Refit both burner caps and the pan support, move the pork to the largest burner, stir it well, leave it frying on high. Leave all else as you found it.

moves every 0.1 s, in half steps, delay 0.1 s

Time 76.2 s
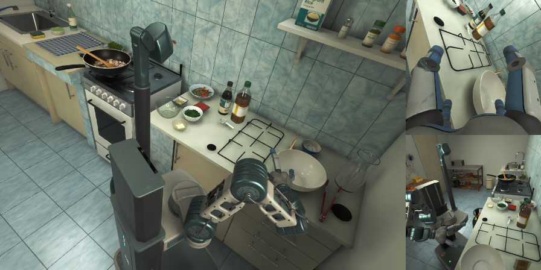C541 R608693421505540592599488500160t500407658i593500658m500593658r407500658e557631353

hold
R500496500
R500484500e500484500
R500468500e500466500
R500454500e500454500
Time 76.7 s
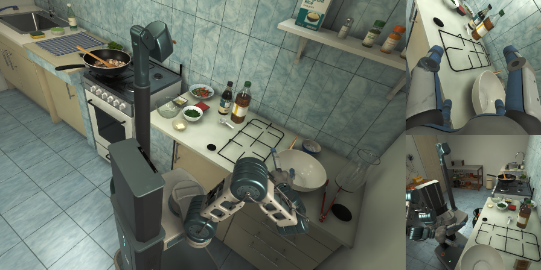C541 R608691421505540592599488500160t500407658i593500658m500593658r407500658e557630353

R500444500e495452502
R500448500e497456501
R499458502e500458500
R500460500e500458500
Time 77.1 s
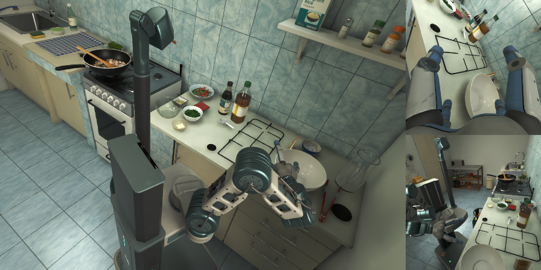C541 R608680421505540592599488500160t500407658i593500658m500593658r407500658e556620353

R500458500e500458500
R500458500e500458500
R500460500e500458500
R500464500e503460499
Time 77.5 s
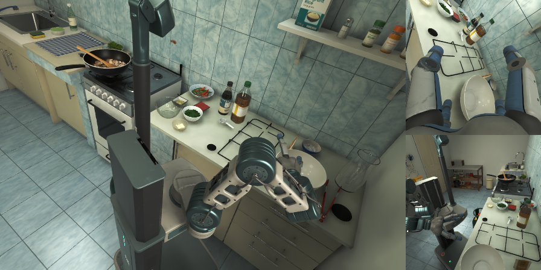C541 R608671421505540592599488500160t500407658i593500658m500593658r407500658e556611353

R500474500e505464498
R500488500e505480498
hold
hold
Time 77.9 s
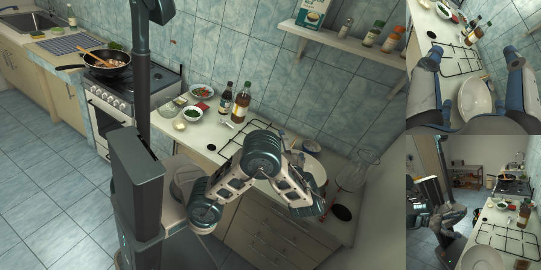C541 R608667421505540592599488500160t500407658i593500658m500593658r407500658e557604353

hold
hold
B499500498
B493500489
B484500473
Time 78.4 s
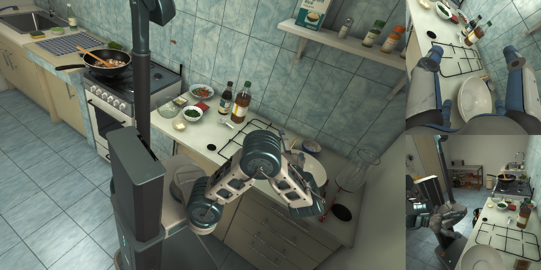C541 R608667421505540592599488500160t500407658i593500658m500593658r407500658e557605353

B473501456
B465502442
R497498497 B461502435
R499498497 B460503435
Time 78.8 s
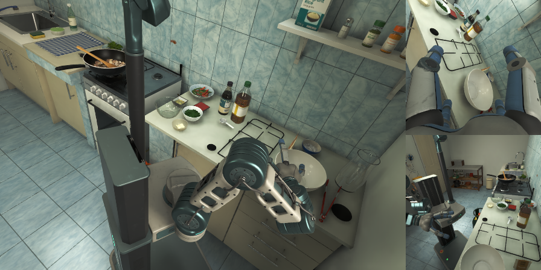C541 R602667403516540590599488488160t500407658i593500658m500593658r407500658e543605342

B461502439
B466502448
B475501461
B485501476
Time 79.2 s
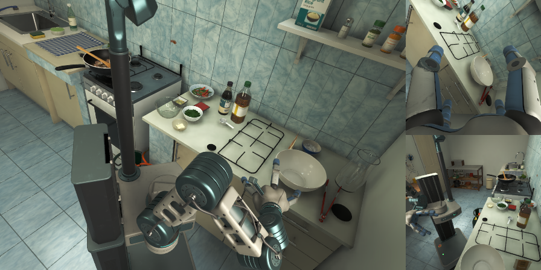C541 R588667376532540586595488470160t500407658i593500658m500593658r407500658e520605327

R505502504 B497500490
R502500505 B511500488
R503500503 B526500472
B539499453
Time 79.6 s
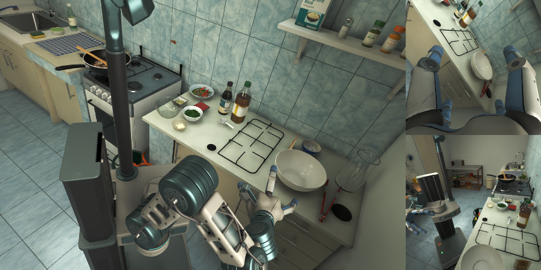C541 R586667370537540584593488465160t500407658i593500658m500593658r407500658e515605325

R503502497 B548498439
B554497433
B557496431
B556497434
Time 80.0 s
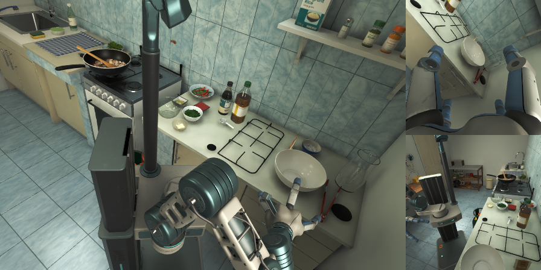C541 R603667357550540577586488450160t500407658i593500658m500593658r407500658e526605324

B550497442
B540498454
B527499468
R497498501 B513499487
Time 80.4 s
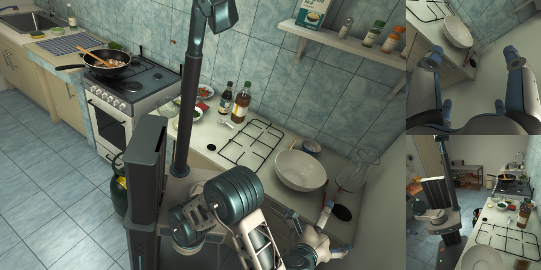C541 R620667340563540567576488436160t500407658i593500658m500593658r407500658e537605321

R498498504
hold
hold
hold
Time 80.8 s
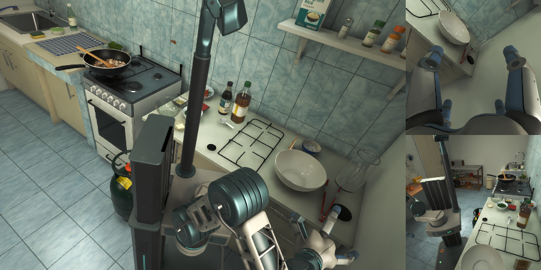C541 R622667338565540565574488434160t500407658i593500658m500593658r407500658e539605321

hold
R519506517488498502500t500503500i497500500m500497500r503500500 B500500500
R540514534477494503500t500512500i488500500m500488500r512500500
R564522554465492507500t500512500
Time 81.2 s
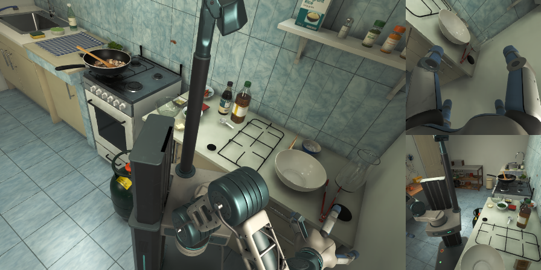C541 R623668339564542564574487435160t500408658i592500658m500592658r407500658e539604322

R577528564457490508500t500511499i489500499m500489499r511500499
R585528571453490508500t500511499i490500499m500490499r510500499
R588530575449490508500t500512500i489500500m500489500r511500500
R588530575449490508500t500513500i488500500m500488500r512500500
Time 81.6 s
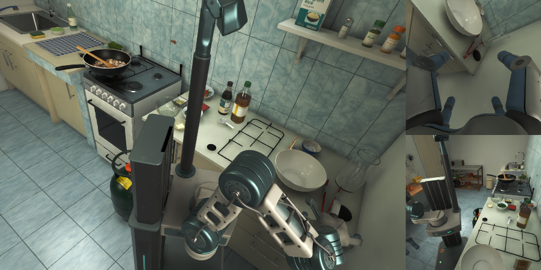C541 R638674351557562554580474446135t500424657i578500657m500578657r422500657e545601331

R588530575449488507500t500506500i488500500m500488500r512500500
R587532572453488508500t500505500i495500500m500495500r505500500
R586536574455488509500t500503500i495500500m500495500r505500500
R586540574460488511500t500508500i490500500m500490500r510500500
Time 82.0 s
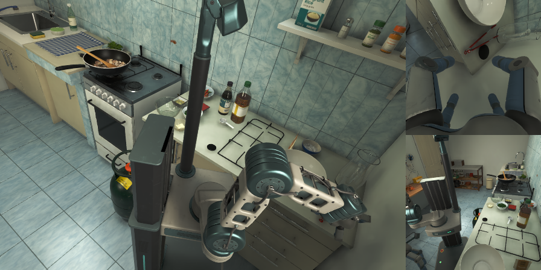C541 R656681366549581534586463465111t500435657i565500657m500565657r435500657e559601337

R586544574464486513500t500501500i498500500m500498500r502500500
R585550571468486514500
R582554568473486517500i503500500m500503500r497500500
R580558567479486519500e629550575
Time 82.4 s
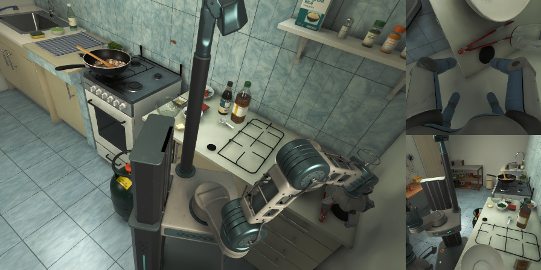C541 R673690380538591516592465484104t500438657i561500658m500561658r439500658e585604349

R581560565481484520500e625562575
R578560562483484519500
R573556559486486518500
R558546547489488515500
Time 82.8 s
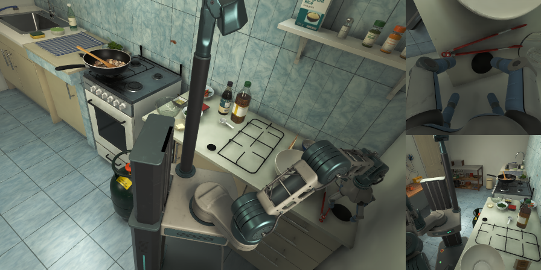C541 R690702394522597506598478499106t500438657i562500658m500562658r438500658e611616365

R540532534493492510500
R522516516497496503500
hold
hold
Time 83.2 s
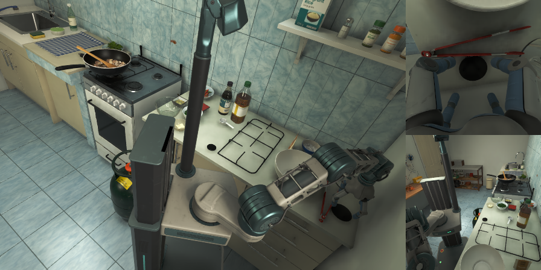C541 R699710401513599502599487506106t500438657i562500658m500562658r438500658e625626375

R498498499500500500500
hold
hold
R500500500
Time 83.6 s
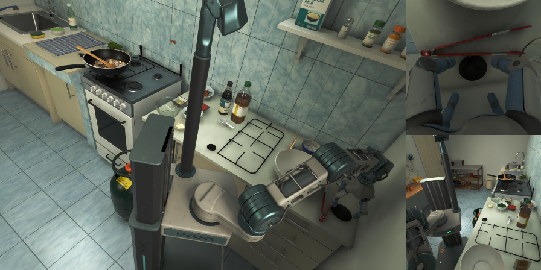C541 R699709401513599502599486507106t500438657i562500658m500562658r438500658e625626375

R504510500500500504500t500501500i499500500m500499500r501500500
R514528497499500513500
R520542498497500516500t500503500i496500500m500496500r504500500
R520546500497500516500t500508499i488500499m500488499r512500499
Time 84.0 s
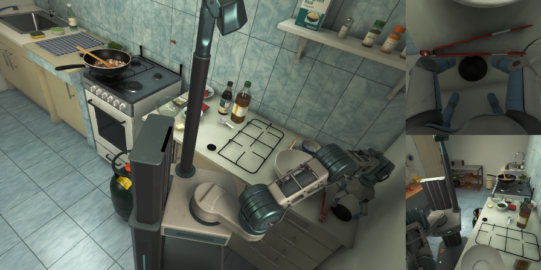C541 R700712401510600502599490506105t500438657i562500658m500562658r438500658e628628376

R513540499497500512500t500501500i499500500m500499500r501500500
R508532497499500508500i503500500m500503500
R503526499
R501522498r497500500
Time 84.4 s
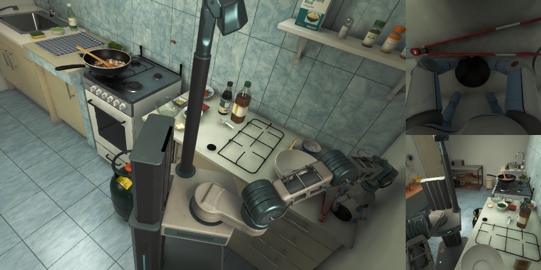C541 R703720401500600500600500507098t500441657i558500657m500558657r442500657e636637379

R500522500t500499500
R500524500
R500520500
hold
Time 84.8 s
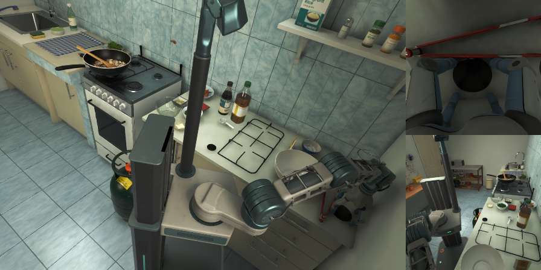C541 R703725400500600500600500507101t500440657i560500657m500560657r440500657e637639380

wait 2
R500502500
R500504500t500506500i494500500m500494500r506500500
Rt500512500i488500500m500488500r512500500
Rt500500501i488500500m500488500r512500500
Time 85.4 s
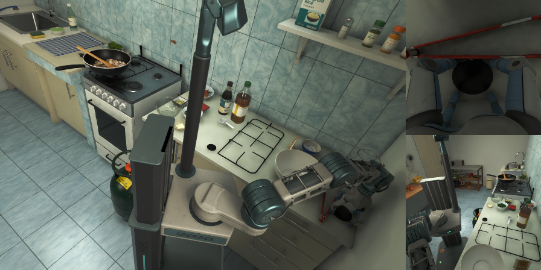C541 R703726400500600500600500507100t500441657i560500657m500560657r440500657e637639380

Rt500501500i498500500m500499500r501500500
R500506500t500503499i494500499m500495499r503500499
Rt500509498i488500498m500489498r511500498
Rt500509499i486500498m500487498r513500498
R498506499i486500498m500487498
hold
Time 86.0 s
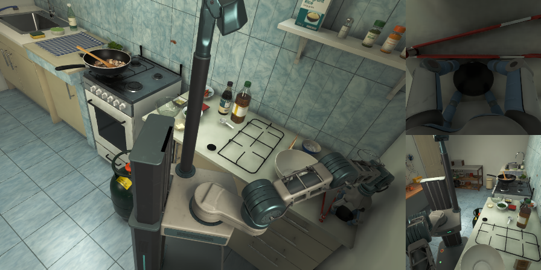C541 R703726401500600500600500507086t500447657i553500657m500552657r448500657e637639380

Rm500487498
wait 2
R500478500
R498454499
R498426499500500496500
R494412499501500494500
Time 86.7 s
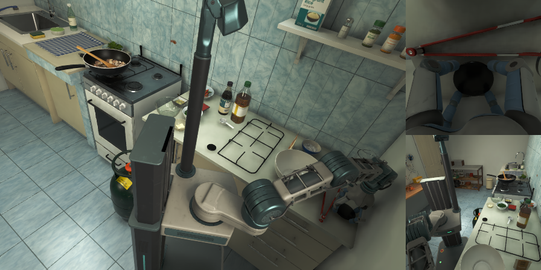C541 R703720400500600500600500507086t500447657i553500657m500552657r448500657e636637380

R489398500502500486500
R484392497504500476500
R477386499506504472500
R472390499506510472500
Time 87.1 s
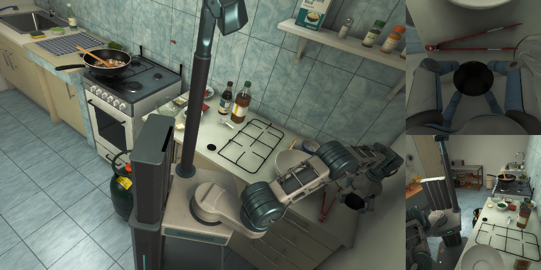C541 R700699400514599502599486506086t500447657i553500657m500552657r448500657e627625376

R471406507509524478500e425452472
R467422512513538484500
R465444516518552493500
R466462523522560501500
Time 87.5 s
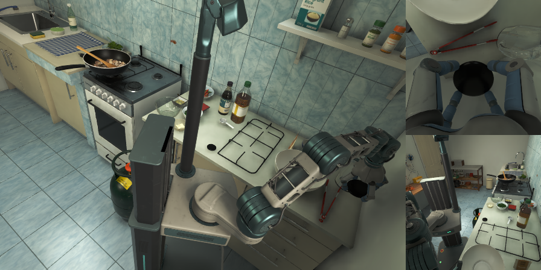C541 R694680402529595505595472484086t500447657i553500657m500552657r448500657e611613371

R466472523522564505500
R466474523522564505500i487501498r512501498
R466474523523566503500i487501498r512501498
R466474524523566503500i487501498r512501498
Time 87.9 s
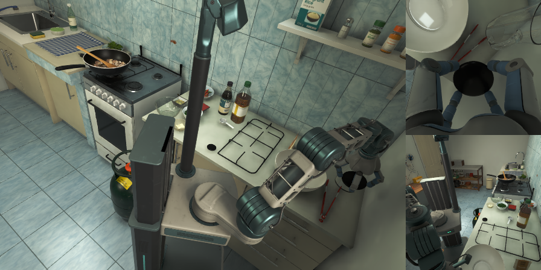C541 R687674407530595506577480439086t500447657i553500657m500552657r448500657e604609370

R466474523524564506500i487501498r512501498
R466474523524564506500i487502498r512502498
R467474521523564503500i487502498r512502498
R465474522523564503500i487502498r512502498
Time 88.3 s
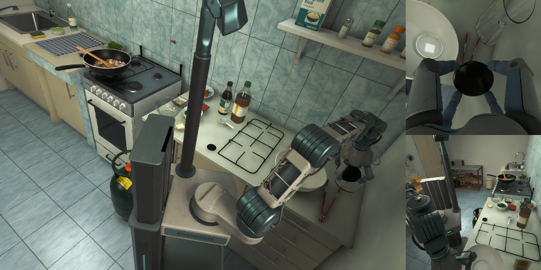C541 R680669411531595508540495409086t500447657i553500657m500552657r448500657e599607370

R466474523522562505500i487502498r512502498
R470478520520558504500i487502498r512502498
R476482516516546503500i487502498r512502498
R482486512512532503500i487502498r512502498
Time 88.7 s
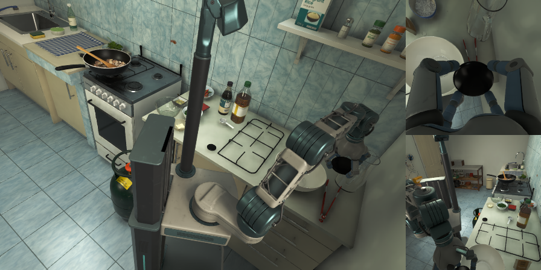C541 R674664416532594509498510401086t500447657i553500657m500552657r448500657e594605369

R491492507506516502500i487502498r512502498
Ri487502498r512502498
R500500500500500500500i487502498r512502498
Ri487502498r512502498
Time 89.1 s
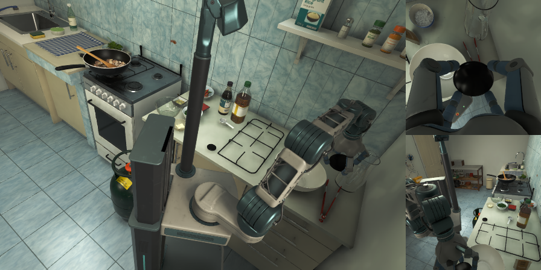C541 R672663417532594509488514402086t500447657i553500657m500552657r448500657e593604370

Ri487502498r512502498
Ri487502498r512502498 B499500500
Ri487502498r512502498 B496500499
Ri487502498r512502498 B490500498
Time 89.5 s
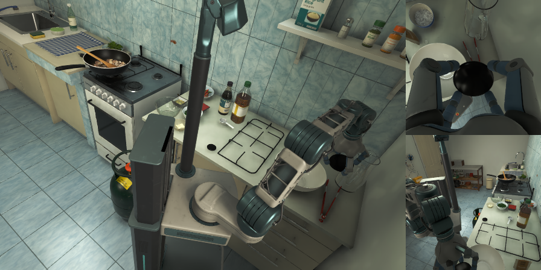C541 R672663417532594509488514402086t500447657i553500657m500552657r448500657e593604370

Ri487502498r512502498 B485500497
Ri487503498r512503498 B480500497
Ri487503498r512503498 B475500496
R500498500501502498500i487503498r512503498 B470500494
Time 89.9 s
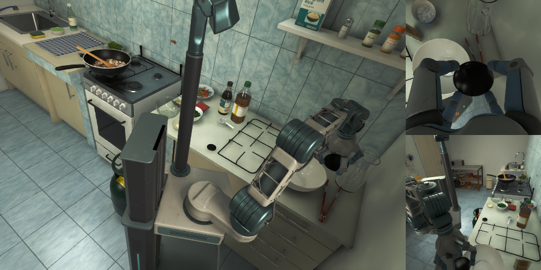C541 R665663417532594509487514402086t500447657i553500657m500552657r448500657e587604370

Ri487503498r512503498 B466500493
R498498499500500500500i487503498r512503498 B461500493
Ri487503498r512503498 B457500493
Rt500507499i487503498m500487498r512503498 B453500492
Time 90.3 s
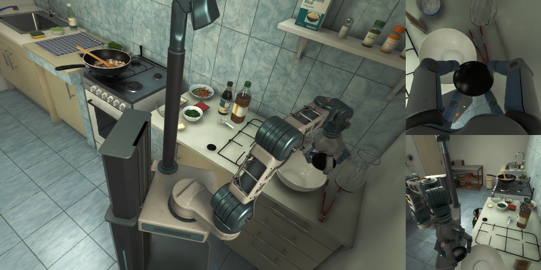C541 R650663416532594508485514402086t500447657i553500657m500552657r448500657e572604370

Ri487503498r512503499 B449501491
Ri487503498r512503499 B445501490
Ri487503498r512503498 B442501491
Ri487503498r512503498 B439500492
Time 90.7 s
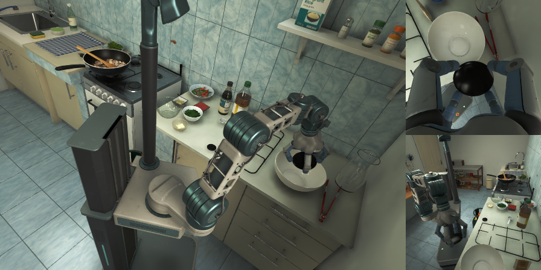C541 R628663414533594508482514403086t500447657i553500657m500552657r448500657e550604371

Ri487503498r512503498 B436501491
Ri487503498m500486498r512503498 B434501489
Ri487503498r512503498 B432501489
Ri487503498r512503498 B430501490
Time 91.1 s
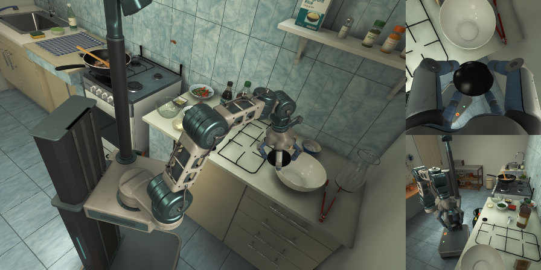C541 R601663415533594507479514403086t500447657i553500657m500552657r448500657e522604374

Ri487503498r512503498 B428501489
Ri487503498r512503498 B427501489
Ri487503498r512503498 B426501489
Ri487503498r512503498 B425501489
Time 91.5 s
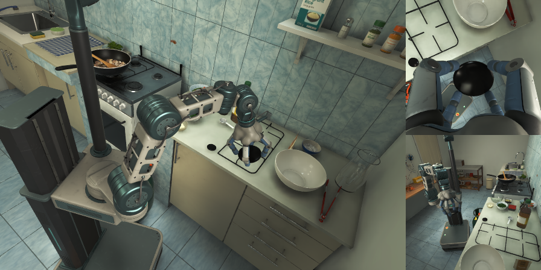C541 R571663416533594505476514404086t500447657i553500657m500552657r448500657e491604378

Ri487503498r512503498 B425501489
Ri487503498r512503498 B426501489
R500500500i487503498r512503498 B427501488
Ri487503498r512503498 B428501489
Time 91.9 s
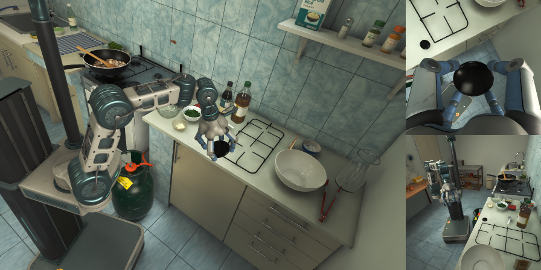C541 R540663418533594504472514405086t500447657i553500657m500552657r448500657e458604383

Rt500506499i487503498r512503498 B429501489
Ri487503498r512503498 B430500490
Ri487503498r511503498 B432500490
Ri487503498r511503498 B434501489
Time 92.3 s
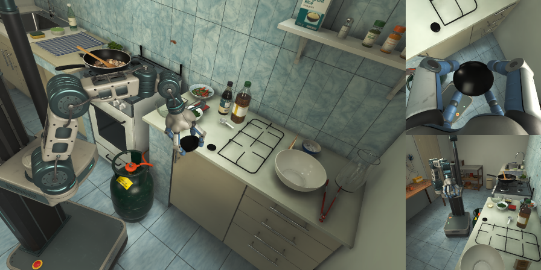C541 R510663422534594503469514406086t500447657i553500657m500552657r448500657e427604389

Ri487503498r511503498 B437501488
Ri487503498r512503498 B440501491
Ri487503498r512503498 B444500492
Ri487503498r512503498 B447500492
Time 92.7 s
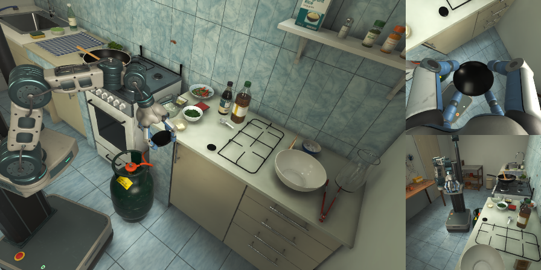C541 R484663425534594502466514407086t500447657i553500657m500552657r448500657e400604395

Ri487503498r511503498 B451500492
Ri487503498r511503498 B455500491
Ri487503498r512503498 B459500492
Ri487503498r512503498 B463500493
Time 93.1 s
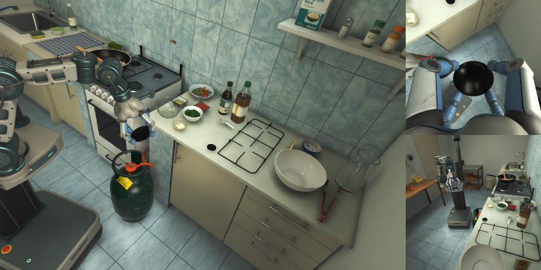C541 R465663428534594501464514408086t500447657i553500657m500552657r448500657e379604400

Ri487503498r512503498 B467500495
Ri487503498r511503498 B472500496
Ri487503498r511503498 B477500496
Ri487503498r512503498 B483500496
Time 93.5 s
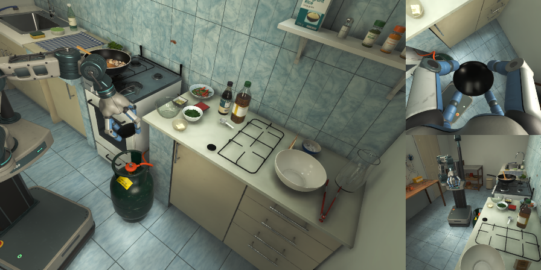C541 R452663430534594501463514408086t500447657i553500657m500552657r448500657e364604404

Ri487503498r512503498 B488500497
Ri487504498r512504498 B492500499
Ri487504498r511504498 B496500501
Ri486504498r511504498 B492500509
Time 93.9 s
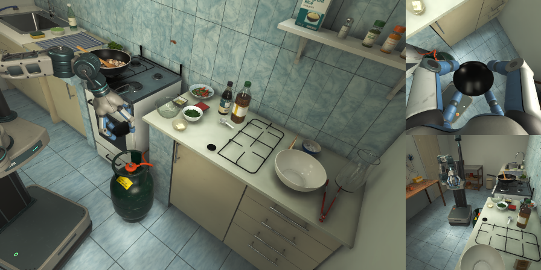C541 R447663431534594501462514409086t500447657i553500657m500552657r448500657e359604406

Ri487504498r512504498 B482500524
R496496505i487504498r512504498 B470499540
Ri487504498m501486497r511504498 B460498554
Ri486504498m501486497r511504498 B452497563
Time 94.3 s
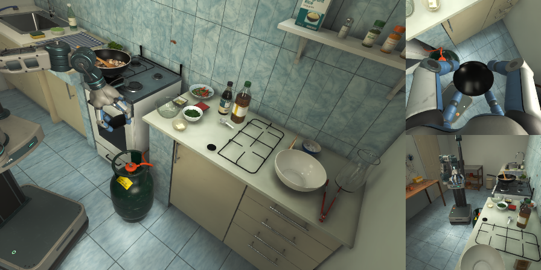C541 R438663447533594504470514406086t500447657i553500657m500552657r448500657e353604412

R497498501i486504498m501486497r512504498 B446497568
Ri487504498r512504498 B444496570
Ri487504498r512504498 B445496570
R500500500i487504498r511504498 B448497565
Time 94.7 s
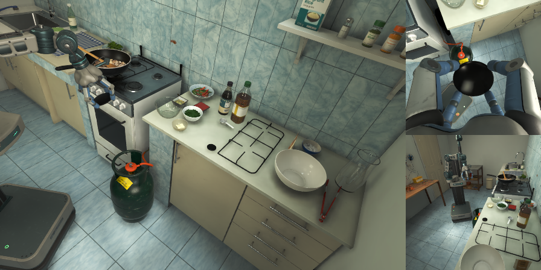C541 R409663482532594510490514401086t500447657i553500657m500552657r448500657e335604430

Ri487504498m501486498r511504498 B454498555
Ri487504498m501486498r512504498 B462498546
R503500497i487504498r512504498 B473499535
Ri487504498r512504498 B485499519
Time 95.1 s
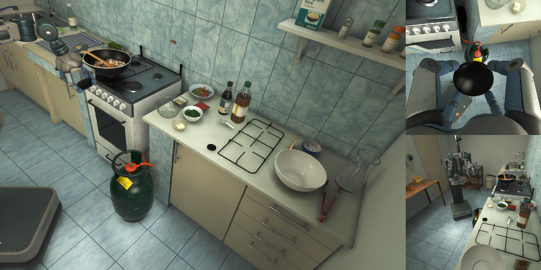C541 R381663505530594515507514401086t500447657i553500657m500552657r448500657e315604442

R506500496i487504498r512504498 B497500506
R506500496i487504498r512504498 B509500507
Ri487504498r512504498 B521500517
Ri487504498r512504498 B533501530
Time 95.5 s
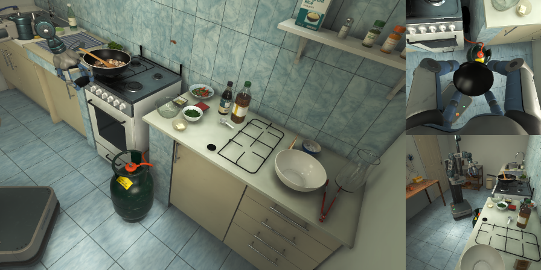C541 R380663508530594516509514401086t500447657i553500657m500552657r448500657e313604444

R501502503i487504498r512504498 B543501540
Ri487504498r512504498 B551502546
Ri487504498r512504498 B557502551
R499500502i487504498r512504498 B562503555
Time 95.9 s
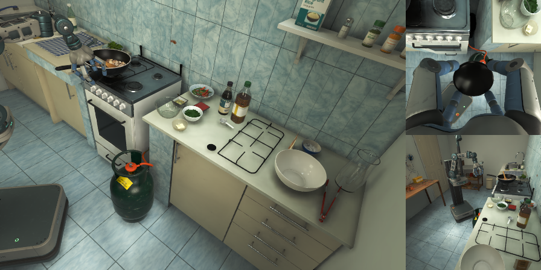C541 R390663528527594520521514403086t500447657i553500657m500552657r448500657e329604454

Ri487504498r512504498 B565503556
Ri487504498r512504498 B566503557
Ri487504498r512504498 B564503555
Ri487504498r512504498 B560503552
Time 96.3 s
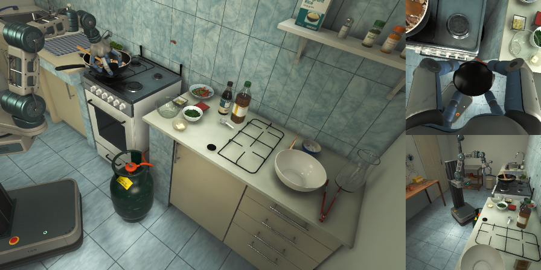C541 R401663557524594524537514408086t500447657i553500657m500552657r448500657e353604474

Ri486504498r512504498 B554503547
Ri486504498r512504498 B546502540
Ri487504498r512504498 B537502531
R499496497i487504498r512504498 B527501521
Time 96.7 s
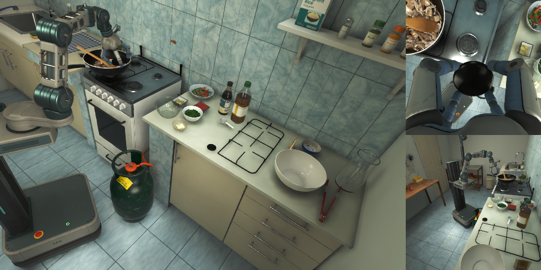C541 R406663581520594527549514414086t500447657i553500657m500552657r448500657e370604494

Ri487504498r512504498 B516501512
R502498496i487504498r512504498
Ri487504498r512504498
R499498497i487504498r512504498
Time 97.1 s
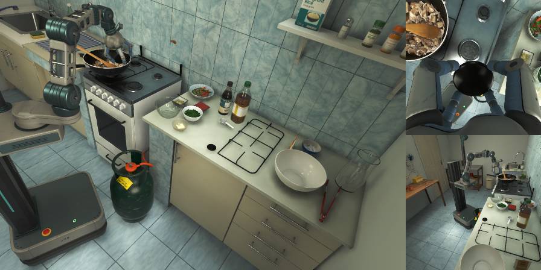C541 R407663587519594527552514416086t500447657i553500657m500552657r448500657e376604501

Ri487504498r512504498
Ri486504498r512504498
Ri486504498r512504498
Ri487504498m501485497r512504498
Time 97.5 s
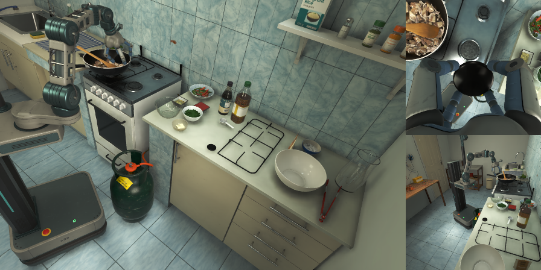C541 R407663587519594528552514416086t500447657i553500657m500552657r448500657e375604500

Rt500506500i487504498m501485497r512504498
Ri487504498r512504498
Ri487504498r512504498
R500500500t500506499i487504498m501485497r512504498 B500500500
R505516513497500503500i487504498m501485497r512504498
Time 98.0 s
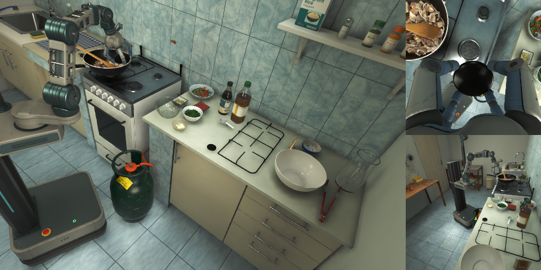C541 R407663587519594528552514416086t500446658i553500657m500552657r448500657e375604500

R510536528493498506500i487504498m501485497r512504498
R517560551488496508500i487504498m501485497r512504498
R521576563485496509500i487504498m501485497r512504498
R522584570483496510500i487504498r512504498
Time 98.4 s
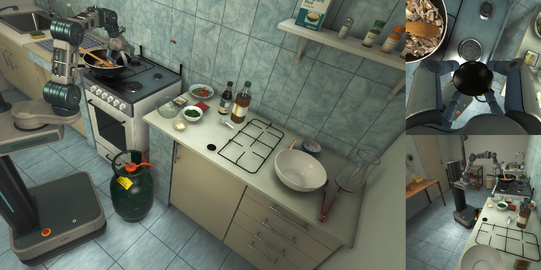C541 R409670592516596523553512416086t500446657i553500657m500552657r448500657e378607509

R523584569485496511500i487504498r512504498
R521570557487498510500i487504498r512504498
R515552541491498507500i487504498r512504498
R508526523i486504498r512504498
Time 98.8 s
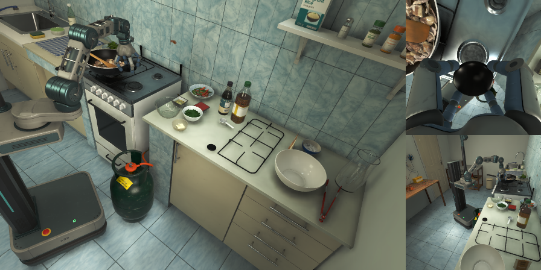C541 R413687606507599511554506416086t500446657i553500657m500552657r448500657e384619531

Ri486504498r512504498
R501498498i487504498r512504498
Ri487504498r512504498
Ri487504498r512504498
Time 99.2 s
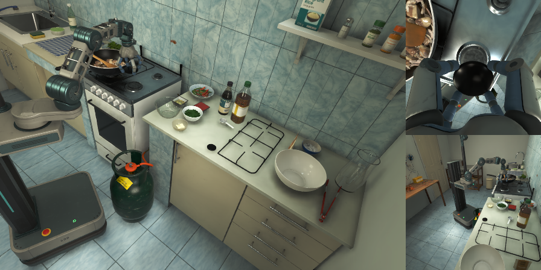C541 R414691609506599510555505416086t500446657i553500657m500552657r448500657e385622535

Ri486504498m501485498r512504498
Ri486504498m501485498r512504498
Ri487504498r512504498
Ri487504498m501485497r512504498
R501506503499500502500i487504498m501485497r512504498
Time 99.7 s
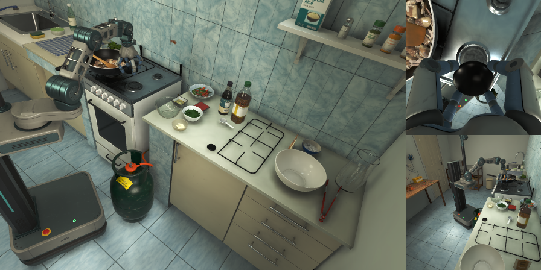C541 R414691609506599510555505416086t500446657i553500657m500552657r448500657e385622535

R503524508497500503500i486504498m501485497r512504498
R507546514494500504500i486504498m501485497r512504498
R509560519492500503500i487504498m501485497r512504498
R511566520491500505500i487504498m501485497r512504498
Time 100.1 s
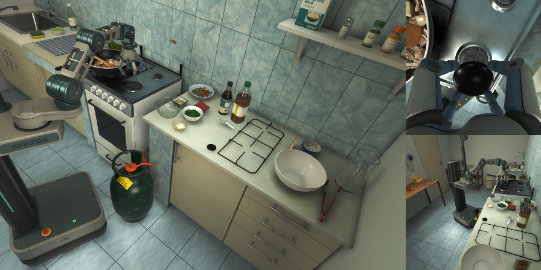C541 R415697611504600507554503416086t500446657i553500657m500552657r448500657e386625538

R509568519491500505500i486504498m501485497r512504498
R508564517494500504500i486504498m501485497r512504498
R506550511497500503500i487504498m501485497r512504498e511540524
R504538506i487504498m501485497r512504498
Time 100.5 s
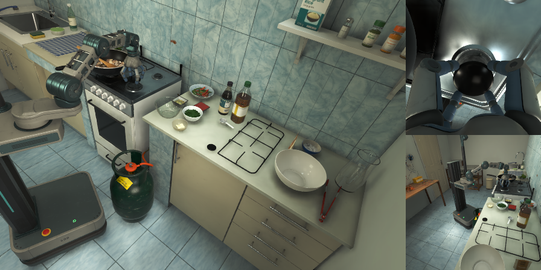C541 R417711614501600501555500416086t500446657i553500657m500552657r448500657e389634547

R504530502i486504498m501485497r512504498
R500528500500500500500i486504498m501485497r512504498
R500526500i487504498m501485497r512504498
R500522500i487504498m501485497r512504498
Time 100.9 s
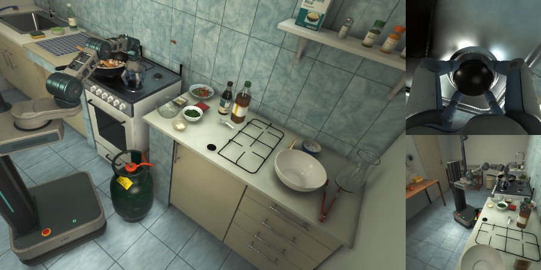C541 R417718615500600500554500416086t500446657i553500657m500552657r448500657e390639549

Ri486504498m501485497r512504498
R500502500i486504498m501485497r512504498
Ri486504498m501485497r511504498
Ri487504498m501486497r511504498
Ri487504498m501486497r511504498
Ri486504498m501485497r512504498
Ri486504498m501485497r511504498
Ri486504498m501485497r511504498
Rt500505499i488503498m501488498r510503498
Rt500502500i495501500m500495500r504501500
Rt500499500i501500500m500501500r499500500
Rt500497500i503500500m500503500r497500500
Rt500495500i505500500m500504500r495500500
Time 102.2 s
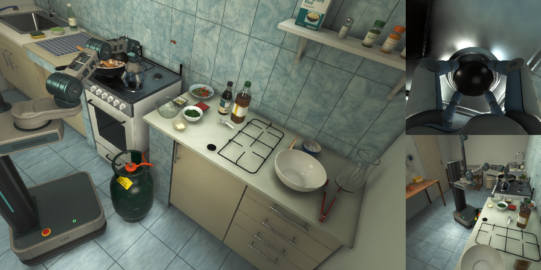C541 R417720615500600500554500416088t500446657i554500657m500553657r447500657e390640550

Rt500489500i511500500m500512500r488500500
Rt500492500i509500500m500510500r490500500
Ri505500500
Rr498500500
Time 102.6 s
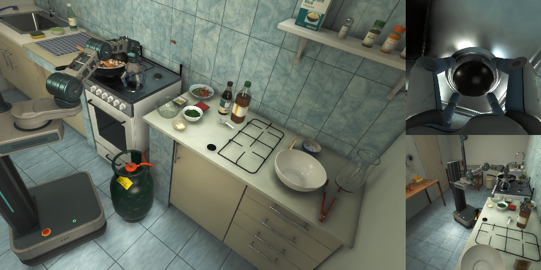C541 R417720615500600500554500416107t500436657i563500657m500562657r438500657e390640550

hold
R500498500
R500478500
R500452500503500499500
R499428497506500496500
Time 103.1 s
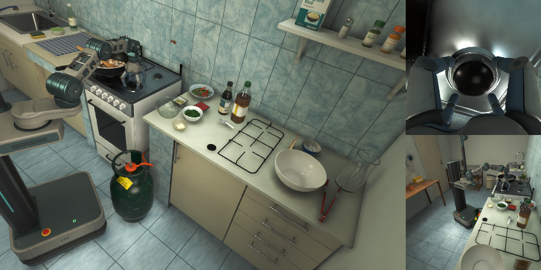C541 R417719615500600500554500416110t500435657i564500657m500564657r436500657e390639550

R497414492509500495500
R490400487513500490500
R485390478519500486500e474434428
R476386475523498486500e471430416
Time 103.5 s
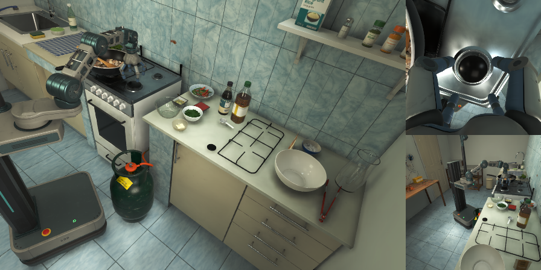C541 R417702614504600507554503416110t500435657i564500657m500564657r436500657e387629543

R468390473523498486500
R444404478520492489500
R420422483515488491500
R403442487509484495500
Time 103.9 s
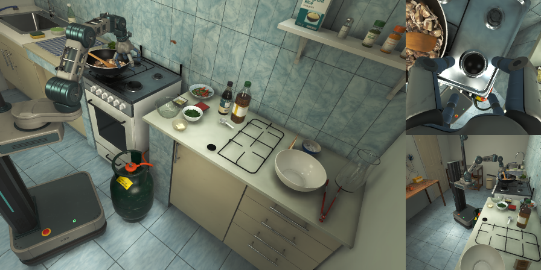C541 R409679610514596524557512419110t500435657i564500657m500564657r436500657e380615525

R392460493503480497500
R386470497503478499500
R385472494502480501500
R387472495500480500500
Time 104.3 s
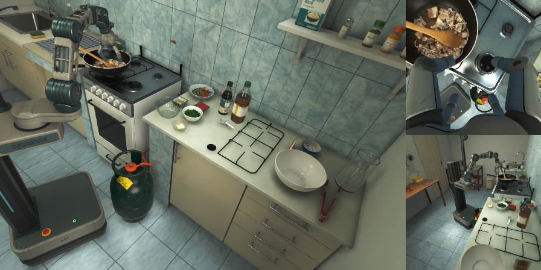C541 R388669608513594531568514428110t500435657i564500657m500564657r436500657e371608516

R392474497500480500500
R409480498500482500500
R434484496500488500500
R464490498500494500500
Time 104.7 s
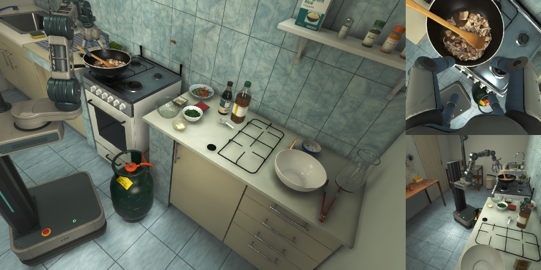C541 R366664607509594533578514438110t500435657i564500657m500564657r436500657e365605514

hold
hold
hold
hold
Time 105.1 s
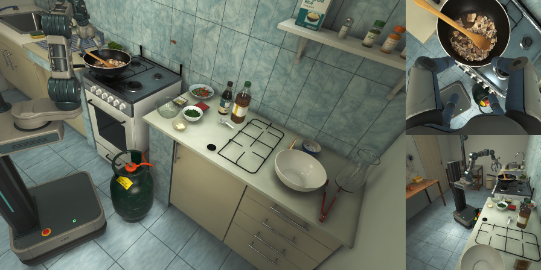C541 R361662607508594533579514441110t500435657i564500657m500564657r436500657e363605514

B498500498
B492500489
B482500475
R499498497 B471501461
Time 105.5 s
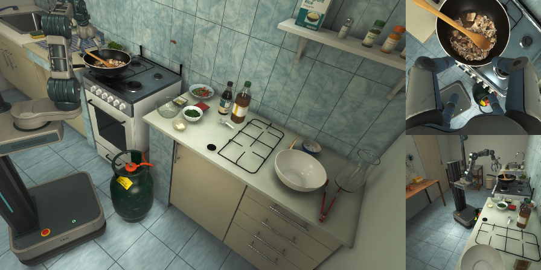C541 R362663606508594533578514440110t500435657i564500657m500564657r436500657e363605513

R500498496 B461502449
B453503439
R501498498 B448503433
B445503430
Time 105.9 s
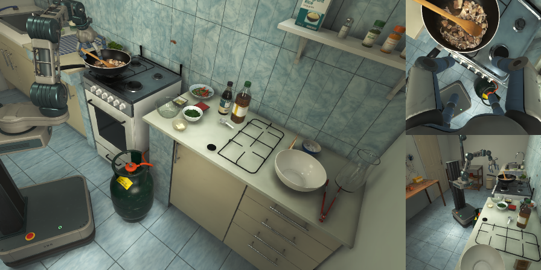C541 R368663589513594531569514429110t500435657i564500657m500564657r436500657e356605498

B445504429
B446504429
B450503435
B455503444
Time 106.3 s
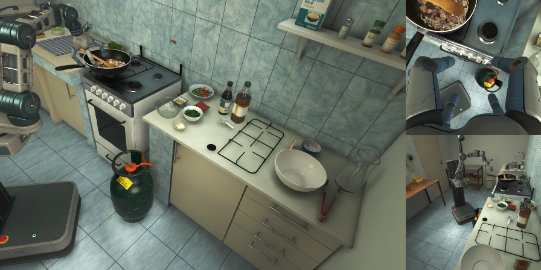C541 R373662564520594528551514415110t500435657i564500657m500564657r436500657e340605477

B463502453
R502502501 B472501465
R501502503 B483501480
B495501491
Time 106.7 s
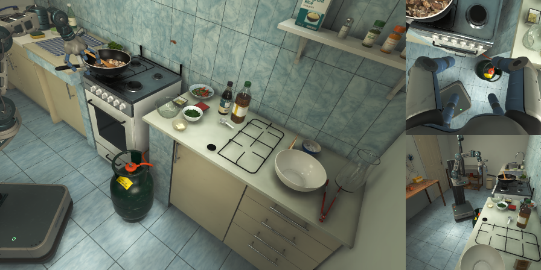C541 R372662547524594525538514409110t500435657i564500657m500564657r436500657e327605466

R501500503 B507500491
B518500481
B529500466
R504502495 B539499454
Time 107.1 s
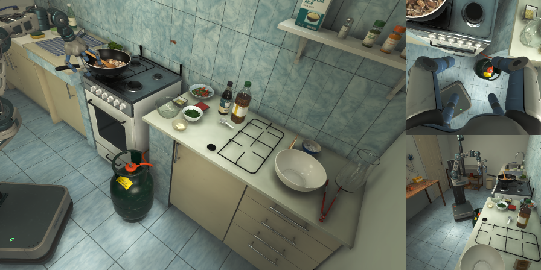C541 R376662544525594524536514408110t500435657i564500657m500564657r436500657e329605464

B548498443
B555497436
R503500499 B561496432
B565495429
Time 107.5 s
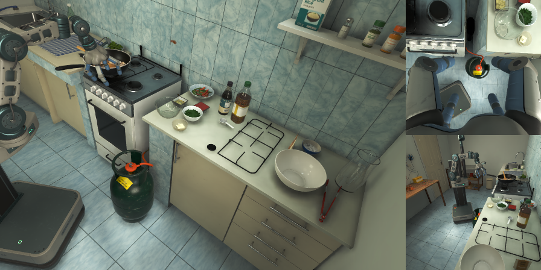C541 R409663525528594520521514403110t500435657i564500657m500564657r436500657e351605453

B566495429
B565495431
B563496435
R498498499 B558496440
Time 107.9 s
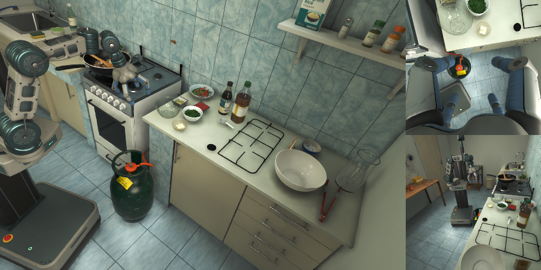C541 R451663490531594513500514401110t500435657i564500657m500564657r436500657e378605433

B551497447
B542497456
B532498468
B521499480
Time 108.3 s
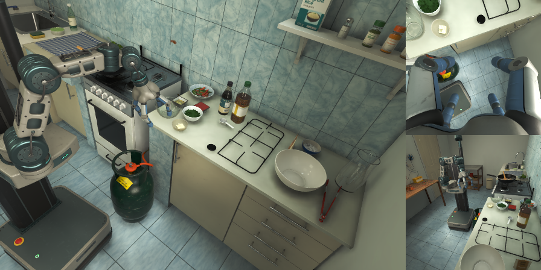C541 R478663457533594508483514402110t500435657i564500657m500564657r436500657e397605412

R496498505 B510499494
B507499503
B515499513
B529500525
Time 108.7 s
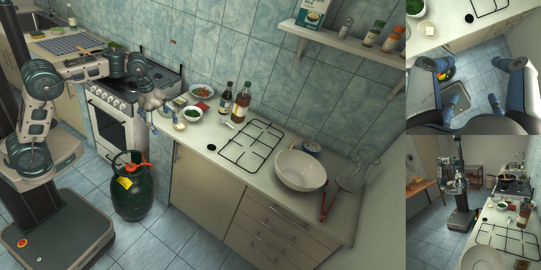C541 R484662449534594507480514403110t500435657i564500657m500564657r436500657e402605407

R507504499 B542500537
B551501545
B557502551
R500500500 B561503556
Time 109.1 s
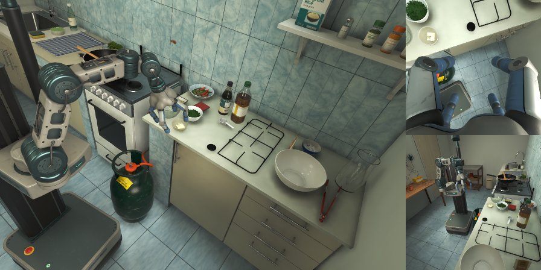C541 R496662454533594510489514402110t500435657i564500657m500564657r436500657e418605405

B562503555
B559503551
B553503546
B545502539
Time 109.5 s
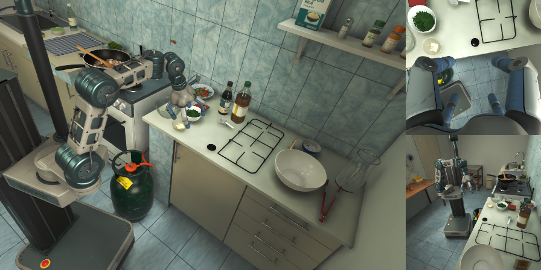C541 R514663466531594515504514401110t500435657i564500657m500564657r436500657e444605406

B534501528
B521501517
R497498497
hold
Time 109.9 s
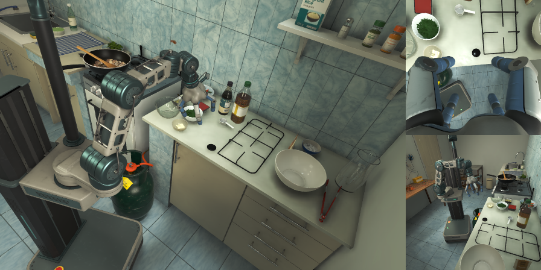C541 R524663474529594518513514402110t500435657i564500657m500564657r436500657e459605408

hold
hold
hold
R500500500
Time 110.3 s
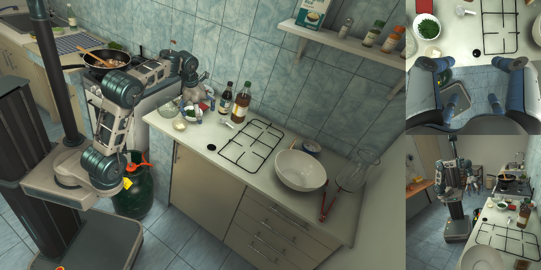C541 R523662474529594518513514402110t500435657i564500657m500564657r436500657e459605408

hold
hold
hold
R502502501t500502500i499500500m500499500r501500500
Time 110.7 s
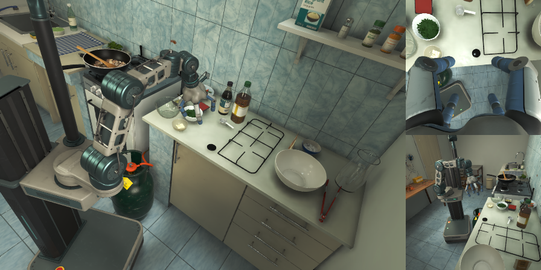C541 R523663474529594518513514402110t500435657i564500657m500564657r436500657e459605408

R509520504499500502500
R520540509496498505500t500501500
R533562514495498507500t500504500i494500500m500493500r507500500
R544578519494496508500t500505500i495500500m500495500r505500500
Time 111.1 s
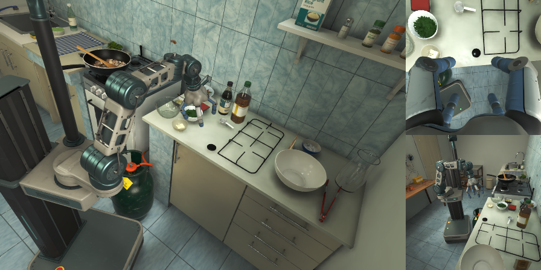C541 R526668475527595516514513402107t500437657i563500657m500563657r436500657e461606409

R548590520494496508500t500505500i495500500m500495500r505500500
R548592520494496508500t500504500i495500500m500495500r505500500
R548592520494496508500t500504500
R549592519493496510500t500504500i495500500m500495500r505500500
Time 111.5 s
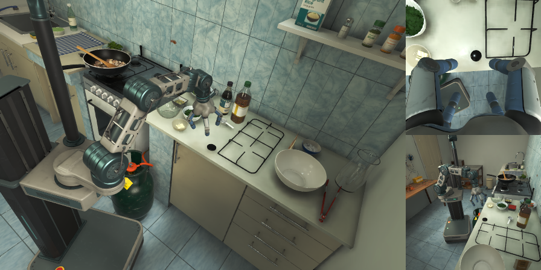C541 R536687479520597512515509402095t500443657i557500657m500557657r443500657e472613419

R549590519494498508500t500504500i496500500m500496500r504500500
R544582519495498507500t500503500i495500500m500495500r505500500
R533564514498496506500t500503500m500497500
R523546508498498504500t500504500i495500500m500495500r505500500
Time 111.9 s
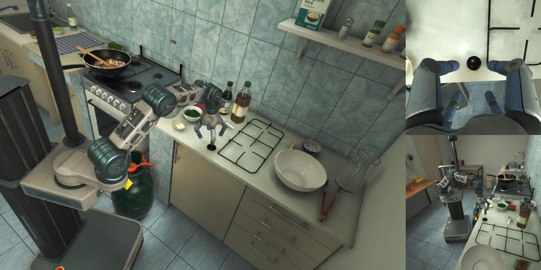C541 R545705483514599508517505402085t500448657i552500658m500552657r448500657e484624429

R512524503499500502500t500500501i499500500m500499500r501500500
Rt500501500
hold
hold
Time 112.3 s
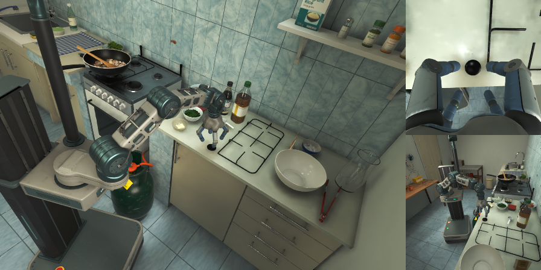C541 R547710484512599507517505402081t500449657i550500658m500550657r450500657e488629432

hold
Rt500499500
hold
R504508502498500504500t500502500i496500500m500497500r503500500
R508524506494500508500t500506500i491500499m500491499r509500499
R513540510493500512500t500501500i498500500m500499500r501500500
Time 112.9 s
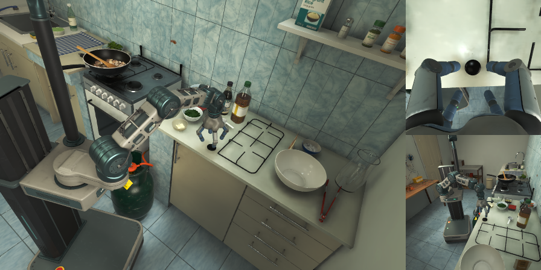C541 R547710484511599507517505402081t500450657i550500658m500550657r450500657e488629432

R515550511492500514500t500504499i494500499m500494499r507500499
R512548507493500512500t500501500i501500500m500500501r500500501e530554530
R507542505494500508500
R502534501
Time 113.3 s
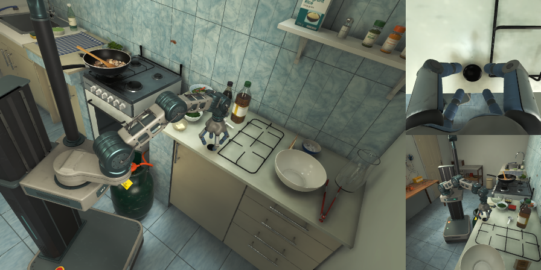C541 R550719486502600501517501401070t500454657i544500657m500544657r457500657e495639439

R500530500m500501500r499500500
R500524500
hold
hold
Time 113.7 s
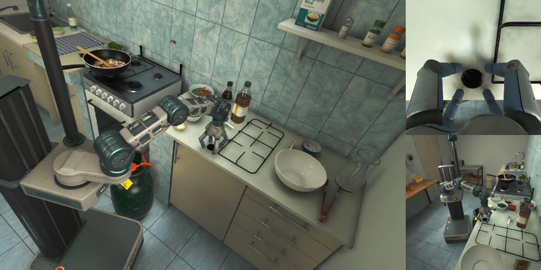C541 R550726486500600500517500401072t500454657i545500657m500545658r455500658e496643441

hold
hold
R498504499
Rt500511500i489500500m500488500r512500500
R501504498
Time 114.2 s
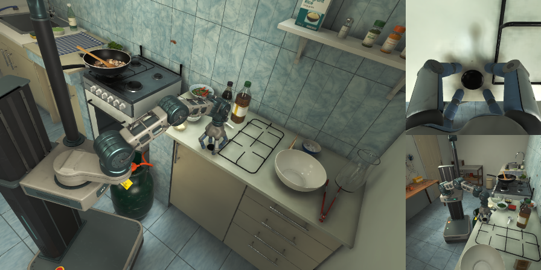C541 R550726486500600500517500401072t500455657i545500657m500545658r455500657e496643441

Rt500512500i489500500m500488500r512500500
R503506499500500500500t500511500i489500500m500489500r512500500
Rt500503499i495500499m500494498r507500498
Rt500506497i490500496m500488495r509500496
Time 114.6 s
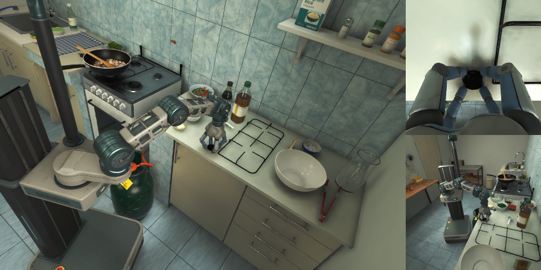C541 R550726486500600500517500402048t500467658i534500658m500534658r467500658e496643441

Rt500509496i486500494m500483493r513500494
Rm500485494
hold
Rt500508497r512500496
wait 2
R500476500501500498500
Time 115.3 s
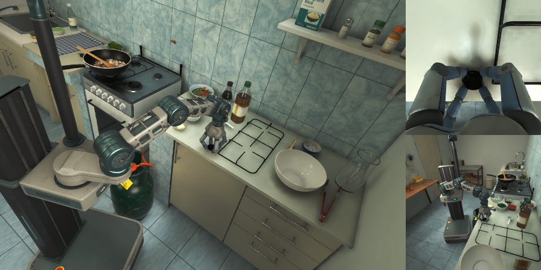C541 R550726486500600500517500401046t500467657i533500657m500532657r467500657e496643441

R500452500503500497500
R496424498505500493500
R494410493506500492500
R486396492508500486500
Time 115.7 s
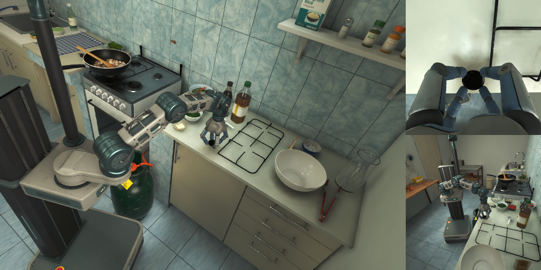C541 R550715486504600502517502402046t500467657i533500657m500532657r467500657e494638439

R478392484510500481500
R475388476513502475500
R479392463512504477500m501485495r511500496e435434429
R487410438510510481500m501485495e444448422
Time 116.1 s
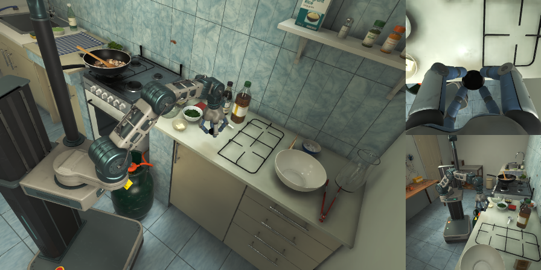C541 R546692482519598510517507402046t500467657i533500657m500532657r467500657e483622429

R499432415508516486500m502485495
R509456397505520493500m502485494
R516474392501522498500m502485494
R520484387500524500500m502485494
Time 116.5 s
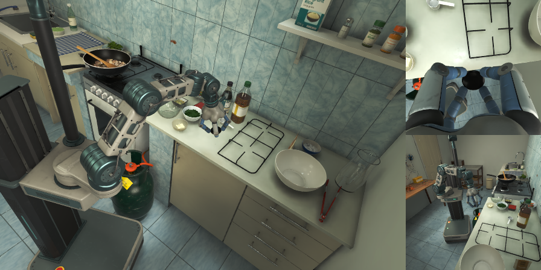C541 R546679464529595513506511401046t500467657i533500657m500533657r467500657e473613412

R521484385500524500500m502485494
R521484385500524500500m502485494
R520484387500524500500m502485494
R518486386500524500500m502485494
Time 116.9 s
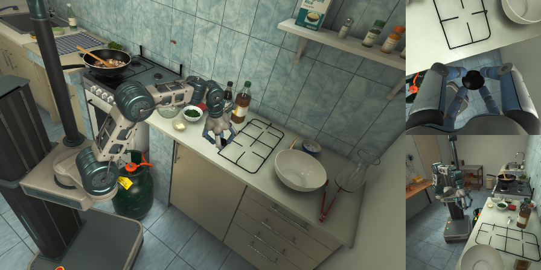C541 R551676440531595508489512401046t500467657i533500657m500532657r467500657e469609400

R517484385500524500500m502485494
R510484385500524500500m502485494
R503484386500526500500m502485494
R492484386500526500500m503485494
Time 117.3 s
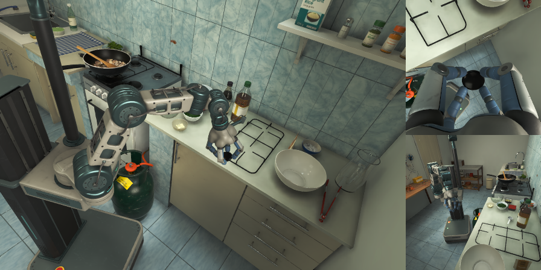C541 R554673416532595503472512405046t500467657i533500657m500532657r467500657e466607390

R483484386500526500500m503485494
R474484387501526498500m503485494
R469482389501526498500m503485494
R467482390500524500500i486500494m503485494e460496457
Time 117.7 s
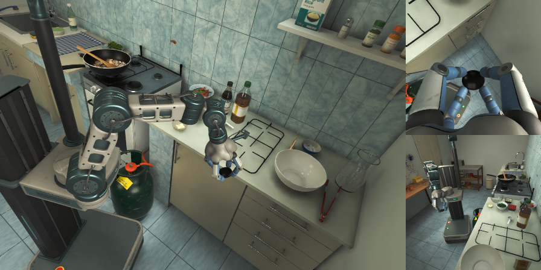C541 R550670392533594497455513412046t500467657i533500657m500532657r467500657e459604380

R467484390500524500500m503485494
R467484390500524500500m503485494
R467484390500526500500m503485494
R469484395500526500500m503485494
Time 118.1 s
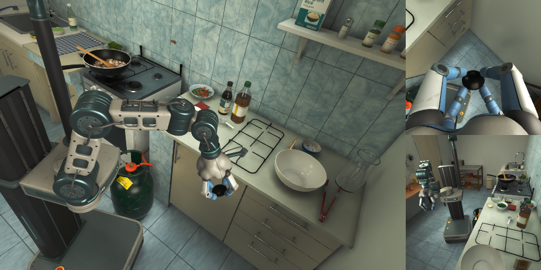C541 R543666368532594492440514421046t500467657i532500656m500532657r467500657e451603372

R469484400498524499500m503485494
R474488419498518499500m503485494r510500496
R483492443500512500500m503485495
R491496470500508500500m503485495
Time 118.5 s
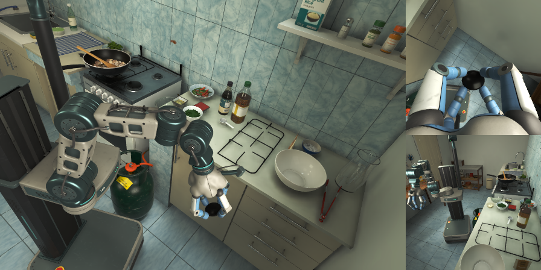C541 R537663349531594487429514431046t500467657i532500656m500532657r467500657e445602367

R498498490m503485494
Rm503485494r510500497
Rm503485494
Rm503485494
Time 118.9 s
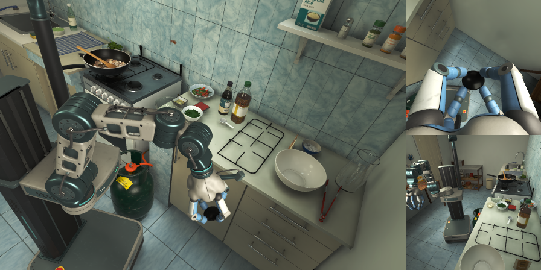C541 R536663347531594486427514433046t500467657i532500656m500532657r467500657e445602366

Rm503485494 B497500498
Rm503485494 B490500493
Rm503485494 B479500488
Rm503485494 B467500484
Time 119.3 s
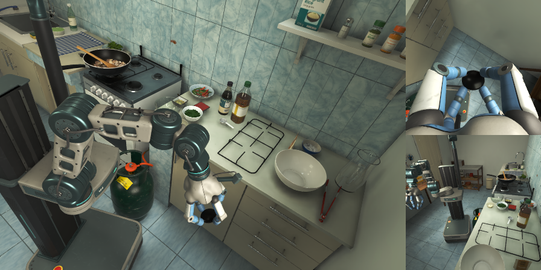C541 R532663344530594485425514435046t500467657i532500656m500532657r467500657e442602365

Rm503485494 B457500482
Rm503485494 B449500476
R498500499m503485494 B443500471
Rm503485494 B438501466
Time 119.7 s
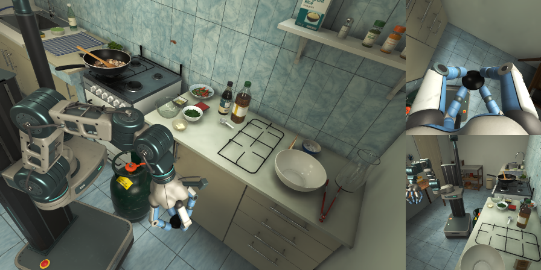C541 R507663338529594483420514441046t500467657i532500656m500532657r467500657e422602366

R498498499m503485494 B435501462
R498498499m503485494 B434501461
Rm503485494 B436501462
Rm503485494 B439501462
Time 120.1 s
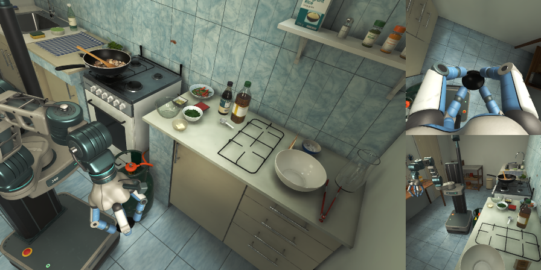C541 R470663333527594480414514451046t500467657i532500656m500532657r467500657e390602371

Rm503485494 B445501465
Rm503485494 B453500470
Rm504485494 B462500475
Rm504485494 B471500481
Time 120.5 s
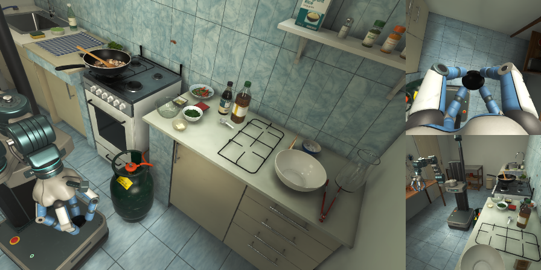C541 R441663331525594477410514459046t500467657i532500656m500532657r467500657e362602377

Ri486500494m504485494 B482500487
R504502502m504485494 B493499496
R506502501m504485494 B494499504
Rm504485494r509500497 B487499515
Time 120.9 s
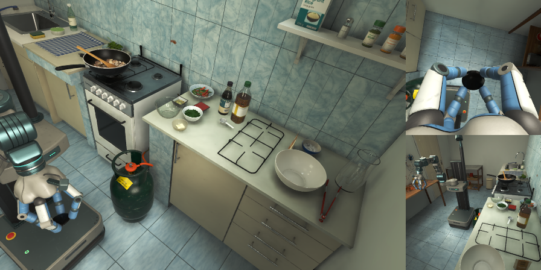C541 R432663332525594476409514462046t500467657i532500656m500532657r467500657e353602381

R495496502m504485494 B476499528
R496496505m504485494 B467498539
R500500504m504485494 B458498549
R501498503500498500500m504485494 B451497556
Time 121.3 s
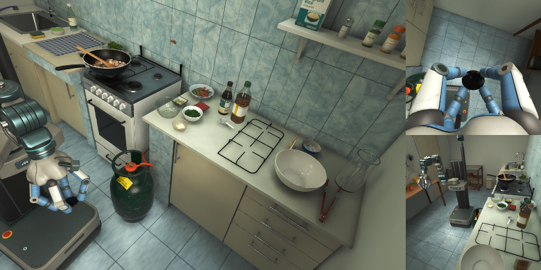C541 R432663349527594479413514453046t500467657i532500656m500532657r467500657e349602388

Rm504485494 B445496563
R497498501m504485494 B440496570
R499500502m504485494 B437495573
Rm504485494 B434495576
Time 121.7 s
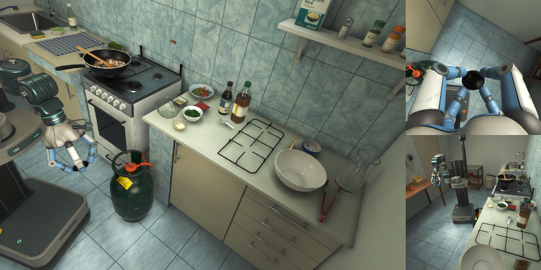C541 R425663385530594485424514436046t500467657i532500656m500532657r467500657e337602406

Rm504485494 B433495576
Rm504485494 B434495575
Rt500509497m504485494 B436495574
Rm504485494 B439495570
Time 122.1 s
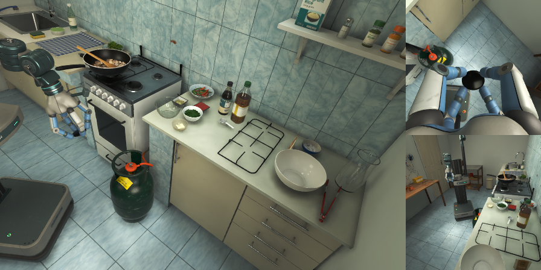C541 R408663424533594493442514420046t500467657i532500656m500532657r467500657e318602423

Rm504485494 B444496563
Rm504485494 B451497556
Rm504485494 B458497547
Rm504485494 B465498539
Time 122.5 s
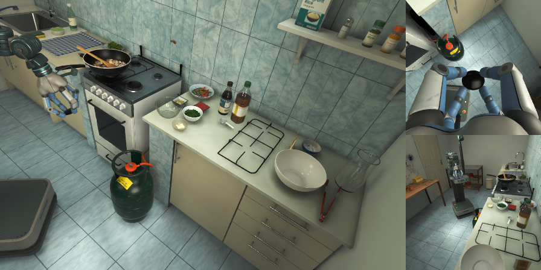C541 R388663452534594499458514410046t500467657i532500656m500532657r467500657e298602434

R501500498m504485494 B474498528
Rm504485494 B484499517
R504502495m504485494 B494499508
Rm504485494 B503499507
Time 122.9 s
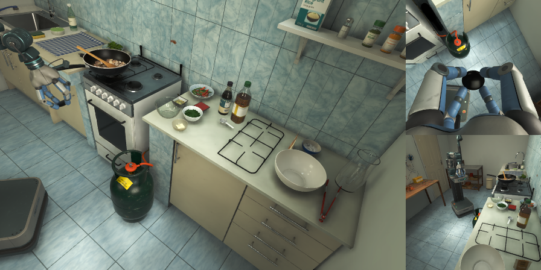C541 R378663462534594502465514407046t500467657i532500656m500532657r467500657e288602438

Rm504485494 B513499517
R503500503m504485494 B524500532
R502502505m504485494 B533501549
Rm504485494 B541502560
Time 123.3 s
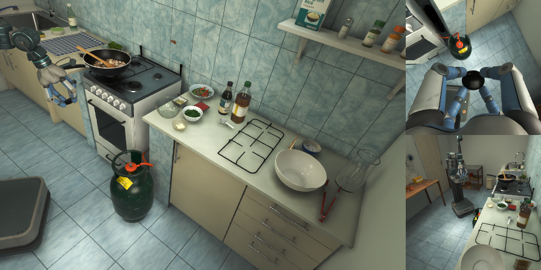C541 R384663470534594504469515406046t500467657i532500656m500532657r467500657e293602441

R500500504i485500495m504485494 B549503567
Rm504485494 B555504573
Rm504485494 B560505578
Rm504485494 B563505581
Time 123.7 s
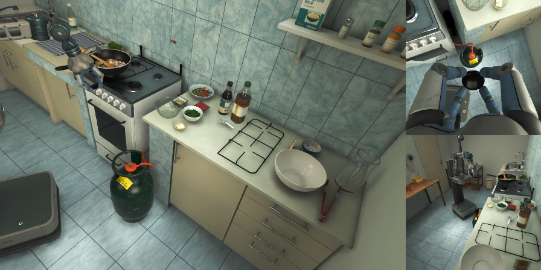C541 R399663508532594510488514402046t500467657i532500656m500532657r467500657e314602460

Rm504485494r508500498 B565506582
Rm504485494 B565506581
Rm504485494 B563506578
Rm504485494 B560506572
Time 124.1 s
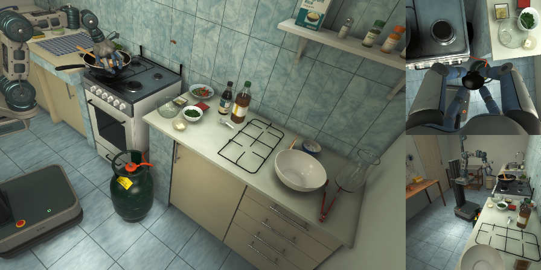C541 R406663559529594517512514402046t500467657i532500656m500532657r466500657e335602492

Rm504485494 B555505565
Rm504485494 B549504555
Rm504485494 B541503546
Rm504485494 B533503537
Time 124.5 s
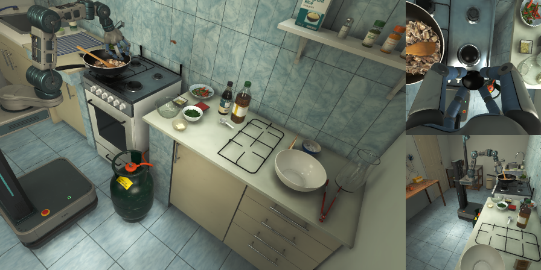C541 R404663600525594522531514406046t500467657i532500656m500532657r466500657e347602522

R500498496m504485494 B524502525
Rm504485494 B514502512
R502498494m504485494 B507502502
Rm504485494 B512502499
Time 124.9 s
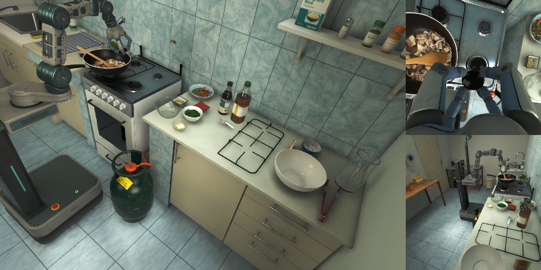C541 R402663615524594524537514408046t500467657i532500656m500532657r466500657e351602536

Rm504485494 B526502496
Rm504485494 B541501491
Rm504485494 B551501484
Rm504485494 B553500482
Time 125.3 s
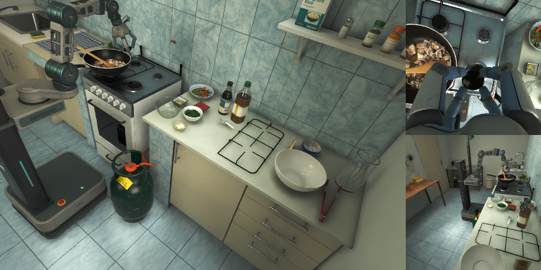C541 R409663626524594524537514408046t500467657i532500656m500532657r466500657e357602545

Rm504485494 B549500483
Rm504485494 B540500484
Rm504485494 B526500487
Rm504485494 B511500489
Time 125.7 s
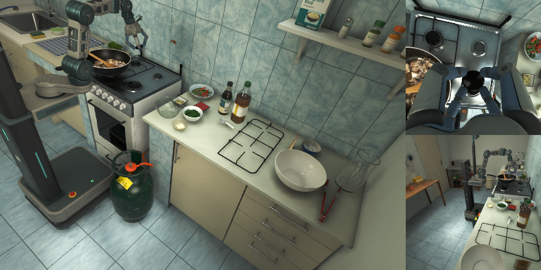C541 R423663640524594523535514407046t500467657i532500656m500532657r466500657e369602561

Rm504485494
Rm504485494
Rm504485494
Rm504485494
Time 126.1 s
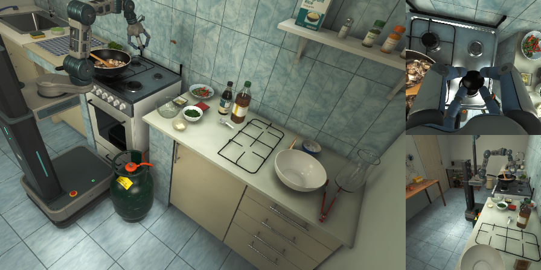C541 R425663638525594523533514407046t500467657i532500656m500532657r466500657e372602562

Rm504485494
Rm504485494
Rm504485494
Rm505485494
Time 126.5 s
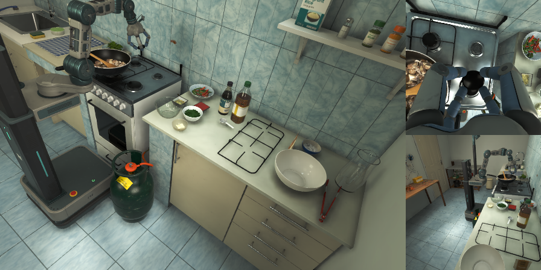C541 R425663638525594523533514407046t500467657i532500656m500532657r466500657e371602562

Rm505485494
Rm505485494
R507508505m505485494
R518522514499500502500m505485494
R532542527m505485494
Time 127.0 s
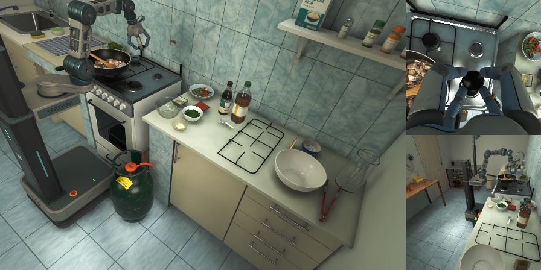C541 R426664639525594523533514407046t500467657i532500656m500532657r466500657e372602563

R543556538497500503500m505485494
R549566543497502503500m505485494
R555570545497502503500m505485494
R554568543498500504500m505485494
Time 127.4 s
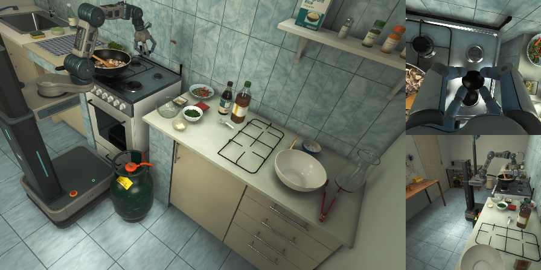C541 R435676647522595520532513406046t500467657i532500656m500532657r466500657e378607573

R550564541499500502500m505485494
R542554535499500502500m505485494
R532540527m505485494
R520524515500500500500m505485494
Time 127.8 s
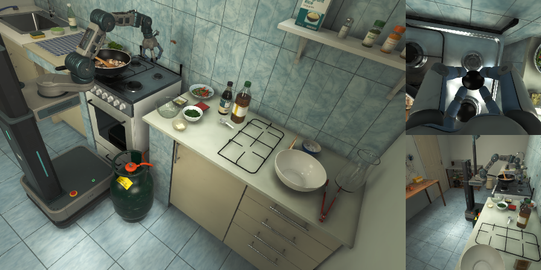C541 R444689655520596519531512406046t500467657i532500656m500532657r466500657e387615585

Rm505485494
Rm505485494
Rm505485494
Rm505485494
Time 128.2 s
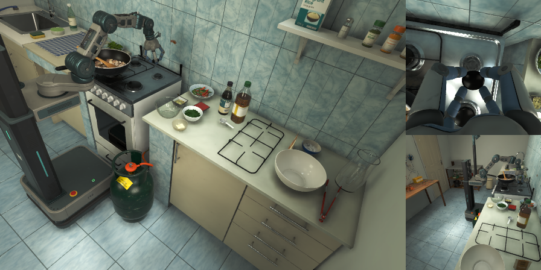C541 R446691656520596519531512406046t500467657i532500656m500532657r466500657e389618588

Rm505485494
Rm505485494
Rm505485494
Rm505485494
R501504503m505485494
R506522507496500505500m505485494
R510544513492500509500m505485494
R514562517489500511500m505485494
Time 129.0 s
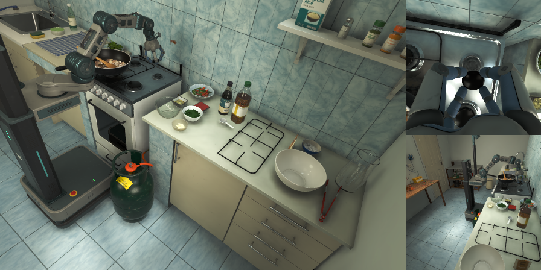C541 R447692656519596518531511406046t500467657i532500656m500532657r466500657e390619589

R516570518488500512500m505485494
R516570518488500512500m505485494
R515566515491500511500m505485494
R508552512492500508500m505485494
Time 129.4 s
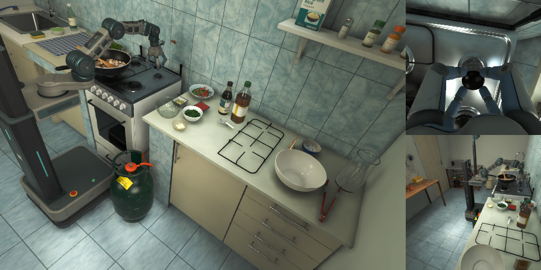C541 R450706660510599509530506405046t500467657i532500656m500532657r466500657e396630600

R507538505496500505500m505485494
R503532503497500503500m505485494
R502530501497500503500m505485494
R498526499497500503500m505485494
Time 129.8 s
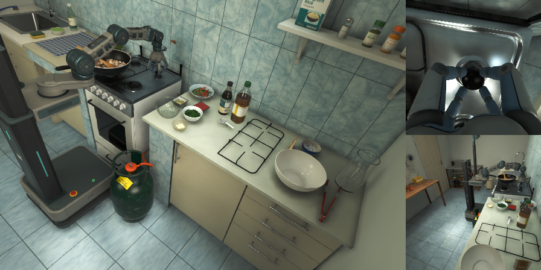C541 R451716661506600505530503405046t500467657i532500656m500532657r466500657e400639605

R498520499m505485494
Rm505485494
R498504499m505485494
Rm505485494
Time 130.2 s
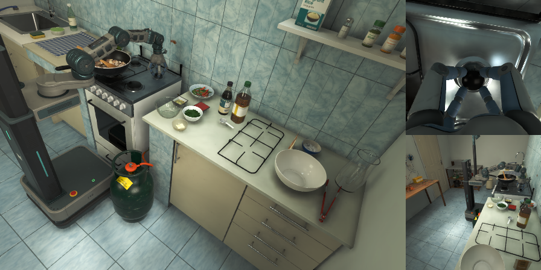C541 R451720661504600504530502405046t500467657i532500656m500532657r467500657e400642607

Ri486499495m505485494r508499498
Ri486499495m505485494r507499498
Ri485499494m505485494
Ri485499494m505485494
Ri485499494m505485494
R500500500i485499494m505485494
Ri486499494m505485494
Ri485499494m505485494
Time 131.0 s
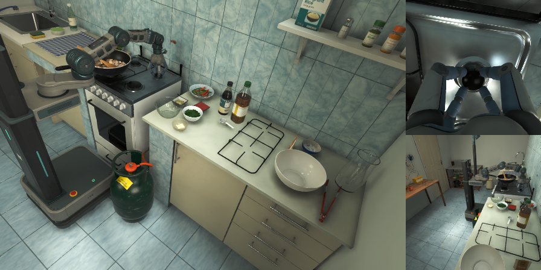C541 R451720661504600504530502405046t500467657i532500657m500532657r467500657e400641606

Ri486499494m505485494r508499497
Ri486499495m505485495r508499498
R500500500i486499495m505485495r508499498
Ri486499495m505485495r507499498
Ri485499494m505485494r508499497
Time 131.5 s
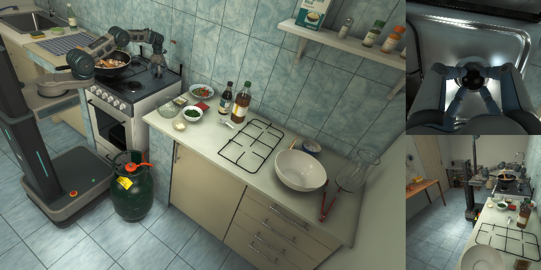C541 R451720661504600504530502405046t500467657i532500656m500532657r467500657e400641606

Ri485499494m505485494r508499497
Rt500506498i490499497m503490497r505499499
Rt500501500i498500500m501498500r501500500
Rt500498500i502500500m500502500r498500500
Rt500496500i503500500m500503500r496500500
Rt500494500i506500500m500507500r493500500
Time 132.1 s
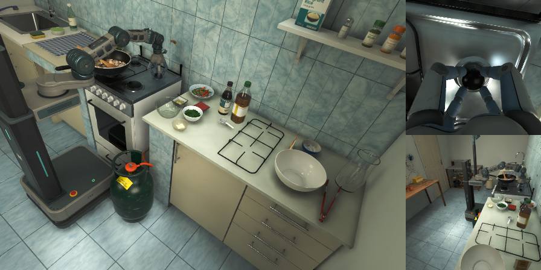C541 R451720661504600504530502405049t500466657i534500657m500534657r466500657e400641606

Rt500491500i510500500m500510500r491500500
Ri508500500
hold
hold
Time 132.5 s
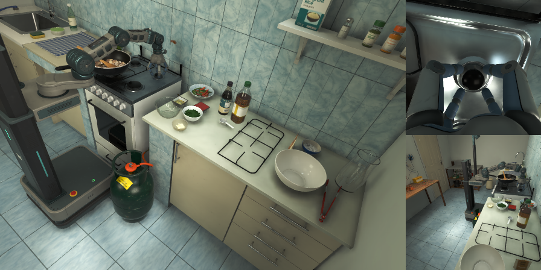C541 R451720661504600504530502405067t500457657i542500657m500543657r457500657e400641606

hold
R500492500
R498472499504500495500
R497448497508500491500
R494424493512500488500
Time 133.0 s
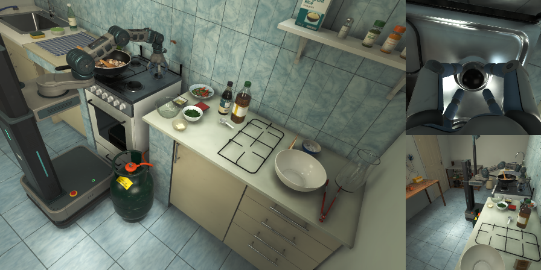C541 R451718661505600505530503405070t500456657i544500657m500545657r456500657e400639606

R488412488512500488500
R476404479512500488500
R465398470511500489500
R456398466510500491500
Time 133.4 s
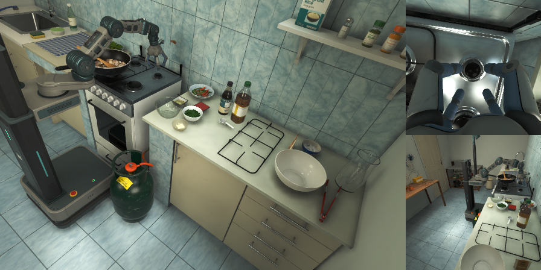C541 R448700659515598513531508405070t500456657i544500657m500545657r456500657e393624596

R448404469508496492500
R433414480506492492500
R416426492505488493500e447460447
R401446508503484497500
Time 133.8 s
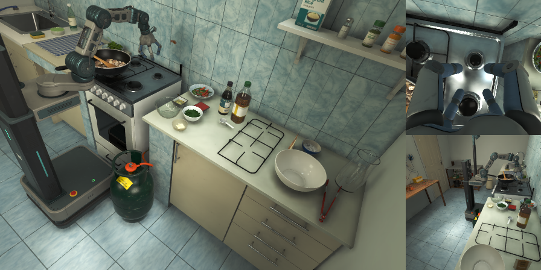C541 R437680653521596521534513407070t500456657i544500657m500545657r456500657e381610582

R394464518503482499500
R390474527500480500500
R390478529500478500500
R390480529500478500500
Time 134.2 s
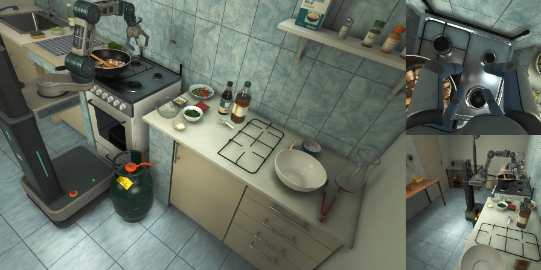C541 R416671656521594526545514412070t500456657i544500657m500545657r456500657e371604575

R390480529500478500500
R389480531500478500500
R392480530500480500500
R395480527500480500500
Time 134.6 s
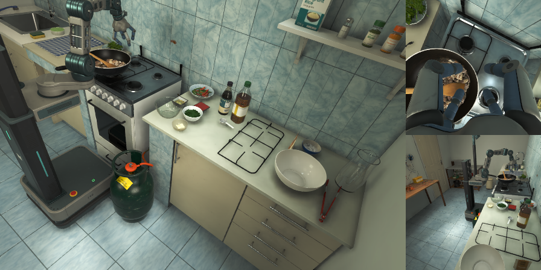C541 R393667662517594529559514421070t500456657i544500657m500545657r456500657e364602574

R405482524502480501500
R424486520502484501500
R449490513500490500500
R475494507
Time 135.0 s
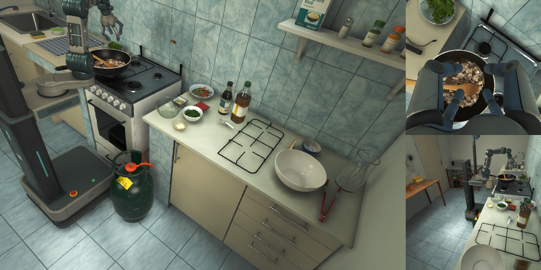C541 R373663668513594532569514429070t500456657i544500657m500545657r456500657e359601575

hold
hold
hold
hold
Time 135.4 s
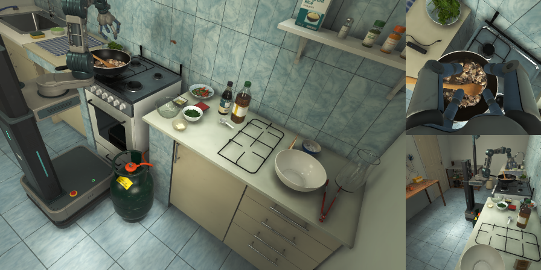C541 R370662668513594532570514430070t500456657i544500657m500545657r456500657e358601576

B498500500
B489500499
B474500499
B459500499
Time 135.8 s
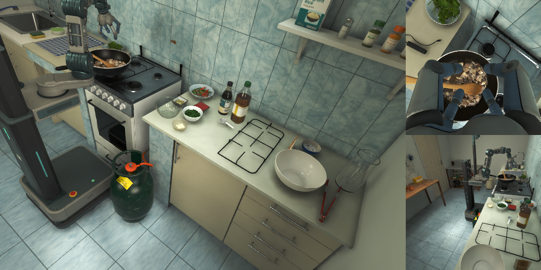C541 R369663667512594531570514430070t500456657i544500657m500545657r456500657e357601575

B450500499
B447500498
B451500498
B461500498
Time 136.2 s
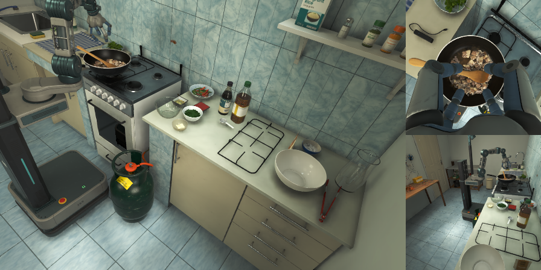C541 R358662650513594532570514430070t500456657i544500657m500545657r456500657e346601558

R501502503 B476500499
B490500498
B493500492
B487500481
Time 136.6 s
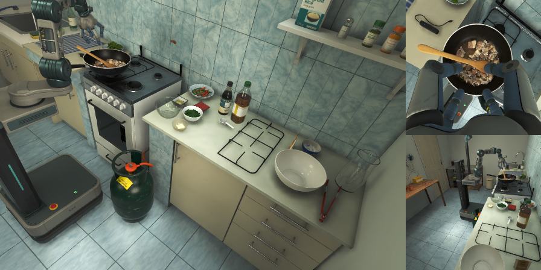C541 R352662640513594532570514430070t500456657i544500657m500545657r456500657e339601548

R500496496 B477501468
B468501458
R503500497 B460502450
B453502442
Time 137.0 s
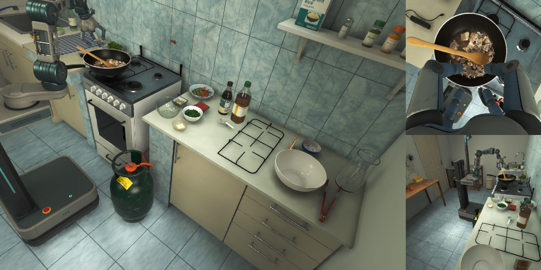C541 R358662628516594530563514424070t500456657i544500657m500545657r456500657e337601537

B448503434
B443504429
B440504425
B439504424
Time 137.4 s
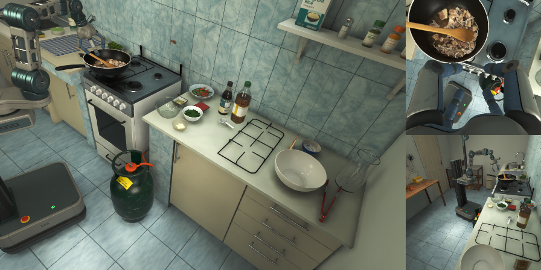C541 R367663596521594527547514413070t500456657i544500657m500545657r456500657e328601511

B439504423
B439504424
B442504427
B446504431
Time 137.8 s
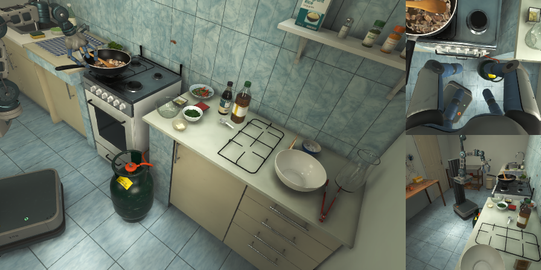C541 R368662556527594521526514404070t500456657i544500657m500545657r456500657e310601483

B451503438
B457503448
B464502456
B472502466
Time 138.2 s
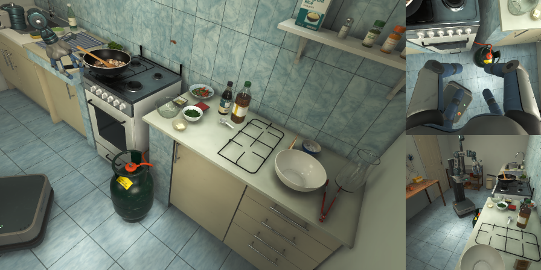C541 R362662525530594516507514401070t500456657i544500657m500545657r456500657e292601464

R501500503 B481501478
B490501489
R500502504 B499501494
B508501490
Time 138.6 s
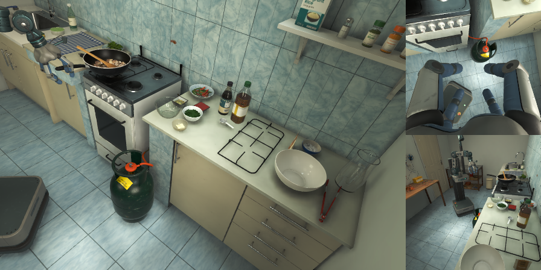C541 R357662513532594513499514401070t500456657i544500657m500545657r456500657e283601457

B517500480
B525500468
R503500497 B533499459
R503500497 B541499452
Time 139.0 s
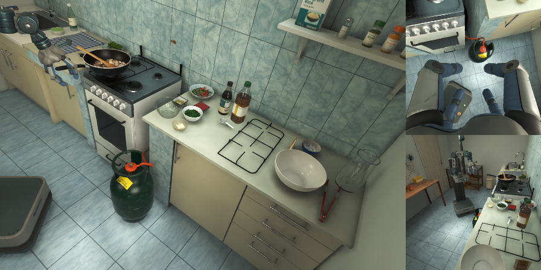C541 R365662509532594512495514401070t500456657i544500657m500545657r456500657e289601456

B548498445
B554497439
B559496433
R502500496 B564495430
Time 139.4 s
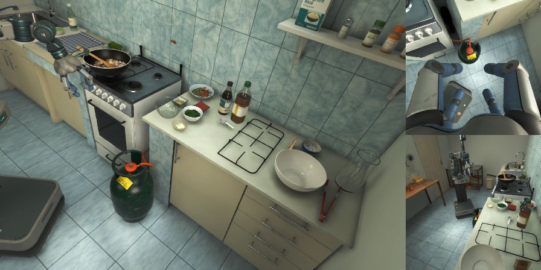C541 R391662488534594507481514403070t500456657i544500657m500545657r456500657e308601447

B567495428
B569495427
B570494427
B570494426
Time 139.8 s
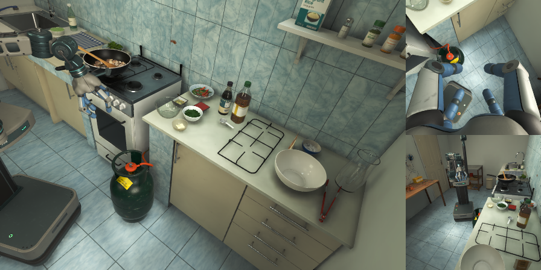C541 R423662452534594500461514409070t500456657i544500657m500545657r456500657e332601430

B569494430
B566495434
B563495437
B559496441
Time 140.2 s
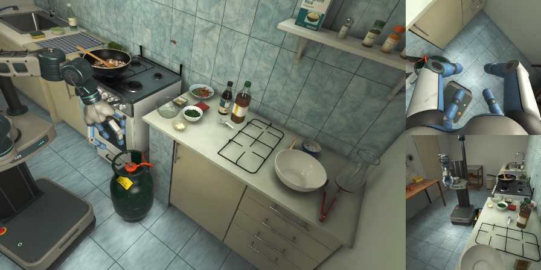C541 R446662409533594492441514420070t500456657i544500657m500545657r456500657e353601407

B553496447
R499500502 B547497454
B540497461
B532498470
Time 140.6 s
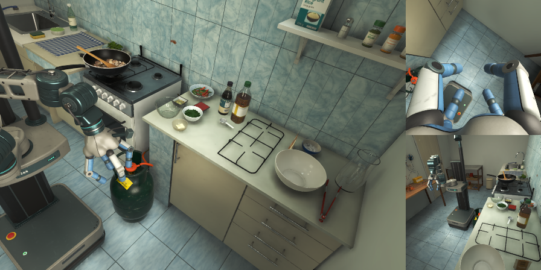C541 R458662372531594487429514431070t500456657i544500657m500545657r456500657e366601387

B524498478
R498498504 B516498487
R500498504 B507499494
B504499502
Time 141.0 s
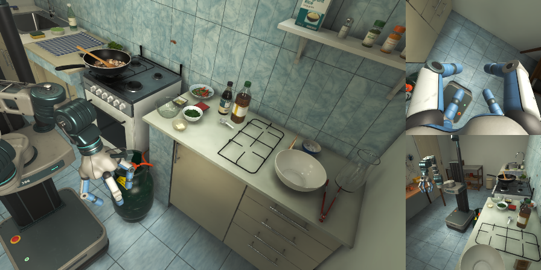C541 R462663355530594485424514437070t500456657i544500657m500545657r456500657e371601376

B508499508
B516499516
B524499527
R502500501 B531500538
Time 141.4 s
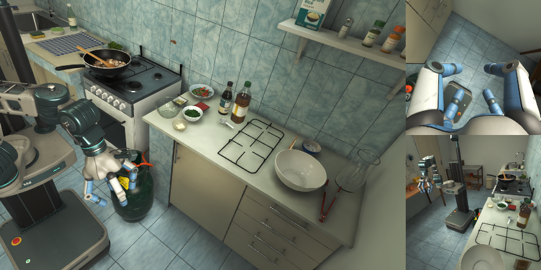C541 R466662354531594485424514436070t500456657i544500657m500545657r456500657e375601374

R501500503 B538501548
B544502555
B550503560
R502500501500498500500 B555503565
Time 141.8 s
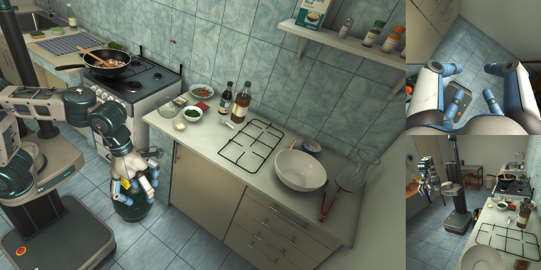C541 R485662360532594488432514428070t500456657i544500657m500545657r456500657e393601369

B559504568
B563505572
B567506575
R501502503 B570506575
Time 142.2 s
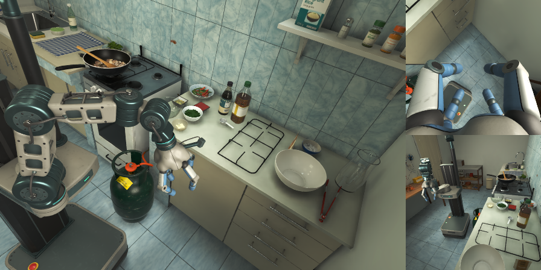C541 R515662374534594495447514416070t500456657i544500657m500545657r456500657e422601366

B571507575
B572507575
B572507573
B571506569
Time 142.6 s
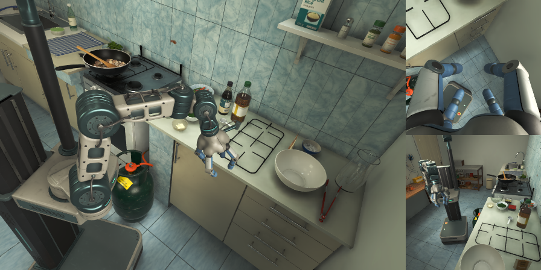C541 R547662400534594503468514406070t500456657i544500657m500545657r456500657e458601371

B570506567
B567506565
B564505562
B560505556
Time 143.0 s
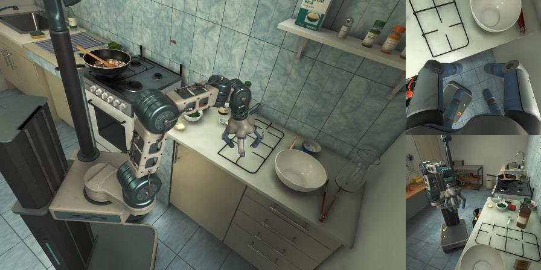C541 R572663429533594510489514402070t500456657i544500657m500545657r456500657e492601382

R501498498 B555504552
B550504548
B544503542
B538503535
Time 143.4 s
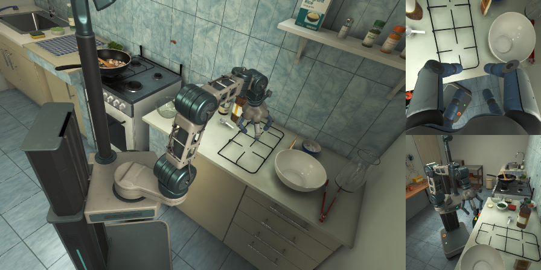C541 R588662456531594515506514401070t500456657i544500657m500545657r456500657e517601396

B531502527
B524502519
R499500497 B517502511
R500498496500502500500 B510502505
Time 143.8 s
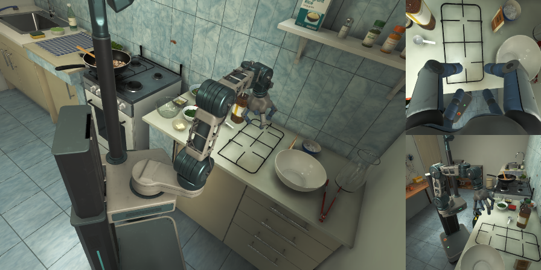C541 R595662474529594518516514402070t500456657i544500657m500545657r456500657e530601406

hold
hold
R498500499
hold
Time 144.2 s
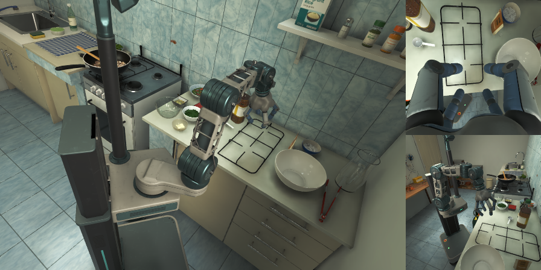C541 R597662474529594518515514402070t500456657i544500657m500545657r456500657e533601407

hold
hold
hold
hold
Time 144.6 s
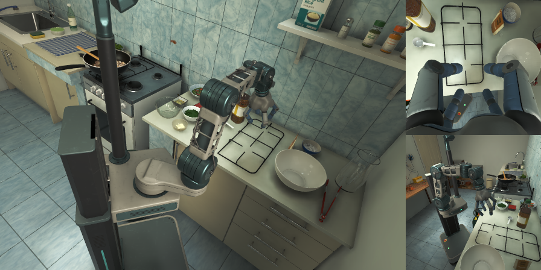C541 R596662475529594518516514402070t500456657i544500657m500545657r456500657e533601408

hold
hold
R506516511499500502500i498500500m500498500r502500500 B500500500
R514532528498500506500t500504500i493500499m500493499r508500499
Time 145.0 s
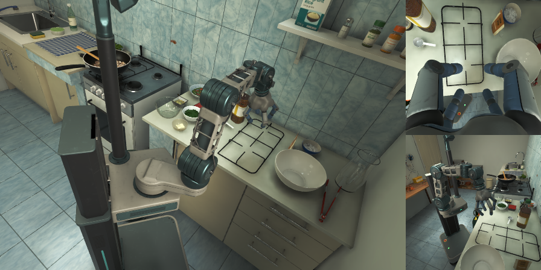C541 R596662475529594518516514402070t500456657i544500657m500545657r456500657e533601408

R522552544495498507500t500500501i499500500m500499500r501500500
R527564553494498508500t500504500i495500499m500494499r506500499
R532572557494498508500t500504500i497500500m500496500r503500500
R533576560495498511500t500505500i497500501r504500501
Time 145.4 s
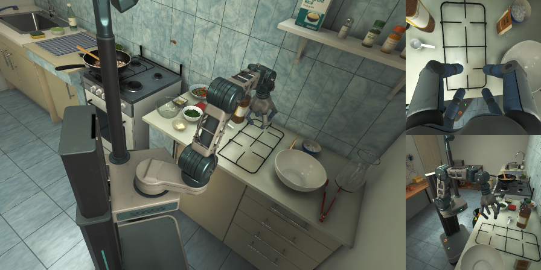C541 R600672483524596515516512402064t500458657i540500657m500541657r460500657e539604418

R532576562495498511500t500504500i497500501m500497501r504500501
R532574562496498509500t500505500i497500501m500497501r504500500
R531572559497498507500t500505500i496500500m500496500r505500500
R529566554497498507500t500505500i495500500m500495500r505500500
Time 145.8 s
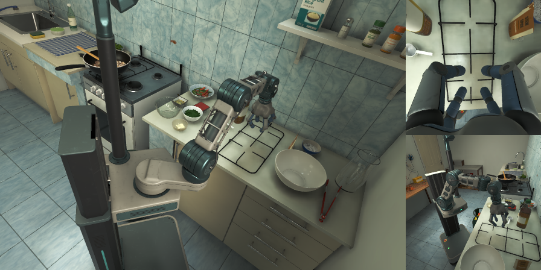C541 R607688496516598512517509402053t500464657i536500657m500536658r465500658e550613434

R523552543497498507500t500501500i498500500m500498500r502500500
R515536530t500504499i493500498m500493498r507500498
R508518517t500502500i498500500m500498500r501500500
R502504505500500500500t500503499i495500498m500495498r505500498
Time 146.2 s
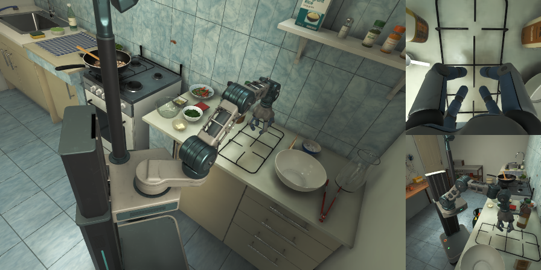C541 R612700505511599509517507402044t500468657i532500657m500531657r470500657e558623446

Rt500499501i502500501m500501501r499500501
Rt500499501i501500501r498500501
hold
hold
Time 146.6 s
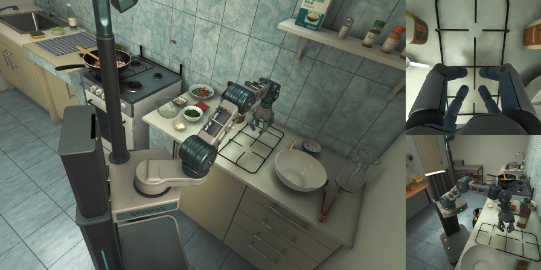C541 R612700506510599509518507402042t500469658i531500657m500530657r471500657e558624447

hold
R507524503496500505500t500501500i499500500
R515548506491500511500t500502499m500498499r502500499
R519566510487500514500t500501500m500499500r501500500
R518566510490500513500
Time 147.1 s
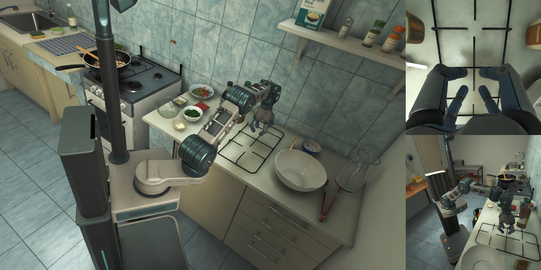C541 R613705506507600506517505402041t500470658i530500657m500530657r470500657e561628450

R509558504494500508500
R506548502497500503500
R501540503
R499536502
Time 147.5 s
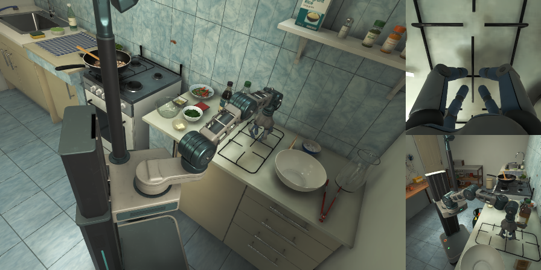C541 R616717507500600500517500401040t500470658i530500657m500530657r471500658e566638457

R501522498
hold
hold
Rt500506500i495500500m500495500r505500500
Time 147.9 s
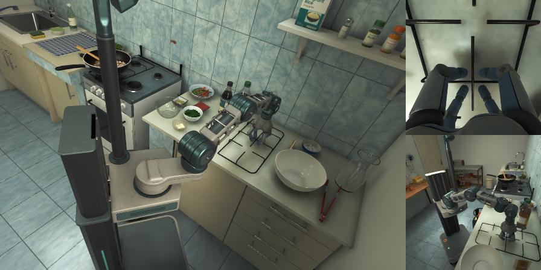C541 R616722507500600500517500401040t500470658i530500657m500529657r471500658e566640458

R500500500
Rt500506500i495500500m500495500r505500500
Rt500506500i495500500m500495500r505500500
Rt500506500i495500500m500495500r505500500
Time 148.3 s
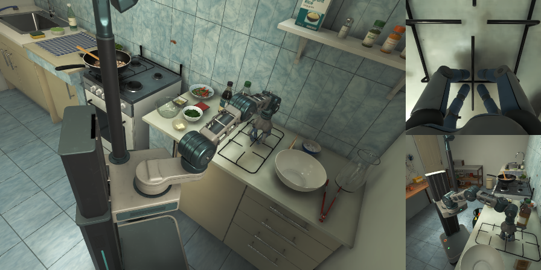C541 R616722508500600500517500401028t500477658i525500657m500524657r476500658e566640458

Rt500506500i495500500m500495500r505500500
Rt500506500i495500500m500495500r505500500
Rt500506500i495500500m500495500r505500500
Rt500501499i495500500m500495500r505500500
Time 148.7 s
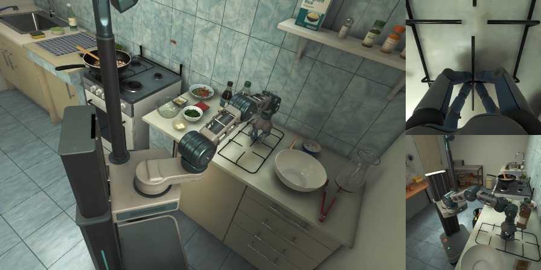C541 R616722508500600500517500402015t500484658i519500658m500519658r482500658e566640458

Ri495500500m500497500r501500500
Ri495500500m500500499
Rt500507497i493500496m500491496r510500495
Rt500518490i477500485m500475485r526500484
Rt500522487i471500479m500469480r532500479
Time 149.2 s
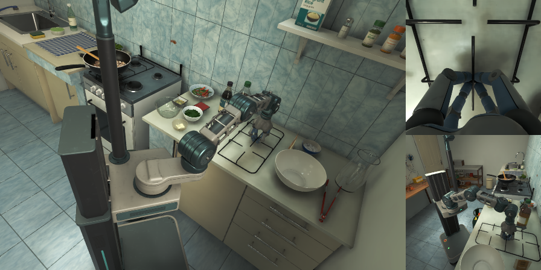C541 R616722508500600500517500401013t500484657i515500658m500516657r484500658e566640458

Rt500520488
Rr529500481
Rt500519489
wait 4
R500494500
hold
hold
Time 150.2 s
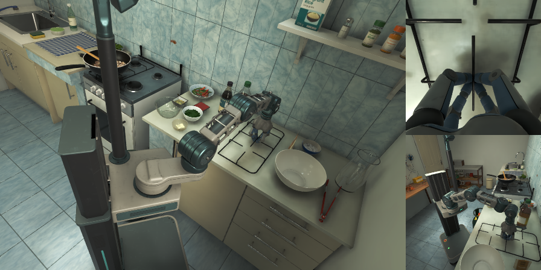C541 R616722508500600500517500401008t500487656i513500657m500514657r486500657e566640458

hold
R499478497503500497500e496488483
R499460497508500492500
R499448497508500491500t500520488i470499478m500470479r530499479
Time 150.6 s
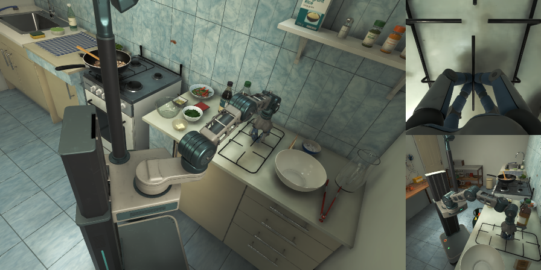C541 R616721508501600501517500402008t500487656i513500657m500514657r486500657e566639457

R496446498506500492500r530499479
R498438499505500493500t500523486i467499475m500467476r534499476
R502428494t500525484i464499471m500464472r537499472
R503416493t500526483i462499469m500462470r538499470
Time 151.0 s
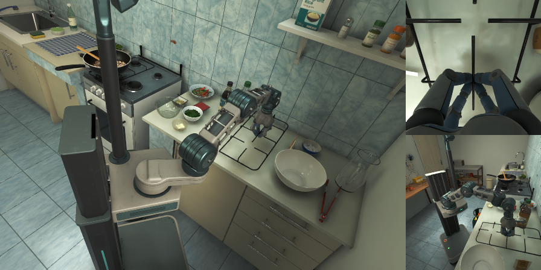C541 R616710508507600506517504402007t500487656i513500656m500513656r487500657e562631452

R499410491i462499469r538499470
R489406474r538499470
R480406455
R470410437
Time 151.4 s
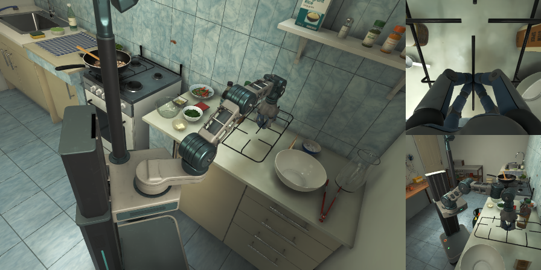C541 R615692505508599506517505402007t500487656i513500656m500513656r487500656e560625449

R463416428500502500500
R466424416500506500500
R475432407500510500500
R488448397499514502500
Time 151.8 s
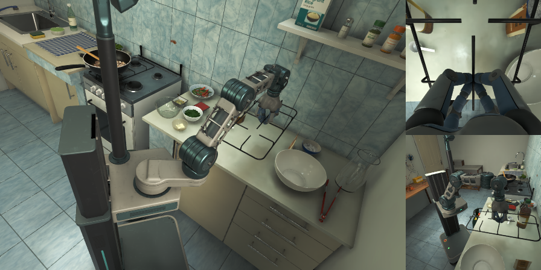C541 R609675490509599507516505401007t500487656i513500656m500513656r487500656e552613435

R495460389499518502500e476474418
R503470386499522502500
R507474383499526502500
R508478386499526502500
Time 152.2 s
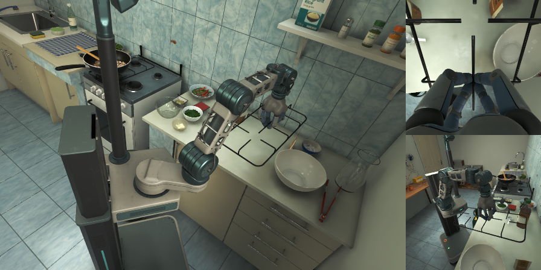C541 R608666468509599506503505400007t500487656i513500656m500513656r487500656e546606418

R509478387498526499500
R509478387498524499500
R507478397500522500500
R508484416500518500500
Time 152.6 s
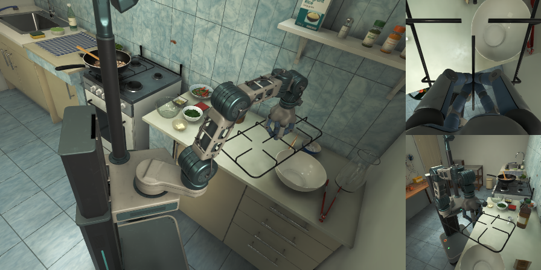C541 R609662444510599504485505401007t500487656i513500656m500513656r487500656e541603405

R504488439499514502500
R502494470
hold
Ri462499468r538499470
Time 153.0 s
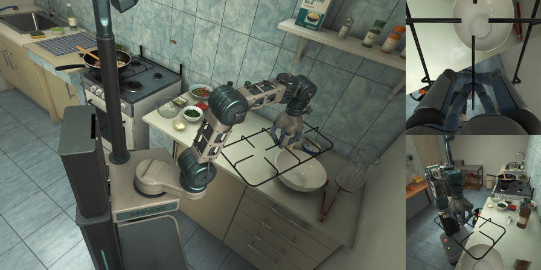C541 R610659431510600503475505403007t500487656i513500656m500513656r487500656e539602399

hold
hold
hold
hold
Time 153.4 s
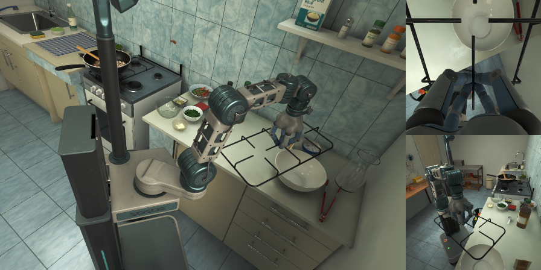C541 R610660431510600502475505403007t500487656i513500656m500513656r487500656e539602400

R500498500
R500500500t500525484i462499468r538499470
Ri462499468r538499470
R498498499i462499468r538499470
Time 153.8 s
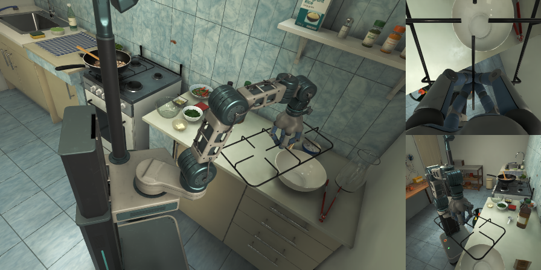C541 R611660431510600502475505403007t500487656i513500656m500513656r487500656e539602400

Ri462499468r538499470
Ri462499468r538499470
Ri462499468r538499470 B498500498
Ri462499468r538499470 B494500493
Ri462499468r538499470 B487500485
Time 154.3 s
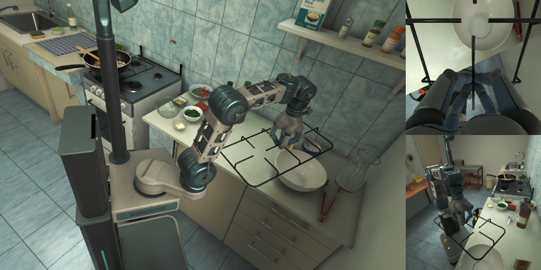C541 R610660430510600502475505403007t500487656i513500656m500513656r487500656e539602399

Ri462499468r538498470 B479500477
R497496497501502498500i462499468r538498470 B472501470
Ri462498468r538498470 B466501464
R499496497i462498468r538498470 B460501458
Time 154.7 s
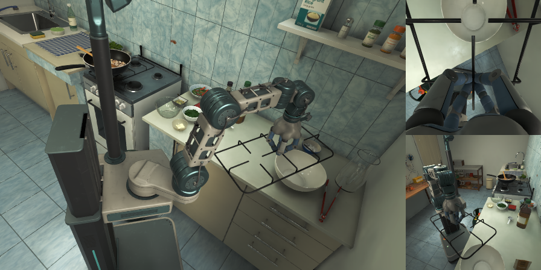C541 R604660419510599502468505405007t500487656i513500656m500513656r487500656e530602392

Ri462498468r538498470 B454502452
Ri462498468r538498470 B449503444
R497496497i462498468r538498470 B444503439
Ri462498468r538498470 B440503436
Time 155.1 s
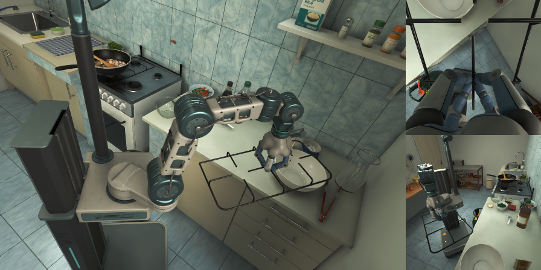C541 R587660393510599500454505411007t500487656i513500656m500513656r487500656e510602378

Ri462498468r538498470 B436504432
Ri462498468r538498470 B433505427
Ri462498468r538498470 B431505426
Ri462498468r538498470 B430505425
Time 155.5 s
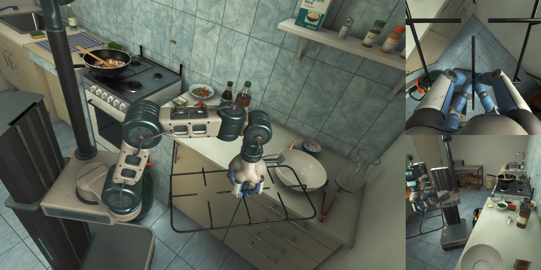C541 R556660362510599498437505423007t500487656i513500656m500513656r487500656e478602364

R499496502i462498468r538498470 B429505424
Ri462498468r538498470 B428505423
Ri462498468r538498470 B428505424
Ri462498468r538498470 B430505424
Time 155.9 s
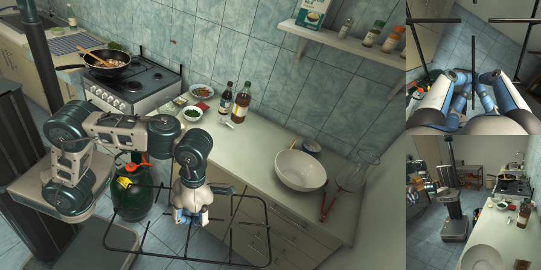C541 R515660336510599496420505440007t500487656i513500656m500513656r487500656e439602357

Ri462498468r538498470 B432505426
Ri462498468r538498470 B435505430
Ri462498468r538498470 B438505434
Ri462498468r538498470 B442504439
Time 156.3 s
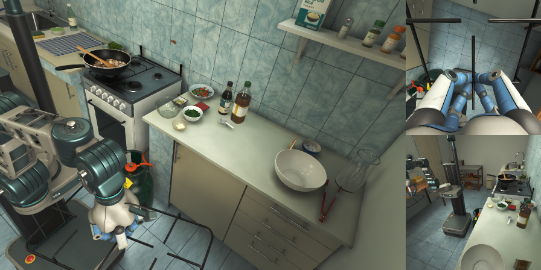C541 R471660321508599494409505459007t500487656i513500656m500513656r487500656e401602358

Ri462498468r538498470 B446504445
R501498503i462498468r538498470 B451503449
R501498503i462498468r538498470 B457503454
Ri462498468r538498470 B463502462
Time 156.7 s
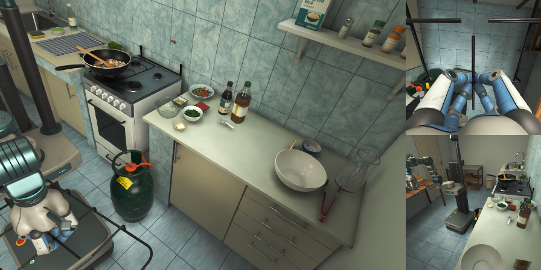C541 R433660317507599492403505477007t500487656i513500656m500513656r487500656e372602365

Ri462498468r538498470 B469502469
Rt500524485i462498468r538498470 B475501477
R502498501i462498467r538498470 B482501484
Ri462498467r538498470 B490501492
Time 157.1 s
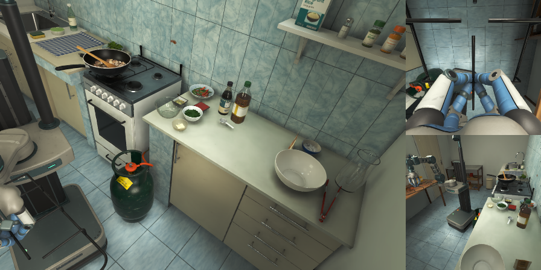C541 R411660317506599491401505487007t500487656i513500656m500513656r487500656e355602372

Ri462498468r538498470 B496501497
R503500499i462498468r538498470 B495501504
Ri462498468r538498470 B488501511
Ri462498468r538498470 B479501522
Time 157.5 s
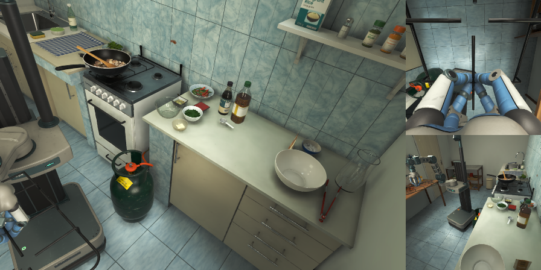C541 R408660319506599492401505488007t500487656i513500656m500513656r487500656e352602375

R498494504500498500500i462498467r538498469 B471500535
Ri462498467r538498469 B463499548
R502496505i462498467r538498469 B456498557
Ri462498467r538498469 B449497563
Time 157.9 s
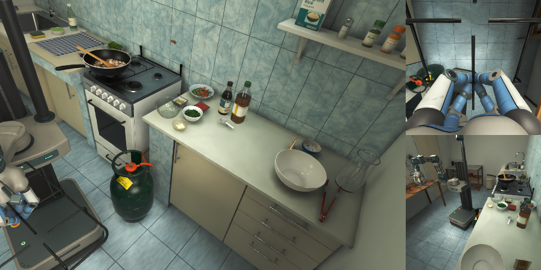C541 R409660334506599492402505481007t500487656i513500656m500513656r487500656e349602385

Ri462498467r538498469 B443496568
Ri462498467r538498469 B439495572
Ri462498467r538498469 B435494574
Ri462498467r538498469 B432494576
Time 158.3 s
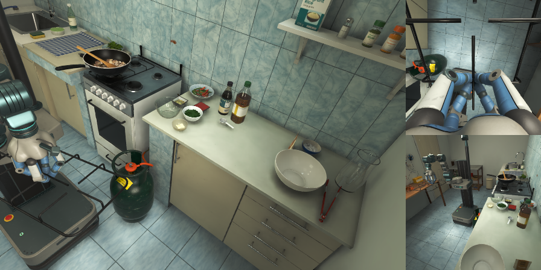C541 R409660369508599493407505463007t500487656i513500656m500513656r487500656e342602408

Ri462498467r538497469 B430493575
Ri462498467r538497469 B429493575
R500498500i462498467r538497469 B429493573
Ri462498467r538497469 B431494569
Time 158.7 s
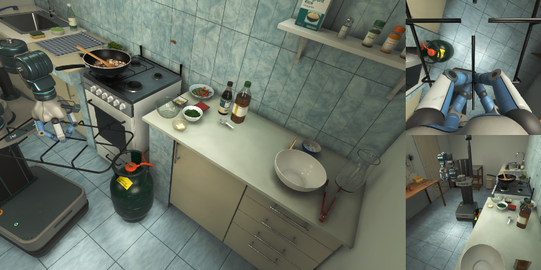C541 R402660411509599495418505443007t500487656i513500656m500513656r487500656e327602434

Ri462498467r538497470 B433494566
Ri461498467r538497469 B437495562
Ri461498467r538497470 B441495557
Ri461497467r538497469 B447496551
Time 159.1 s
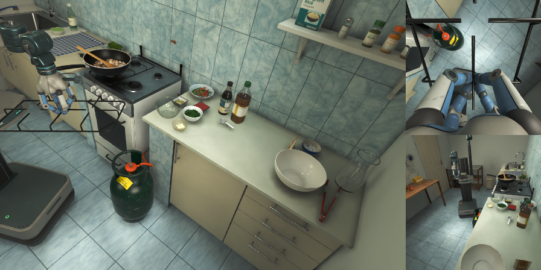C541 R384660448510599497432505427007t500487656i513500656m500513656r487500656e307602454

Ri461497467r538497470 B453496546
Ri461497467r538497469 B460497539
R501498498i461497467r538497469 B467497531
Ri461497467r538497469 B475498521
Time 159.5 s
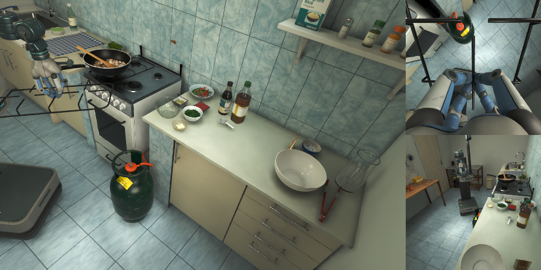C541 R367660472510599499444505417007t500487656i513500656m500513656r487500656e289602467

Ri461497467r538497469 B483498512
R502498496i461497467r538497469 B491498503
Ri461497467r538497469 B501498503
Ri461497467r538497469 B511498511
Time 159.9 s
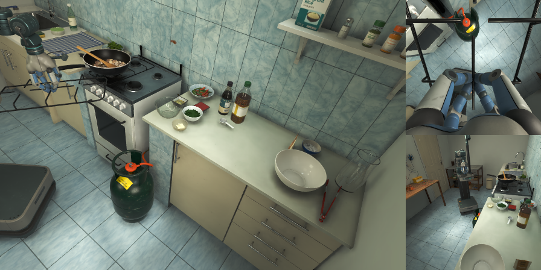C541 R359660479510599499449505414007t500487656i513500656m500513656r487500656e282602470

Ri461497467r538497469 B521499528
R503498503i461497467r538497469 B531500547
R501498507i461497467r538497469 B541501561
Ri461497467r538497469 B549503569
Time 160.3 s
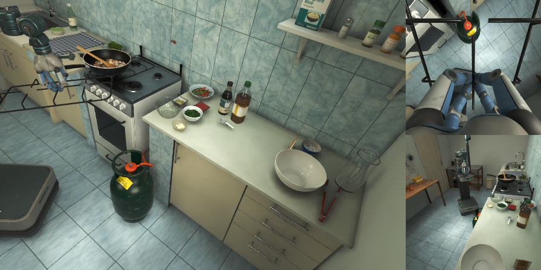C541 R368660484511599500452505413007t500487656i513500656m500513656r487500656e291602472

Ri461497467r538497469 B555504577
Ri461497467r538497469 B561505582
R498498504i461497467r538497469 B565506584
Ri461497467r538497469 B568507586
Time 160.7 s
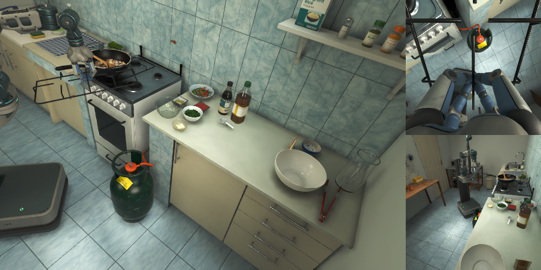C541 R389660517510599502469505405007t500487656i513500656m500513656r487500656e316602490

Ri461497467r538497469 B569507584
Ri461497467r538497469 B567507580
Ri461497467r538497469 B564507575
Ri461497467r538497469 B560507569
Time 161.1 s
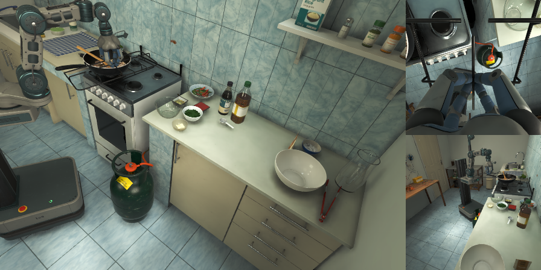C541 R406660562509599504493505400007t500487656i513500656m500513656r487500656e341602518

R498496499i461497467r538497469 B555506559
Ri461497466r538497469 B547505549
R500496496i461497466r538497469 B538504538
Ri461497466r538497469 B528503527
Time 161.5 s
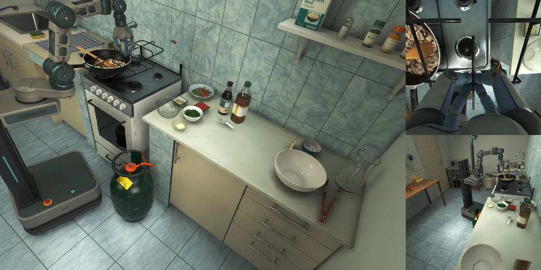C541 R412660601508599506513505401007t500487656i512500656m500513656r487500656e357602545

Ri461497466r538497469 B518503515
R501496494i461497466r538497469 B508503505
Ri461497466r538497469
Ri461497466r538497469
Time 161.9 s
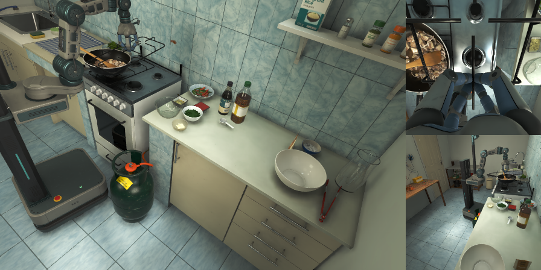C541 R413660613508599506519505402007t500487656i512500656m500513656r487500656e361602554

Ri461497466r538497469
Ri461497466r538497469
Ri461497466r538497469
Ri461497466r538497469
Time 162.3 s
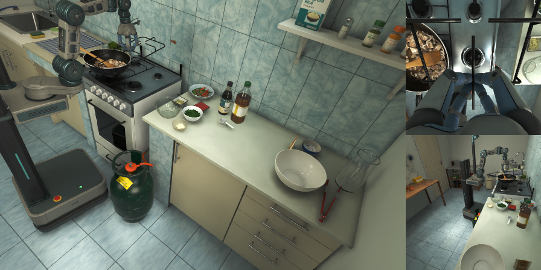C541 R413660612508599506519505402007t500487656i512500656m500513656r487500656e361602554

Ri461497466r538497469
Ri461497466r538497469
Ri461497466r538497469
Ri461497466r538497469
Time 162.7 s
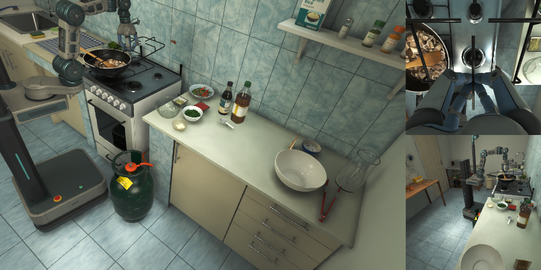C541 R413660613508599506519505402007t500487656i512500656m500513656r487500656e361602554

R511502500499500502500i461497466r538497469 B500500500
R532510501495500507500i461497466r538497469
R556524507492502509500i461497466r538497469
R575540519492502509500i461497466r538497469
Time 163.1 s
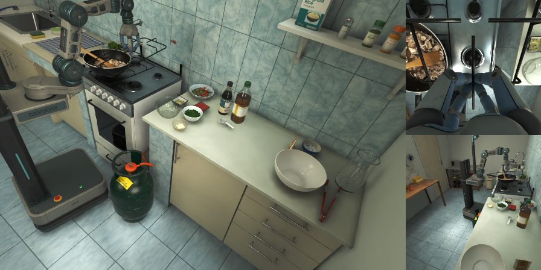C541 R417662613505600504519503402007t500487656i512500656m500513656r487500656e364603556

R574556536495502507500i461497466r538497469
R562568553500500500500i461497466r538497469
R550572561504500495500i461497466r538497469
R540572563t500523486i461497466r538497469
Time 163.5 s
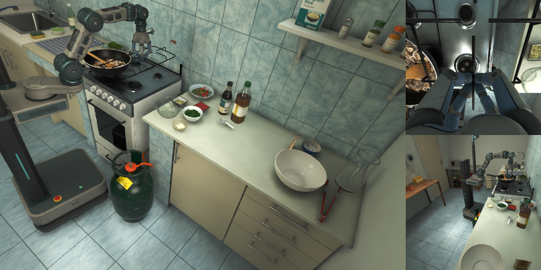C541 R431674621502600501518501402007t500487656i513500656m500513656r487500656e377611569

R538570560504500495500i461497466r538497469
R531568550t500524485i461497466r539497469
R518560540501500498500i461497466m499463471r538497469
R500550530499500502500i461497466r538497469
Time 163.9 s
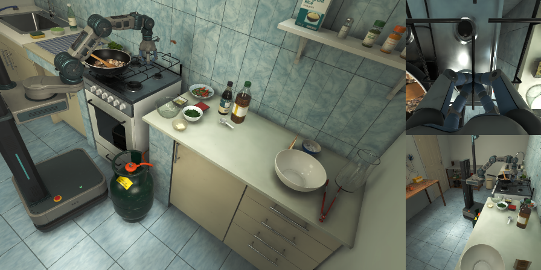C541 R439689632503600503518502402007t500487656i512500656m500513656r487500656e384621579

R487546525498500504500i461497467r539497469
R479542519497500503500t500523486i461497466r539497469
R478542515497500503500i461497466r539497469
R484542513t500524485i461497466r539497469
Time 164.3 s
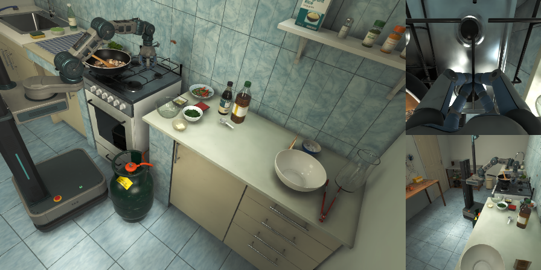C541 R436700637501600500518500402007t500487656i512500656m500513656r487500657e386626585

R491542505499500502500i461497466r539497469e506516502
R496542500i461497466r538497469
R498542499t500523486i461497466r538497469
R498542499i461497466r538497469
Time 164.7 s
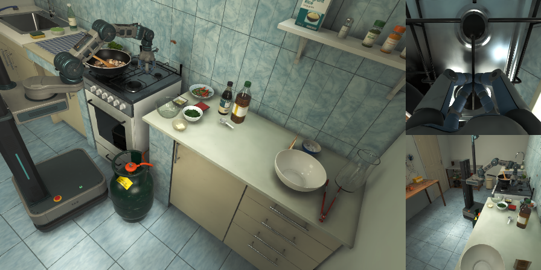C541 R434709638500600500518500402007t500487656i512500656m500513656r487500656e387629587

R500538500i461497466r539497469
R500530500t500524485i461497466r538497469
R500522500i461497466r538497469
R497516501i461497466r538496469
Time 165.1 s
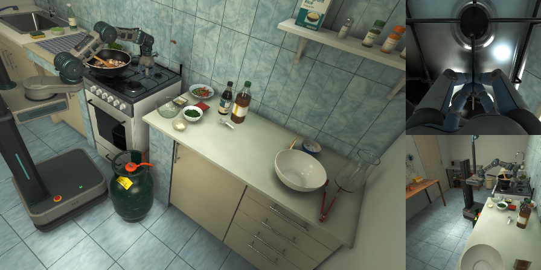C541 R435717638500600500518500402007t500487656i512500656m500513656r487500656e388631588

R497512501t500523486i461497466r539496469
R500506500i461497466r538496469
R501500498i461497466r538496469
Ri461497466r538496469
Ri461497466r538496469
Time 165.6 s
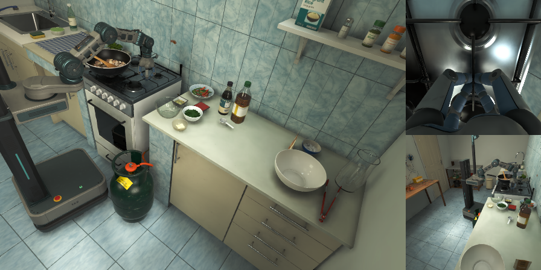C541 R434720638500600500518500402007t500487656i513500656m500513656r487500656e388632588

Ri461497466r538496469
Ri461497466r538496469
Ri461497466r538496469
Ri461497466r538496469
Ri461497466r538496469
Ri461496466r538496469
R500502500t500519489i467497474m499469478r532497477
Rt500508496i486499492m500487493r513499493
Rt500499500i501500500m500501500r499500500
Rt500497500i503500500m500503500r497500500
Rt500496500i504500500m500504500r496500500
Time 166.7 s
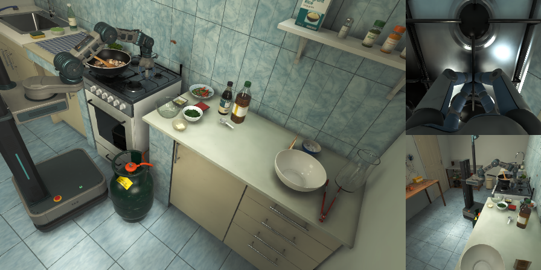C541 R434720638500600500518500402011t500485657i515500657m500515657r485500657e388632588

Rt500485500i514500500m500514500r486500500
Rt500484500i516500500m500516500r484500500
Rt500490500i511500500m500511500r490500500
Rt500498500i504500500m500504500
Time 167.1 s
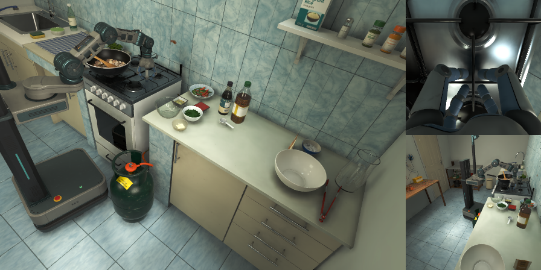C541 R434720638500600500518500402039t500470657i528500657m500528657r472500657e388632588

Rt500501501i500500501
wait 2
R500496500
R500478500
R500454500501500498500
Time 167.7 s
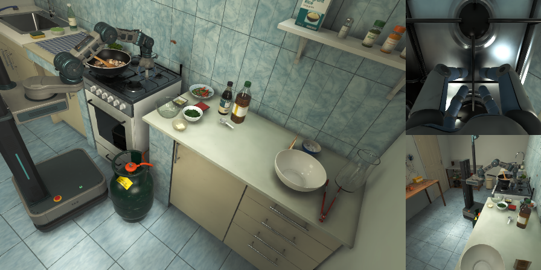C541 R434719638500600500518500402041t500470658i530500658m500530657r470500657e388632588

R494432499503498497500
R484418497503496497500
R463414495505490493500
R440416492507484490500e448436449
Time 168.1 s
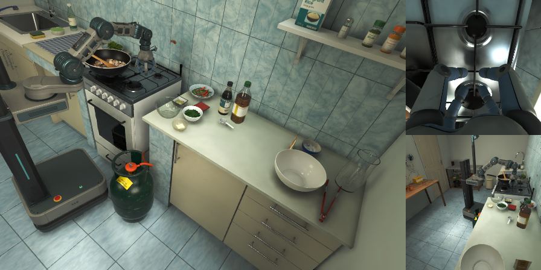C541 R432705638502600502520502402041t500470658i530500658m500530657r470500657e385626585

R427418488509478489500e439432439
R423418487509476489500e436436436
R420422490509476489500e434444435
R417422491509476489500e437454434
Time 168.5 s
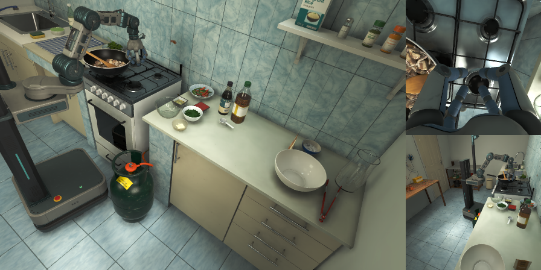C541 R417688636510599510535506407041t500470658i530500658m500530657r470500657e372612573

R414428487507476490500e441462435
R410434487505476489500
R403446489503474493500
R396458488500472496500
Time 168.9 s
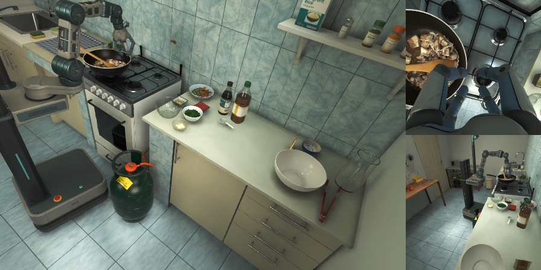C541 R399673634517597518552507415041t500470658i530500658m500530657r470500657e359603559

R393474487495470496500
R390486488493470497500
R392494488492472499500
R398500489491474501500
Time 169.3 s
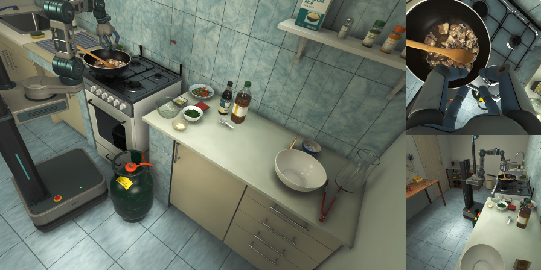C541 R376668631516597519569503427041t500470658i530500658m500530657r470500657e352600550

R417500491491478501500
R440500494493484501500
R468500497497490501500
hold
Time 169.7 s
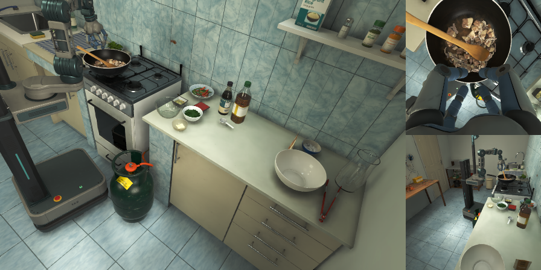C541 R361668629513598517578500438041t500470658i530500658m500530657r470500657e349600548

hold
R500500500
hold
B497500500
B485500500
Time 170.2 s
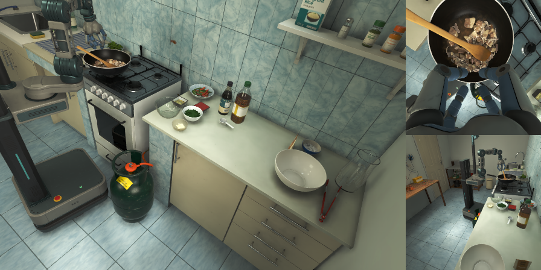C541 R360668629513598517579500439041t500470658i530500658m500530657r470500657e349600548

B469500501
B456500503
B451500504
B452500504
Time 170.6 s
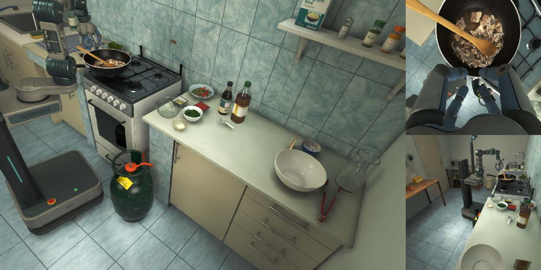C541 R352668621513598517579500438041t500470658i530500658m500530657r470500657e341600539

B461500503
B476500502
hold
hold
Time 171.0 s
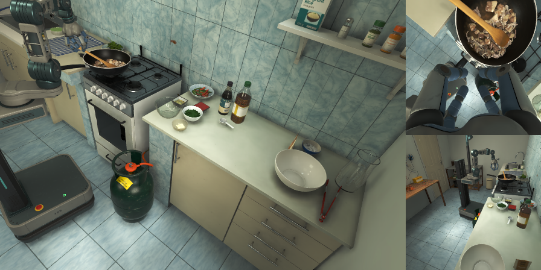C541 R339668609513598517579500439041t500470658i530500658m500530657r470500657e329600528

hold
hold
hold
hold
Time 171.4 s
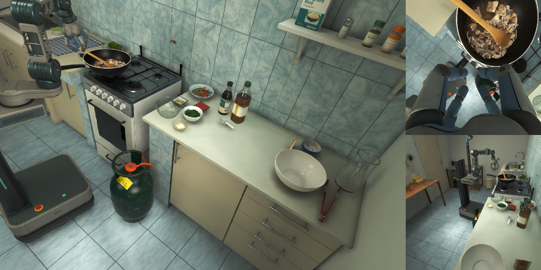C541 R339668610513598517579500439041t500470658i530500658m500530657r470500657e329600528

hold
hold
hold
Rt500498500i503500501m500501501r498500501
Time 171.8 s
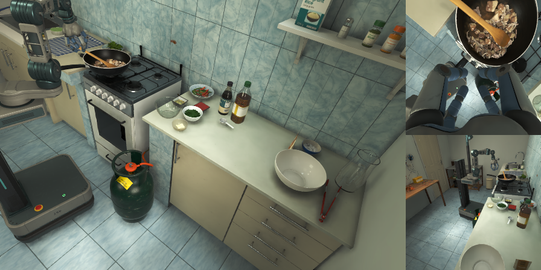C541 R339668610513598517579500439041t500470658i530500658m500530657r470500657e329600528

Rt500486504i519500505m500514505r478500506
Rt500464505i550500503m500536506r446500503
Rt500449501i575500489m500548502r421500487
Rt500453496i566500482m500549496r436500482
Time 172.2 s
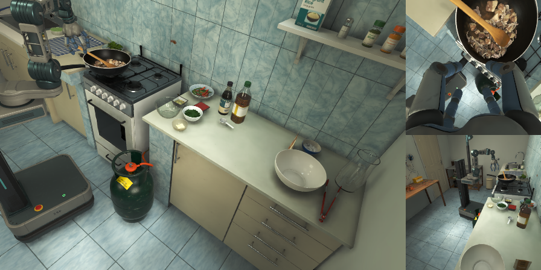C541 R339668610513598517579500439089t500444663i562500663m500553663r435500663e329600528

Rt500472494i542500482
Ri520500488r486500491
Ri511500491r488500490
Ri509500493m500502499r490500492
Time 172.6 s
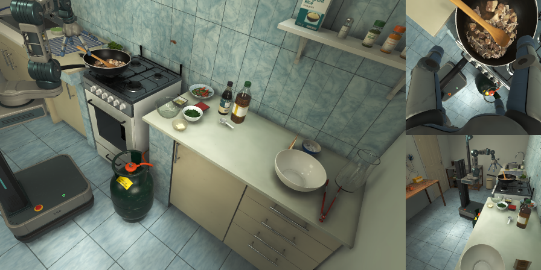C541 R339668610513598517579500439160t500407657i617500644m500592658r385500645e329600528

R497508503497500503500t500510500m500491499
R492526509487500510500t500513500m500488499
R487544516478500517500t500512500m500490499
R482556521473500521500t500511500m500489500
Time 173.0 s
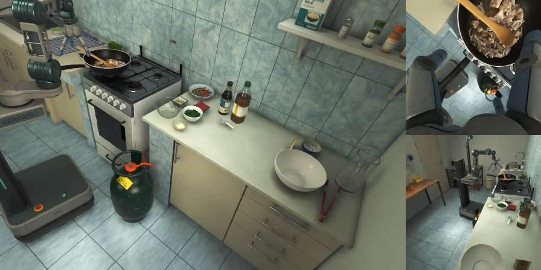C541 R338672611508599511579500439146t500418658i624500638m500583658r376500638e329600531

R481558518473500523500t500512500m500488500
R483552514473502521500t500511500m500488500
R488538512480502516500t500511500m500489500
R493520506490500509500t500512500m500488500
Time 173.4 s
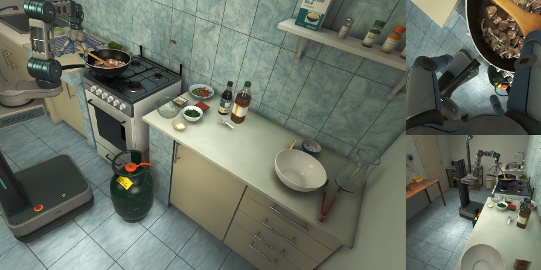C541 R334683614494599491579499438119t500432658i624500638m500570658r376500638e331603548

Rt500512500m500488500
R501500498t500512500m500489500
Rt500512500m500488500
Rt500512500m500488500
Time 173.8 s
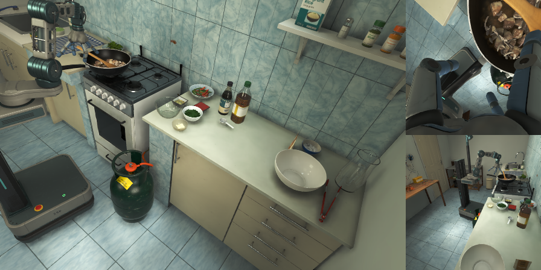C541 R333684614491599489579500439090t500447658i624500638m500557658r376500638e332604552

Rt500512500m500488500
Rt500506500m500488500
Rt500506500m500493500
Rm500494500
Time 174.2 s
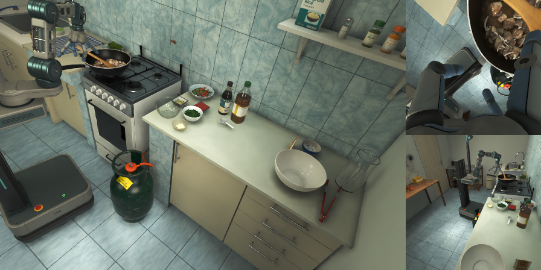C541 R333684614491599489579500439064t500460658i624500638m500542658r376500638e332604552

Rt500504499m500494499
R500510500499500502500t500501500m500497500
R499532502493500506500
R501550503490500509500
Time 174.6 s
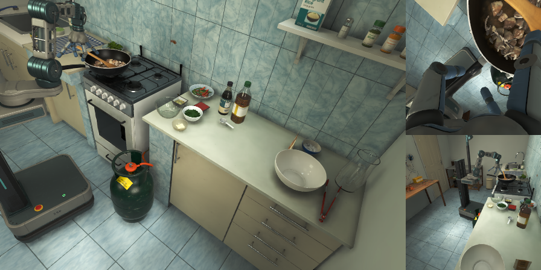C541 R333686614491599488579500439055t500463657i624500638m500537657r376500638e332604553

R500558504490500509500
R499552502491500505500
R500542500
R500536500499500502500
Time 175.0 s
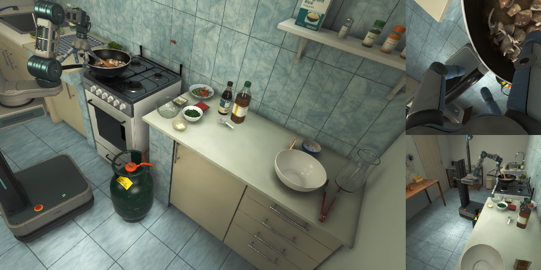C541 R333697615486597481579499439055t500463658i624500638m500537658r376500638e334607561

R500532500
R502524501
R500512500
hold
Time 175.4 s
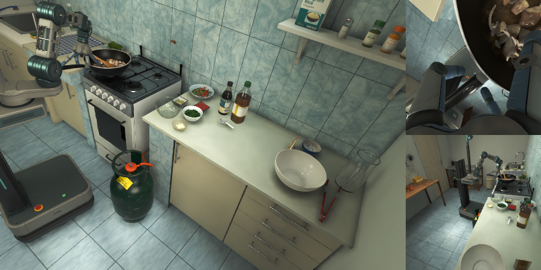C541 R333703615485597481579500439055t500463658i624500638m500537658r376500638e335609563

Rr499500499
Rt500506500m500494500r501500500
hold
Rt500506500m500494500
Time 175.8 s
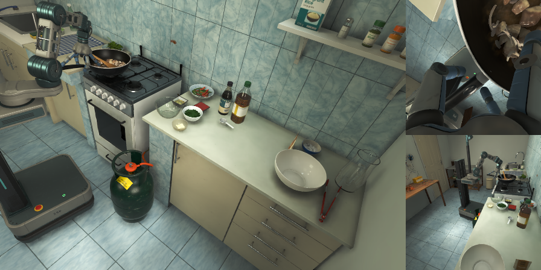C541 R333703615485597481579500439049t500466658i624500638m500535658r376500638e335609563

Rt500506500m500494500
Rt500506500m500494500
Rt500506500m500494500r499500500
Rt500506500m500494500
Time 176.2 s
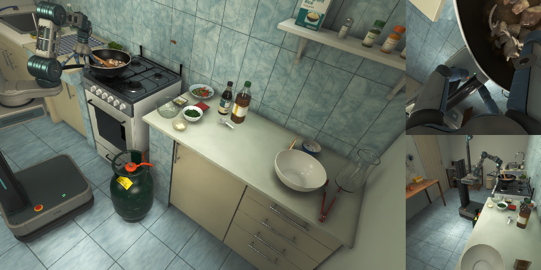C541 R333703615485597481579500439034t500474658i624500638m500528658r376500638e335609563

Rt500506500m500494500
Rt500506500m500494500
Rt500506500m500494500
Rt500506500m500494500
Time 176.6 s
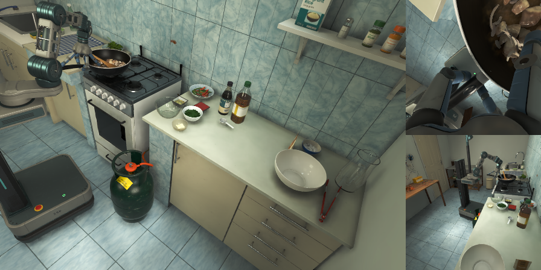C541 R333703615485597481579500439020t500481658i624500638m500521658r375500638e335609563

Rt500501500m500494500
Rt500500499m500494500
Rt500507497m500492496r501500501
Rt500519490i497500503m500477485r504500503
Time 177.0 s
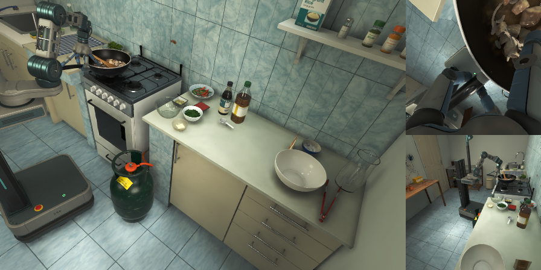C541 R333703615485597481579500439013t500483658i624500638m500515658r375500637e335609563

R500500500t500528483i494500506m500465473r507500506
Rt500528481i493500506m500462469
Ri492500506
R501492503503502497500i493500505r506500506
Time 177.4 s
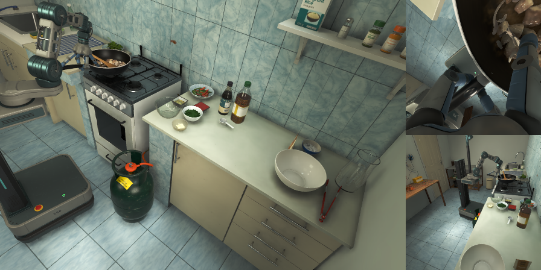C541 R333704614484596479579500439002t500490655i618500643m500511656r374500636e335609564

Rt500523484i493500505m500466472r506500506
Rt500522485i493500505r506500506
R500492500i493500505
R500482500510500491500i493500504m500468474
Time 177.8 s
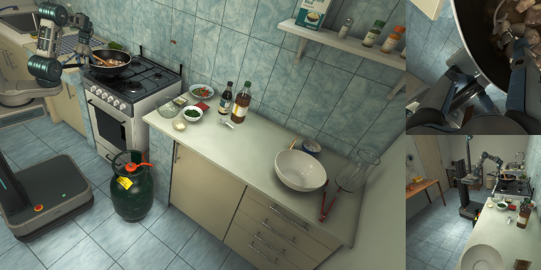C541 R333704615483596478579500438000t500492654i609500650m500509654r372500634e335610565

R500472500514500488500
R497464501516500487500
R497458501519500486500i496500502m500467473r507500507
R499448502520500484500i495500502
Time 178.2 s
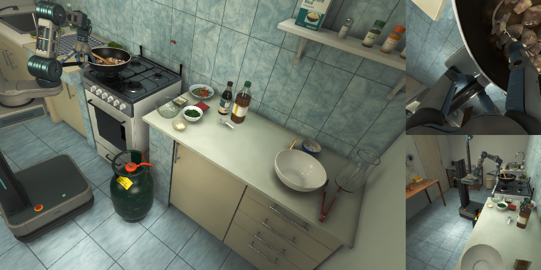C541 R333700614486597481579500439000t500492654i603500653m500509655r369500631e334608562

R499450502519500486500
R497466503i496500502
hold
R497492501510500491500
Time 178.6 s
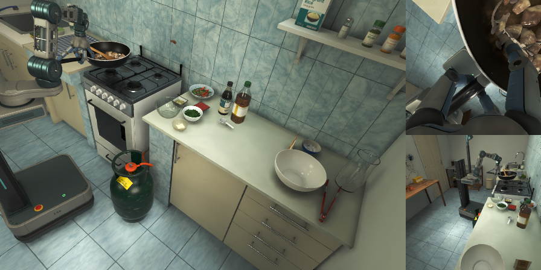C541 R333693614489598486579500439000t500492654i598500655m500509655r367500629e333605556

R499490502
R499490502515502489500
R498490504516502487500
R497490501516500487500
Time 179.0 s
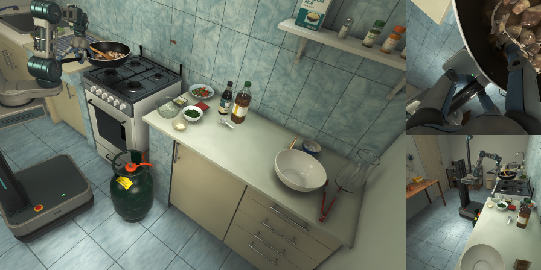C541 R333693615490599487579500438000t500492654i598500656m500509655r367500629e332605556

hold
R499492502513500490500
R499492502
R497492501513500490500
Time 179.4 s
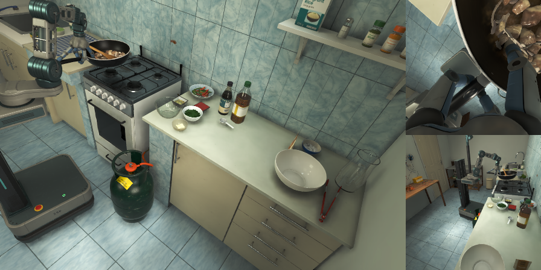C541 R333693615492599489579500438000t500492654i598500656m500509655r367500629e332604554

hold
hold
hold
hold
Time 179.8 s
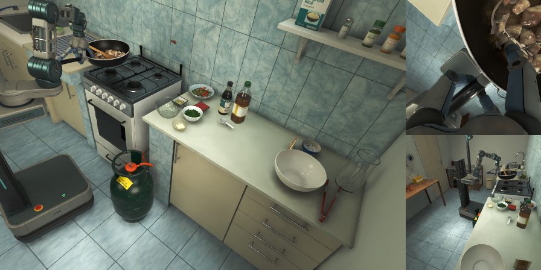C541 R333693615492599490579500439000t500492654i598500656m500509655r367500629e331604554

hold
R497490503
Rt500520486m500467472
R497490503
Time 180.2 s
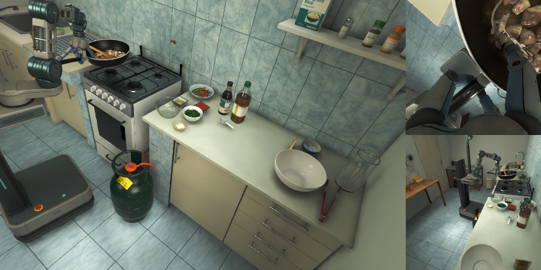C541 R333693615492599490579500438000t500492654i598500656m500509655r367500629e331604554

hold
hold
R513492490
R529492478
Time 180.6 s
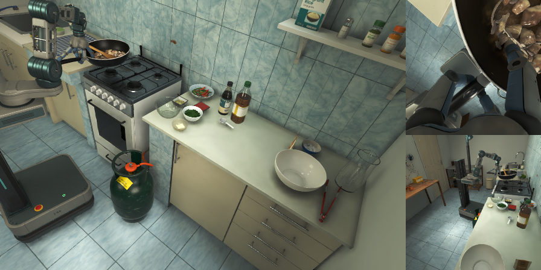C541 R333693615492599490579500439000t500492654i598500656m500509655r367500629e331604554

R546490468
R553490464e519502467
R556492461e520502463
R556492456e514498462
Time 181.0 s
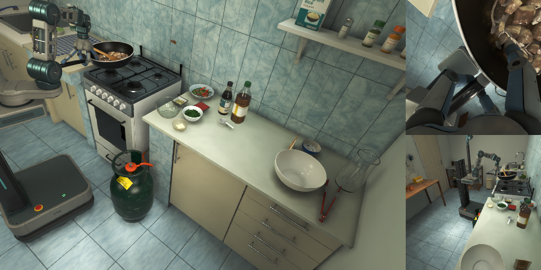C541 R343693608492599489579499439000t500492654i598500656m500509655r367500629e335604549

R556490456e509496463
R555490458e509496465
R557490457e510498467
R557490457e510498467
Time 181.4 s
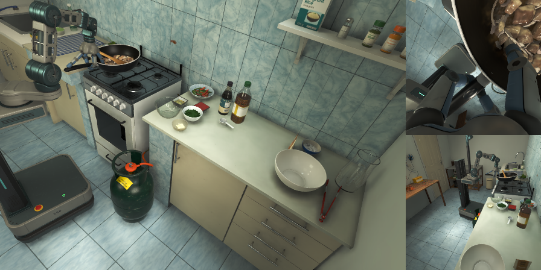C541 R355693599492599489579500439000t500492654i598500656m500509655r367500629e339604542

R557492457e511498470
R557492459e510498472
R557490457
R557490457
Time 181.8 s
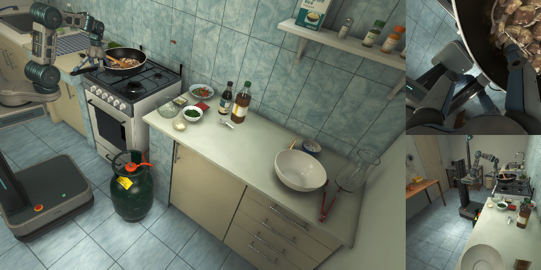C541 R368693590492599489579500439000t500492654i598500656m500509655r367500629e342604537

R557490457
R556492461
R555492463
R550494465
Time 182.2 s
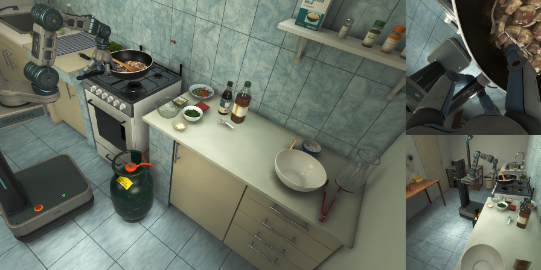C541 R379693581492599490579500439000t500492654i598500656m500509655r367500629e345604532

R537500475509502493500
R522508485507500494500
R509516495504500495500
R504518500504500495500m500466471
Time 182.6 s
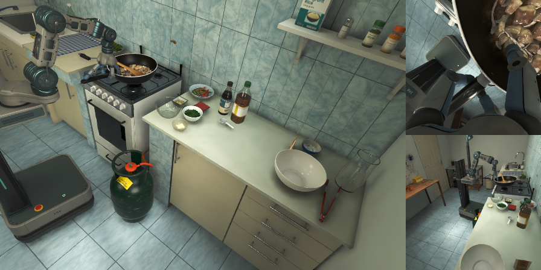C541 R386696576490599488579500438000t500492654i598500656m500509655r367500629e348605532

R504518502504500495500
R501518503504500495500
R499518502503500497500
R499516502504500495500
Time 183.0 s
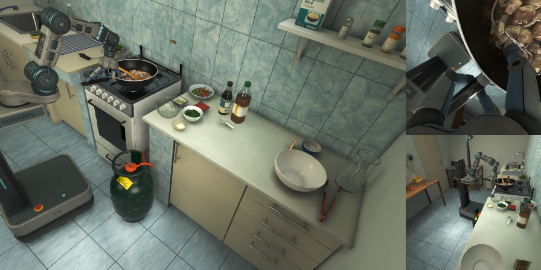C541 R386702576487598483578500438000t500492654i598500656m500509654r367500629e352607536

R502508501507500494500
hold
hold
hold
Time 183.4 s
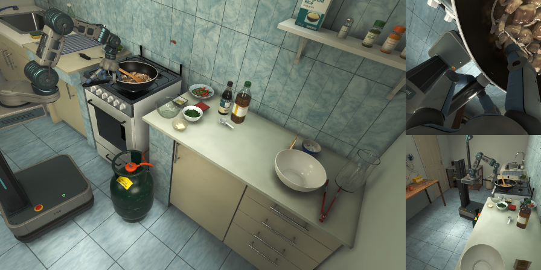C541 R386704576486597482579500438000t500492654i598500656m500508654r367500629e353609539

hold
hold
R503492499
hold
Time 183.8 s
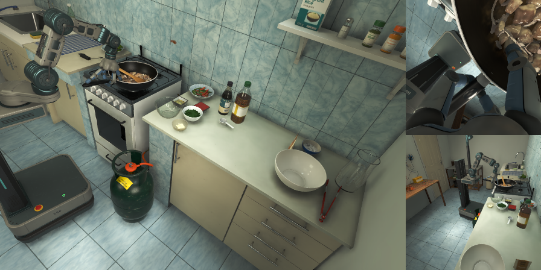C541 R386704576486597482579500438000t500492654i598500656m500508654r367500629e353609539

R503492499507500494500
hold
hold
R500500500497500501500t500515491m500474480r504500505
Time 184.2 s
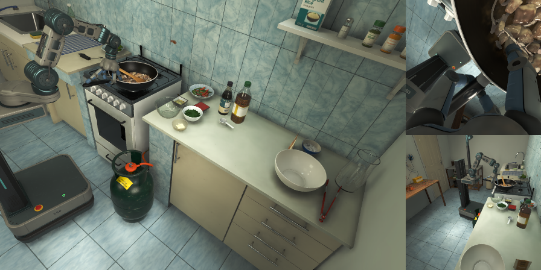C541 R387704576486597482579500438000t500492654i598500656m500508654r368500629e353609539

Rt500505497m500490494r502500502
Rt500499500i498500501m500502500r499500499
R499496497503500497500t500496500i498500501m500504500r499500499
Rt500495500m500505500
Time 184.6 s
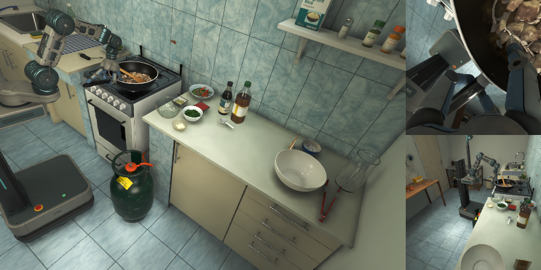C541 R387704576485597480579500438002t500490655i599500655m500511655r368500630e354609540

Rt500482501i512500493m500518501r503500504
Rt500475501i517500490m500527501r506500506
Rt500478501i517500489r506500507
Rt500490501i514500490m500511501r505500505
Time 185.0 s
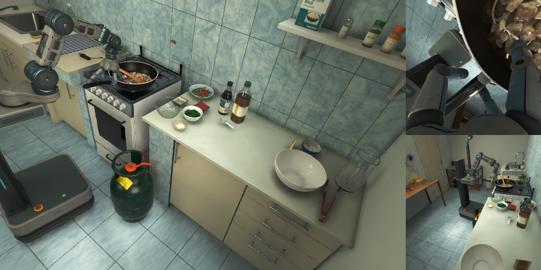C541 R387704576485597481579500438045t500468656i611500649m500532657r372500634e354609540

Rt500499501i510500492m500501501r502500503
Ri507500494r504500504
Rr504500504
R500496500r503500503
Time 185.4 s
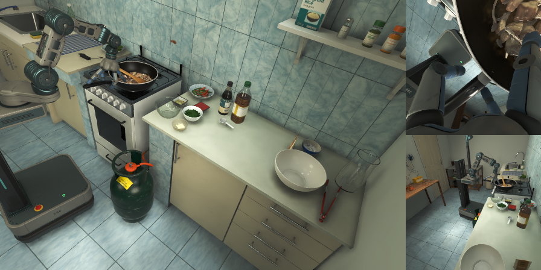C541 R387704576485597481579500438055t500463657i623500639m500537658r373500636e354609540

R500476500r504500504
R499452502503498499500r504500504
R499432508507486494500r501500501
R499424517514472488500r499500499
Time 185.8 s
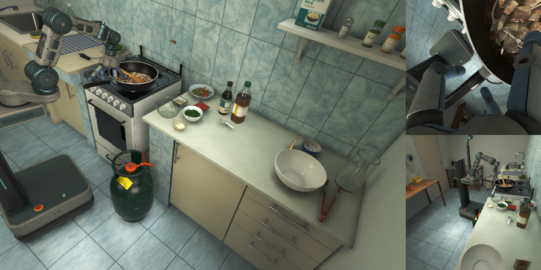C541 R387697576486597481580500440054t500463657i623500639m500537658r377500639e352608538

R500424530523454482500
R503428538530438476500
R504442541530432476500
R506458542528432480500t500501500m500499500
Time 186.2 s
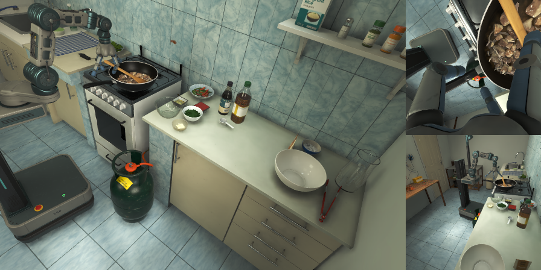C541 R388682583504600498596495472054t500463657i624500639m500537658r376500638e344603530

R509478541523434486500e493500465
R509494539520436489500m500498500e508504477
R510504537517438492500m500499500
R509510539516438494500m500498500
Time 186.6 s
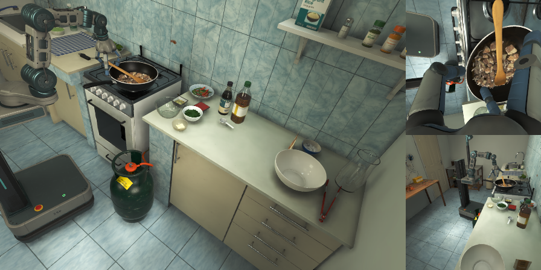C541 R389678592511598517597486517052t500464657i624500639m500535658r376500638e341602523

R512512538515438496500t500501500m500499500
R512512538517436496500m500499500
R513510536517436496500t500504499m500493498r501500501
R512510538516438494500t500500501m500499500r500500499
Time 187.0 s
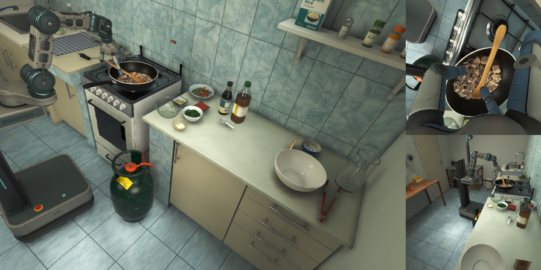C541 R391680601503595531579478557050t500465657i624500639m500534658r376500638e346604524

R514512539516440494500t500504499i499500500m500493498r501500501
R513512536515442496500t500501500i500500499m500502500r499500499
R510510528512452497500i501500499m500502501
R507506520508466497500t500499501
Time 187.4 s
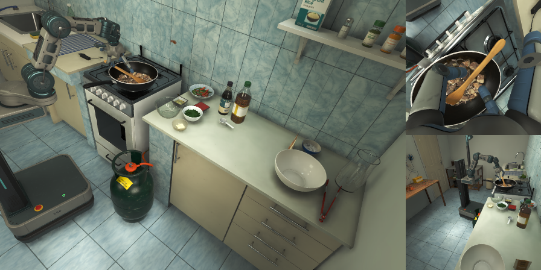C541 R394682609492591540547468582043t500468657i623500638m500530657r376500638e355608529

R502502512505484498500
hold
R500500500500500500500
hold
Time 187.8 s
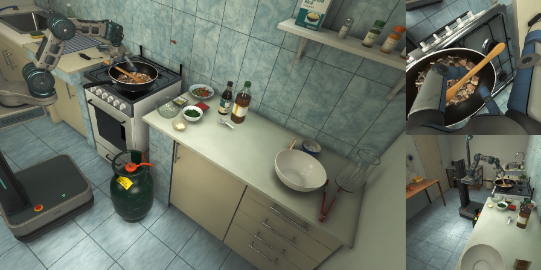C541 R394683611488590542537465586046t500467658i624500638m500533658r376500638e359611531

hold
hold
hold
R502516510
R507532520500498500500
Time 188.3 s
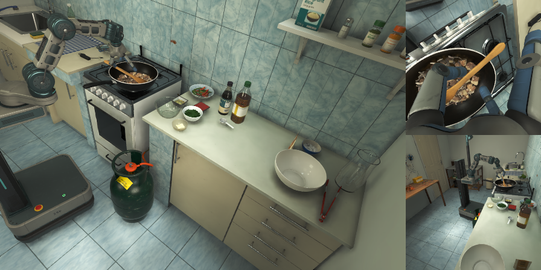C541 R394683611488590541537465586046t500467658i624500638m500533658r376500638e359611531

R507544529
R509548530499498497500
R508544527
R504540526501498498500
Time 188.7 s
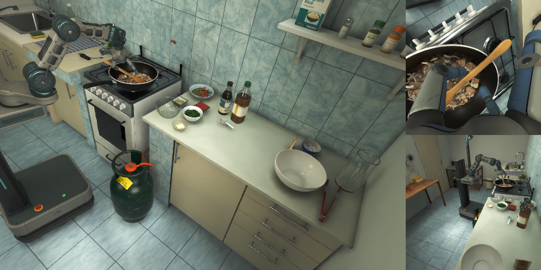C541 R396691616488590541536466587046t500467658i624500638m500533658r376500638e362614537

R500534520
R498530514
R497528512e505516509
R495526511
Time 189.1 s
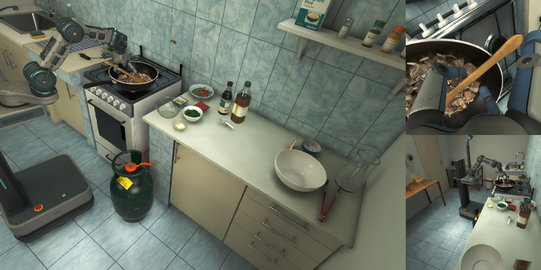C541 R396698620488590541535465587046t500467658i624500638m500533658r376500638e364617541

R498514506
R499504502
hold
Rt500506500m500494500
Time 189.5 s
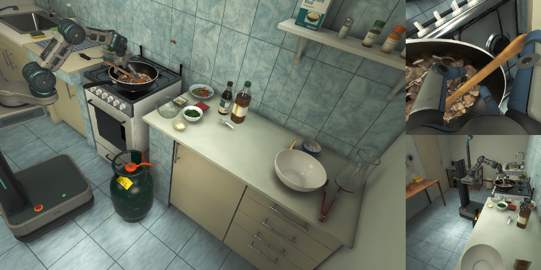C541 R396702622488590541535465587046t500467658i624500638m500533658r376500638e364619542

hold
Rt500506500m500494500
Rt500506500m500494500
Rt500506500m500494500
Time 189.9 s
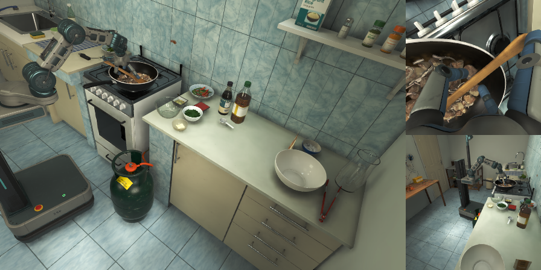C541 R396702622488590541535465587035t500473658i624500638m500527658r376500638e364619542

Rt500506500m500494500
Rt500506500m500494500
Rt500506500m500494500
Rt500506499m500497499
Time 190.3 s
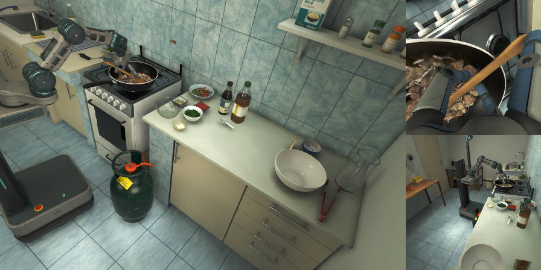C541 R396702622488590541535465587021t500480658i624500638m500521658r376500638e364619542

Rt500506496i499500501m500491495r501500501
Rt500515491i494500505m500475485r505500504
Rt500523484m500463473r506500506
Rt500524484i493500506m500464472
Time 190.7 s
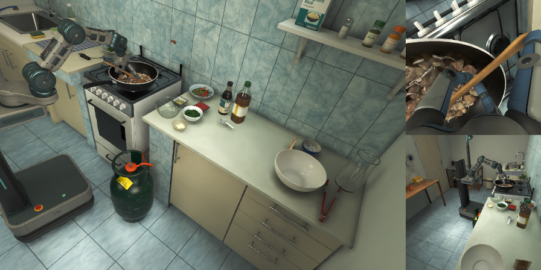C541 R396702622488590541535465587009t500486656i624500638m500515656r375500637e364619542

Rm500470477r506500506
Rt500523485m500477482r507500507
hold
hold
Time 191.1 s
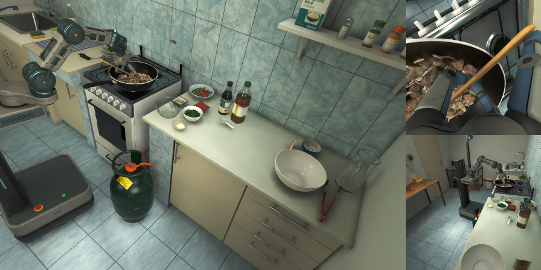C541 R396702622489591541534465587000t500489654i624500638m500505651r374500637e364619542

hold
hold
hold
Ri493500505m500477481r507500507
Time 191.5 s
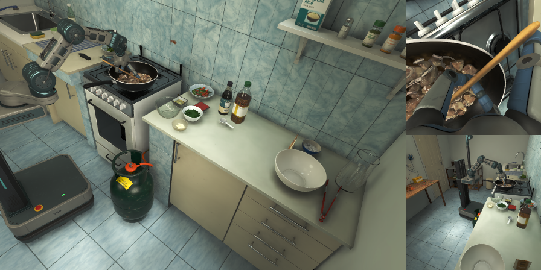C541 R396702622489591541535465587000t500491653i622500640m500502650r375500638e364619542

Ri493500505
Ri493500505r508500506
Ri493500505r508500506
Ri493500505r507500506
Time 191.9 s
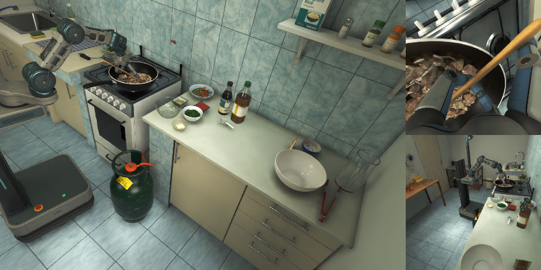C541 R396702622490591541535465587000t500491654i616500644m500502650r376500638e364619542

Ri493500505r507500506
Ri493500505
Ri493500505r507500506
Ri493500505
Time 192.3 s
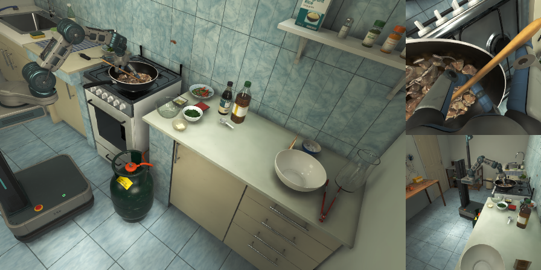C541 R396702622489591541534465587000t500491654i612500648m500502650r376500638e364619542

Ri493500504
Ri493500504
Ri493500504
Ri492500504
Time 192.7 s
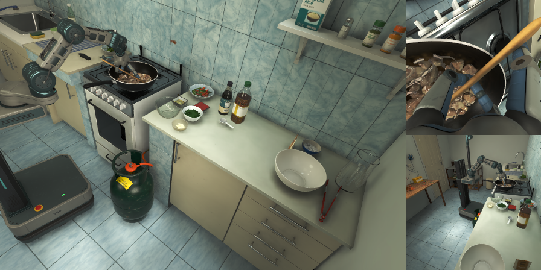C541 R396702622489591541535465587000t500490654i607500651m500502650r376500638e364619542

hold
Ri492500504
hold
hold
hold
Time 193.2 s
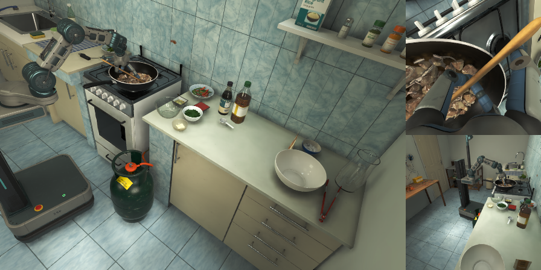C541 R396702622490591541535465587000t500491654i602500654m500502650r376500638e364619542

R501484513505508504500i496500502
R503464529511518505500
R508448547519528506500
R508460536515522504500r507500505
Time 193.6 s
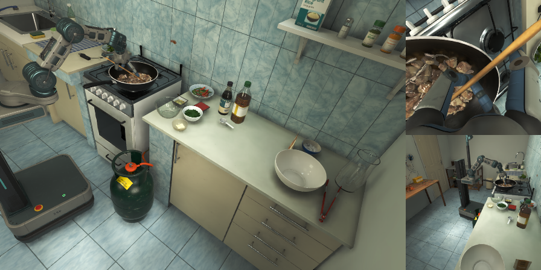C541 R396697626492588546543461582000t500491654i600500654m500502650r379500641e363618542

Rr507500505
R501498503r507500505
Rr507500505
R499502497500498500500r507500505
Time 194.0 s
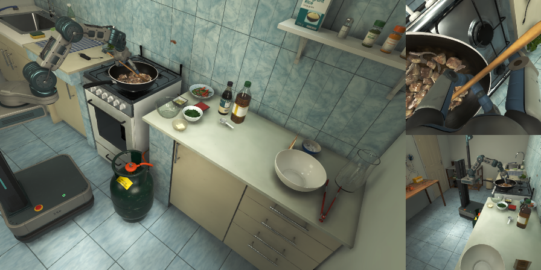C541 R397693629494586551549458576000t500491654i599500655m500502650r384500644e362617542

R496516489496492498500r507500505
R495528481492488499500r507500505
R494534478490486498500r507500505
R494534478489486500500r507500505
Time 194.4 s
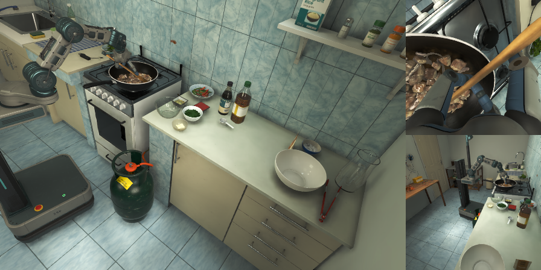C541 R397697627492588548544460581000t500491654i598500655m500502650r387500646e363617542

R494526482493488501500
Rr507500505
Rr507500505
R500508500t500520486
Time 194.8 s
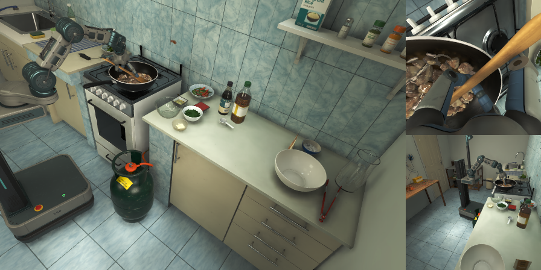C541 R396700624492590543537462585000t500490654i598500655m500502650r385500646e363618542

R502500501500500500500m500478481
Rt500519486m500479481
Rt500518486r507500505
R500502500m500480481r507500505
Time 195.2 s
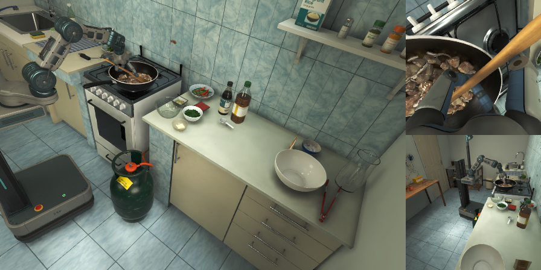C541 R396700624494590543536462585000t500490654i598500655m500502649r387500647e362617542

Rt500517487m500481481
Rt500512491i493500503m500488488
Rt500506495i492500503m500496494
Rt500500499i492500503m500503500
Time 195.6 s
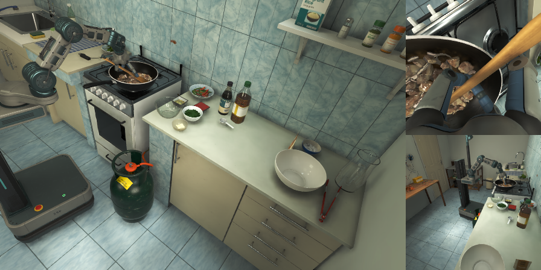C541 R396700624494590543536462585000t500490652i595500657m500503647r387500647e362617542

Rt500498501i498500501m500506502r507500505
Rt500497502i503500499m500506503
Rt500503499i508500497m500499499r503500502
Rt500515490i509500496m500482487r501500500
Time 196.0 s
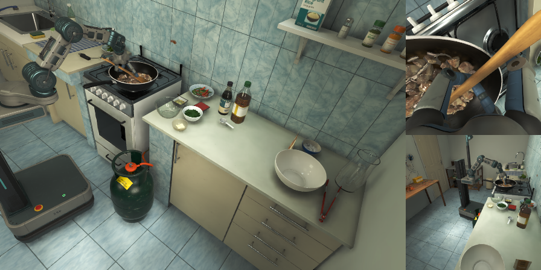C541 R396700624494590543536462585003t500487654i593500658m500508649r388500648e362617542

Rt500520487m500476482r499500499
Rt500506495i505500497m500492494r498500499
Rt500484504i517500490m500519507r496500497
Rt500471506i521500487m500538511r492500493
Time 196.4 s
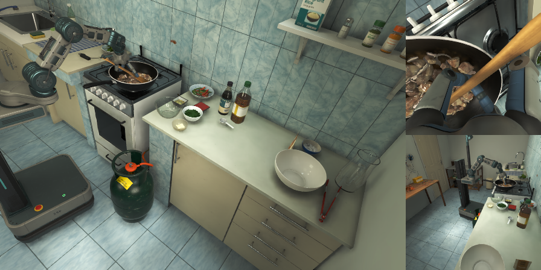C541 R396700624493590543536462585000t500489652i601500654m500503646r385500646e362617542

Rt500469506i515500490m500537510r491500492
Rt500481503i512500491m500523506r494500495
Rt500495501m500508502r497500497
R500500500t500501500
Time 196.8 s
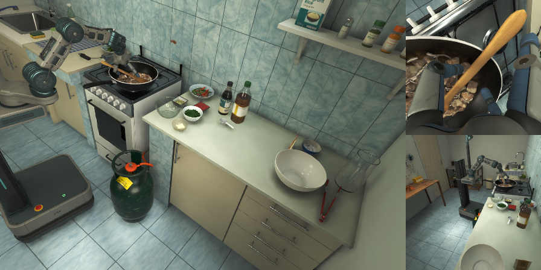C541 R396700624492590543537462585062t500458658i621500641m500539657r377500639e362618542

Rt500503499
Rm500499500
Rt500502500
hold
Rm500499500
hold
R501498498t500501500
R501486494m500499501
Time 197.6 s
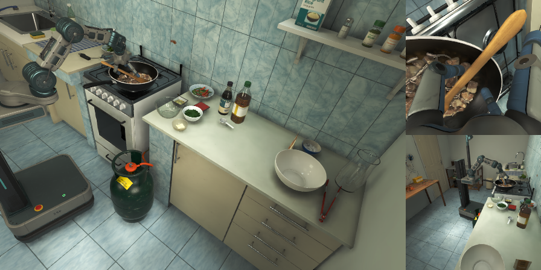C541 R396701624492590543537462585058t500462658i624500638m500538657r376500638e363618542

R504472486m500500501
R504464480t500505499i499500501m500494499r501500500
R505462478499498502500t500501500i500500499m500499500r500500499
R506460472498498506500t500506498i499500501m500491497r501500501
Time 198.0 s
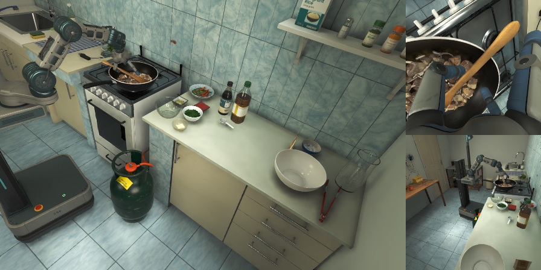C541 R397695621492590543537462585052t500465657i623500639m500536657r377500639e362616539

R506458470497496507500t500502500i501500499m500498500r499500499
R506464470498496506500t500506498i499500501m500491497r501500501
R505472478498496504500t500498501i501500499m500502501r499500499
R503486488498498504500t500505499i497500502m500492498r502500502
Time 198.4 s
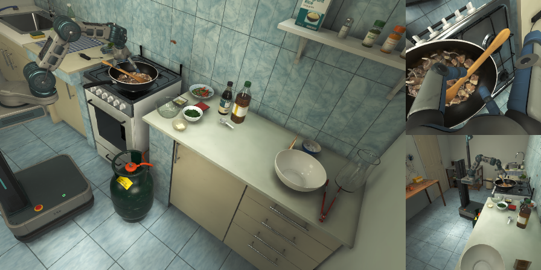C541 R398687615488590542536465586041t500469656i623500639m500530656r377500639e363614536

R502494496t500498501i501500499m500504502r499500499
Rt500498501
hold
hold
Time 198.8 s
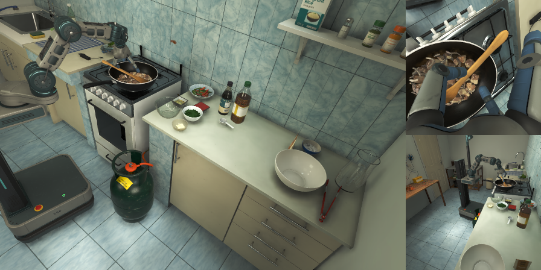C541 R398685614487590541536466587045t500467657i624500638m500532657r376500638e363614536

hold
hold
R496510509493494501500
R495520517483490504500m500499500
R493528525479486504500
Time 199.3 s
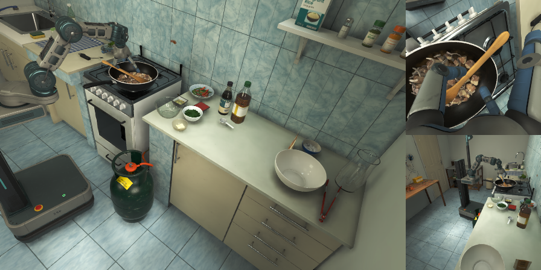C541 R397687615485591538534469589047t500467657i624500638m500533657r376500638e364615537

R493530525478486506500
R493526521481488505500
R494522519483490504500
R495512511488494502500
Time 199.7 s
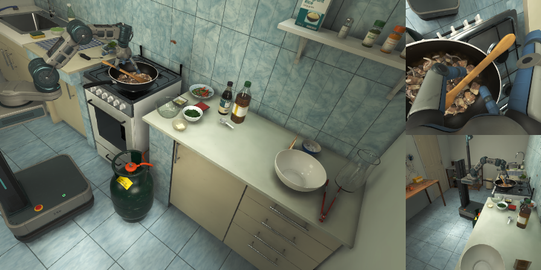C541 R396693619479595522526484595047t500467657i624500638m500532657r376500638e369622551

R498504504496498500500
R501500498
hold
hold
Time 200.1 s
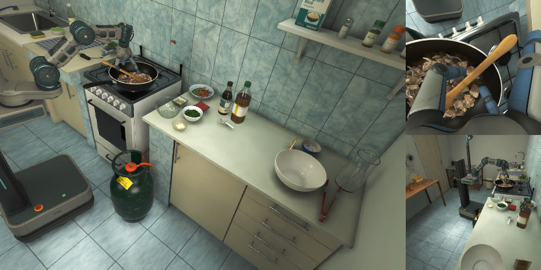C541 R396693620478596519525487596046t500467657i624500638m500532657r376500638e370624556

hold
hold
R499512502t500501500m500499500
R498524506m500500501
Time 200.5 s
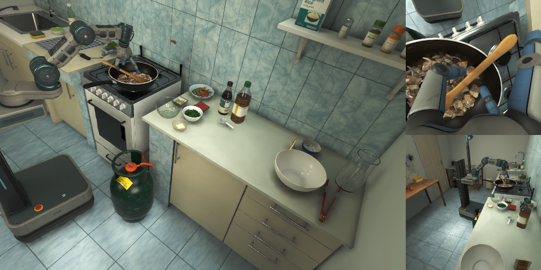C541 R396694620478596519525487596046t500467657i624500638m500532657r376500638e370624556

R496528505501498503500m500501500
R495528507m500501500
R495528507
R496526505500498500500
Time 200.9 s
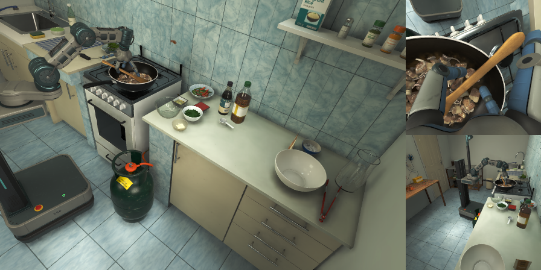C541 R395700621476595519524487596046t500468657i624500638m500533658r376500638e371626556

hold
R499504502
hold
Rt500505500m500495500
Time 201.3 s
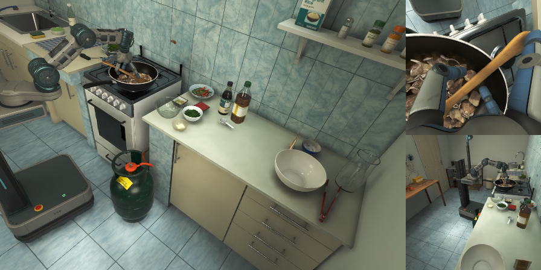C541 R394702622476595519523487596046t500468657i624500638m500533658r376500638e371628556

hold
Rt500505500m500495500
Rt500505500m500494500
Rt500505500m500495500
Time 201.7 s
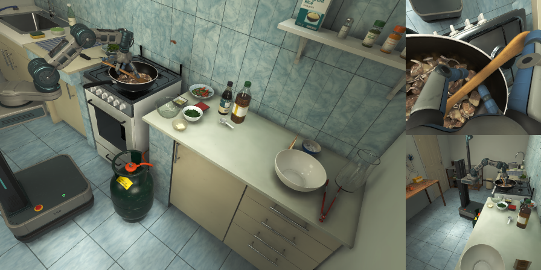C541 R394702622476595519523487596035t500473657i624500638m500528658r376500638e371628556

Rt500505500m500494500
Rt500505500m500494500
Rt500505500m500494500
Rt500505500m500494500
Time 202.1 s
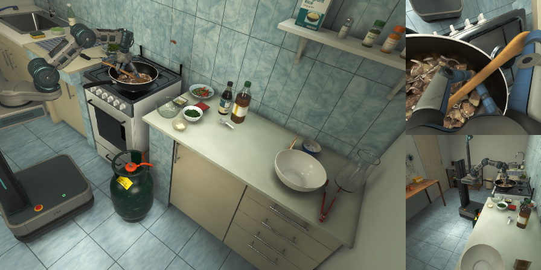C541 R394702622476595519523487596022t500480658i624500638m500521658r376500638e371628556

Rt500501499m500498499
Rt500510494i496500503m500483490r502500502
Rt500520488i493500506m500469479r505500504
Rt500526483m500461470r507500506
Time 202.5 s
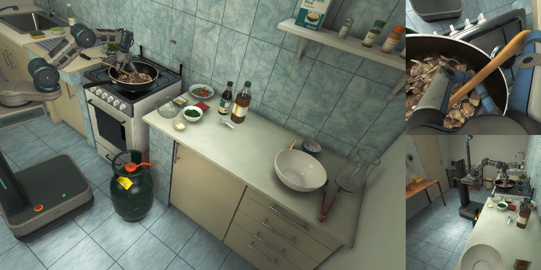C541 R394702622476595519523487596014t500484656i624500638m500517657r376500637e371628556

Rt500523485r507500506
Rt500520487i493500506m500468475r508500507
Ri494500506m500477482r508500507
Rt500519488i493500506m500481486
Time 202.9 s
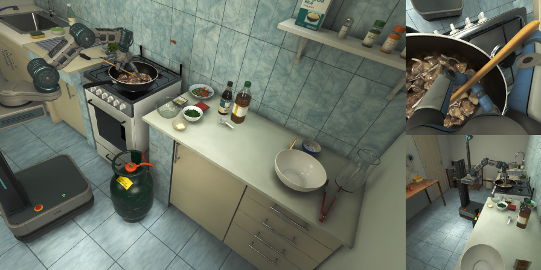C541 R395702622478596519523486596000t500490652i624500638m500503650r373500635e370627555

hold
Rm500477480
Rt500514492i496500504m500482486r504500504
Rt500505498i499500501m500494496r502500502
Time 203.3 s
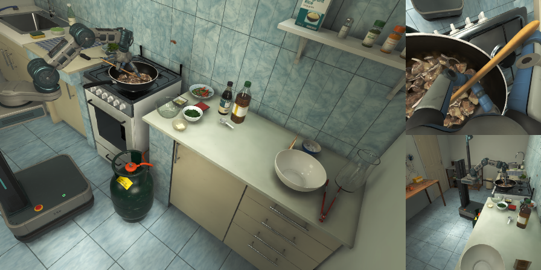C541 R395702622478596519523486596000t500490653i624500638m500503650r373500635e370627555

Rt500499500i500500501m500501500r501500500
Rt500497499i500500499m500503500r501500501
Rt500496499i501500499m500505500
Rt500481501m500523504r501500501
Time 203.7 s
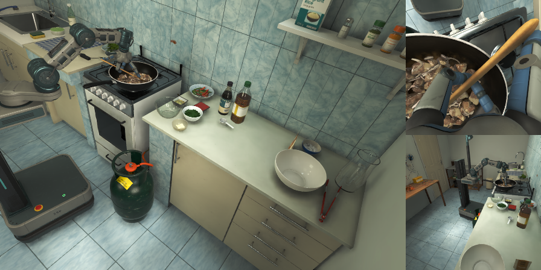C541 R395702622478596519523487596001t500486654i624500638m500505651r373500635e370627555

Rt500476503i501500499m500525506
Rt500478503i499500500m500521505r503500503
Rt500493502m500512503
Rt500503501
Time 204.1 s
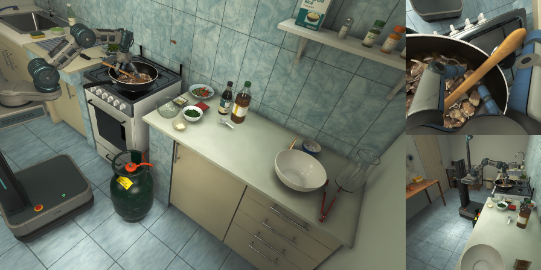C541 R394702622477595519523487596050t500461657i624500638m500530656r375500637e371627556

hold
Ri499500501m500502500
R500498500i499500502
R503482497m500501500
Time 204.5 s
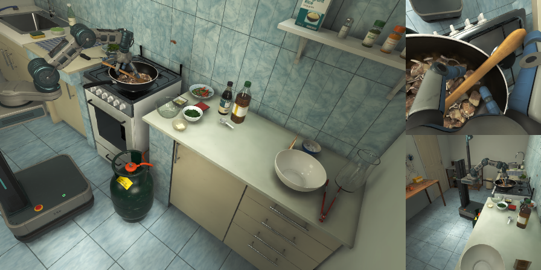C541 R394702622476595519523487596049t500466657i623500638m500534657r376500638e371628556

R509466495i501500499
R510460491
R509466493
R506478496
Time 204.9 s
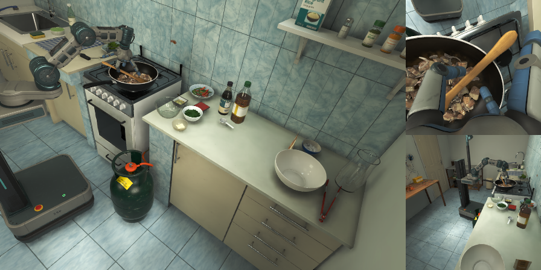C541 R396696620477595519523487596050t500466657i624500638m500534657r376500638e371626557

hold
hold
hold
hold
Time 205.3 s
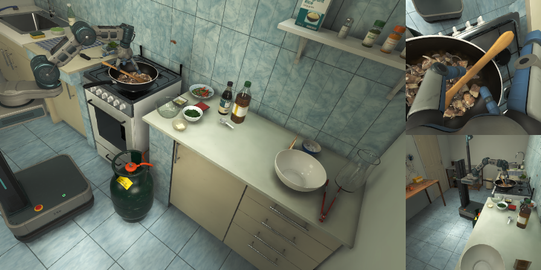C541 R397694620476595519523487596050t500466657i624500638m500534657r376500638e371626558

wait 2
R506514496497496501500
R512526492495494502500t500503499i499500501m500496499r502500502
R513532495495494502500t500503500i500500499m500497500r500500501
R508532497t500503499i499500500m500495499r501500501
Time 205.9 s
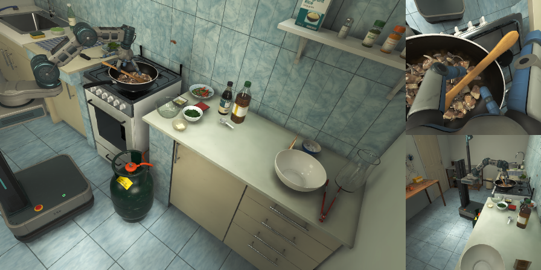C541 R398697619475595517521489597048t500466657i624500638m500534657r376500638e373628560

R503530499t500501501i501500499m500499501r499500500e517520490
R498526499500500500500t500502500i499500501m500496499r501500501e512518488
R494516504t500499501i501500500m500501501r499500499e505510493
Rt500499500
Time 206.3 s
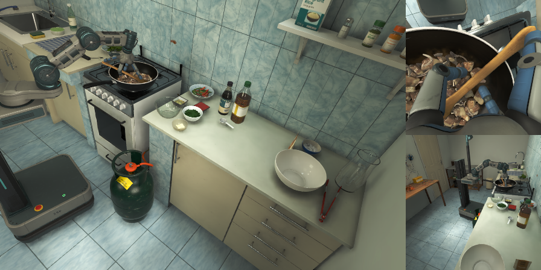C541 R398703619474595515520490598042t500469657i624500638m500530657r376500638e375632559

hold
Rt500506500m500495500
Rt500511500m500488500
Rt500512500m500488500
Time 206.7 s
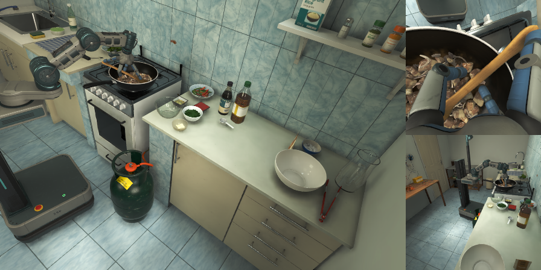C541 R398704619474595515520490598041t500470657i625500637m500530657r376500638e375633559

Rt500504500m500497500
Rt500504498i498500502m500494497r502500502
Rt500508497i495500504m500488495r507500506
Rt500510496i493500506m500484493
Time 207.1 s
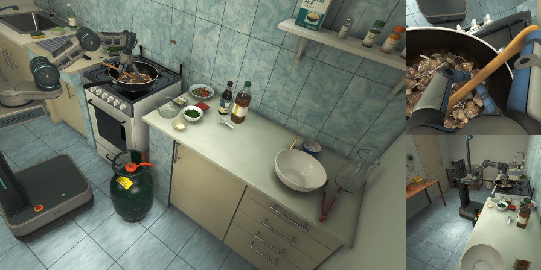C541 R398704619474595515520490598021t500480657i625500638m500520657r376500638e375632559

Rr507500506
hold
Ri493500506r507500505
hold
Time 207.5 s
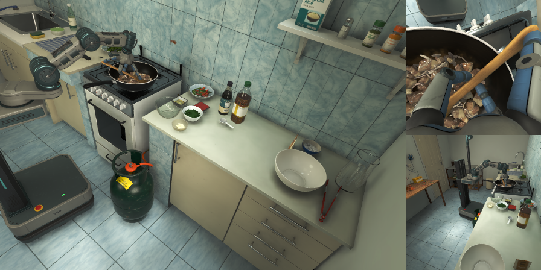C541 R398704619474596515520490598017t500482657i623500639m500518657r378500640e375632559

Rt500509496r507500505
hold
hold
hold
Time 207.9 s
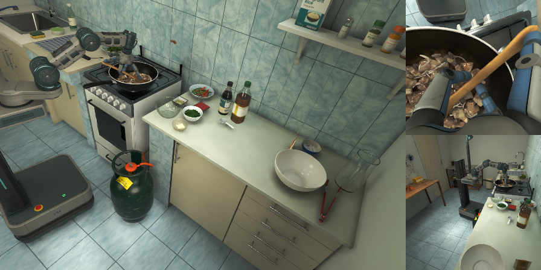C541 R398704619474595515520490598017t500482657i623500639m500518657r379500640e375632559

R500502500
hold
hold
hold
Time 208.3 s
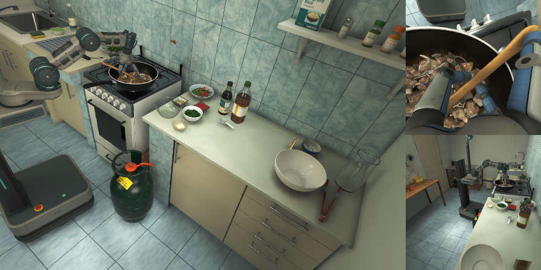C541 R398704619474595515520490598017t500482657i623500639m500518657r379500640e375632558

hold
R501484513507510499500
R501464529515522500500
R503448543522534501500
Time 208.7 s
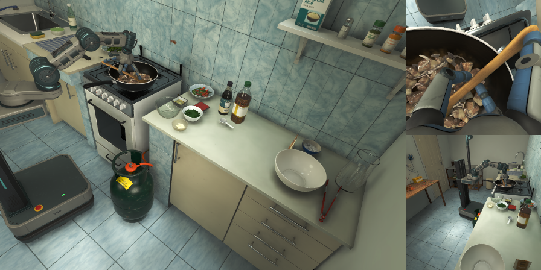C541 R398703620475595517522488597017t500482657i623500639m500518657r379500640e375632558

R508446551524544504500
R513446556525546507500
R518450554525548508500
R523454549524548510500e491486481
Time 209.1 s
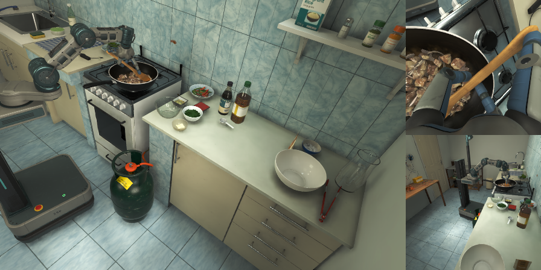C541 R400692631481590539549475583017t500482657i623500639m500518657r379500640e372626553

R529458543523548512500e491488481
R536460537523548512500
R538462538523548512500
R541462531521548511500
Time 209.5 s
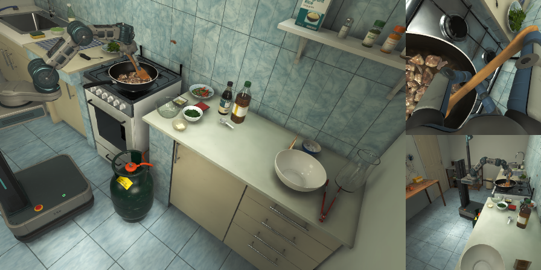C541 R406683641491581558576469557017t500482657i623500639m500518657r379500640e369623551

R548464520521548511500
R554466512521548511500
R556470507521550511500
R558470501519550510500
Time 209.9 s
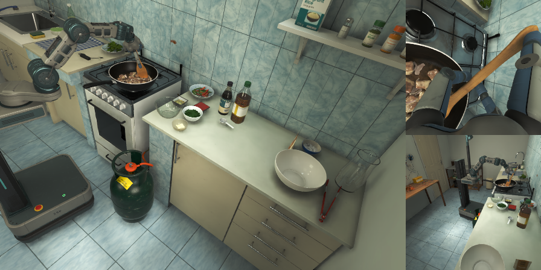C541 R416675646506571570593470522017t500482657i623500639m500518657r379500640e367619548

R560470497519550510500
R563474490519548510500
R564480484519548510500
R560482478518544510500
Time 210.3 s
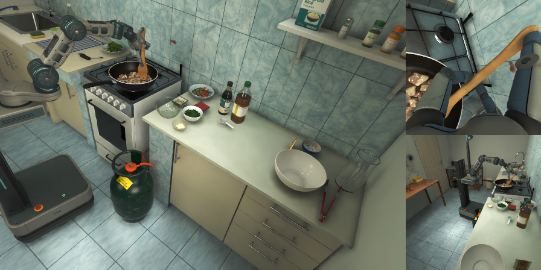C541 R429669646526562574596478484017t500482657i623500639m500518657r379500640e364616547

R550486476514538508500
R542490479510532507500
R532492481508526506500
R518496488506516502500
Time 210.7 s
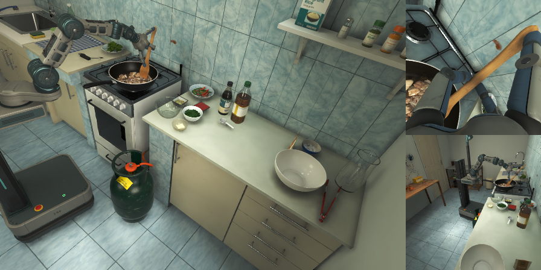C541 R440666641543557570589488455017t500482657i623500639m500518657r379500640e363615546

hold
hold
R499498502
hold
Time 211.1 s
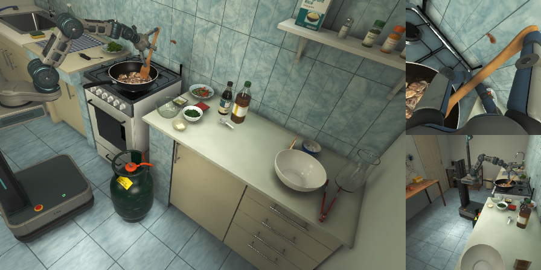C541 R443665639547555568585490449017t500482657i623500639m500518657r379500640e362614546

R499500517500498500500
R498504549500494500500e518526529
R487510577500490500500
R468518584500486500500
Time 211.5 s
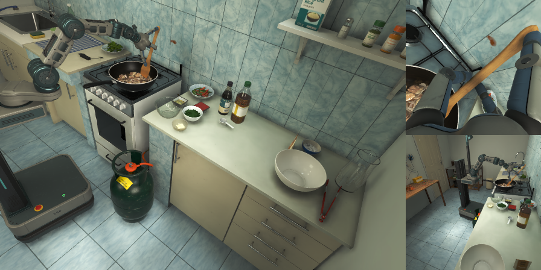C541 R443665644546555569586490451017t500482657i623500639m500518657r379500640e363616548

R440522579500482500500
R419530568501482498500
R402530545503482499500
R390524523502482501500
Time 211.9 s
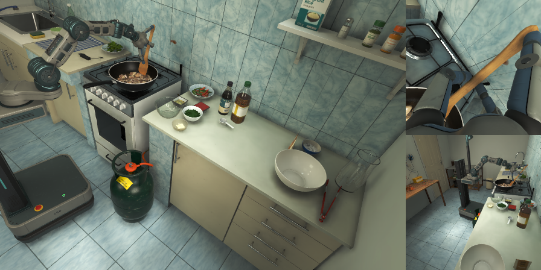C541 R432670660538556574591490461017t500482657i623500639m500518657r379500640e363620557

R391514490500486500500
R398504463500490500500
R418500437499494502500
R442498417499498502500
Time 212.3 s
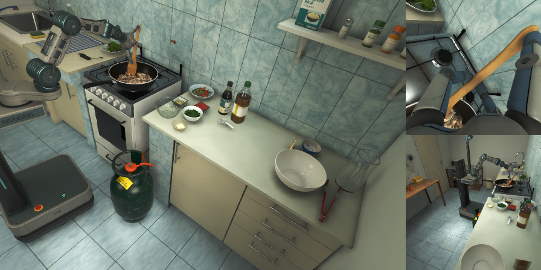C541 R409674660530555578595490470017t500482657i623500639m500518657r379500640e354613552

R472500403499506502500
R502500399497512501500
R534500399497518501500
R563502403497522501500
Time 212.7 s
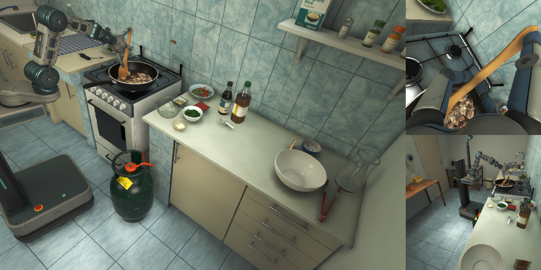C541 R402673641533555577594490467017t500482657i623500639m500518657r379500640e347605537

R588502416499526502500
R606502435500526500500t500508496m500485492r507500505e525510482
R616504458498524499500
R616502482498518499500
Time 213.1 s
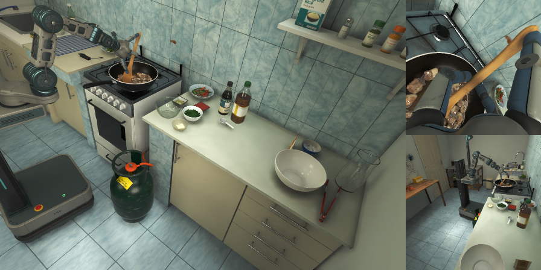C541 R419674624545555570587490452017t500482657i623500639m500518657r379500640e348605529

R607502513500512500500
R596502539500506500500
R577500564
R553500586501496498500
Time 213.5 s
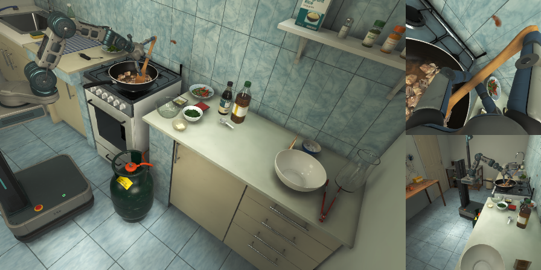C541 R442674625551556565582490444017t500482657i623500639m500518657r379500640e360611536

R522500601501490498500
R496498607501486498500
R468496606501482498500
R441498601503480499500
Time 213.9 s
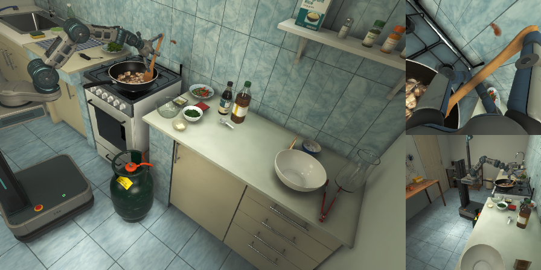C541 R448674644547556568585490449017t500482657i623500639m500518657r379500640e367621551

R418498585503480499500
R401498564502480501500
R388496539503482499500e462476497
R383496513503484499500e456466477
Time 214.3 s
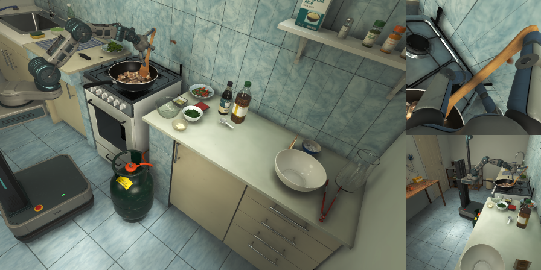C541 R433674662537556574592490461017t500482657i623500639m500518657r379500640e364622559

R390496483500486500500e455458459
R400496459499488502500
R418498437
R442500417
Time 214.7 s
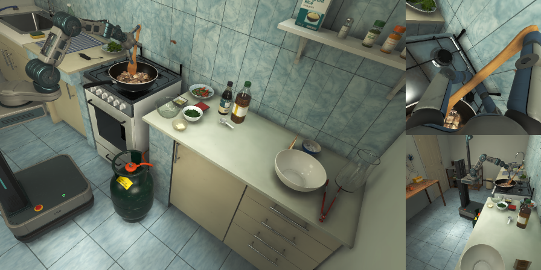C541 R409673660530555578595490471017t500482657i623500639m500518657r379500640e354614551

R474500404500506500500
R508502399499514502500
R541504404497520501500
R569504414497522501500
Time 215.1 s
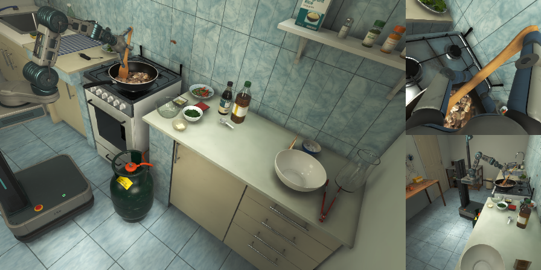C541 R402673641533554577594490467017t500482657i623500639m500518657r379500640e348606536

R588504431497522501500
R598502448499522502500
R601502473500520500500
R597502496498516499500
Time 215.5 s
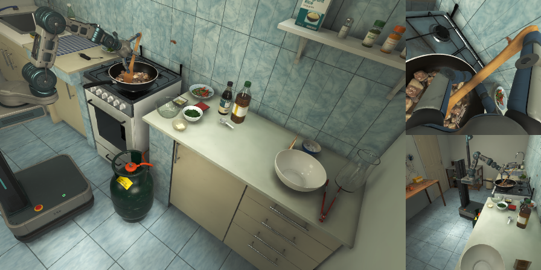C541 R419674626544555571588491453017t500482657i623500639m500518657r379500640e350606531

R585502521
R570502541
R551500554
R532500564501496498500
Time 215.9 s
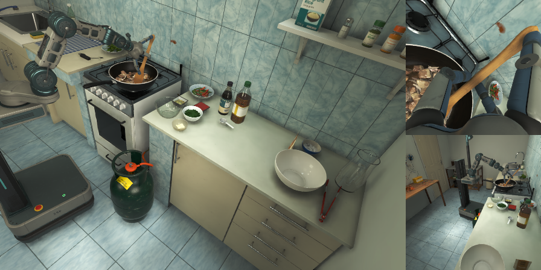C541 R437675629548556567584490447017t500481657i623500639m500518657r380500640e359611538

R506498572501490498500
R486498572501488498500e512528538
R468498565503488499500
R455498555503488499500
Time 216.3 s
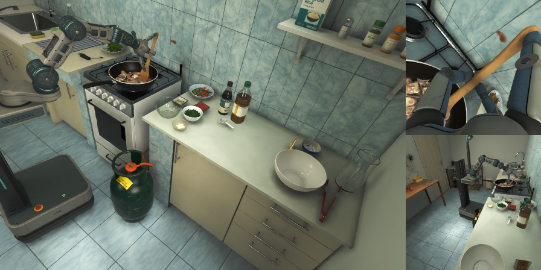C541 R440675644545556569587490452017t500481657i623500639m500518657r380500640e364618548

R444498544503488499500
R437500530500488500500
R437500510500490500500
R441498495502492501500
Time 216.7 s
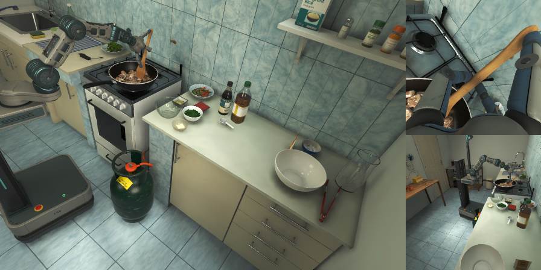C541 R429674653539556573591490459017t500481657i623500639m500518657r380500640e361618551

R450498485
R458500476500498500500
R465500470
R470500463
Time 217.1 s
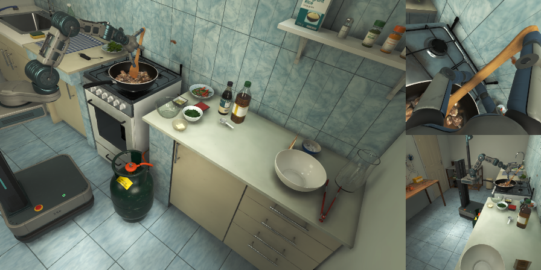C541 R418674651536555575592490463017t500481657i623500639m500518657r380500640e356613547

R479500458
R490500452500504500500
R507500449499508502500
R524500445499512502500
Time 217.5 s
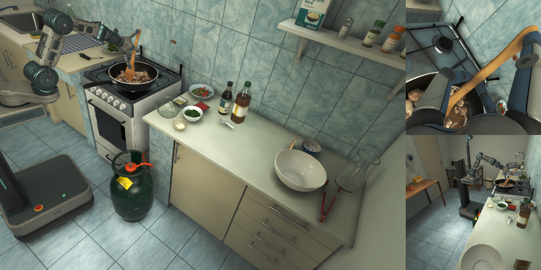C541 R414674642537555575592490462017t500481657i623500639m500518657r380500640e352609539

R542502448500514500500
R555500454500514500500
R566502467500514500500
R576502480500512500500
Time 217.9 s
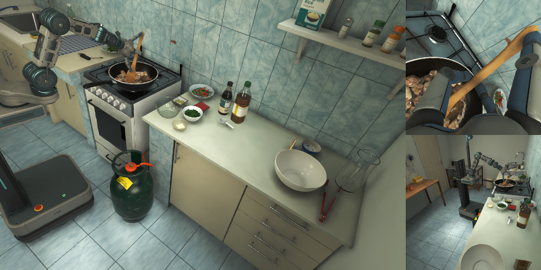C541 R421674631544555571588490454017t500481657i623500639m500518657r380500640e352608534

R576502500500510500500
R573500518500508500500
R561500539
R550500556500498500500
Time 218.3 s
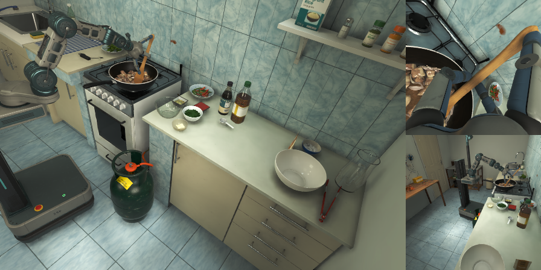C541 R437675630549556567584490447017t500481657i623500639m500518657r380500640e359612538

R531500550e530536537
R512500527
R502498505501500498500
hold
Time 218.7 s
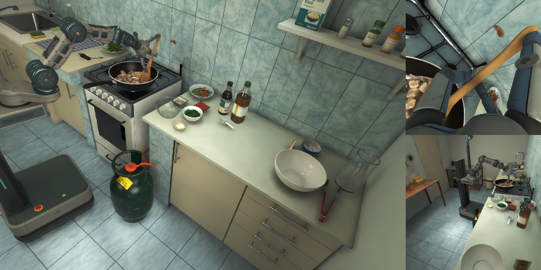C541 R444675639548556568585490448017t500481657i623500639m500518657r380500640e365618546

hold
R496500535500494500500
R487498571500490500500
R470500591500486500500
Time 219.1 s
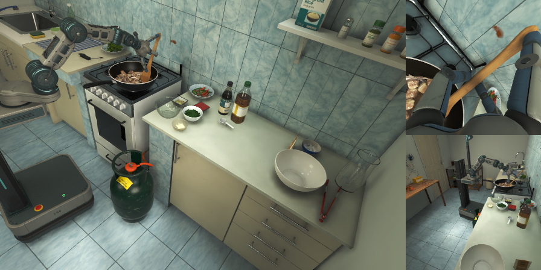C541 R444674641547556568586490449017t500481657i623500639m500518657r380500640e366619547

R449500585501484498500
R425496568503482499500
R408496556503482499500
R395496531502482501500
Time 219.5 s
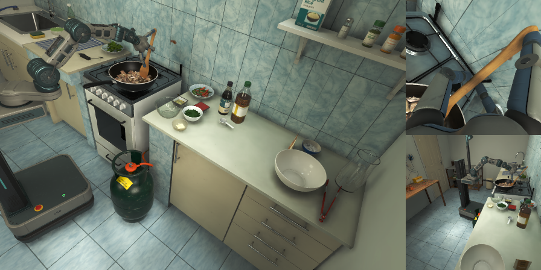C541 R434674659539556573591490459017t500481657i623500639m500518657r380500640e364622557

R391494506502484501500
R398496474500488500500
R410498451500492500500
R430500429
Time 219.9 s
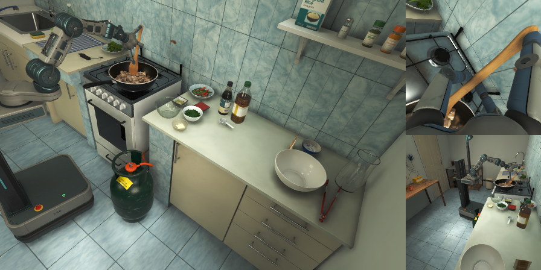C541 R412674661531555578595490469017t500481657i623500639m500518657r380500640e356615553

R457500412499502502500
R490500402499508502500e476474420
R517500400499514502500e484482426
R549502401499520502500
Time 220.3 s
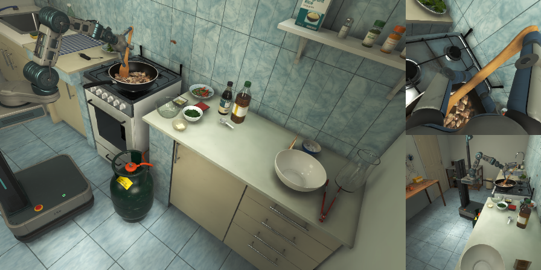C541 R402673644532554578594490468017t500481657i623500639m500518657r380500640e348607537

R573502411497524501500
R593504429497526501500
R608502446497526501500
R614502473498520499500
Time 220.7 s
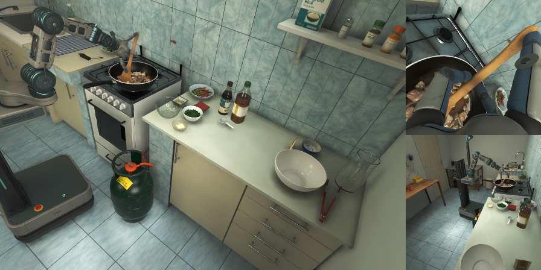C541 R416674626544555571588490454017t500481657i623500639m500518657r380500640e348606528

R612502498500516500500
R599502527
R585500550
R562500574501496498500
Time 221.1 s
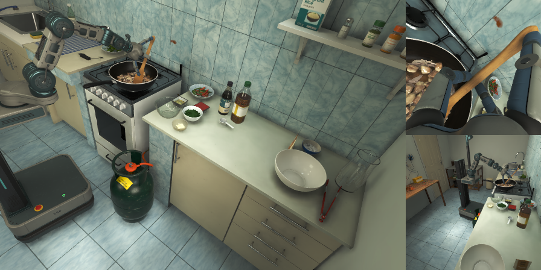C541 R439674624551556565582491444017t500481657i623500639m500518657r380500640e358611534

R539500591501492498500
R511500602501488498500
R485498607501486498500
R454498602501482498500e501530555
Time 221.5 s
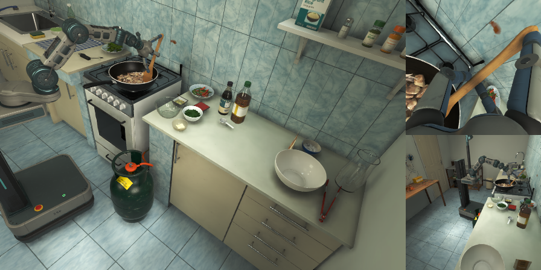C541 R448675641548556567585491448017t500481657i623500639m500518657r380500640e367620548

R430498592503480499500e489518541
R411496571503480499500e475496524
R397496552503482499500e465482507
R387496526503484499500
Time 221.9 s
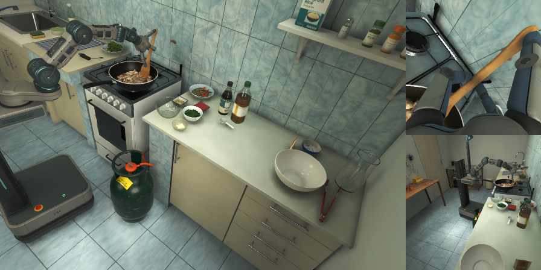C541 R435674660539556574591490460017t500481657i623500639m500518657r380500640e366624557

R388498498500484500500
R397496471500486500500
R411498449
R437500428
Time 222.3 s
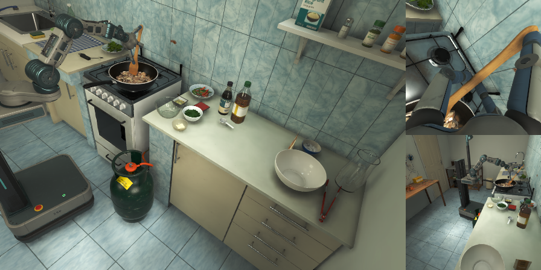C541 R412674661531555578595490470017t500481657i623500639m500518657r380500640e356616552

R465502413499504502500
R499504406499510502500
R525504406499516502500
R551504415497518501500
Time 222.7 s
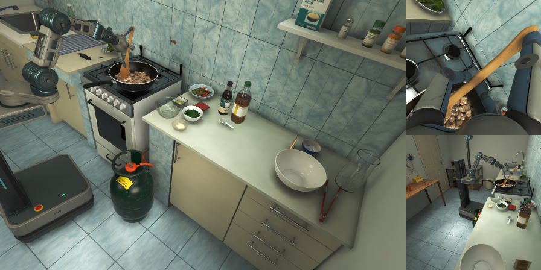C541 R404674644533555577594490467017t500481657i623500639m500518657r380500640e349608538

R570502428497520501500
R586500446500522500500
R593502461500520500500
R593502486500516500500
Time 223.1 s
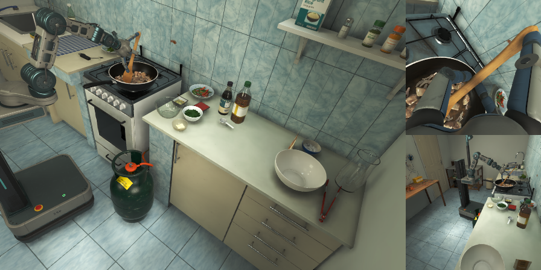C541 R417674628543555571588490454017t500481657i623500639m500518657r380500640e350607531

R586502507498510499500
R572500529498506499500
R556500546500502500500
R536500559500498500500e531536544
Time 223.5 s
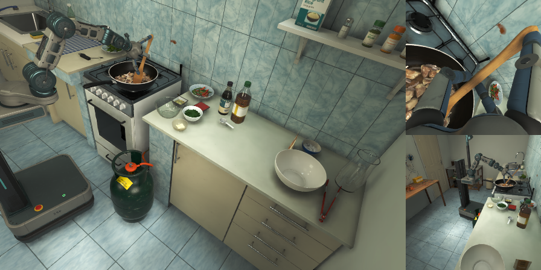C541 R436675629549556567584490447017t500481657i623500639m500518657r380500640e358611536

R518500564500494500500
R498498566503490499500
R481498566503488499500
R463500560501488498500
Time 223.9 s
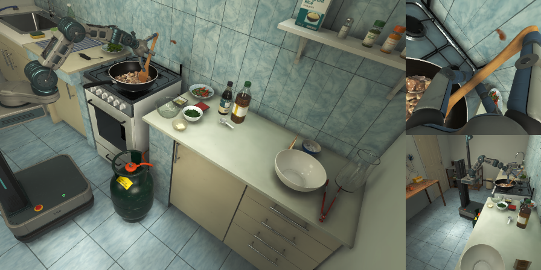C541 R440675641546556569586490451017t500481657i623500639m500518657r380500640e364618545

R451500549501488498500
R444498535503488499500
R439498520502490501500
R442498503502492501500
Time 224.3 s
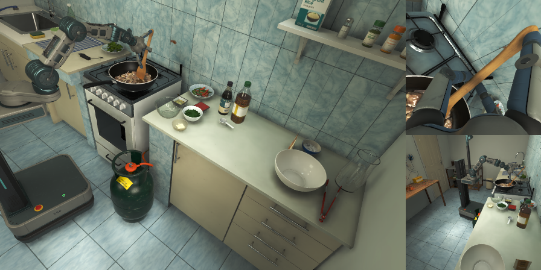C541 R431674652540556573590490459017t500481657i623500639m500518657r380500640e362619550

R445498492502494501500
R454500480500496500500
R462500471
R471498466
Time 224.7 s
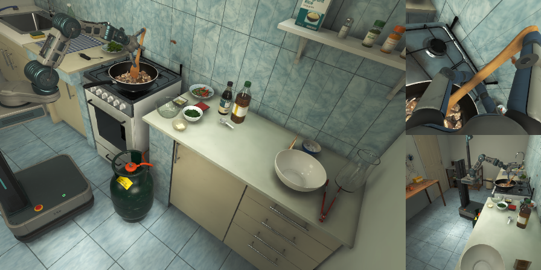C541 R419674651536555575592490463017t500481657i623500639m500518657r380500640e357614547

R477498462
R488498458500502500500
R501500452500506500500
R517502451500510500500
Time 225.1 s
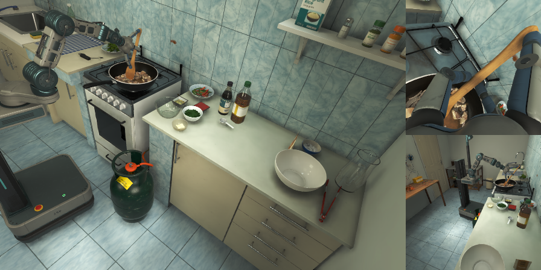C541 R415674643537555575592490462017t500481657i623500639m500518657r380500640e353610540

R532502451499512502500
R544502458499512502500
R556500465498512499500
R563500479498512499500
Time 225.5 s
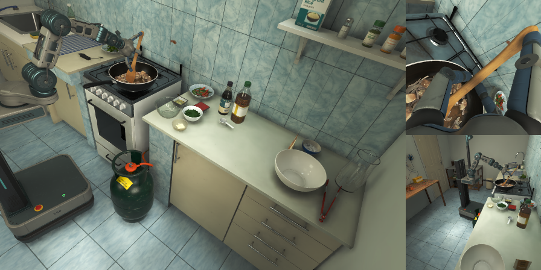C541 R420674633542555572589490455017t500481657i623500639m500518657r380500640e353609534

R566500493500510500500
R563502512500508500500
R557500524e534532528
R545500543500500500500
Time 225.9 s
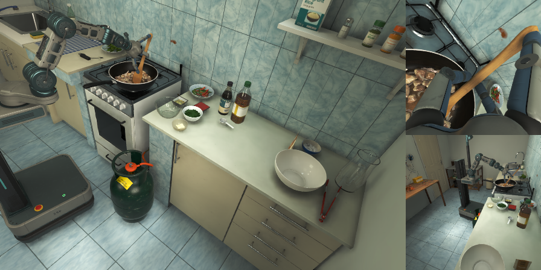C541 R434674631547556568585490449017t500481657i623500639m500518657r380500640e358612537

R532500546500498500500
R516500535
R504500515
hold
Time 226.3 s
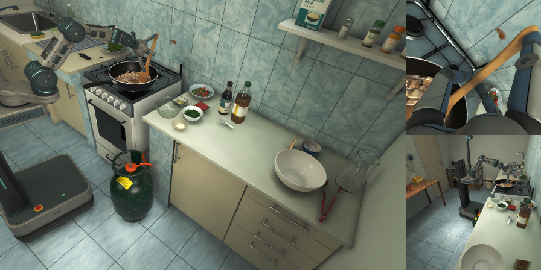C541 R441675640547556568586490450017t500481657i623500639m500518657r380500640e364618544

R501498498503500499500
hold
hold
hold
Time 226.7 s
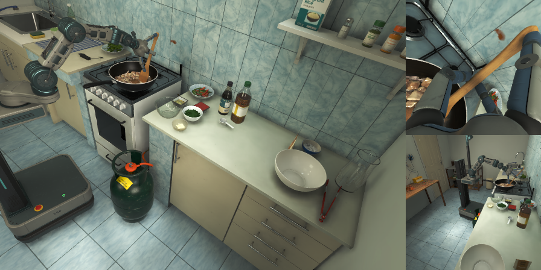C541 R441674640547555569586490449017t500481657i623500639m500518657r380500640e364618544

hold
R500500500
hold
hold
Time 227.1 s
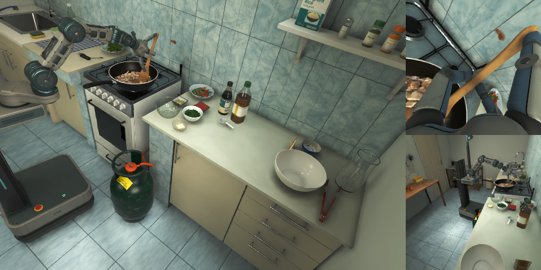C541 R441675640547555569586490449017t500481657i623500639m500518657r380500640e364618544

hold
hold
hold
hold
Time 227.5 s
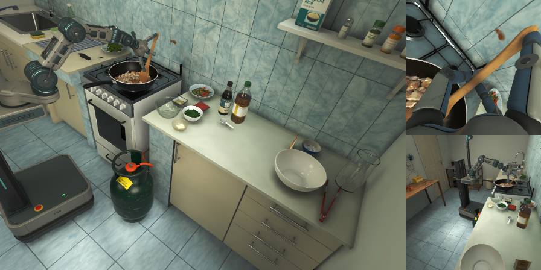C541 R441675640547555569586490449017t500481657i623500639m500518657r380500640e364618544

hold
hold
hold
hold
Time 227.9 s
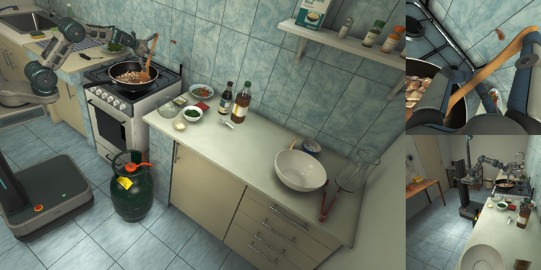C541 R441675640547555569586490449017t500481657i623500639m500518657r380500640e364618544

hold
hold
hold
hold
hold
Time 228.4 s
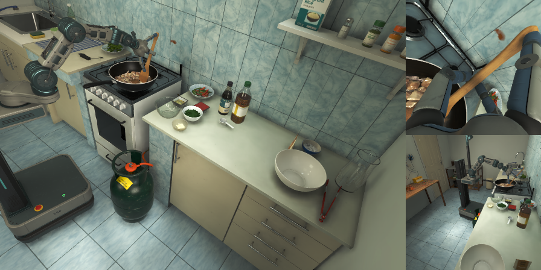C541 R441675640547555569586490449017t500481657i623500639m500518657r380500640e364618544

hold
hold
hold
hold
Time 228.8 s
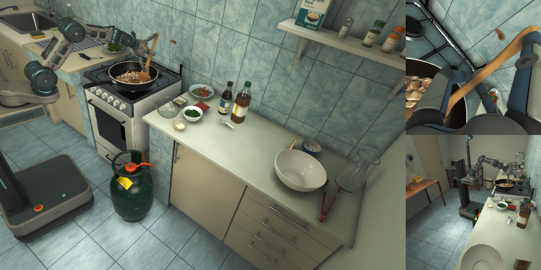C541 R441675640547555569586490449017t500481657i623500639m500518657r380500640e364618544

hold
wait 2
R500480500494488498500
R499462502490476493500
R484462506487470490500
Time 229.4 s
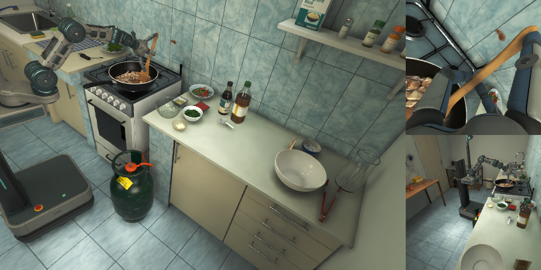C541 R441673640545556569587489452017t500481657i623500639m500518657r380500640e364618544

R462480517487468490500
R437500530487464490500
R426516531485464489500
R423524523484460487500
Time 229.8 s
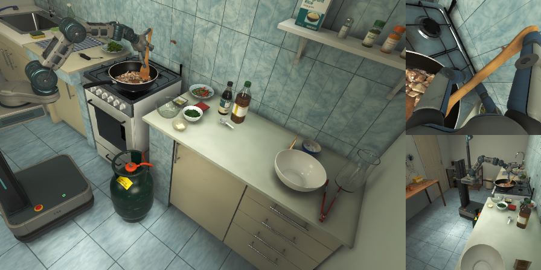C541 R434669643533560573594479475017t500481657i623500639m500518657r380500640e365618544

R425528513480456485500
R434530502478454484500
R441530496478452486500
R445532487480452487500
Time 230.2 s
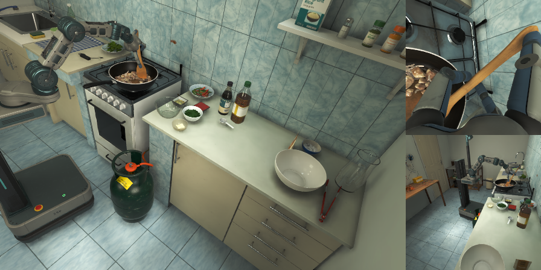C541 R418675646518567572594467508017t500481657i623500639m500518657r380500640e363618545

R450532479480454487500
R457534469478454486500
R462534462476454485500
R466538457476454485500
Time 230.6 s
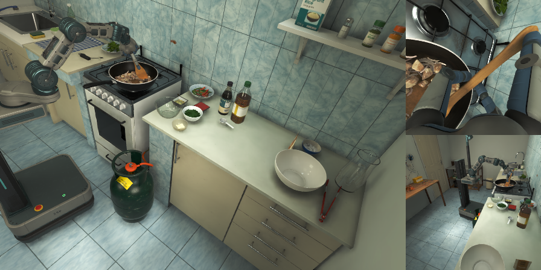C541 R407682642502577564581461544017t500481657i623500639m500518657r380500640e364619546

R470540454475454487500
R474544450476456490500e511514500
R481544448476460490500e507514499
R487538455480468491500
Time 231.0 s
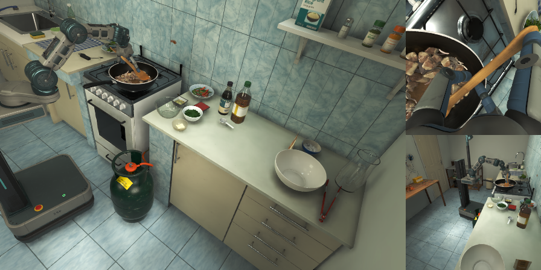C541 R400691632491587549558465574017t500481657i623500639m500518657r380500640e365620546

R492530468485476496500
R494526478487482499500
R498524480487486501500
R499522482488488502500
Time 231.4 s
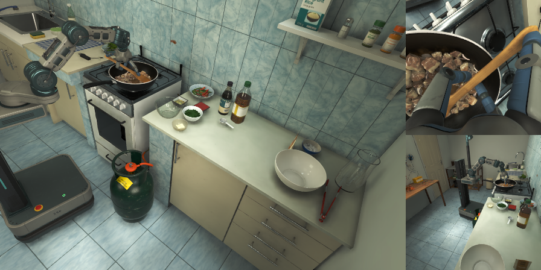C541 R398698624487592536540472587017t500481657i623500639m500518657r380500640e367622546

R500520485489488500500
R500514489494492499500
hold
hold
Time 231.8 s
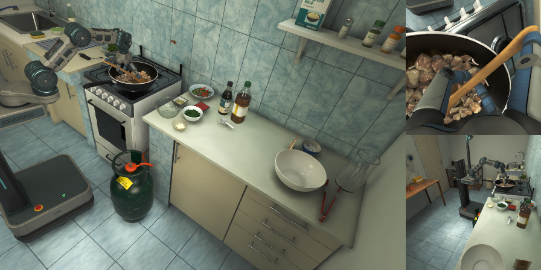C541 R398702621484595528533478592017t500481657i623500639m500518657r380500640e368624548

hold
Rt500504498i497500503m500492496r503500503
Rt500499500i501500500m500501500r501500500
Rt500498500m500502500r501500500
Rt500496500i501500499m500504500r500500499
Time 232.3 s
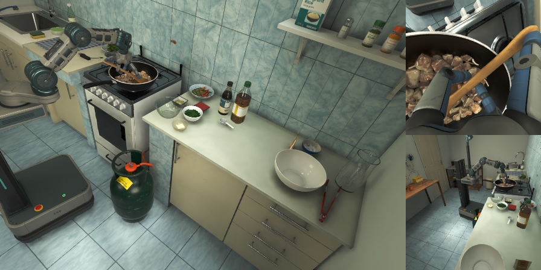C541 R398702621484595528533478592019t500480657i623500639m500519657r380500641e368624548

Rt500489500m500511500r498500499
Rt500488500m500512500r499500500
Rt500492500r496500498
Rr497500498
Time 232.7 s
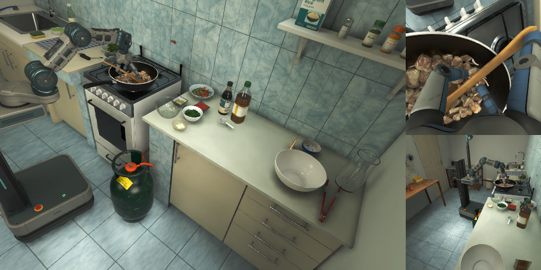C541 R398702621484595528533478592038t500470657i624500639m500527657r380500640e368624548

hold
hold
R502488496m500501500r499500499
R505466489
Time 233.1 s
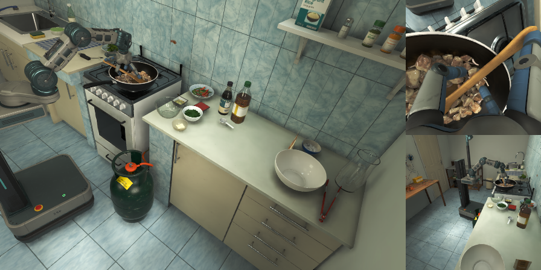C541 R398702621484595528533478592046t500467657i624500639m500532657r377500639e368624548

R507446483500506500500
R505436483501518503500
R497442486503534503500
R488458493502550505500
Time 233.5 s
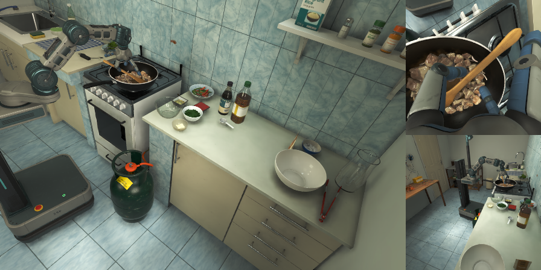C541 R399692618485595529538478590046t500467657i624500639m500532657r376500638e367620545

R482470497504560506500
R480474500504562506500
R478474499504562506500
R478472499504564506500
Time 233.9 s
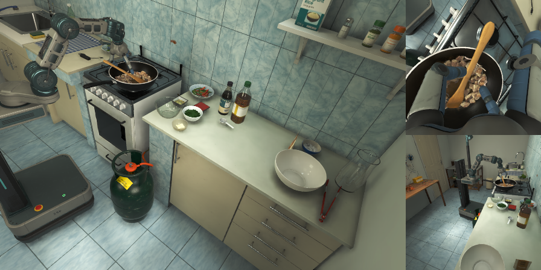C541 R396685617495593536571478567046t500467657i624500639m500533657r376500638e358612539

R478472499504564506500e455474474
R478474501503562503500e459482478
R480474500503562503500e461482485
R480474500504564506500
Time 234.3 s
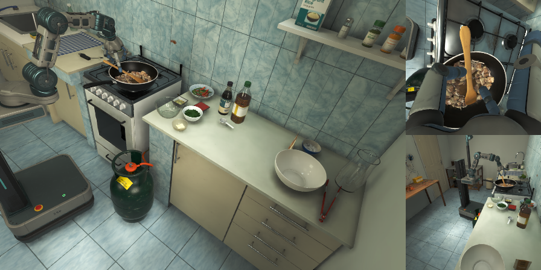C541 R392679617508592538594481527046t500467657i624500639m500533657r376500638e349606533

R480474502504562506500
R480474500502560505500
R482478501503552503500
R486484503503540503500
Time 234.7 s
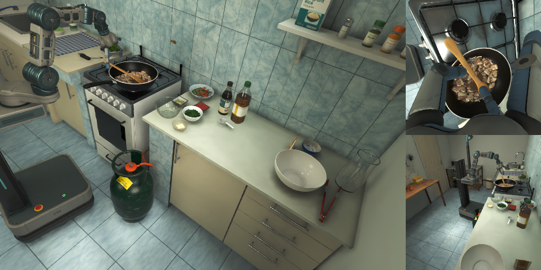C541 R388673617521592534597485482046t500467657i624500639m500533657r376500638e341603532

R491490501501526503500
hold
R499498502
hold
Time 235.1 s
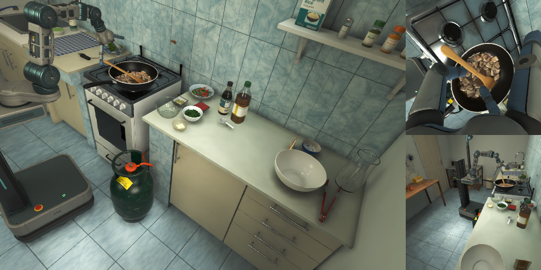C541 R386671617525592530592487462046t500467657i624500639m500533657r376500638e339603533

hold
B499500500
B492500503
B479500507
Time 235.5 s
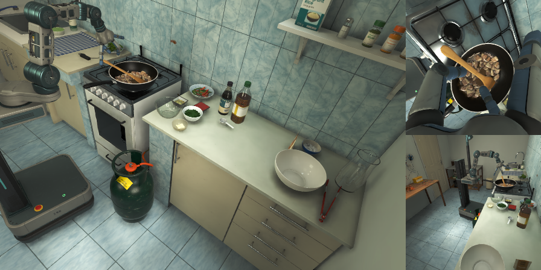C541 R386671617525592530592487462046t500467657i624500639m500533657r376500638e339603533

B464500512
B453499516
B445499519
B442499519
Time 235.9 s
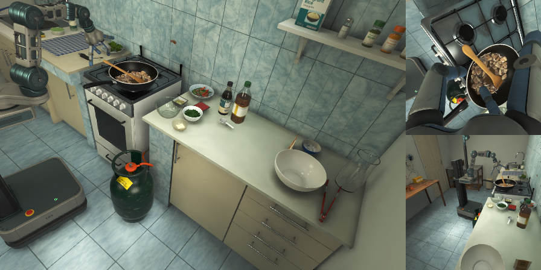C541 R370671609524592531593487466046t500467657i624500639m500533657r376500638e328603525

B443499518
B448499517
B457499513
B470500508
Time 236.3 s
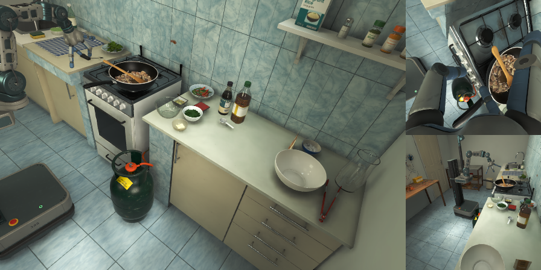C541 R347671597523592532595487471046t500467657i624500639m500533657r376500638e309603511

B486500503
hold
hold
hold
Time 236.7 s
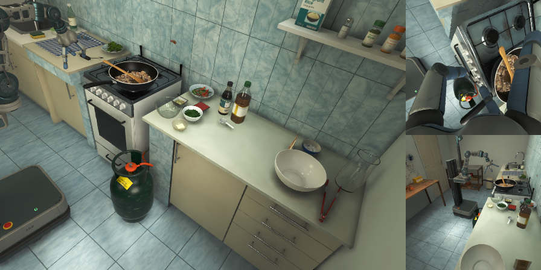C541 R343671594522592532595487472046t500467657i624500639m500533657r376500638e304603505

hold
hold
hold
Rt500495502i498500501m500505502r502500502
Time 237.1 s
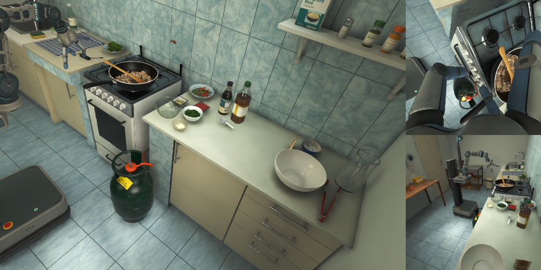C541 R343671594522592533595487472046t500467657i624500639m500533657r376500638e304603505

Rt500479506i490500508m500522506r510500509
Rt500461504i480500514m500542504r521500515
Rt500451499i475500516m500547500r526500517
Rt500464496i479500512m500540495r521500512
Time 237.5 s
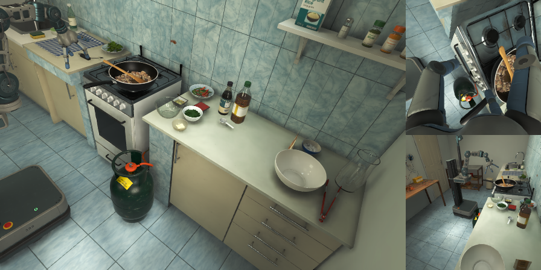C541 R343671594522592533595487472106t500436663i610500649m500562663r390500649e304603505

Rt500479495m500524495
hold
hold
R501524492512502498500t500501499i497500500m500499499r504500500
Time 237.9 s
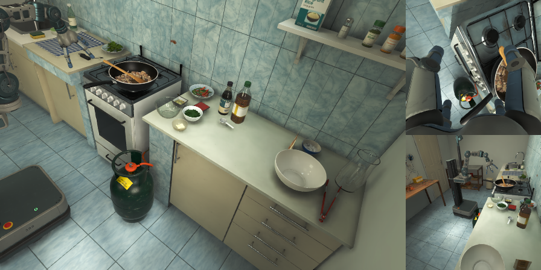C541 R343671594522592533595487472160t500407658i594500658m500592658r406500658e304603505

R501554483525506498500t500512500i487500500m500489500r513500500
R499584471536508498500t500512500
R499602467545510497500t500511499i489500499m500489499r510500499
R500614465550510495500t500511499i490500499m500490499r510500499
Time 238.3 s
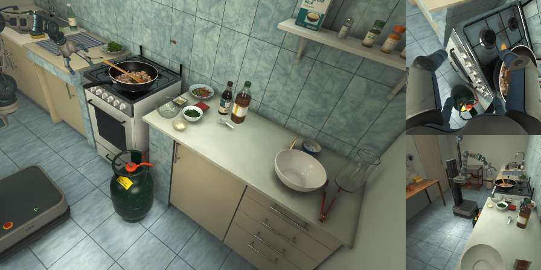C541 R343684591526584548593491466145t500419658i582500658m500583658r418500658e304602498

R503618462551510492500t500512500i489500500m500490500r511500500
R511618463551510487500t500513500i488500500m500488500r511500500e525538552
R517616466548512484500t500513500i488500500m500488500r512500500e530570587
R523604466542510483500t500513500i488500500m500489500r511500500
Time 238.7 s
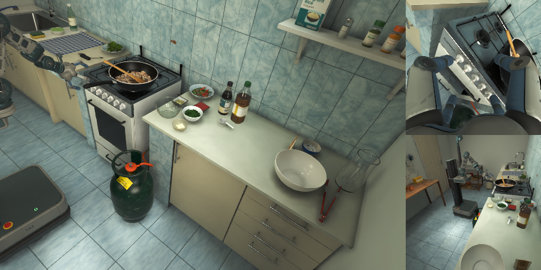C541 R345707584536560571590498456117t500434657i569500658m500570658r430500658e307605500

R524592469538508483500t500512500i488500500m500489500r511500500
R532588470536508481500t500512500i488500500m500488500r512500500
R548586464537508479500t500512500i488500500m500488500r512500500
R564580453535510478500t500512500i488500500m500488500r512500500
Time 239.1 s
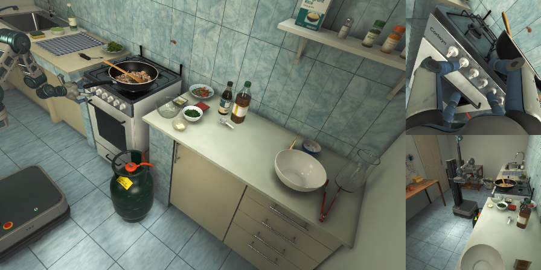C541 R352726579547534582587500450087t500450657i555500658m500556658r444500658e309630518

R581572448532512481500t500512500i488500500m500488500r512500500
R589560449528510481500t500507500i488500500m500488500r512500500
R598546455522508483500t500505500i488500500m500487500r513500500
R591534465518504488500i497500499m500497499r503500499
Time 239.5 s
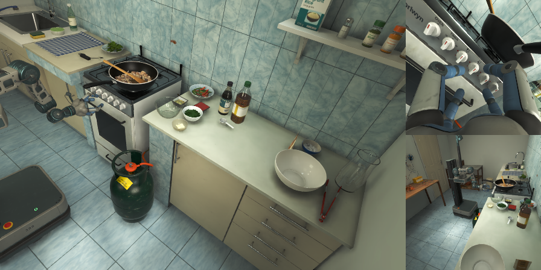C541 R369738569556509583583500444060t500463657i541500658m500542658r458500658e314663510

R573522477512502492500t500507499i493500498m500493498r507500498
R548512486t500501500i497500499m500497499r503500499
R522504494503500499500t500503499i492500498m500491498r509500498
Rt500499500i501500500m500500501r500500501
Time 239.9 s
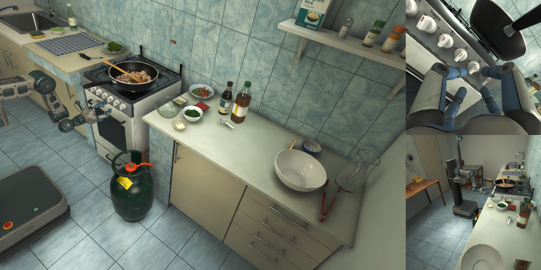C541 R382742564557500582582500443049t500467657i534500656m500535657r465500657e330675511

Rt500504499i496500499m500496499r504500499
Rt500498501i503500502m500502501r498500501
Rm500502501
hold
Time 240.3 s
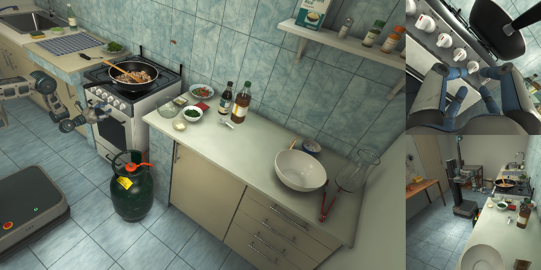C541 R383742564557500582582500443046t500468657i533500657m500533657r467500657e331676512

hold
R511498515
R523498534
R530498548
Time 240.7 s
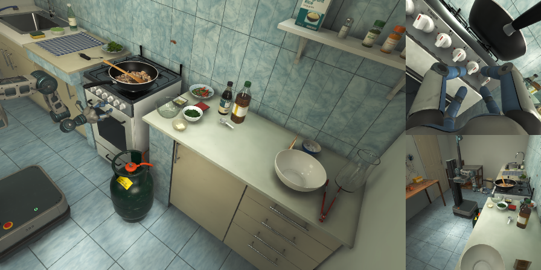C541 R384742566557500582582500443049t500466658i535500658m500534657r466500657e331676513

R530498546
R525498537
R520500530
R519500526
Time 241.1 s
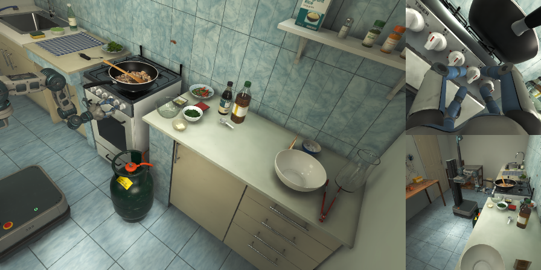C541 R390742575556500583583500444049t500466658i535500658m500534657r466500657e336677523

R517500522
R511500515
hold
hold
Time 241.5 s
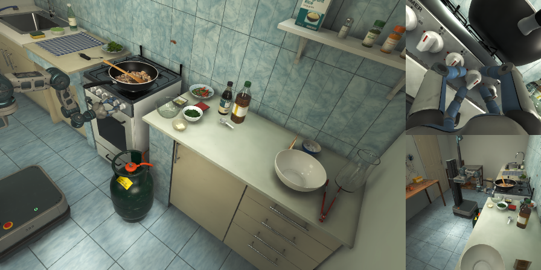C541 R392742579557500582582500443048t500466658i535500658m500533657r466500657e339679530

Rt500505500i495500500m500497501r504500501
Rm500497501r504500500
Rt500505500i494500500m500497501r505500500
Rt500505500i494500500m500496500r505500500
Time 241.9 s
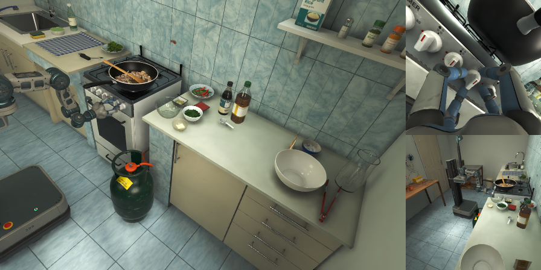C541 R393742579557500582582500443040t500470658i531500658m500529657r469500657e338679530

Rt500505500i494500500m500495500r505500500
Rt500505500i494500500m500495500r505500500
Rt500505500i494500500m500495500r501500500
Rt500505500i494500500m500495500
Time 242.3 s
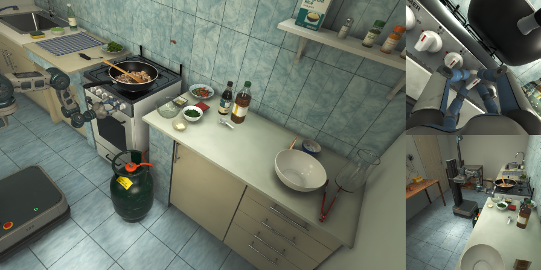C541 R392742579557500582582500443029t500476658i524500658m500524657r473500658e339679530

Rt500505500i500500499m500495500
Rt500506500i500500499m500495500r500500499
Rt500506499m500495500
Rt500506500m500495500
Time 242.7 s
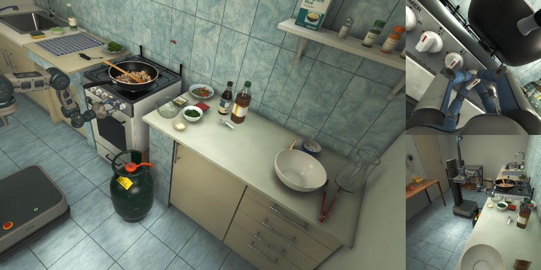C541 R392742579557500582582500443018t500481658i524500658m500518658r472500658e339679530

Rt500502500m500495500
Rt500501499m500494500
Rt500508496i491500496m500491495r508500497
hold
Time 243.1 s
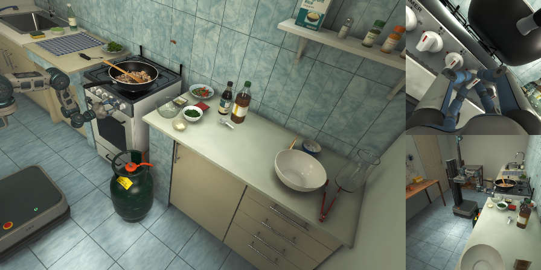C541 R392742578557500582582500443015t500481659i524500658m500515659r472500657e339679529

Rr508500497
Rt500510496i490500496m500491495r508500497
Rt500510495m500489494r510500496
Rt500511495i488500495m500488494r511500496
Rt500512494i487500494m500487493r512500495
hold
R504500502496502494500t500514494i485500493m500485492r514500494
R504500502488502482500t500514493i484500492m500483491r515500493
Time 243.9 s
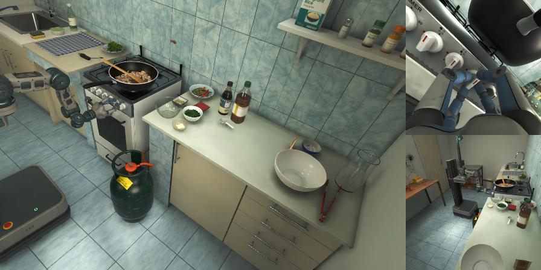C541 R392742579557500582582500443014t500482658i522500657m500515657r474500657e339679529

R504500502478502469500t500515493i482500492r516500493
R504500502471500457500t500516492i482500491m500482490r518500492
R504500502466500448500t500516492i480500490m500480489r519500491
R504500502463502445500t500517491i479500489m500479488r520500491
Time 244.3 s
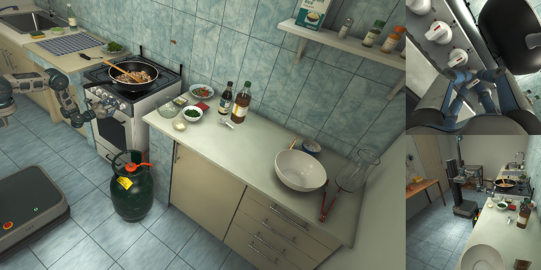C541 R392742579556500583579472446014t500482658i522500657m500515657r474500657e337680529

R504500502461502444500t500518490i478500488m500478487r521500490
R506500502461502444500
R506500502463500445500e500504504
R506500501463500445500e503500503
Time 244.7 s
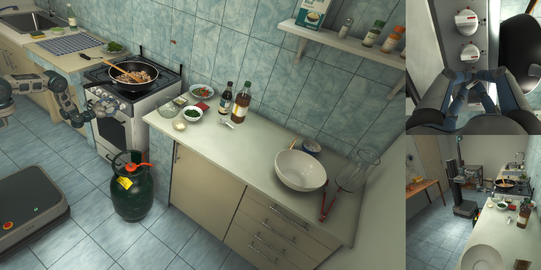C541 R392742579557500582560431459014t500482658i522500657m500515657r474500657e335682528

R506500501463502445500e504496500
R506500501461502444500
R506500501463502445500e502498501
R506500501464502447500
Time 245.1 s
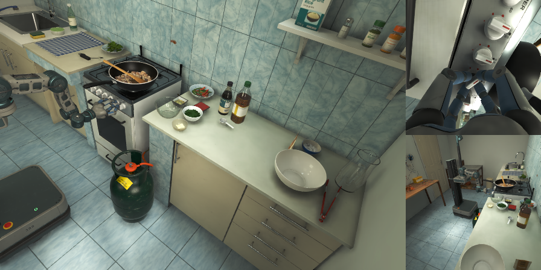C541 R391742579556500583527406481014t500482658i522500657m500515657r474500657e335682528

R506500501468502454500
R509498499475502463500e501500503
R509498499484502476500e506496501
hold
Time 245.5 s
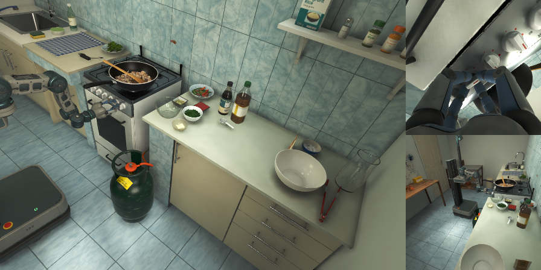C541 R391742579557500582499400501014t500482658i522500657m500515657r475500657e335683528

hold
hold
R500500500500500500500
hold
hold
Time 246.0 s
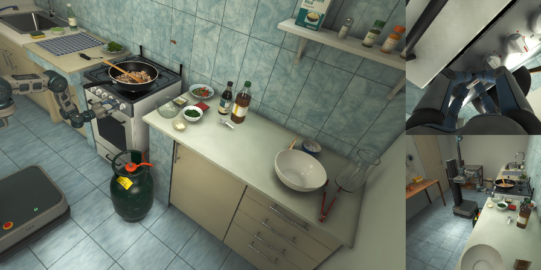C541 R391742579557500582497400503013t500483658i522500657m500515657r475500657e335682528

hold
R500500500500500500500
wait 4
Rt500506497i488500495m500491495r511500496
Rt500499500i501500500m500499500r501500500
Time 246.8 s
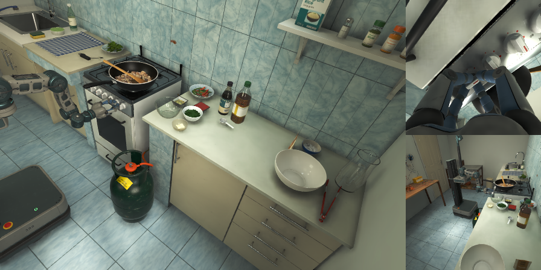C541 R391742579557500582497400502006t500486656i522500657m500512656r474500657e335682528

Rt500498500i502500500m500502500r498500500
Rt500496500i504500500m500504500r496500500
Rt500487500i510500499m500515500r489500499
Rt500482501i514500500m500522501r484500500
Ri508500500m500517501r491500500
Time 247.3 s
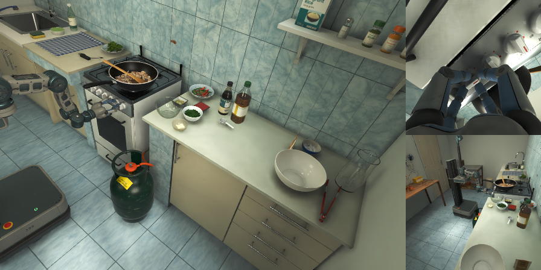C541 R391742579556500583497400503025t500477656i530500657m500521656r467500657e335682528

Ri502500500m500509501r499500500
Rr502500501
Ri501500501r502500501
R496500489r503500500
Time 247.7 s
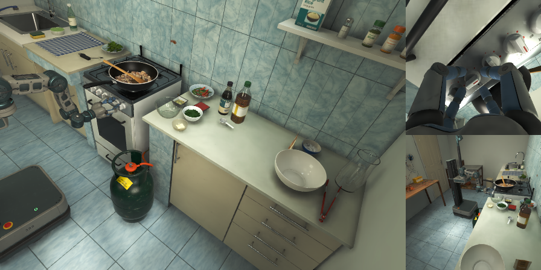C541 R391742579556500583497400503048t500466657i534500657m500534657r463500657e335682528

R488498473499502497500m500501500
R475496457502502501500t500498500i502500500m500503500r499500500
R461492455507500509500r499500500
R451488466518500525500t500491500i508500499m500508500r493500500
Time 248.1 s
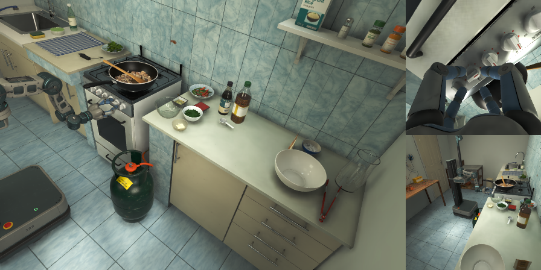C541 R388741573557500582498400502051t500465657i535500658m500535657r464500657e331682522

R444478483530500541500i507500500r493500500
R441470495538498553500t500490500i511500500m500510500r490500500
R440470498540498559500t500492500i509500500m500509500r491500500
R440470498540500559500t500490500i511500500m500511500r490500500
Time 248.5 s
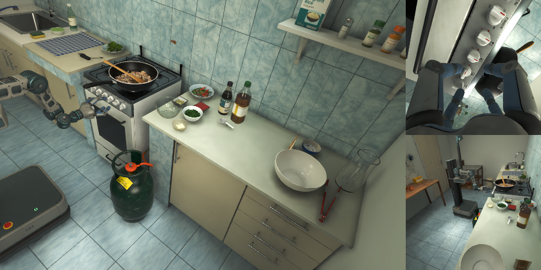C541 R376737569557500582528406480071t500454657i545500658m500545657r455500657e320676511

R440468498540500559500t500491500i510500500m500510500r490500500
R442468499541498557500t500491500i510500500m500510500r490500500e446466473
R446472499538498553500t500491500i510500500m500510500r490500500e449470478
R455478498531498544500t500491500i509500500m500509500r490500500
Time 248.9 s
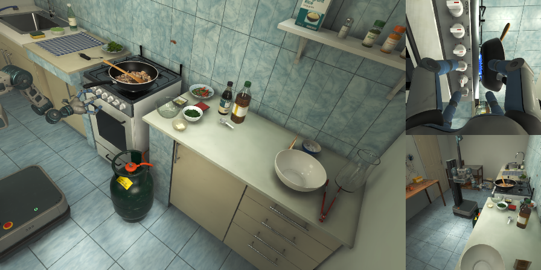C541 R364730569557500582563436456094t500443657i557500658m500556657r444500657e307668504

R466482498523500534500
R480492500513500521500m500504500
R491496501
R497498501502498501500
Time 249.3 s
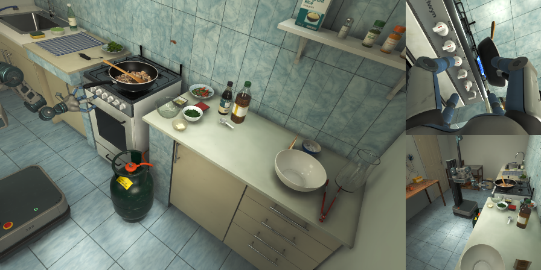C541 R358727568557500582574458448109t500436657i564500658m500564657r436500657e300663501

hold
hold
hold
hold
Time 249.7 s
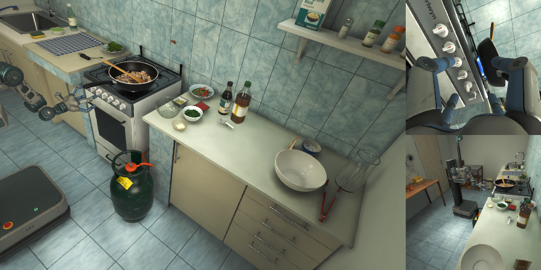C541 R358727569557500582575458448110t500436657i564500658m500564657r436500657e300663501

hold
hold
hold
hold
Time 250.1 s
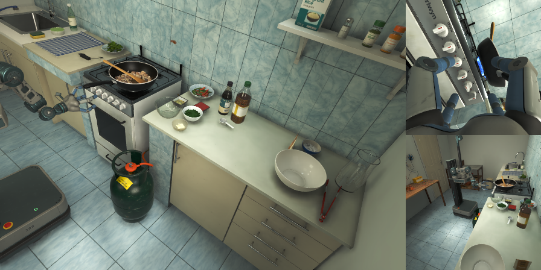C541 R358727568557500582575458448110t500436657i564500658m500564657r436500657e300663501

hold
hold
hold
hold
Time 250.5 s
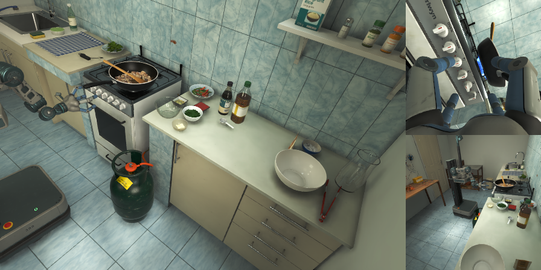C541 R358727568557500582575458448110t500436657i564500658m500564657r436500657e300663501

done
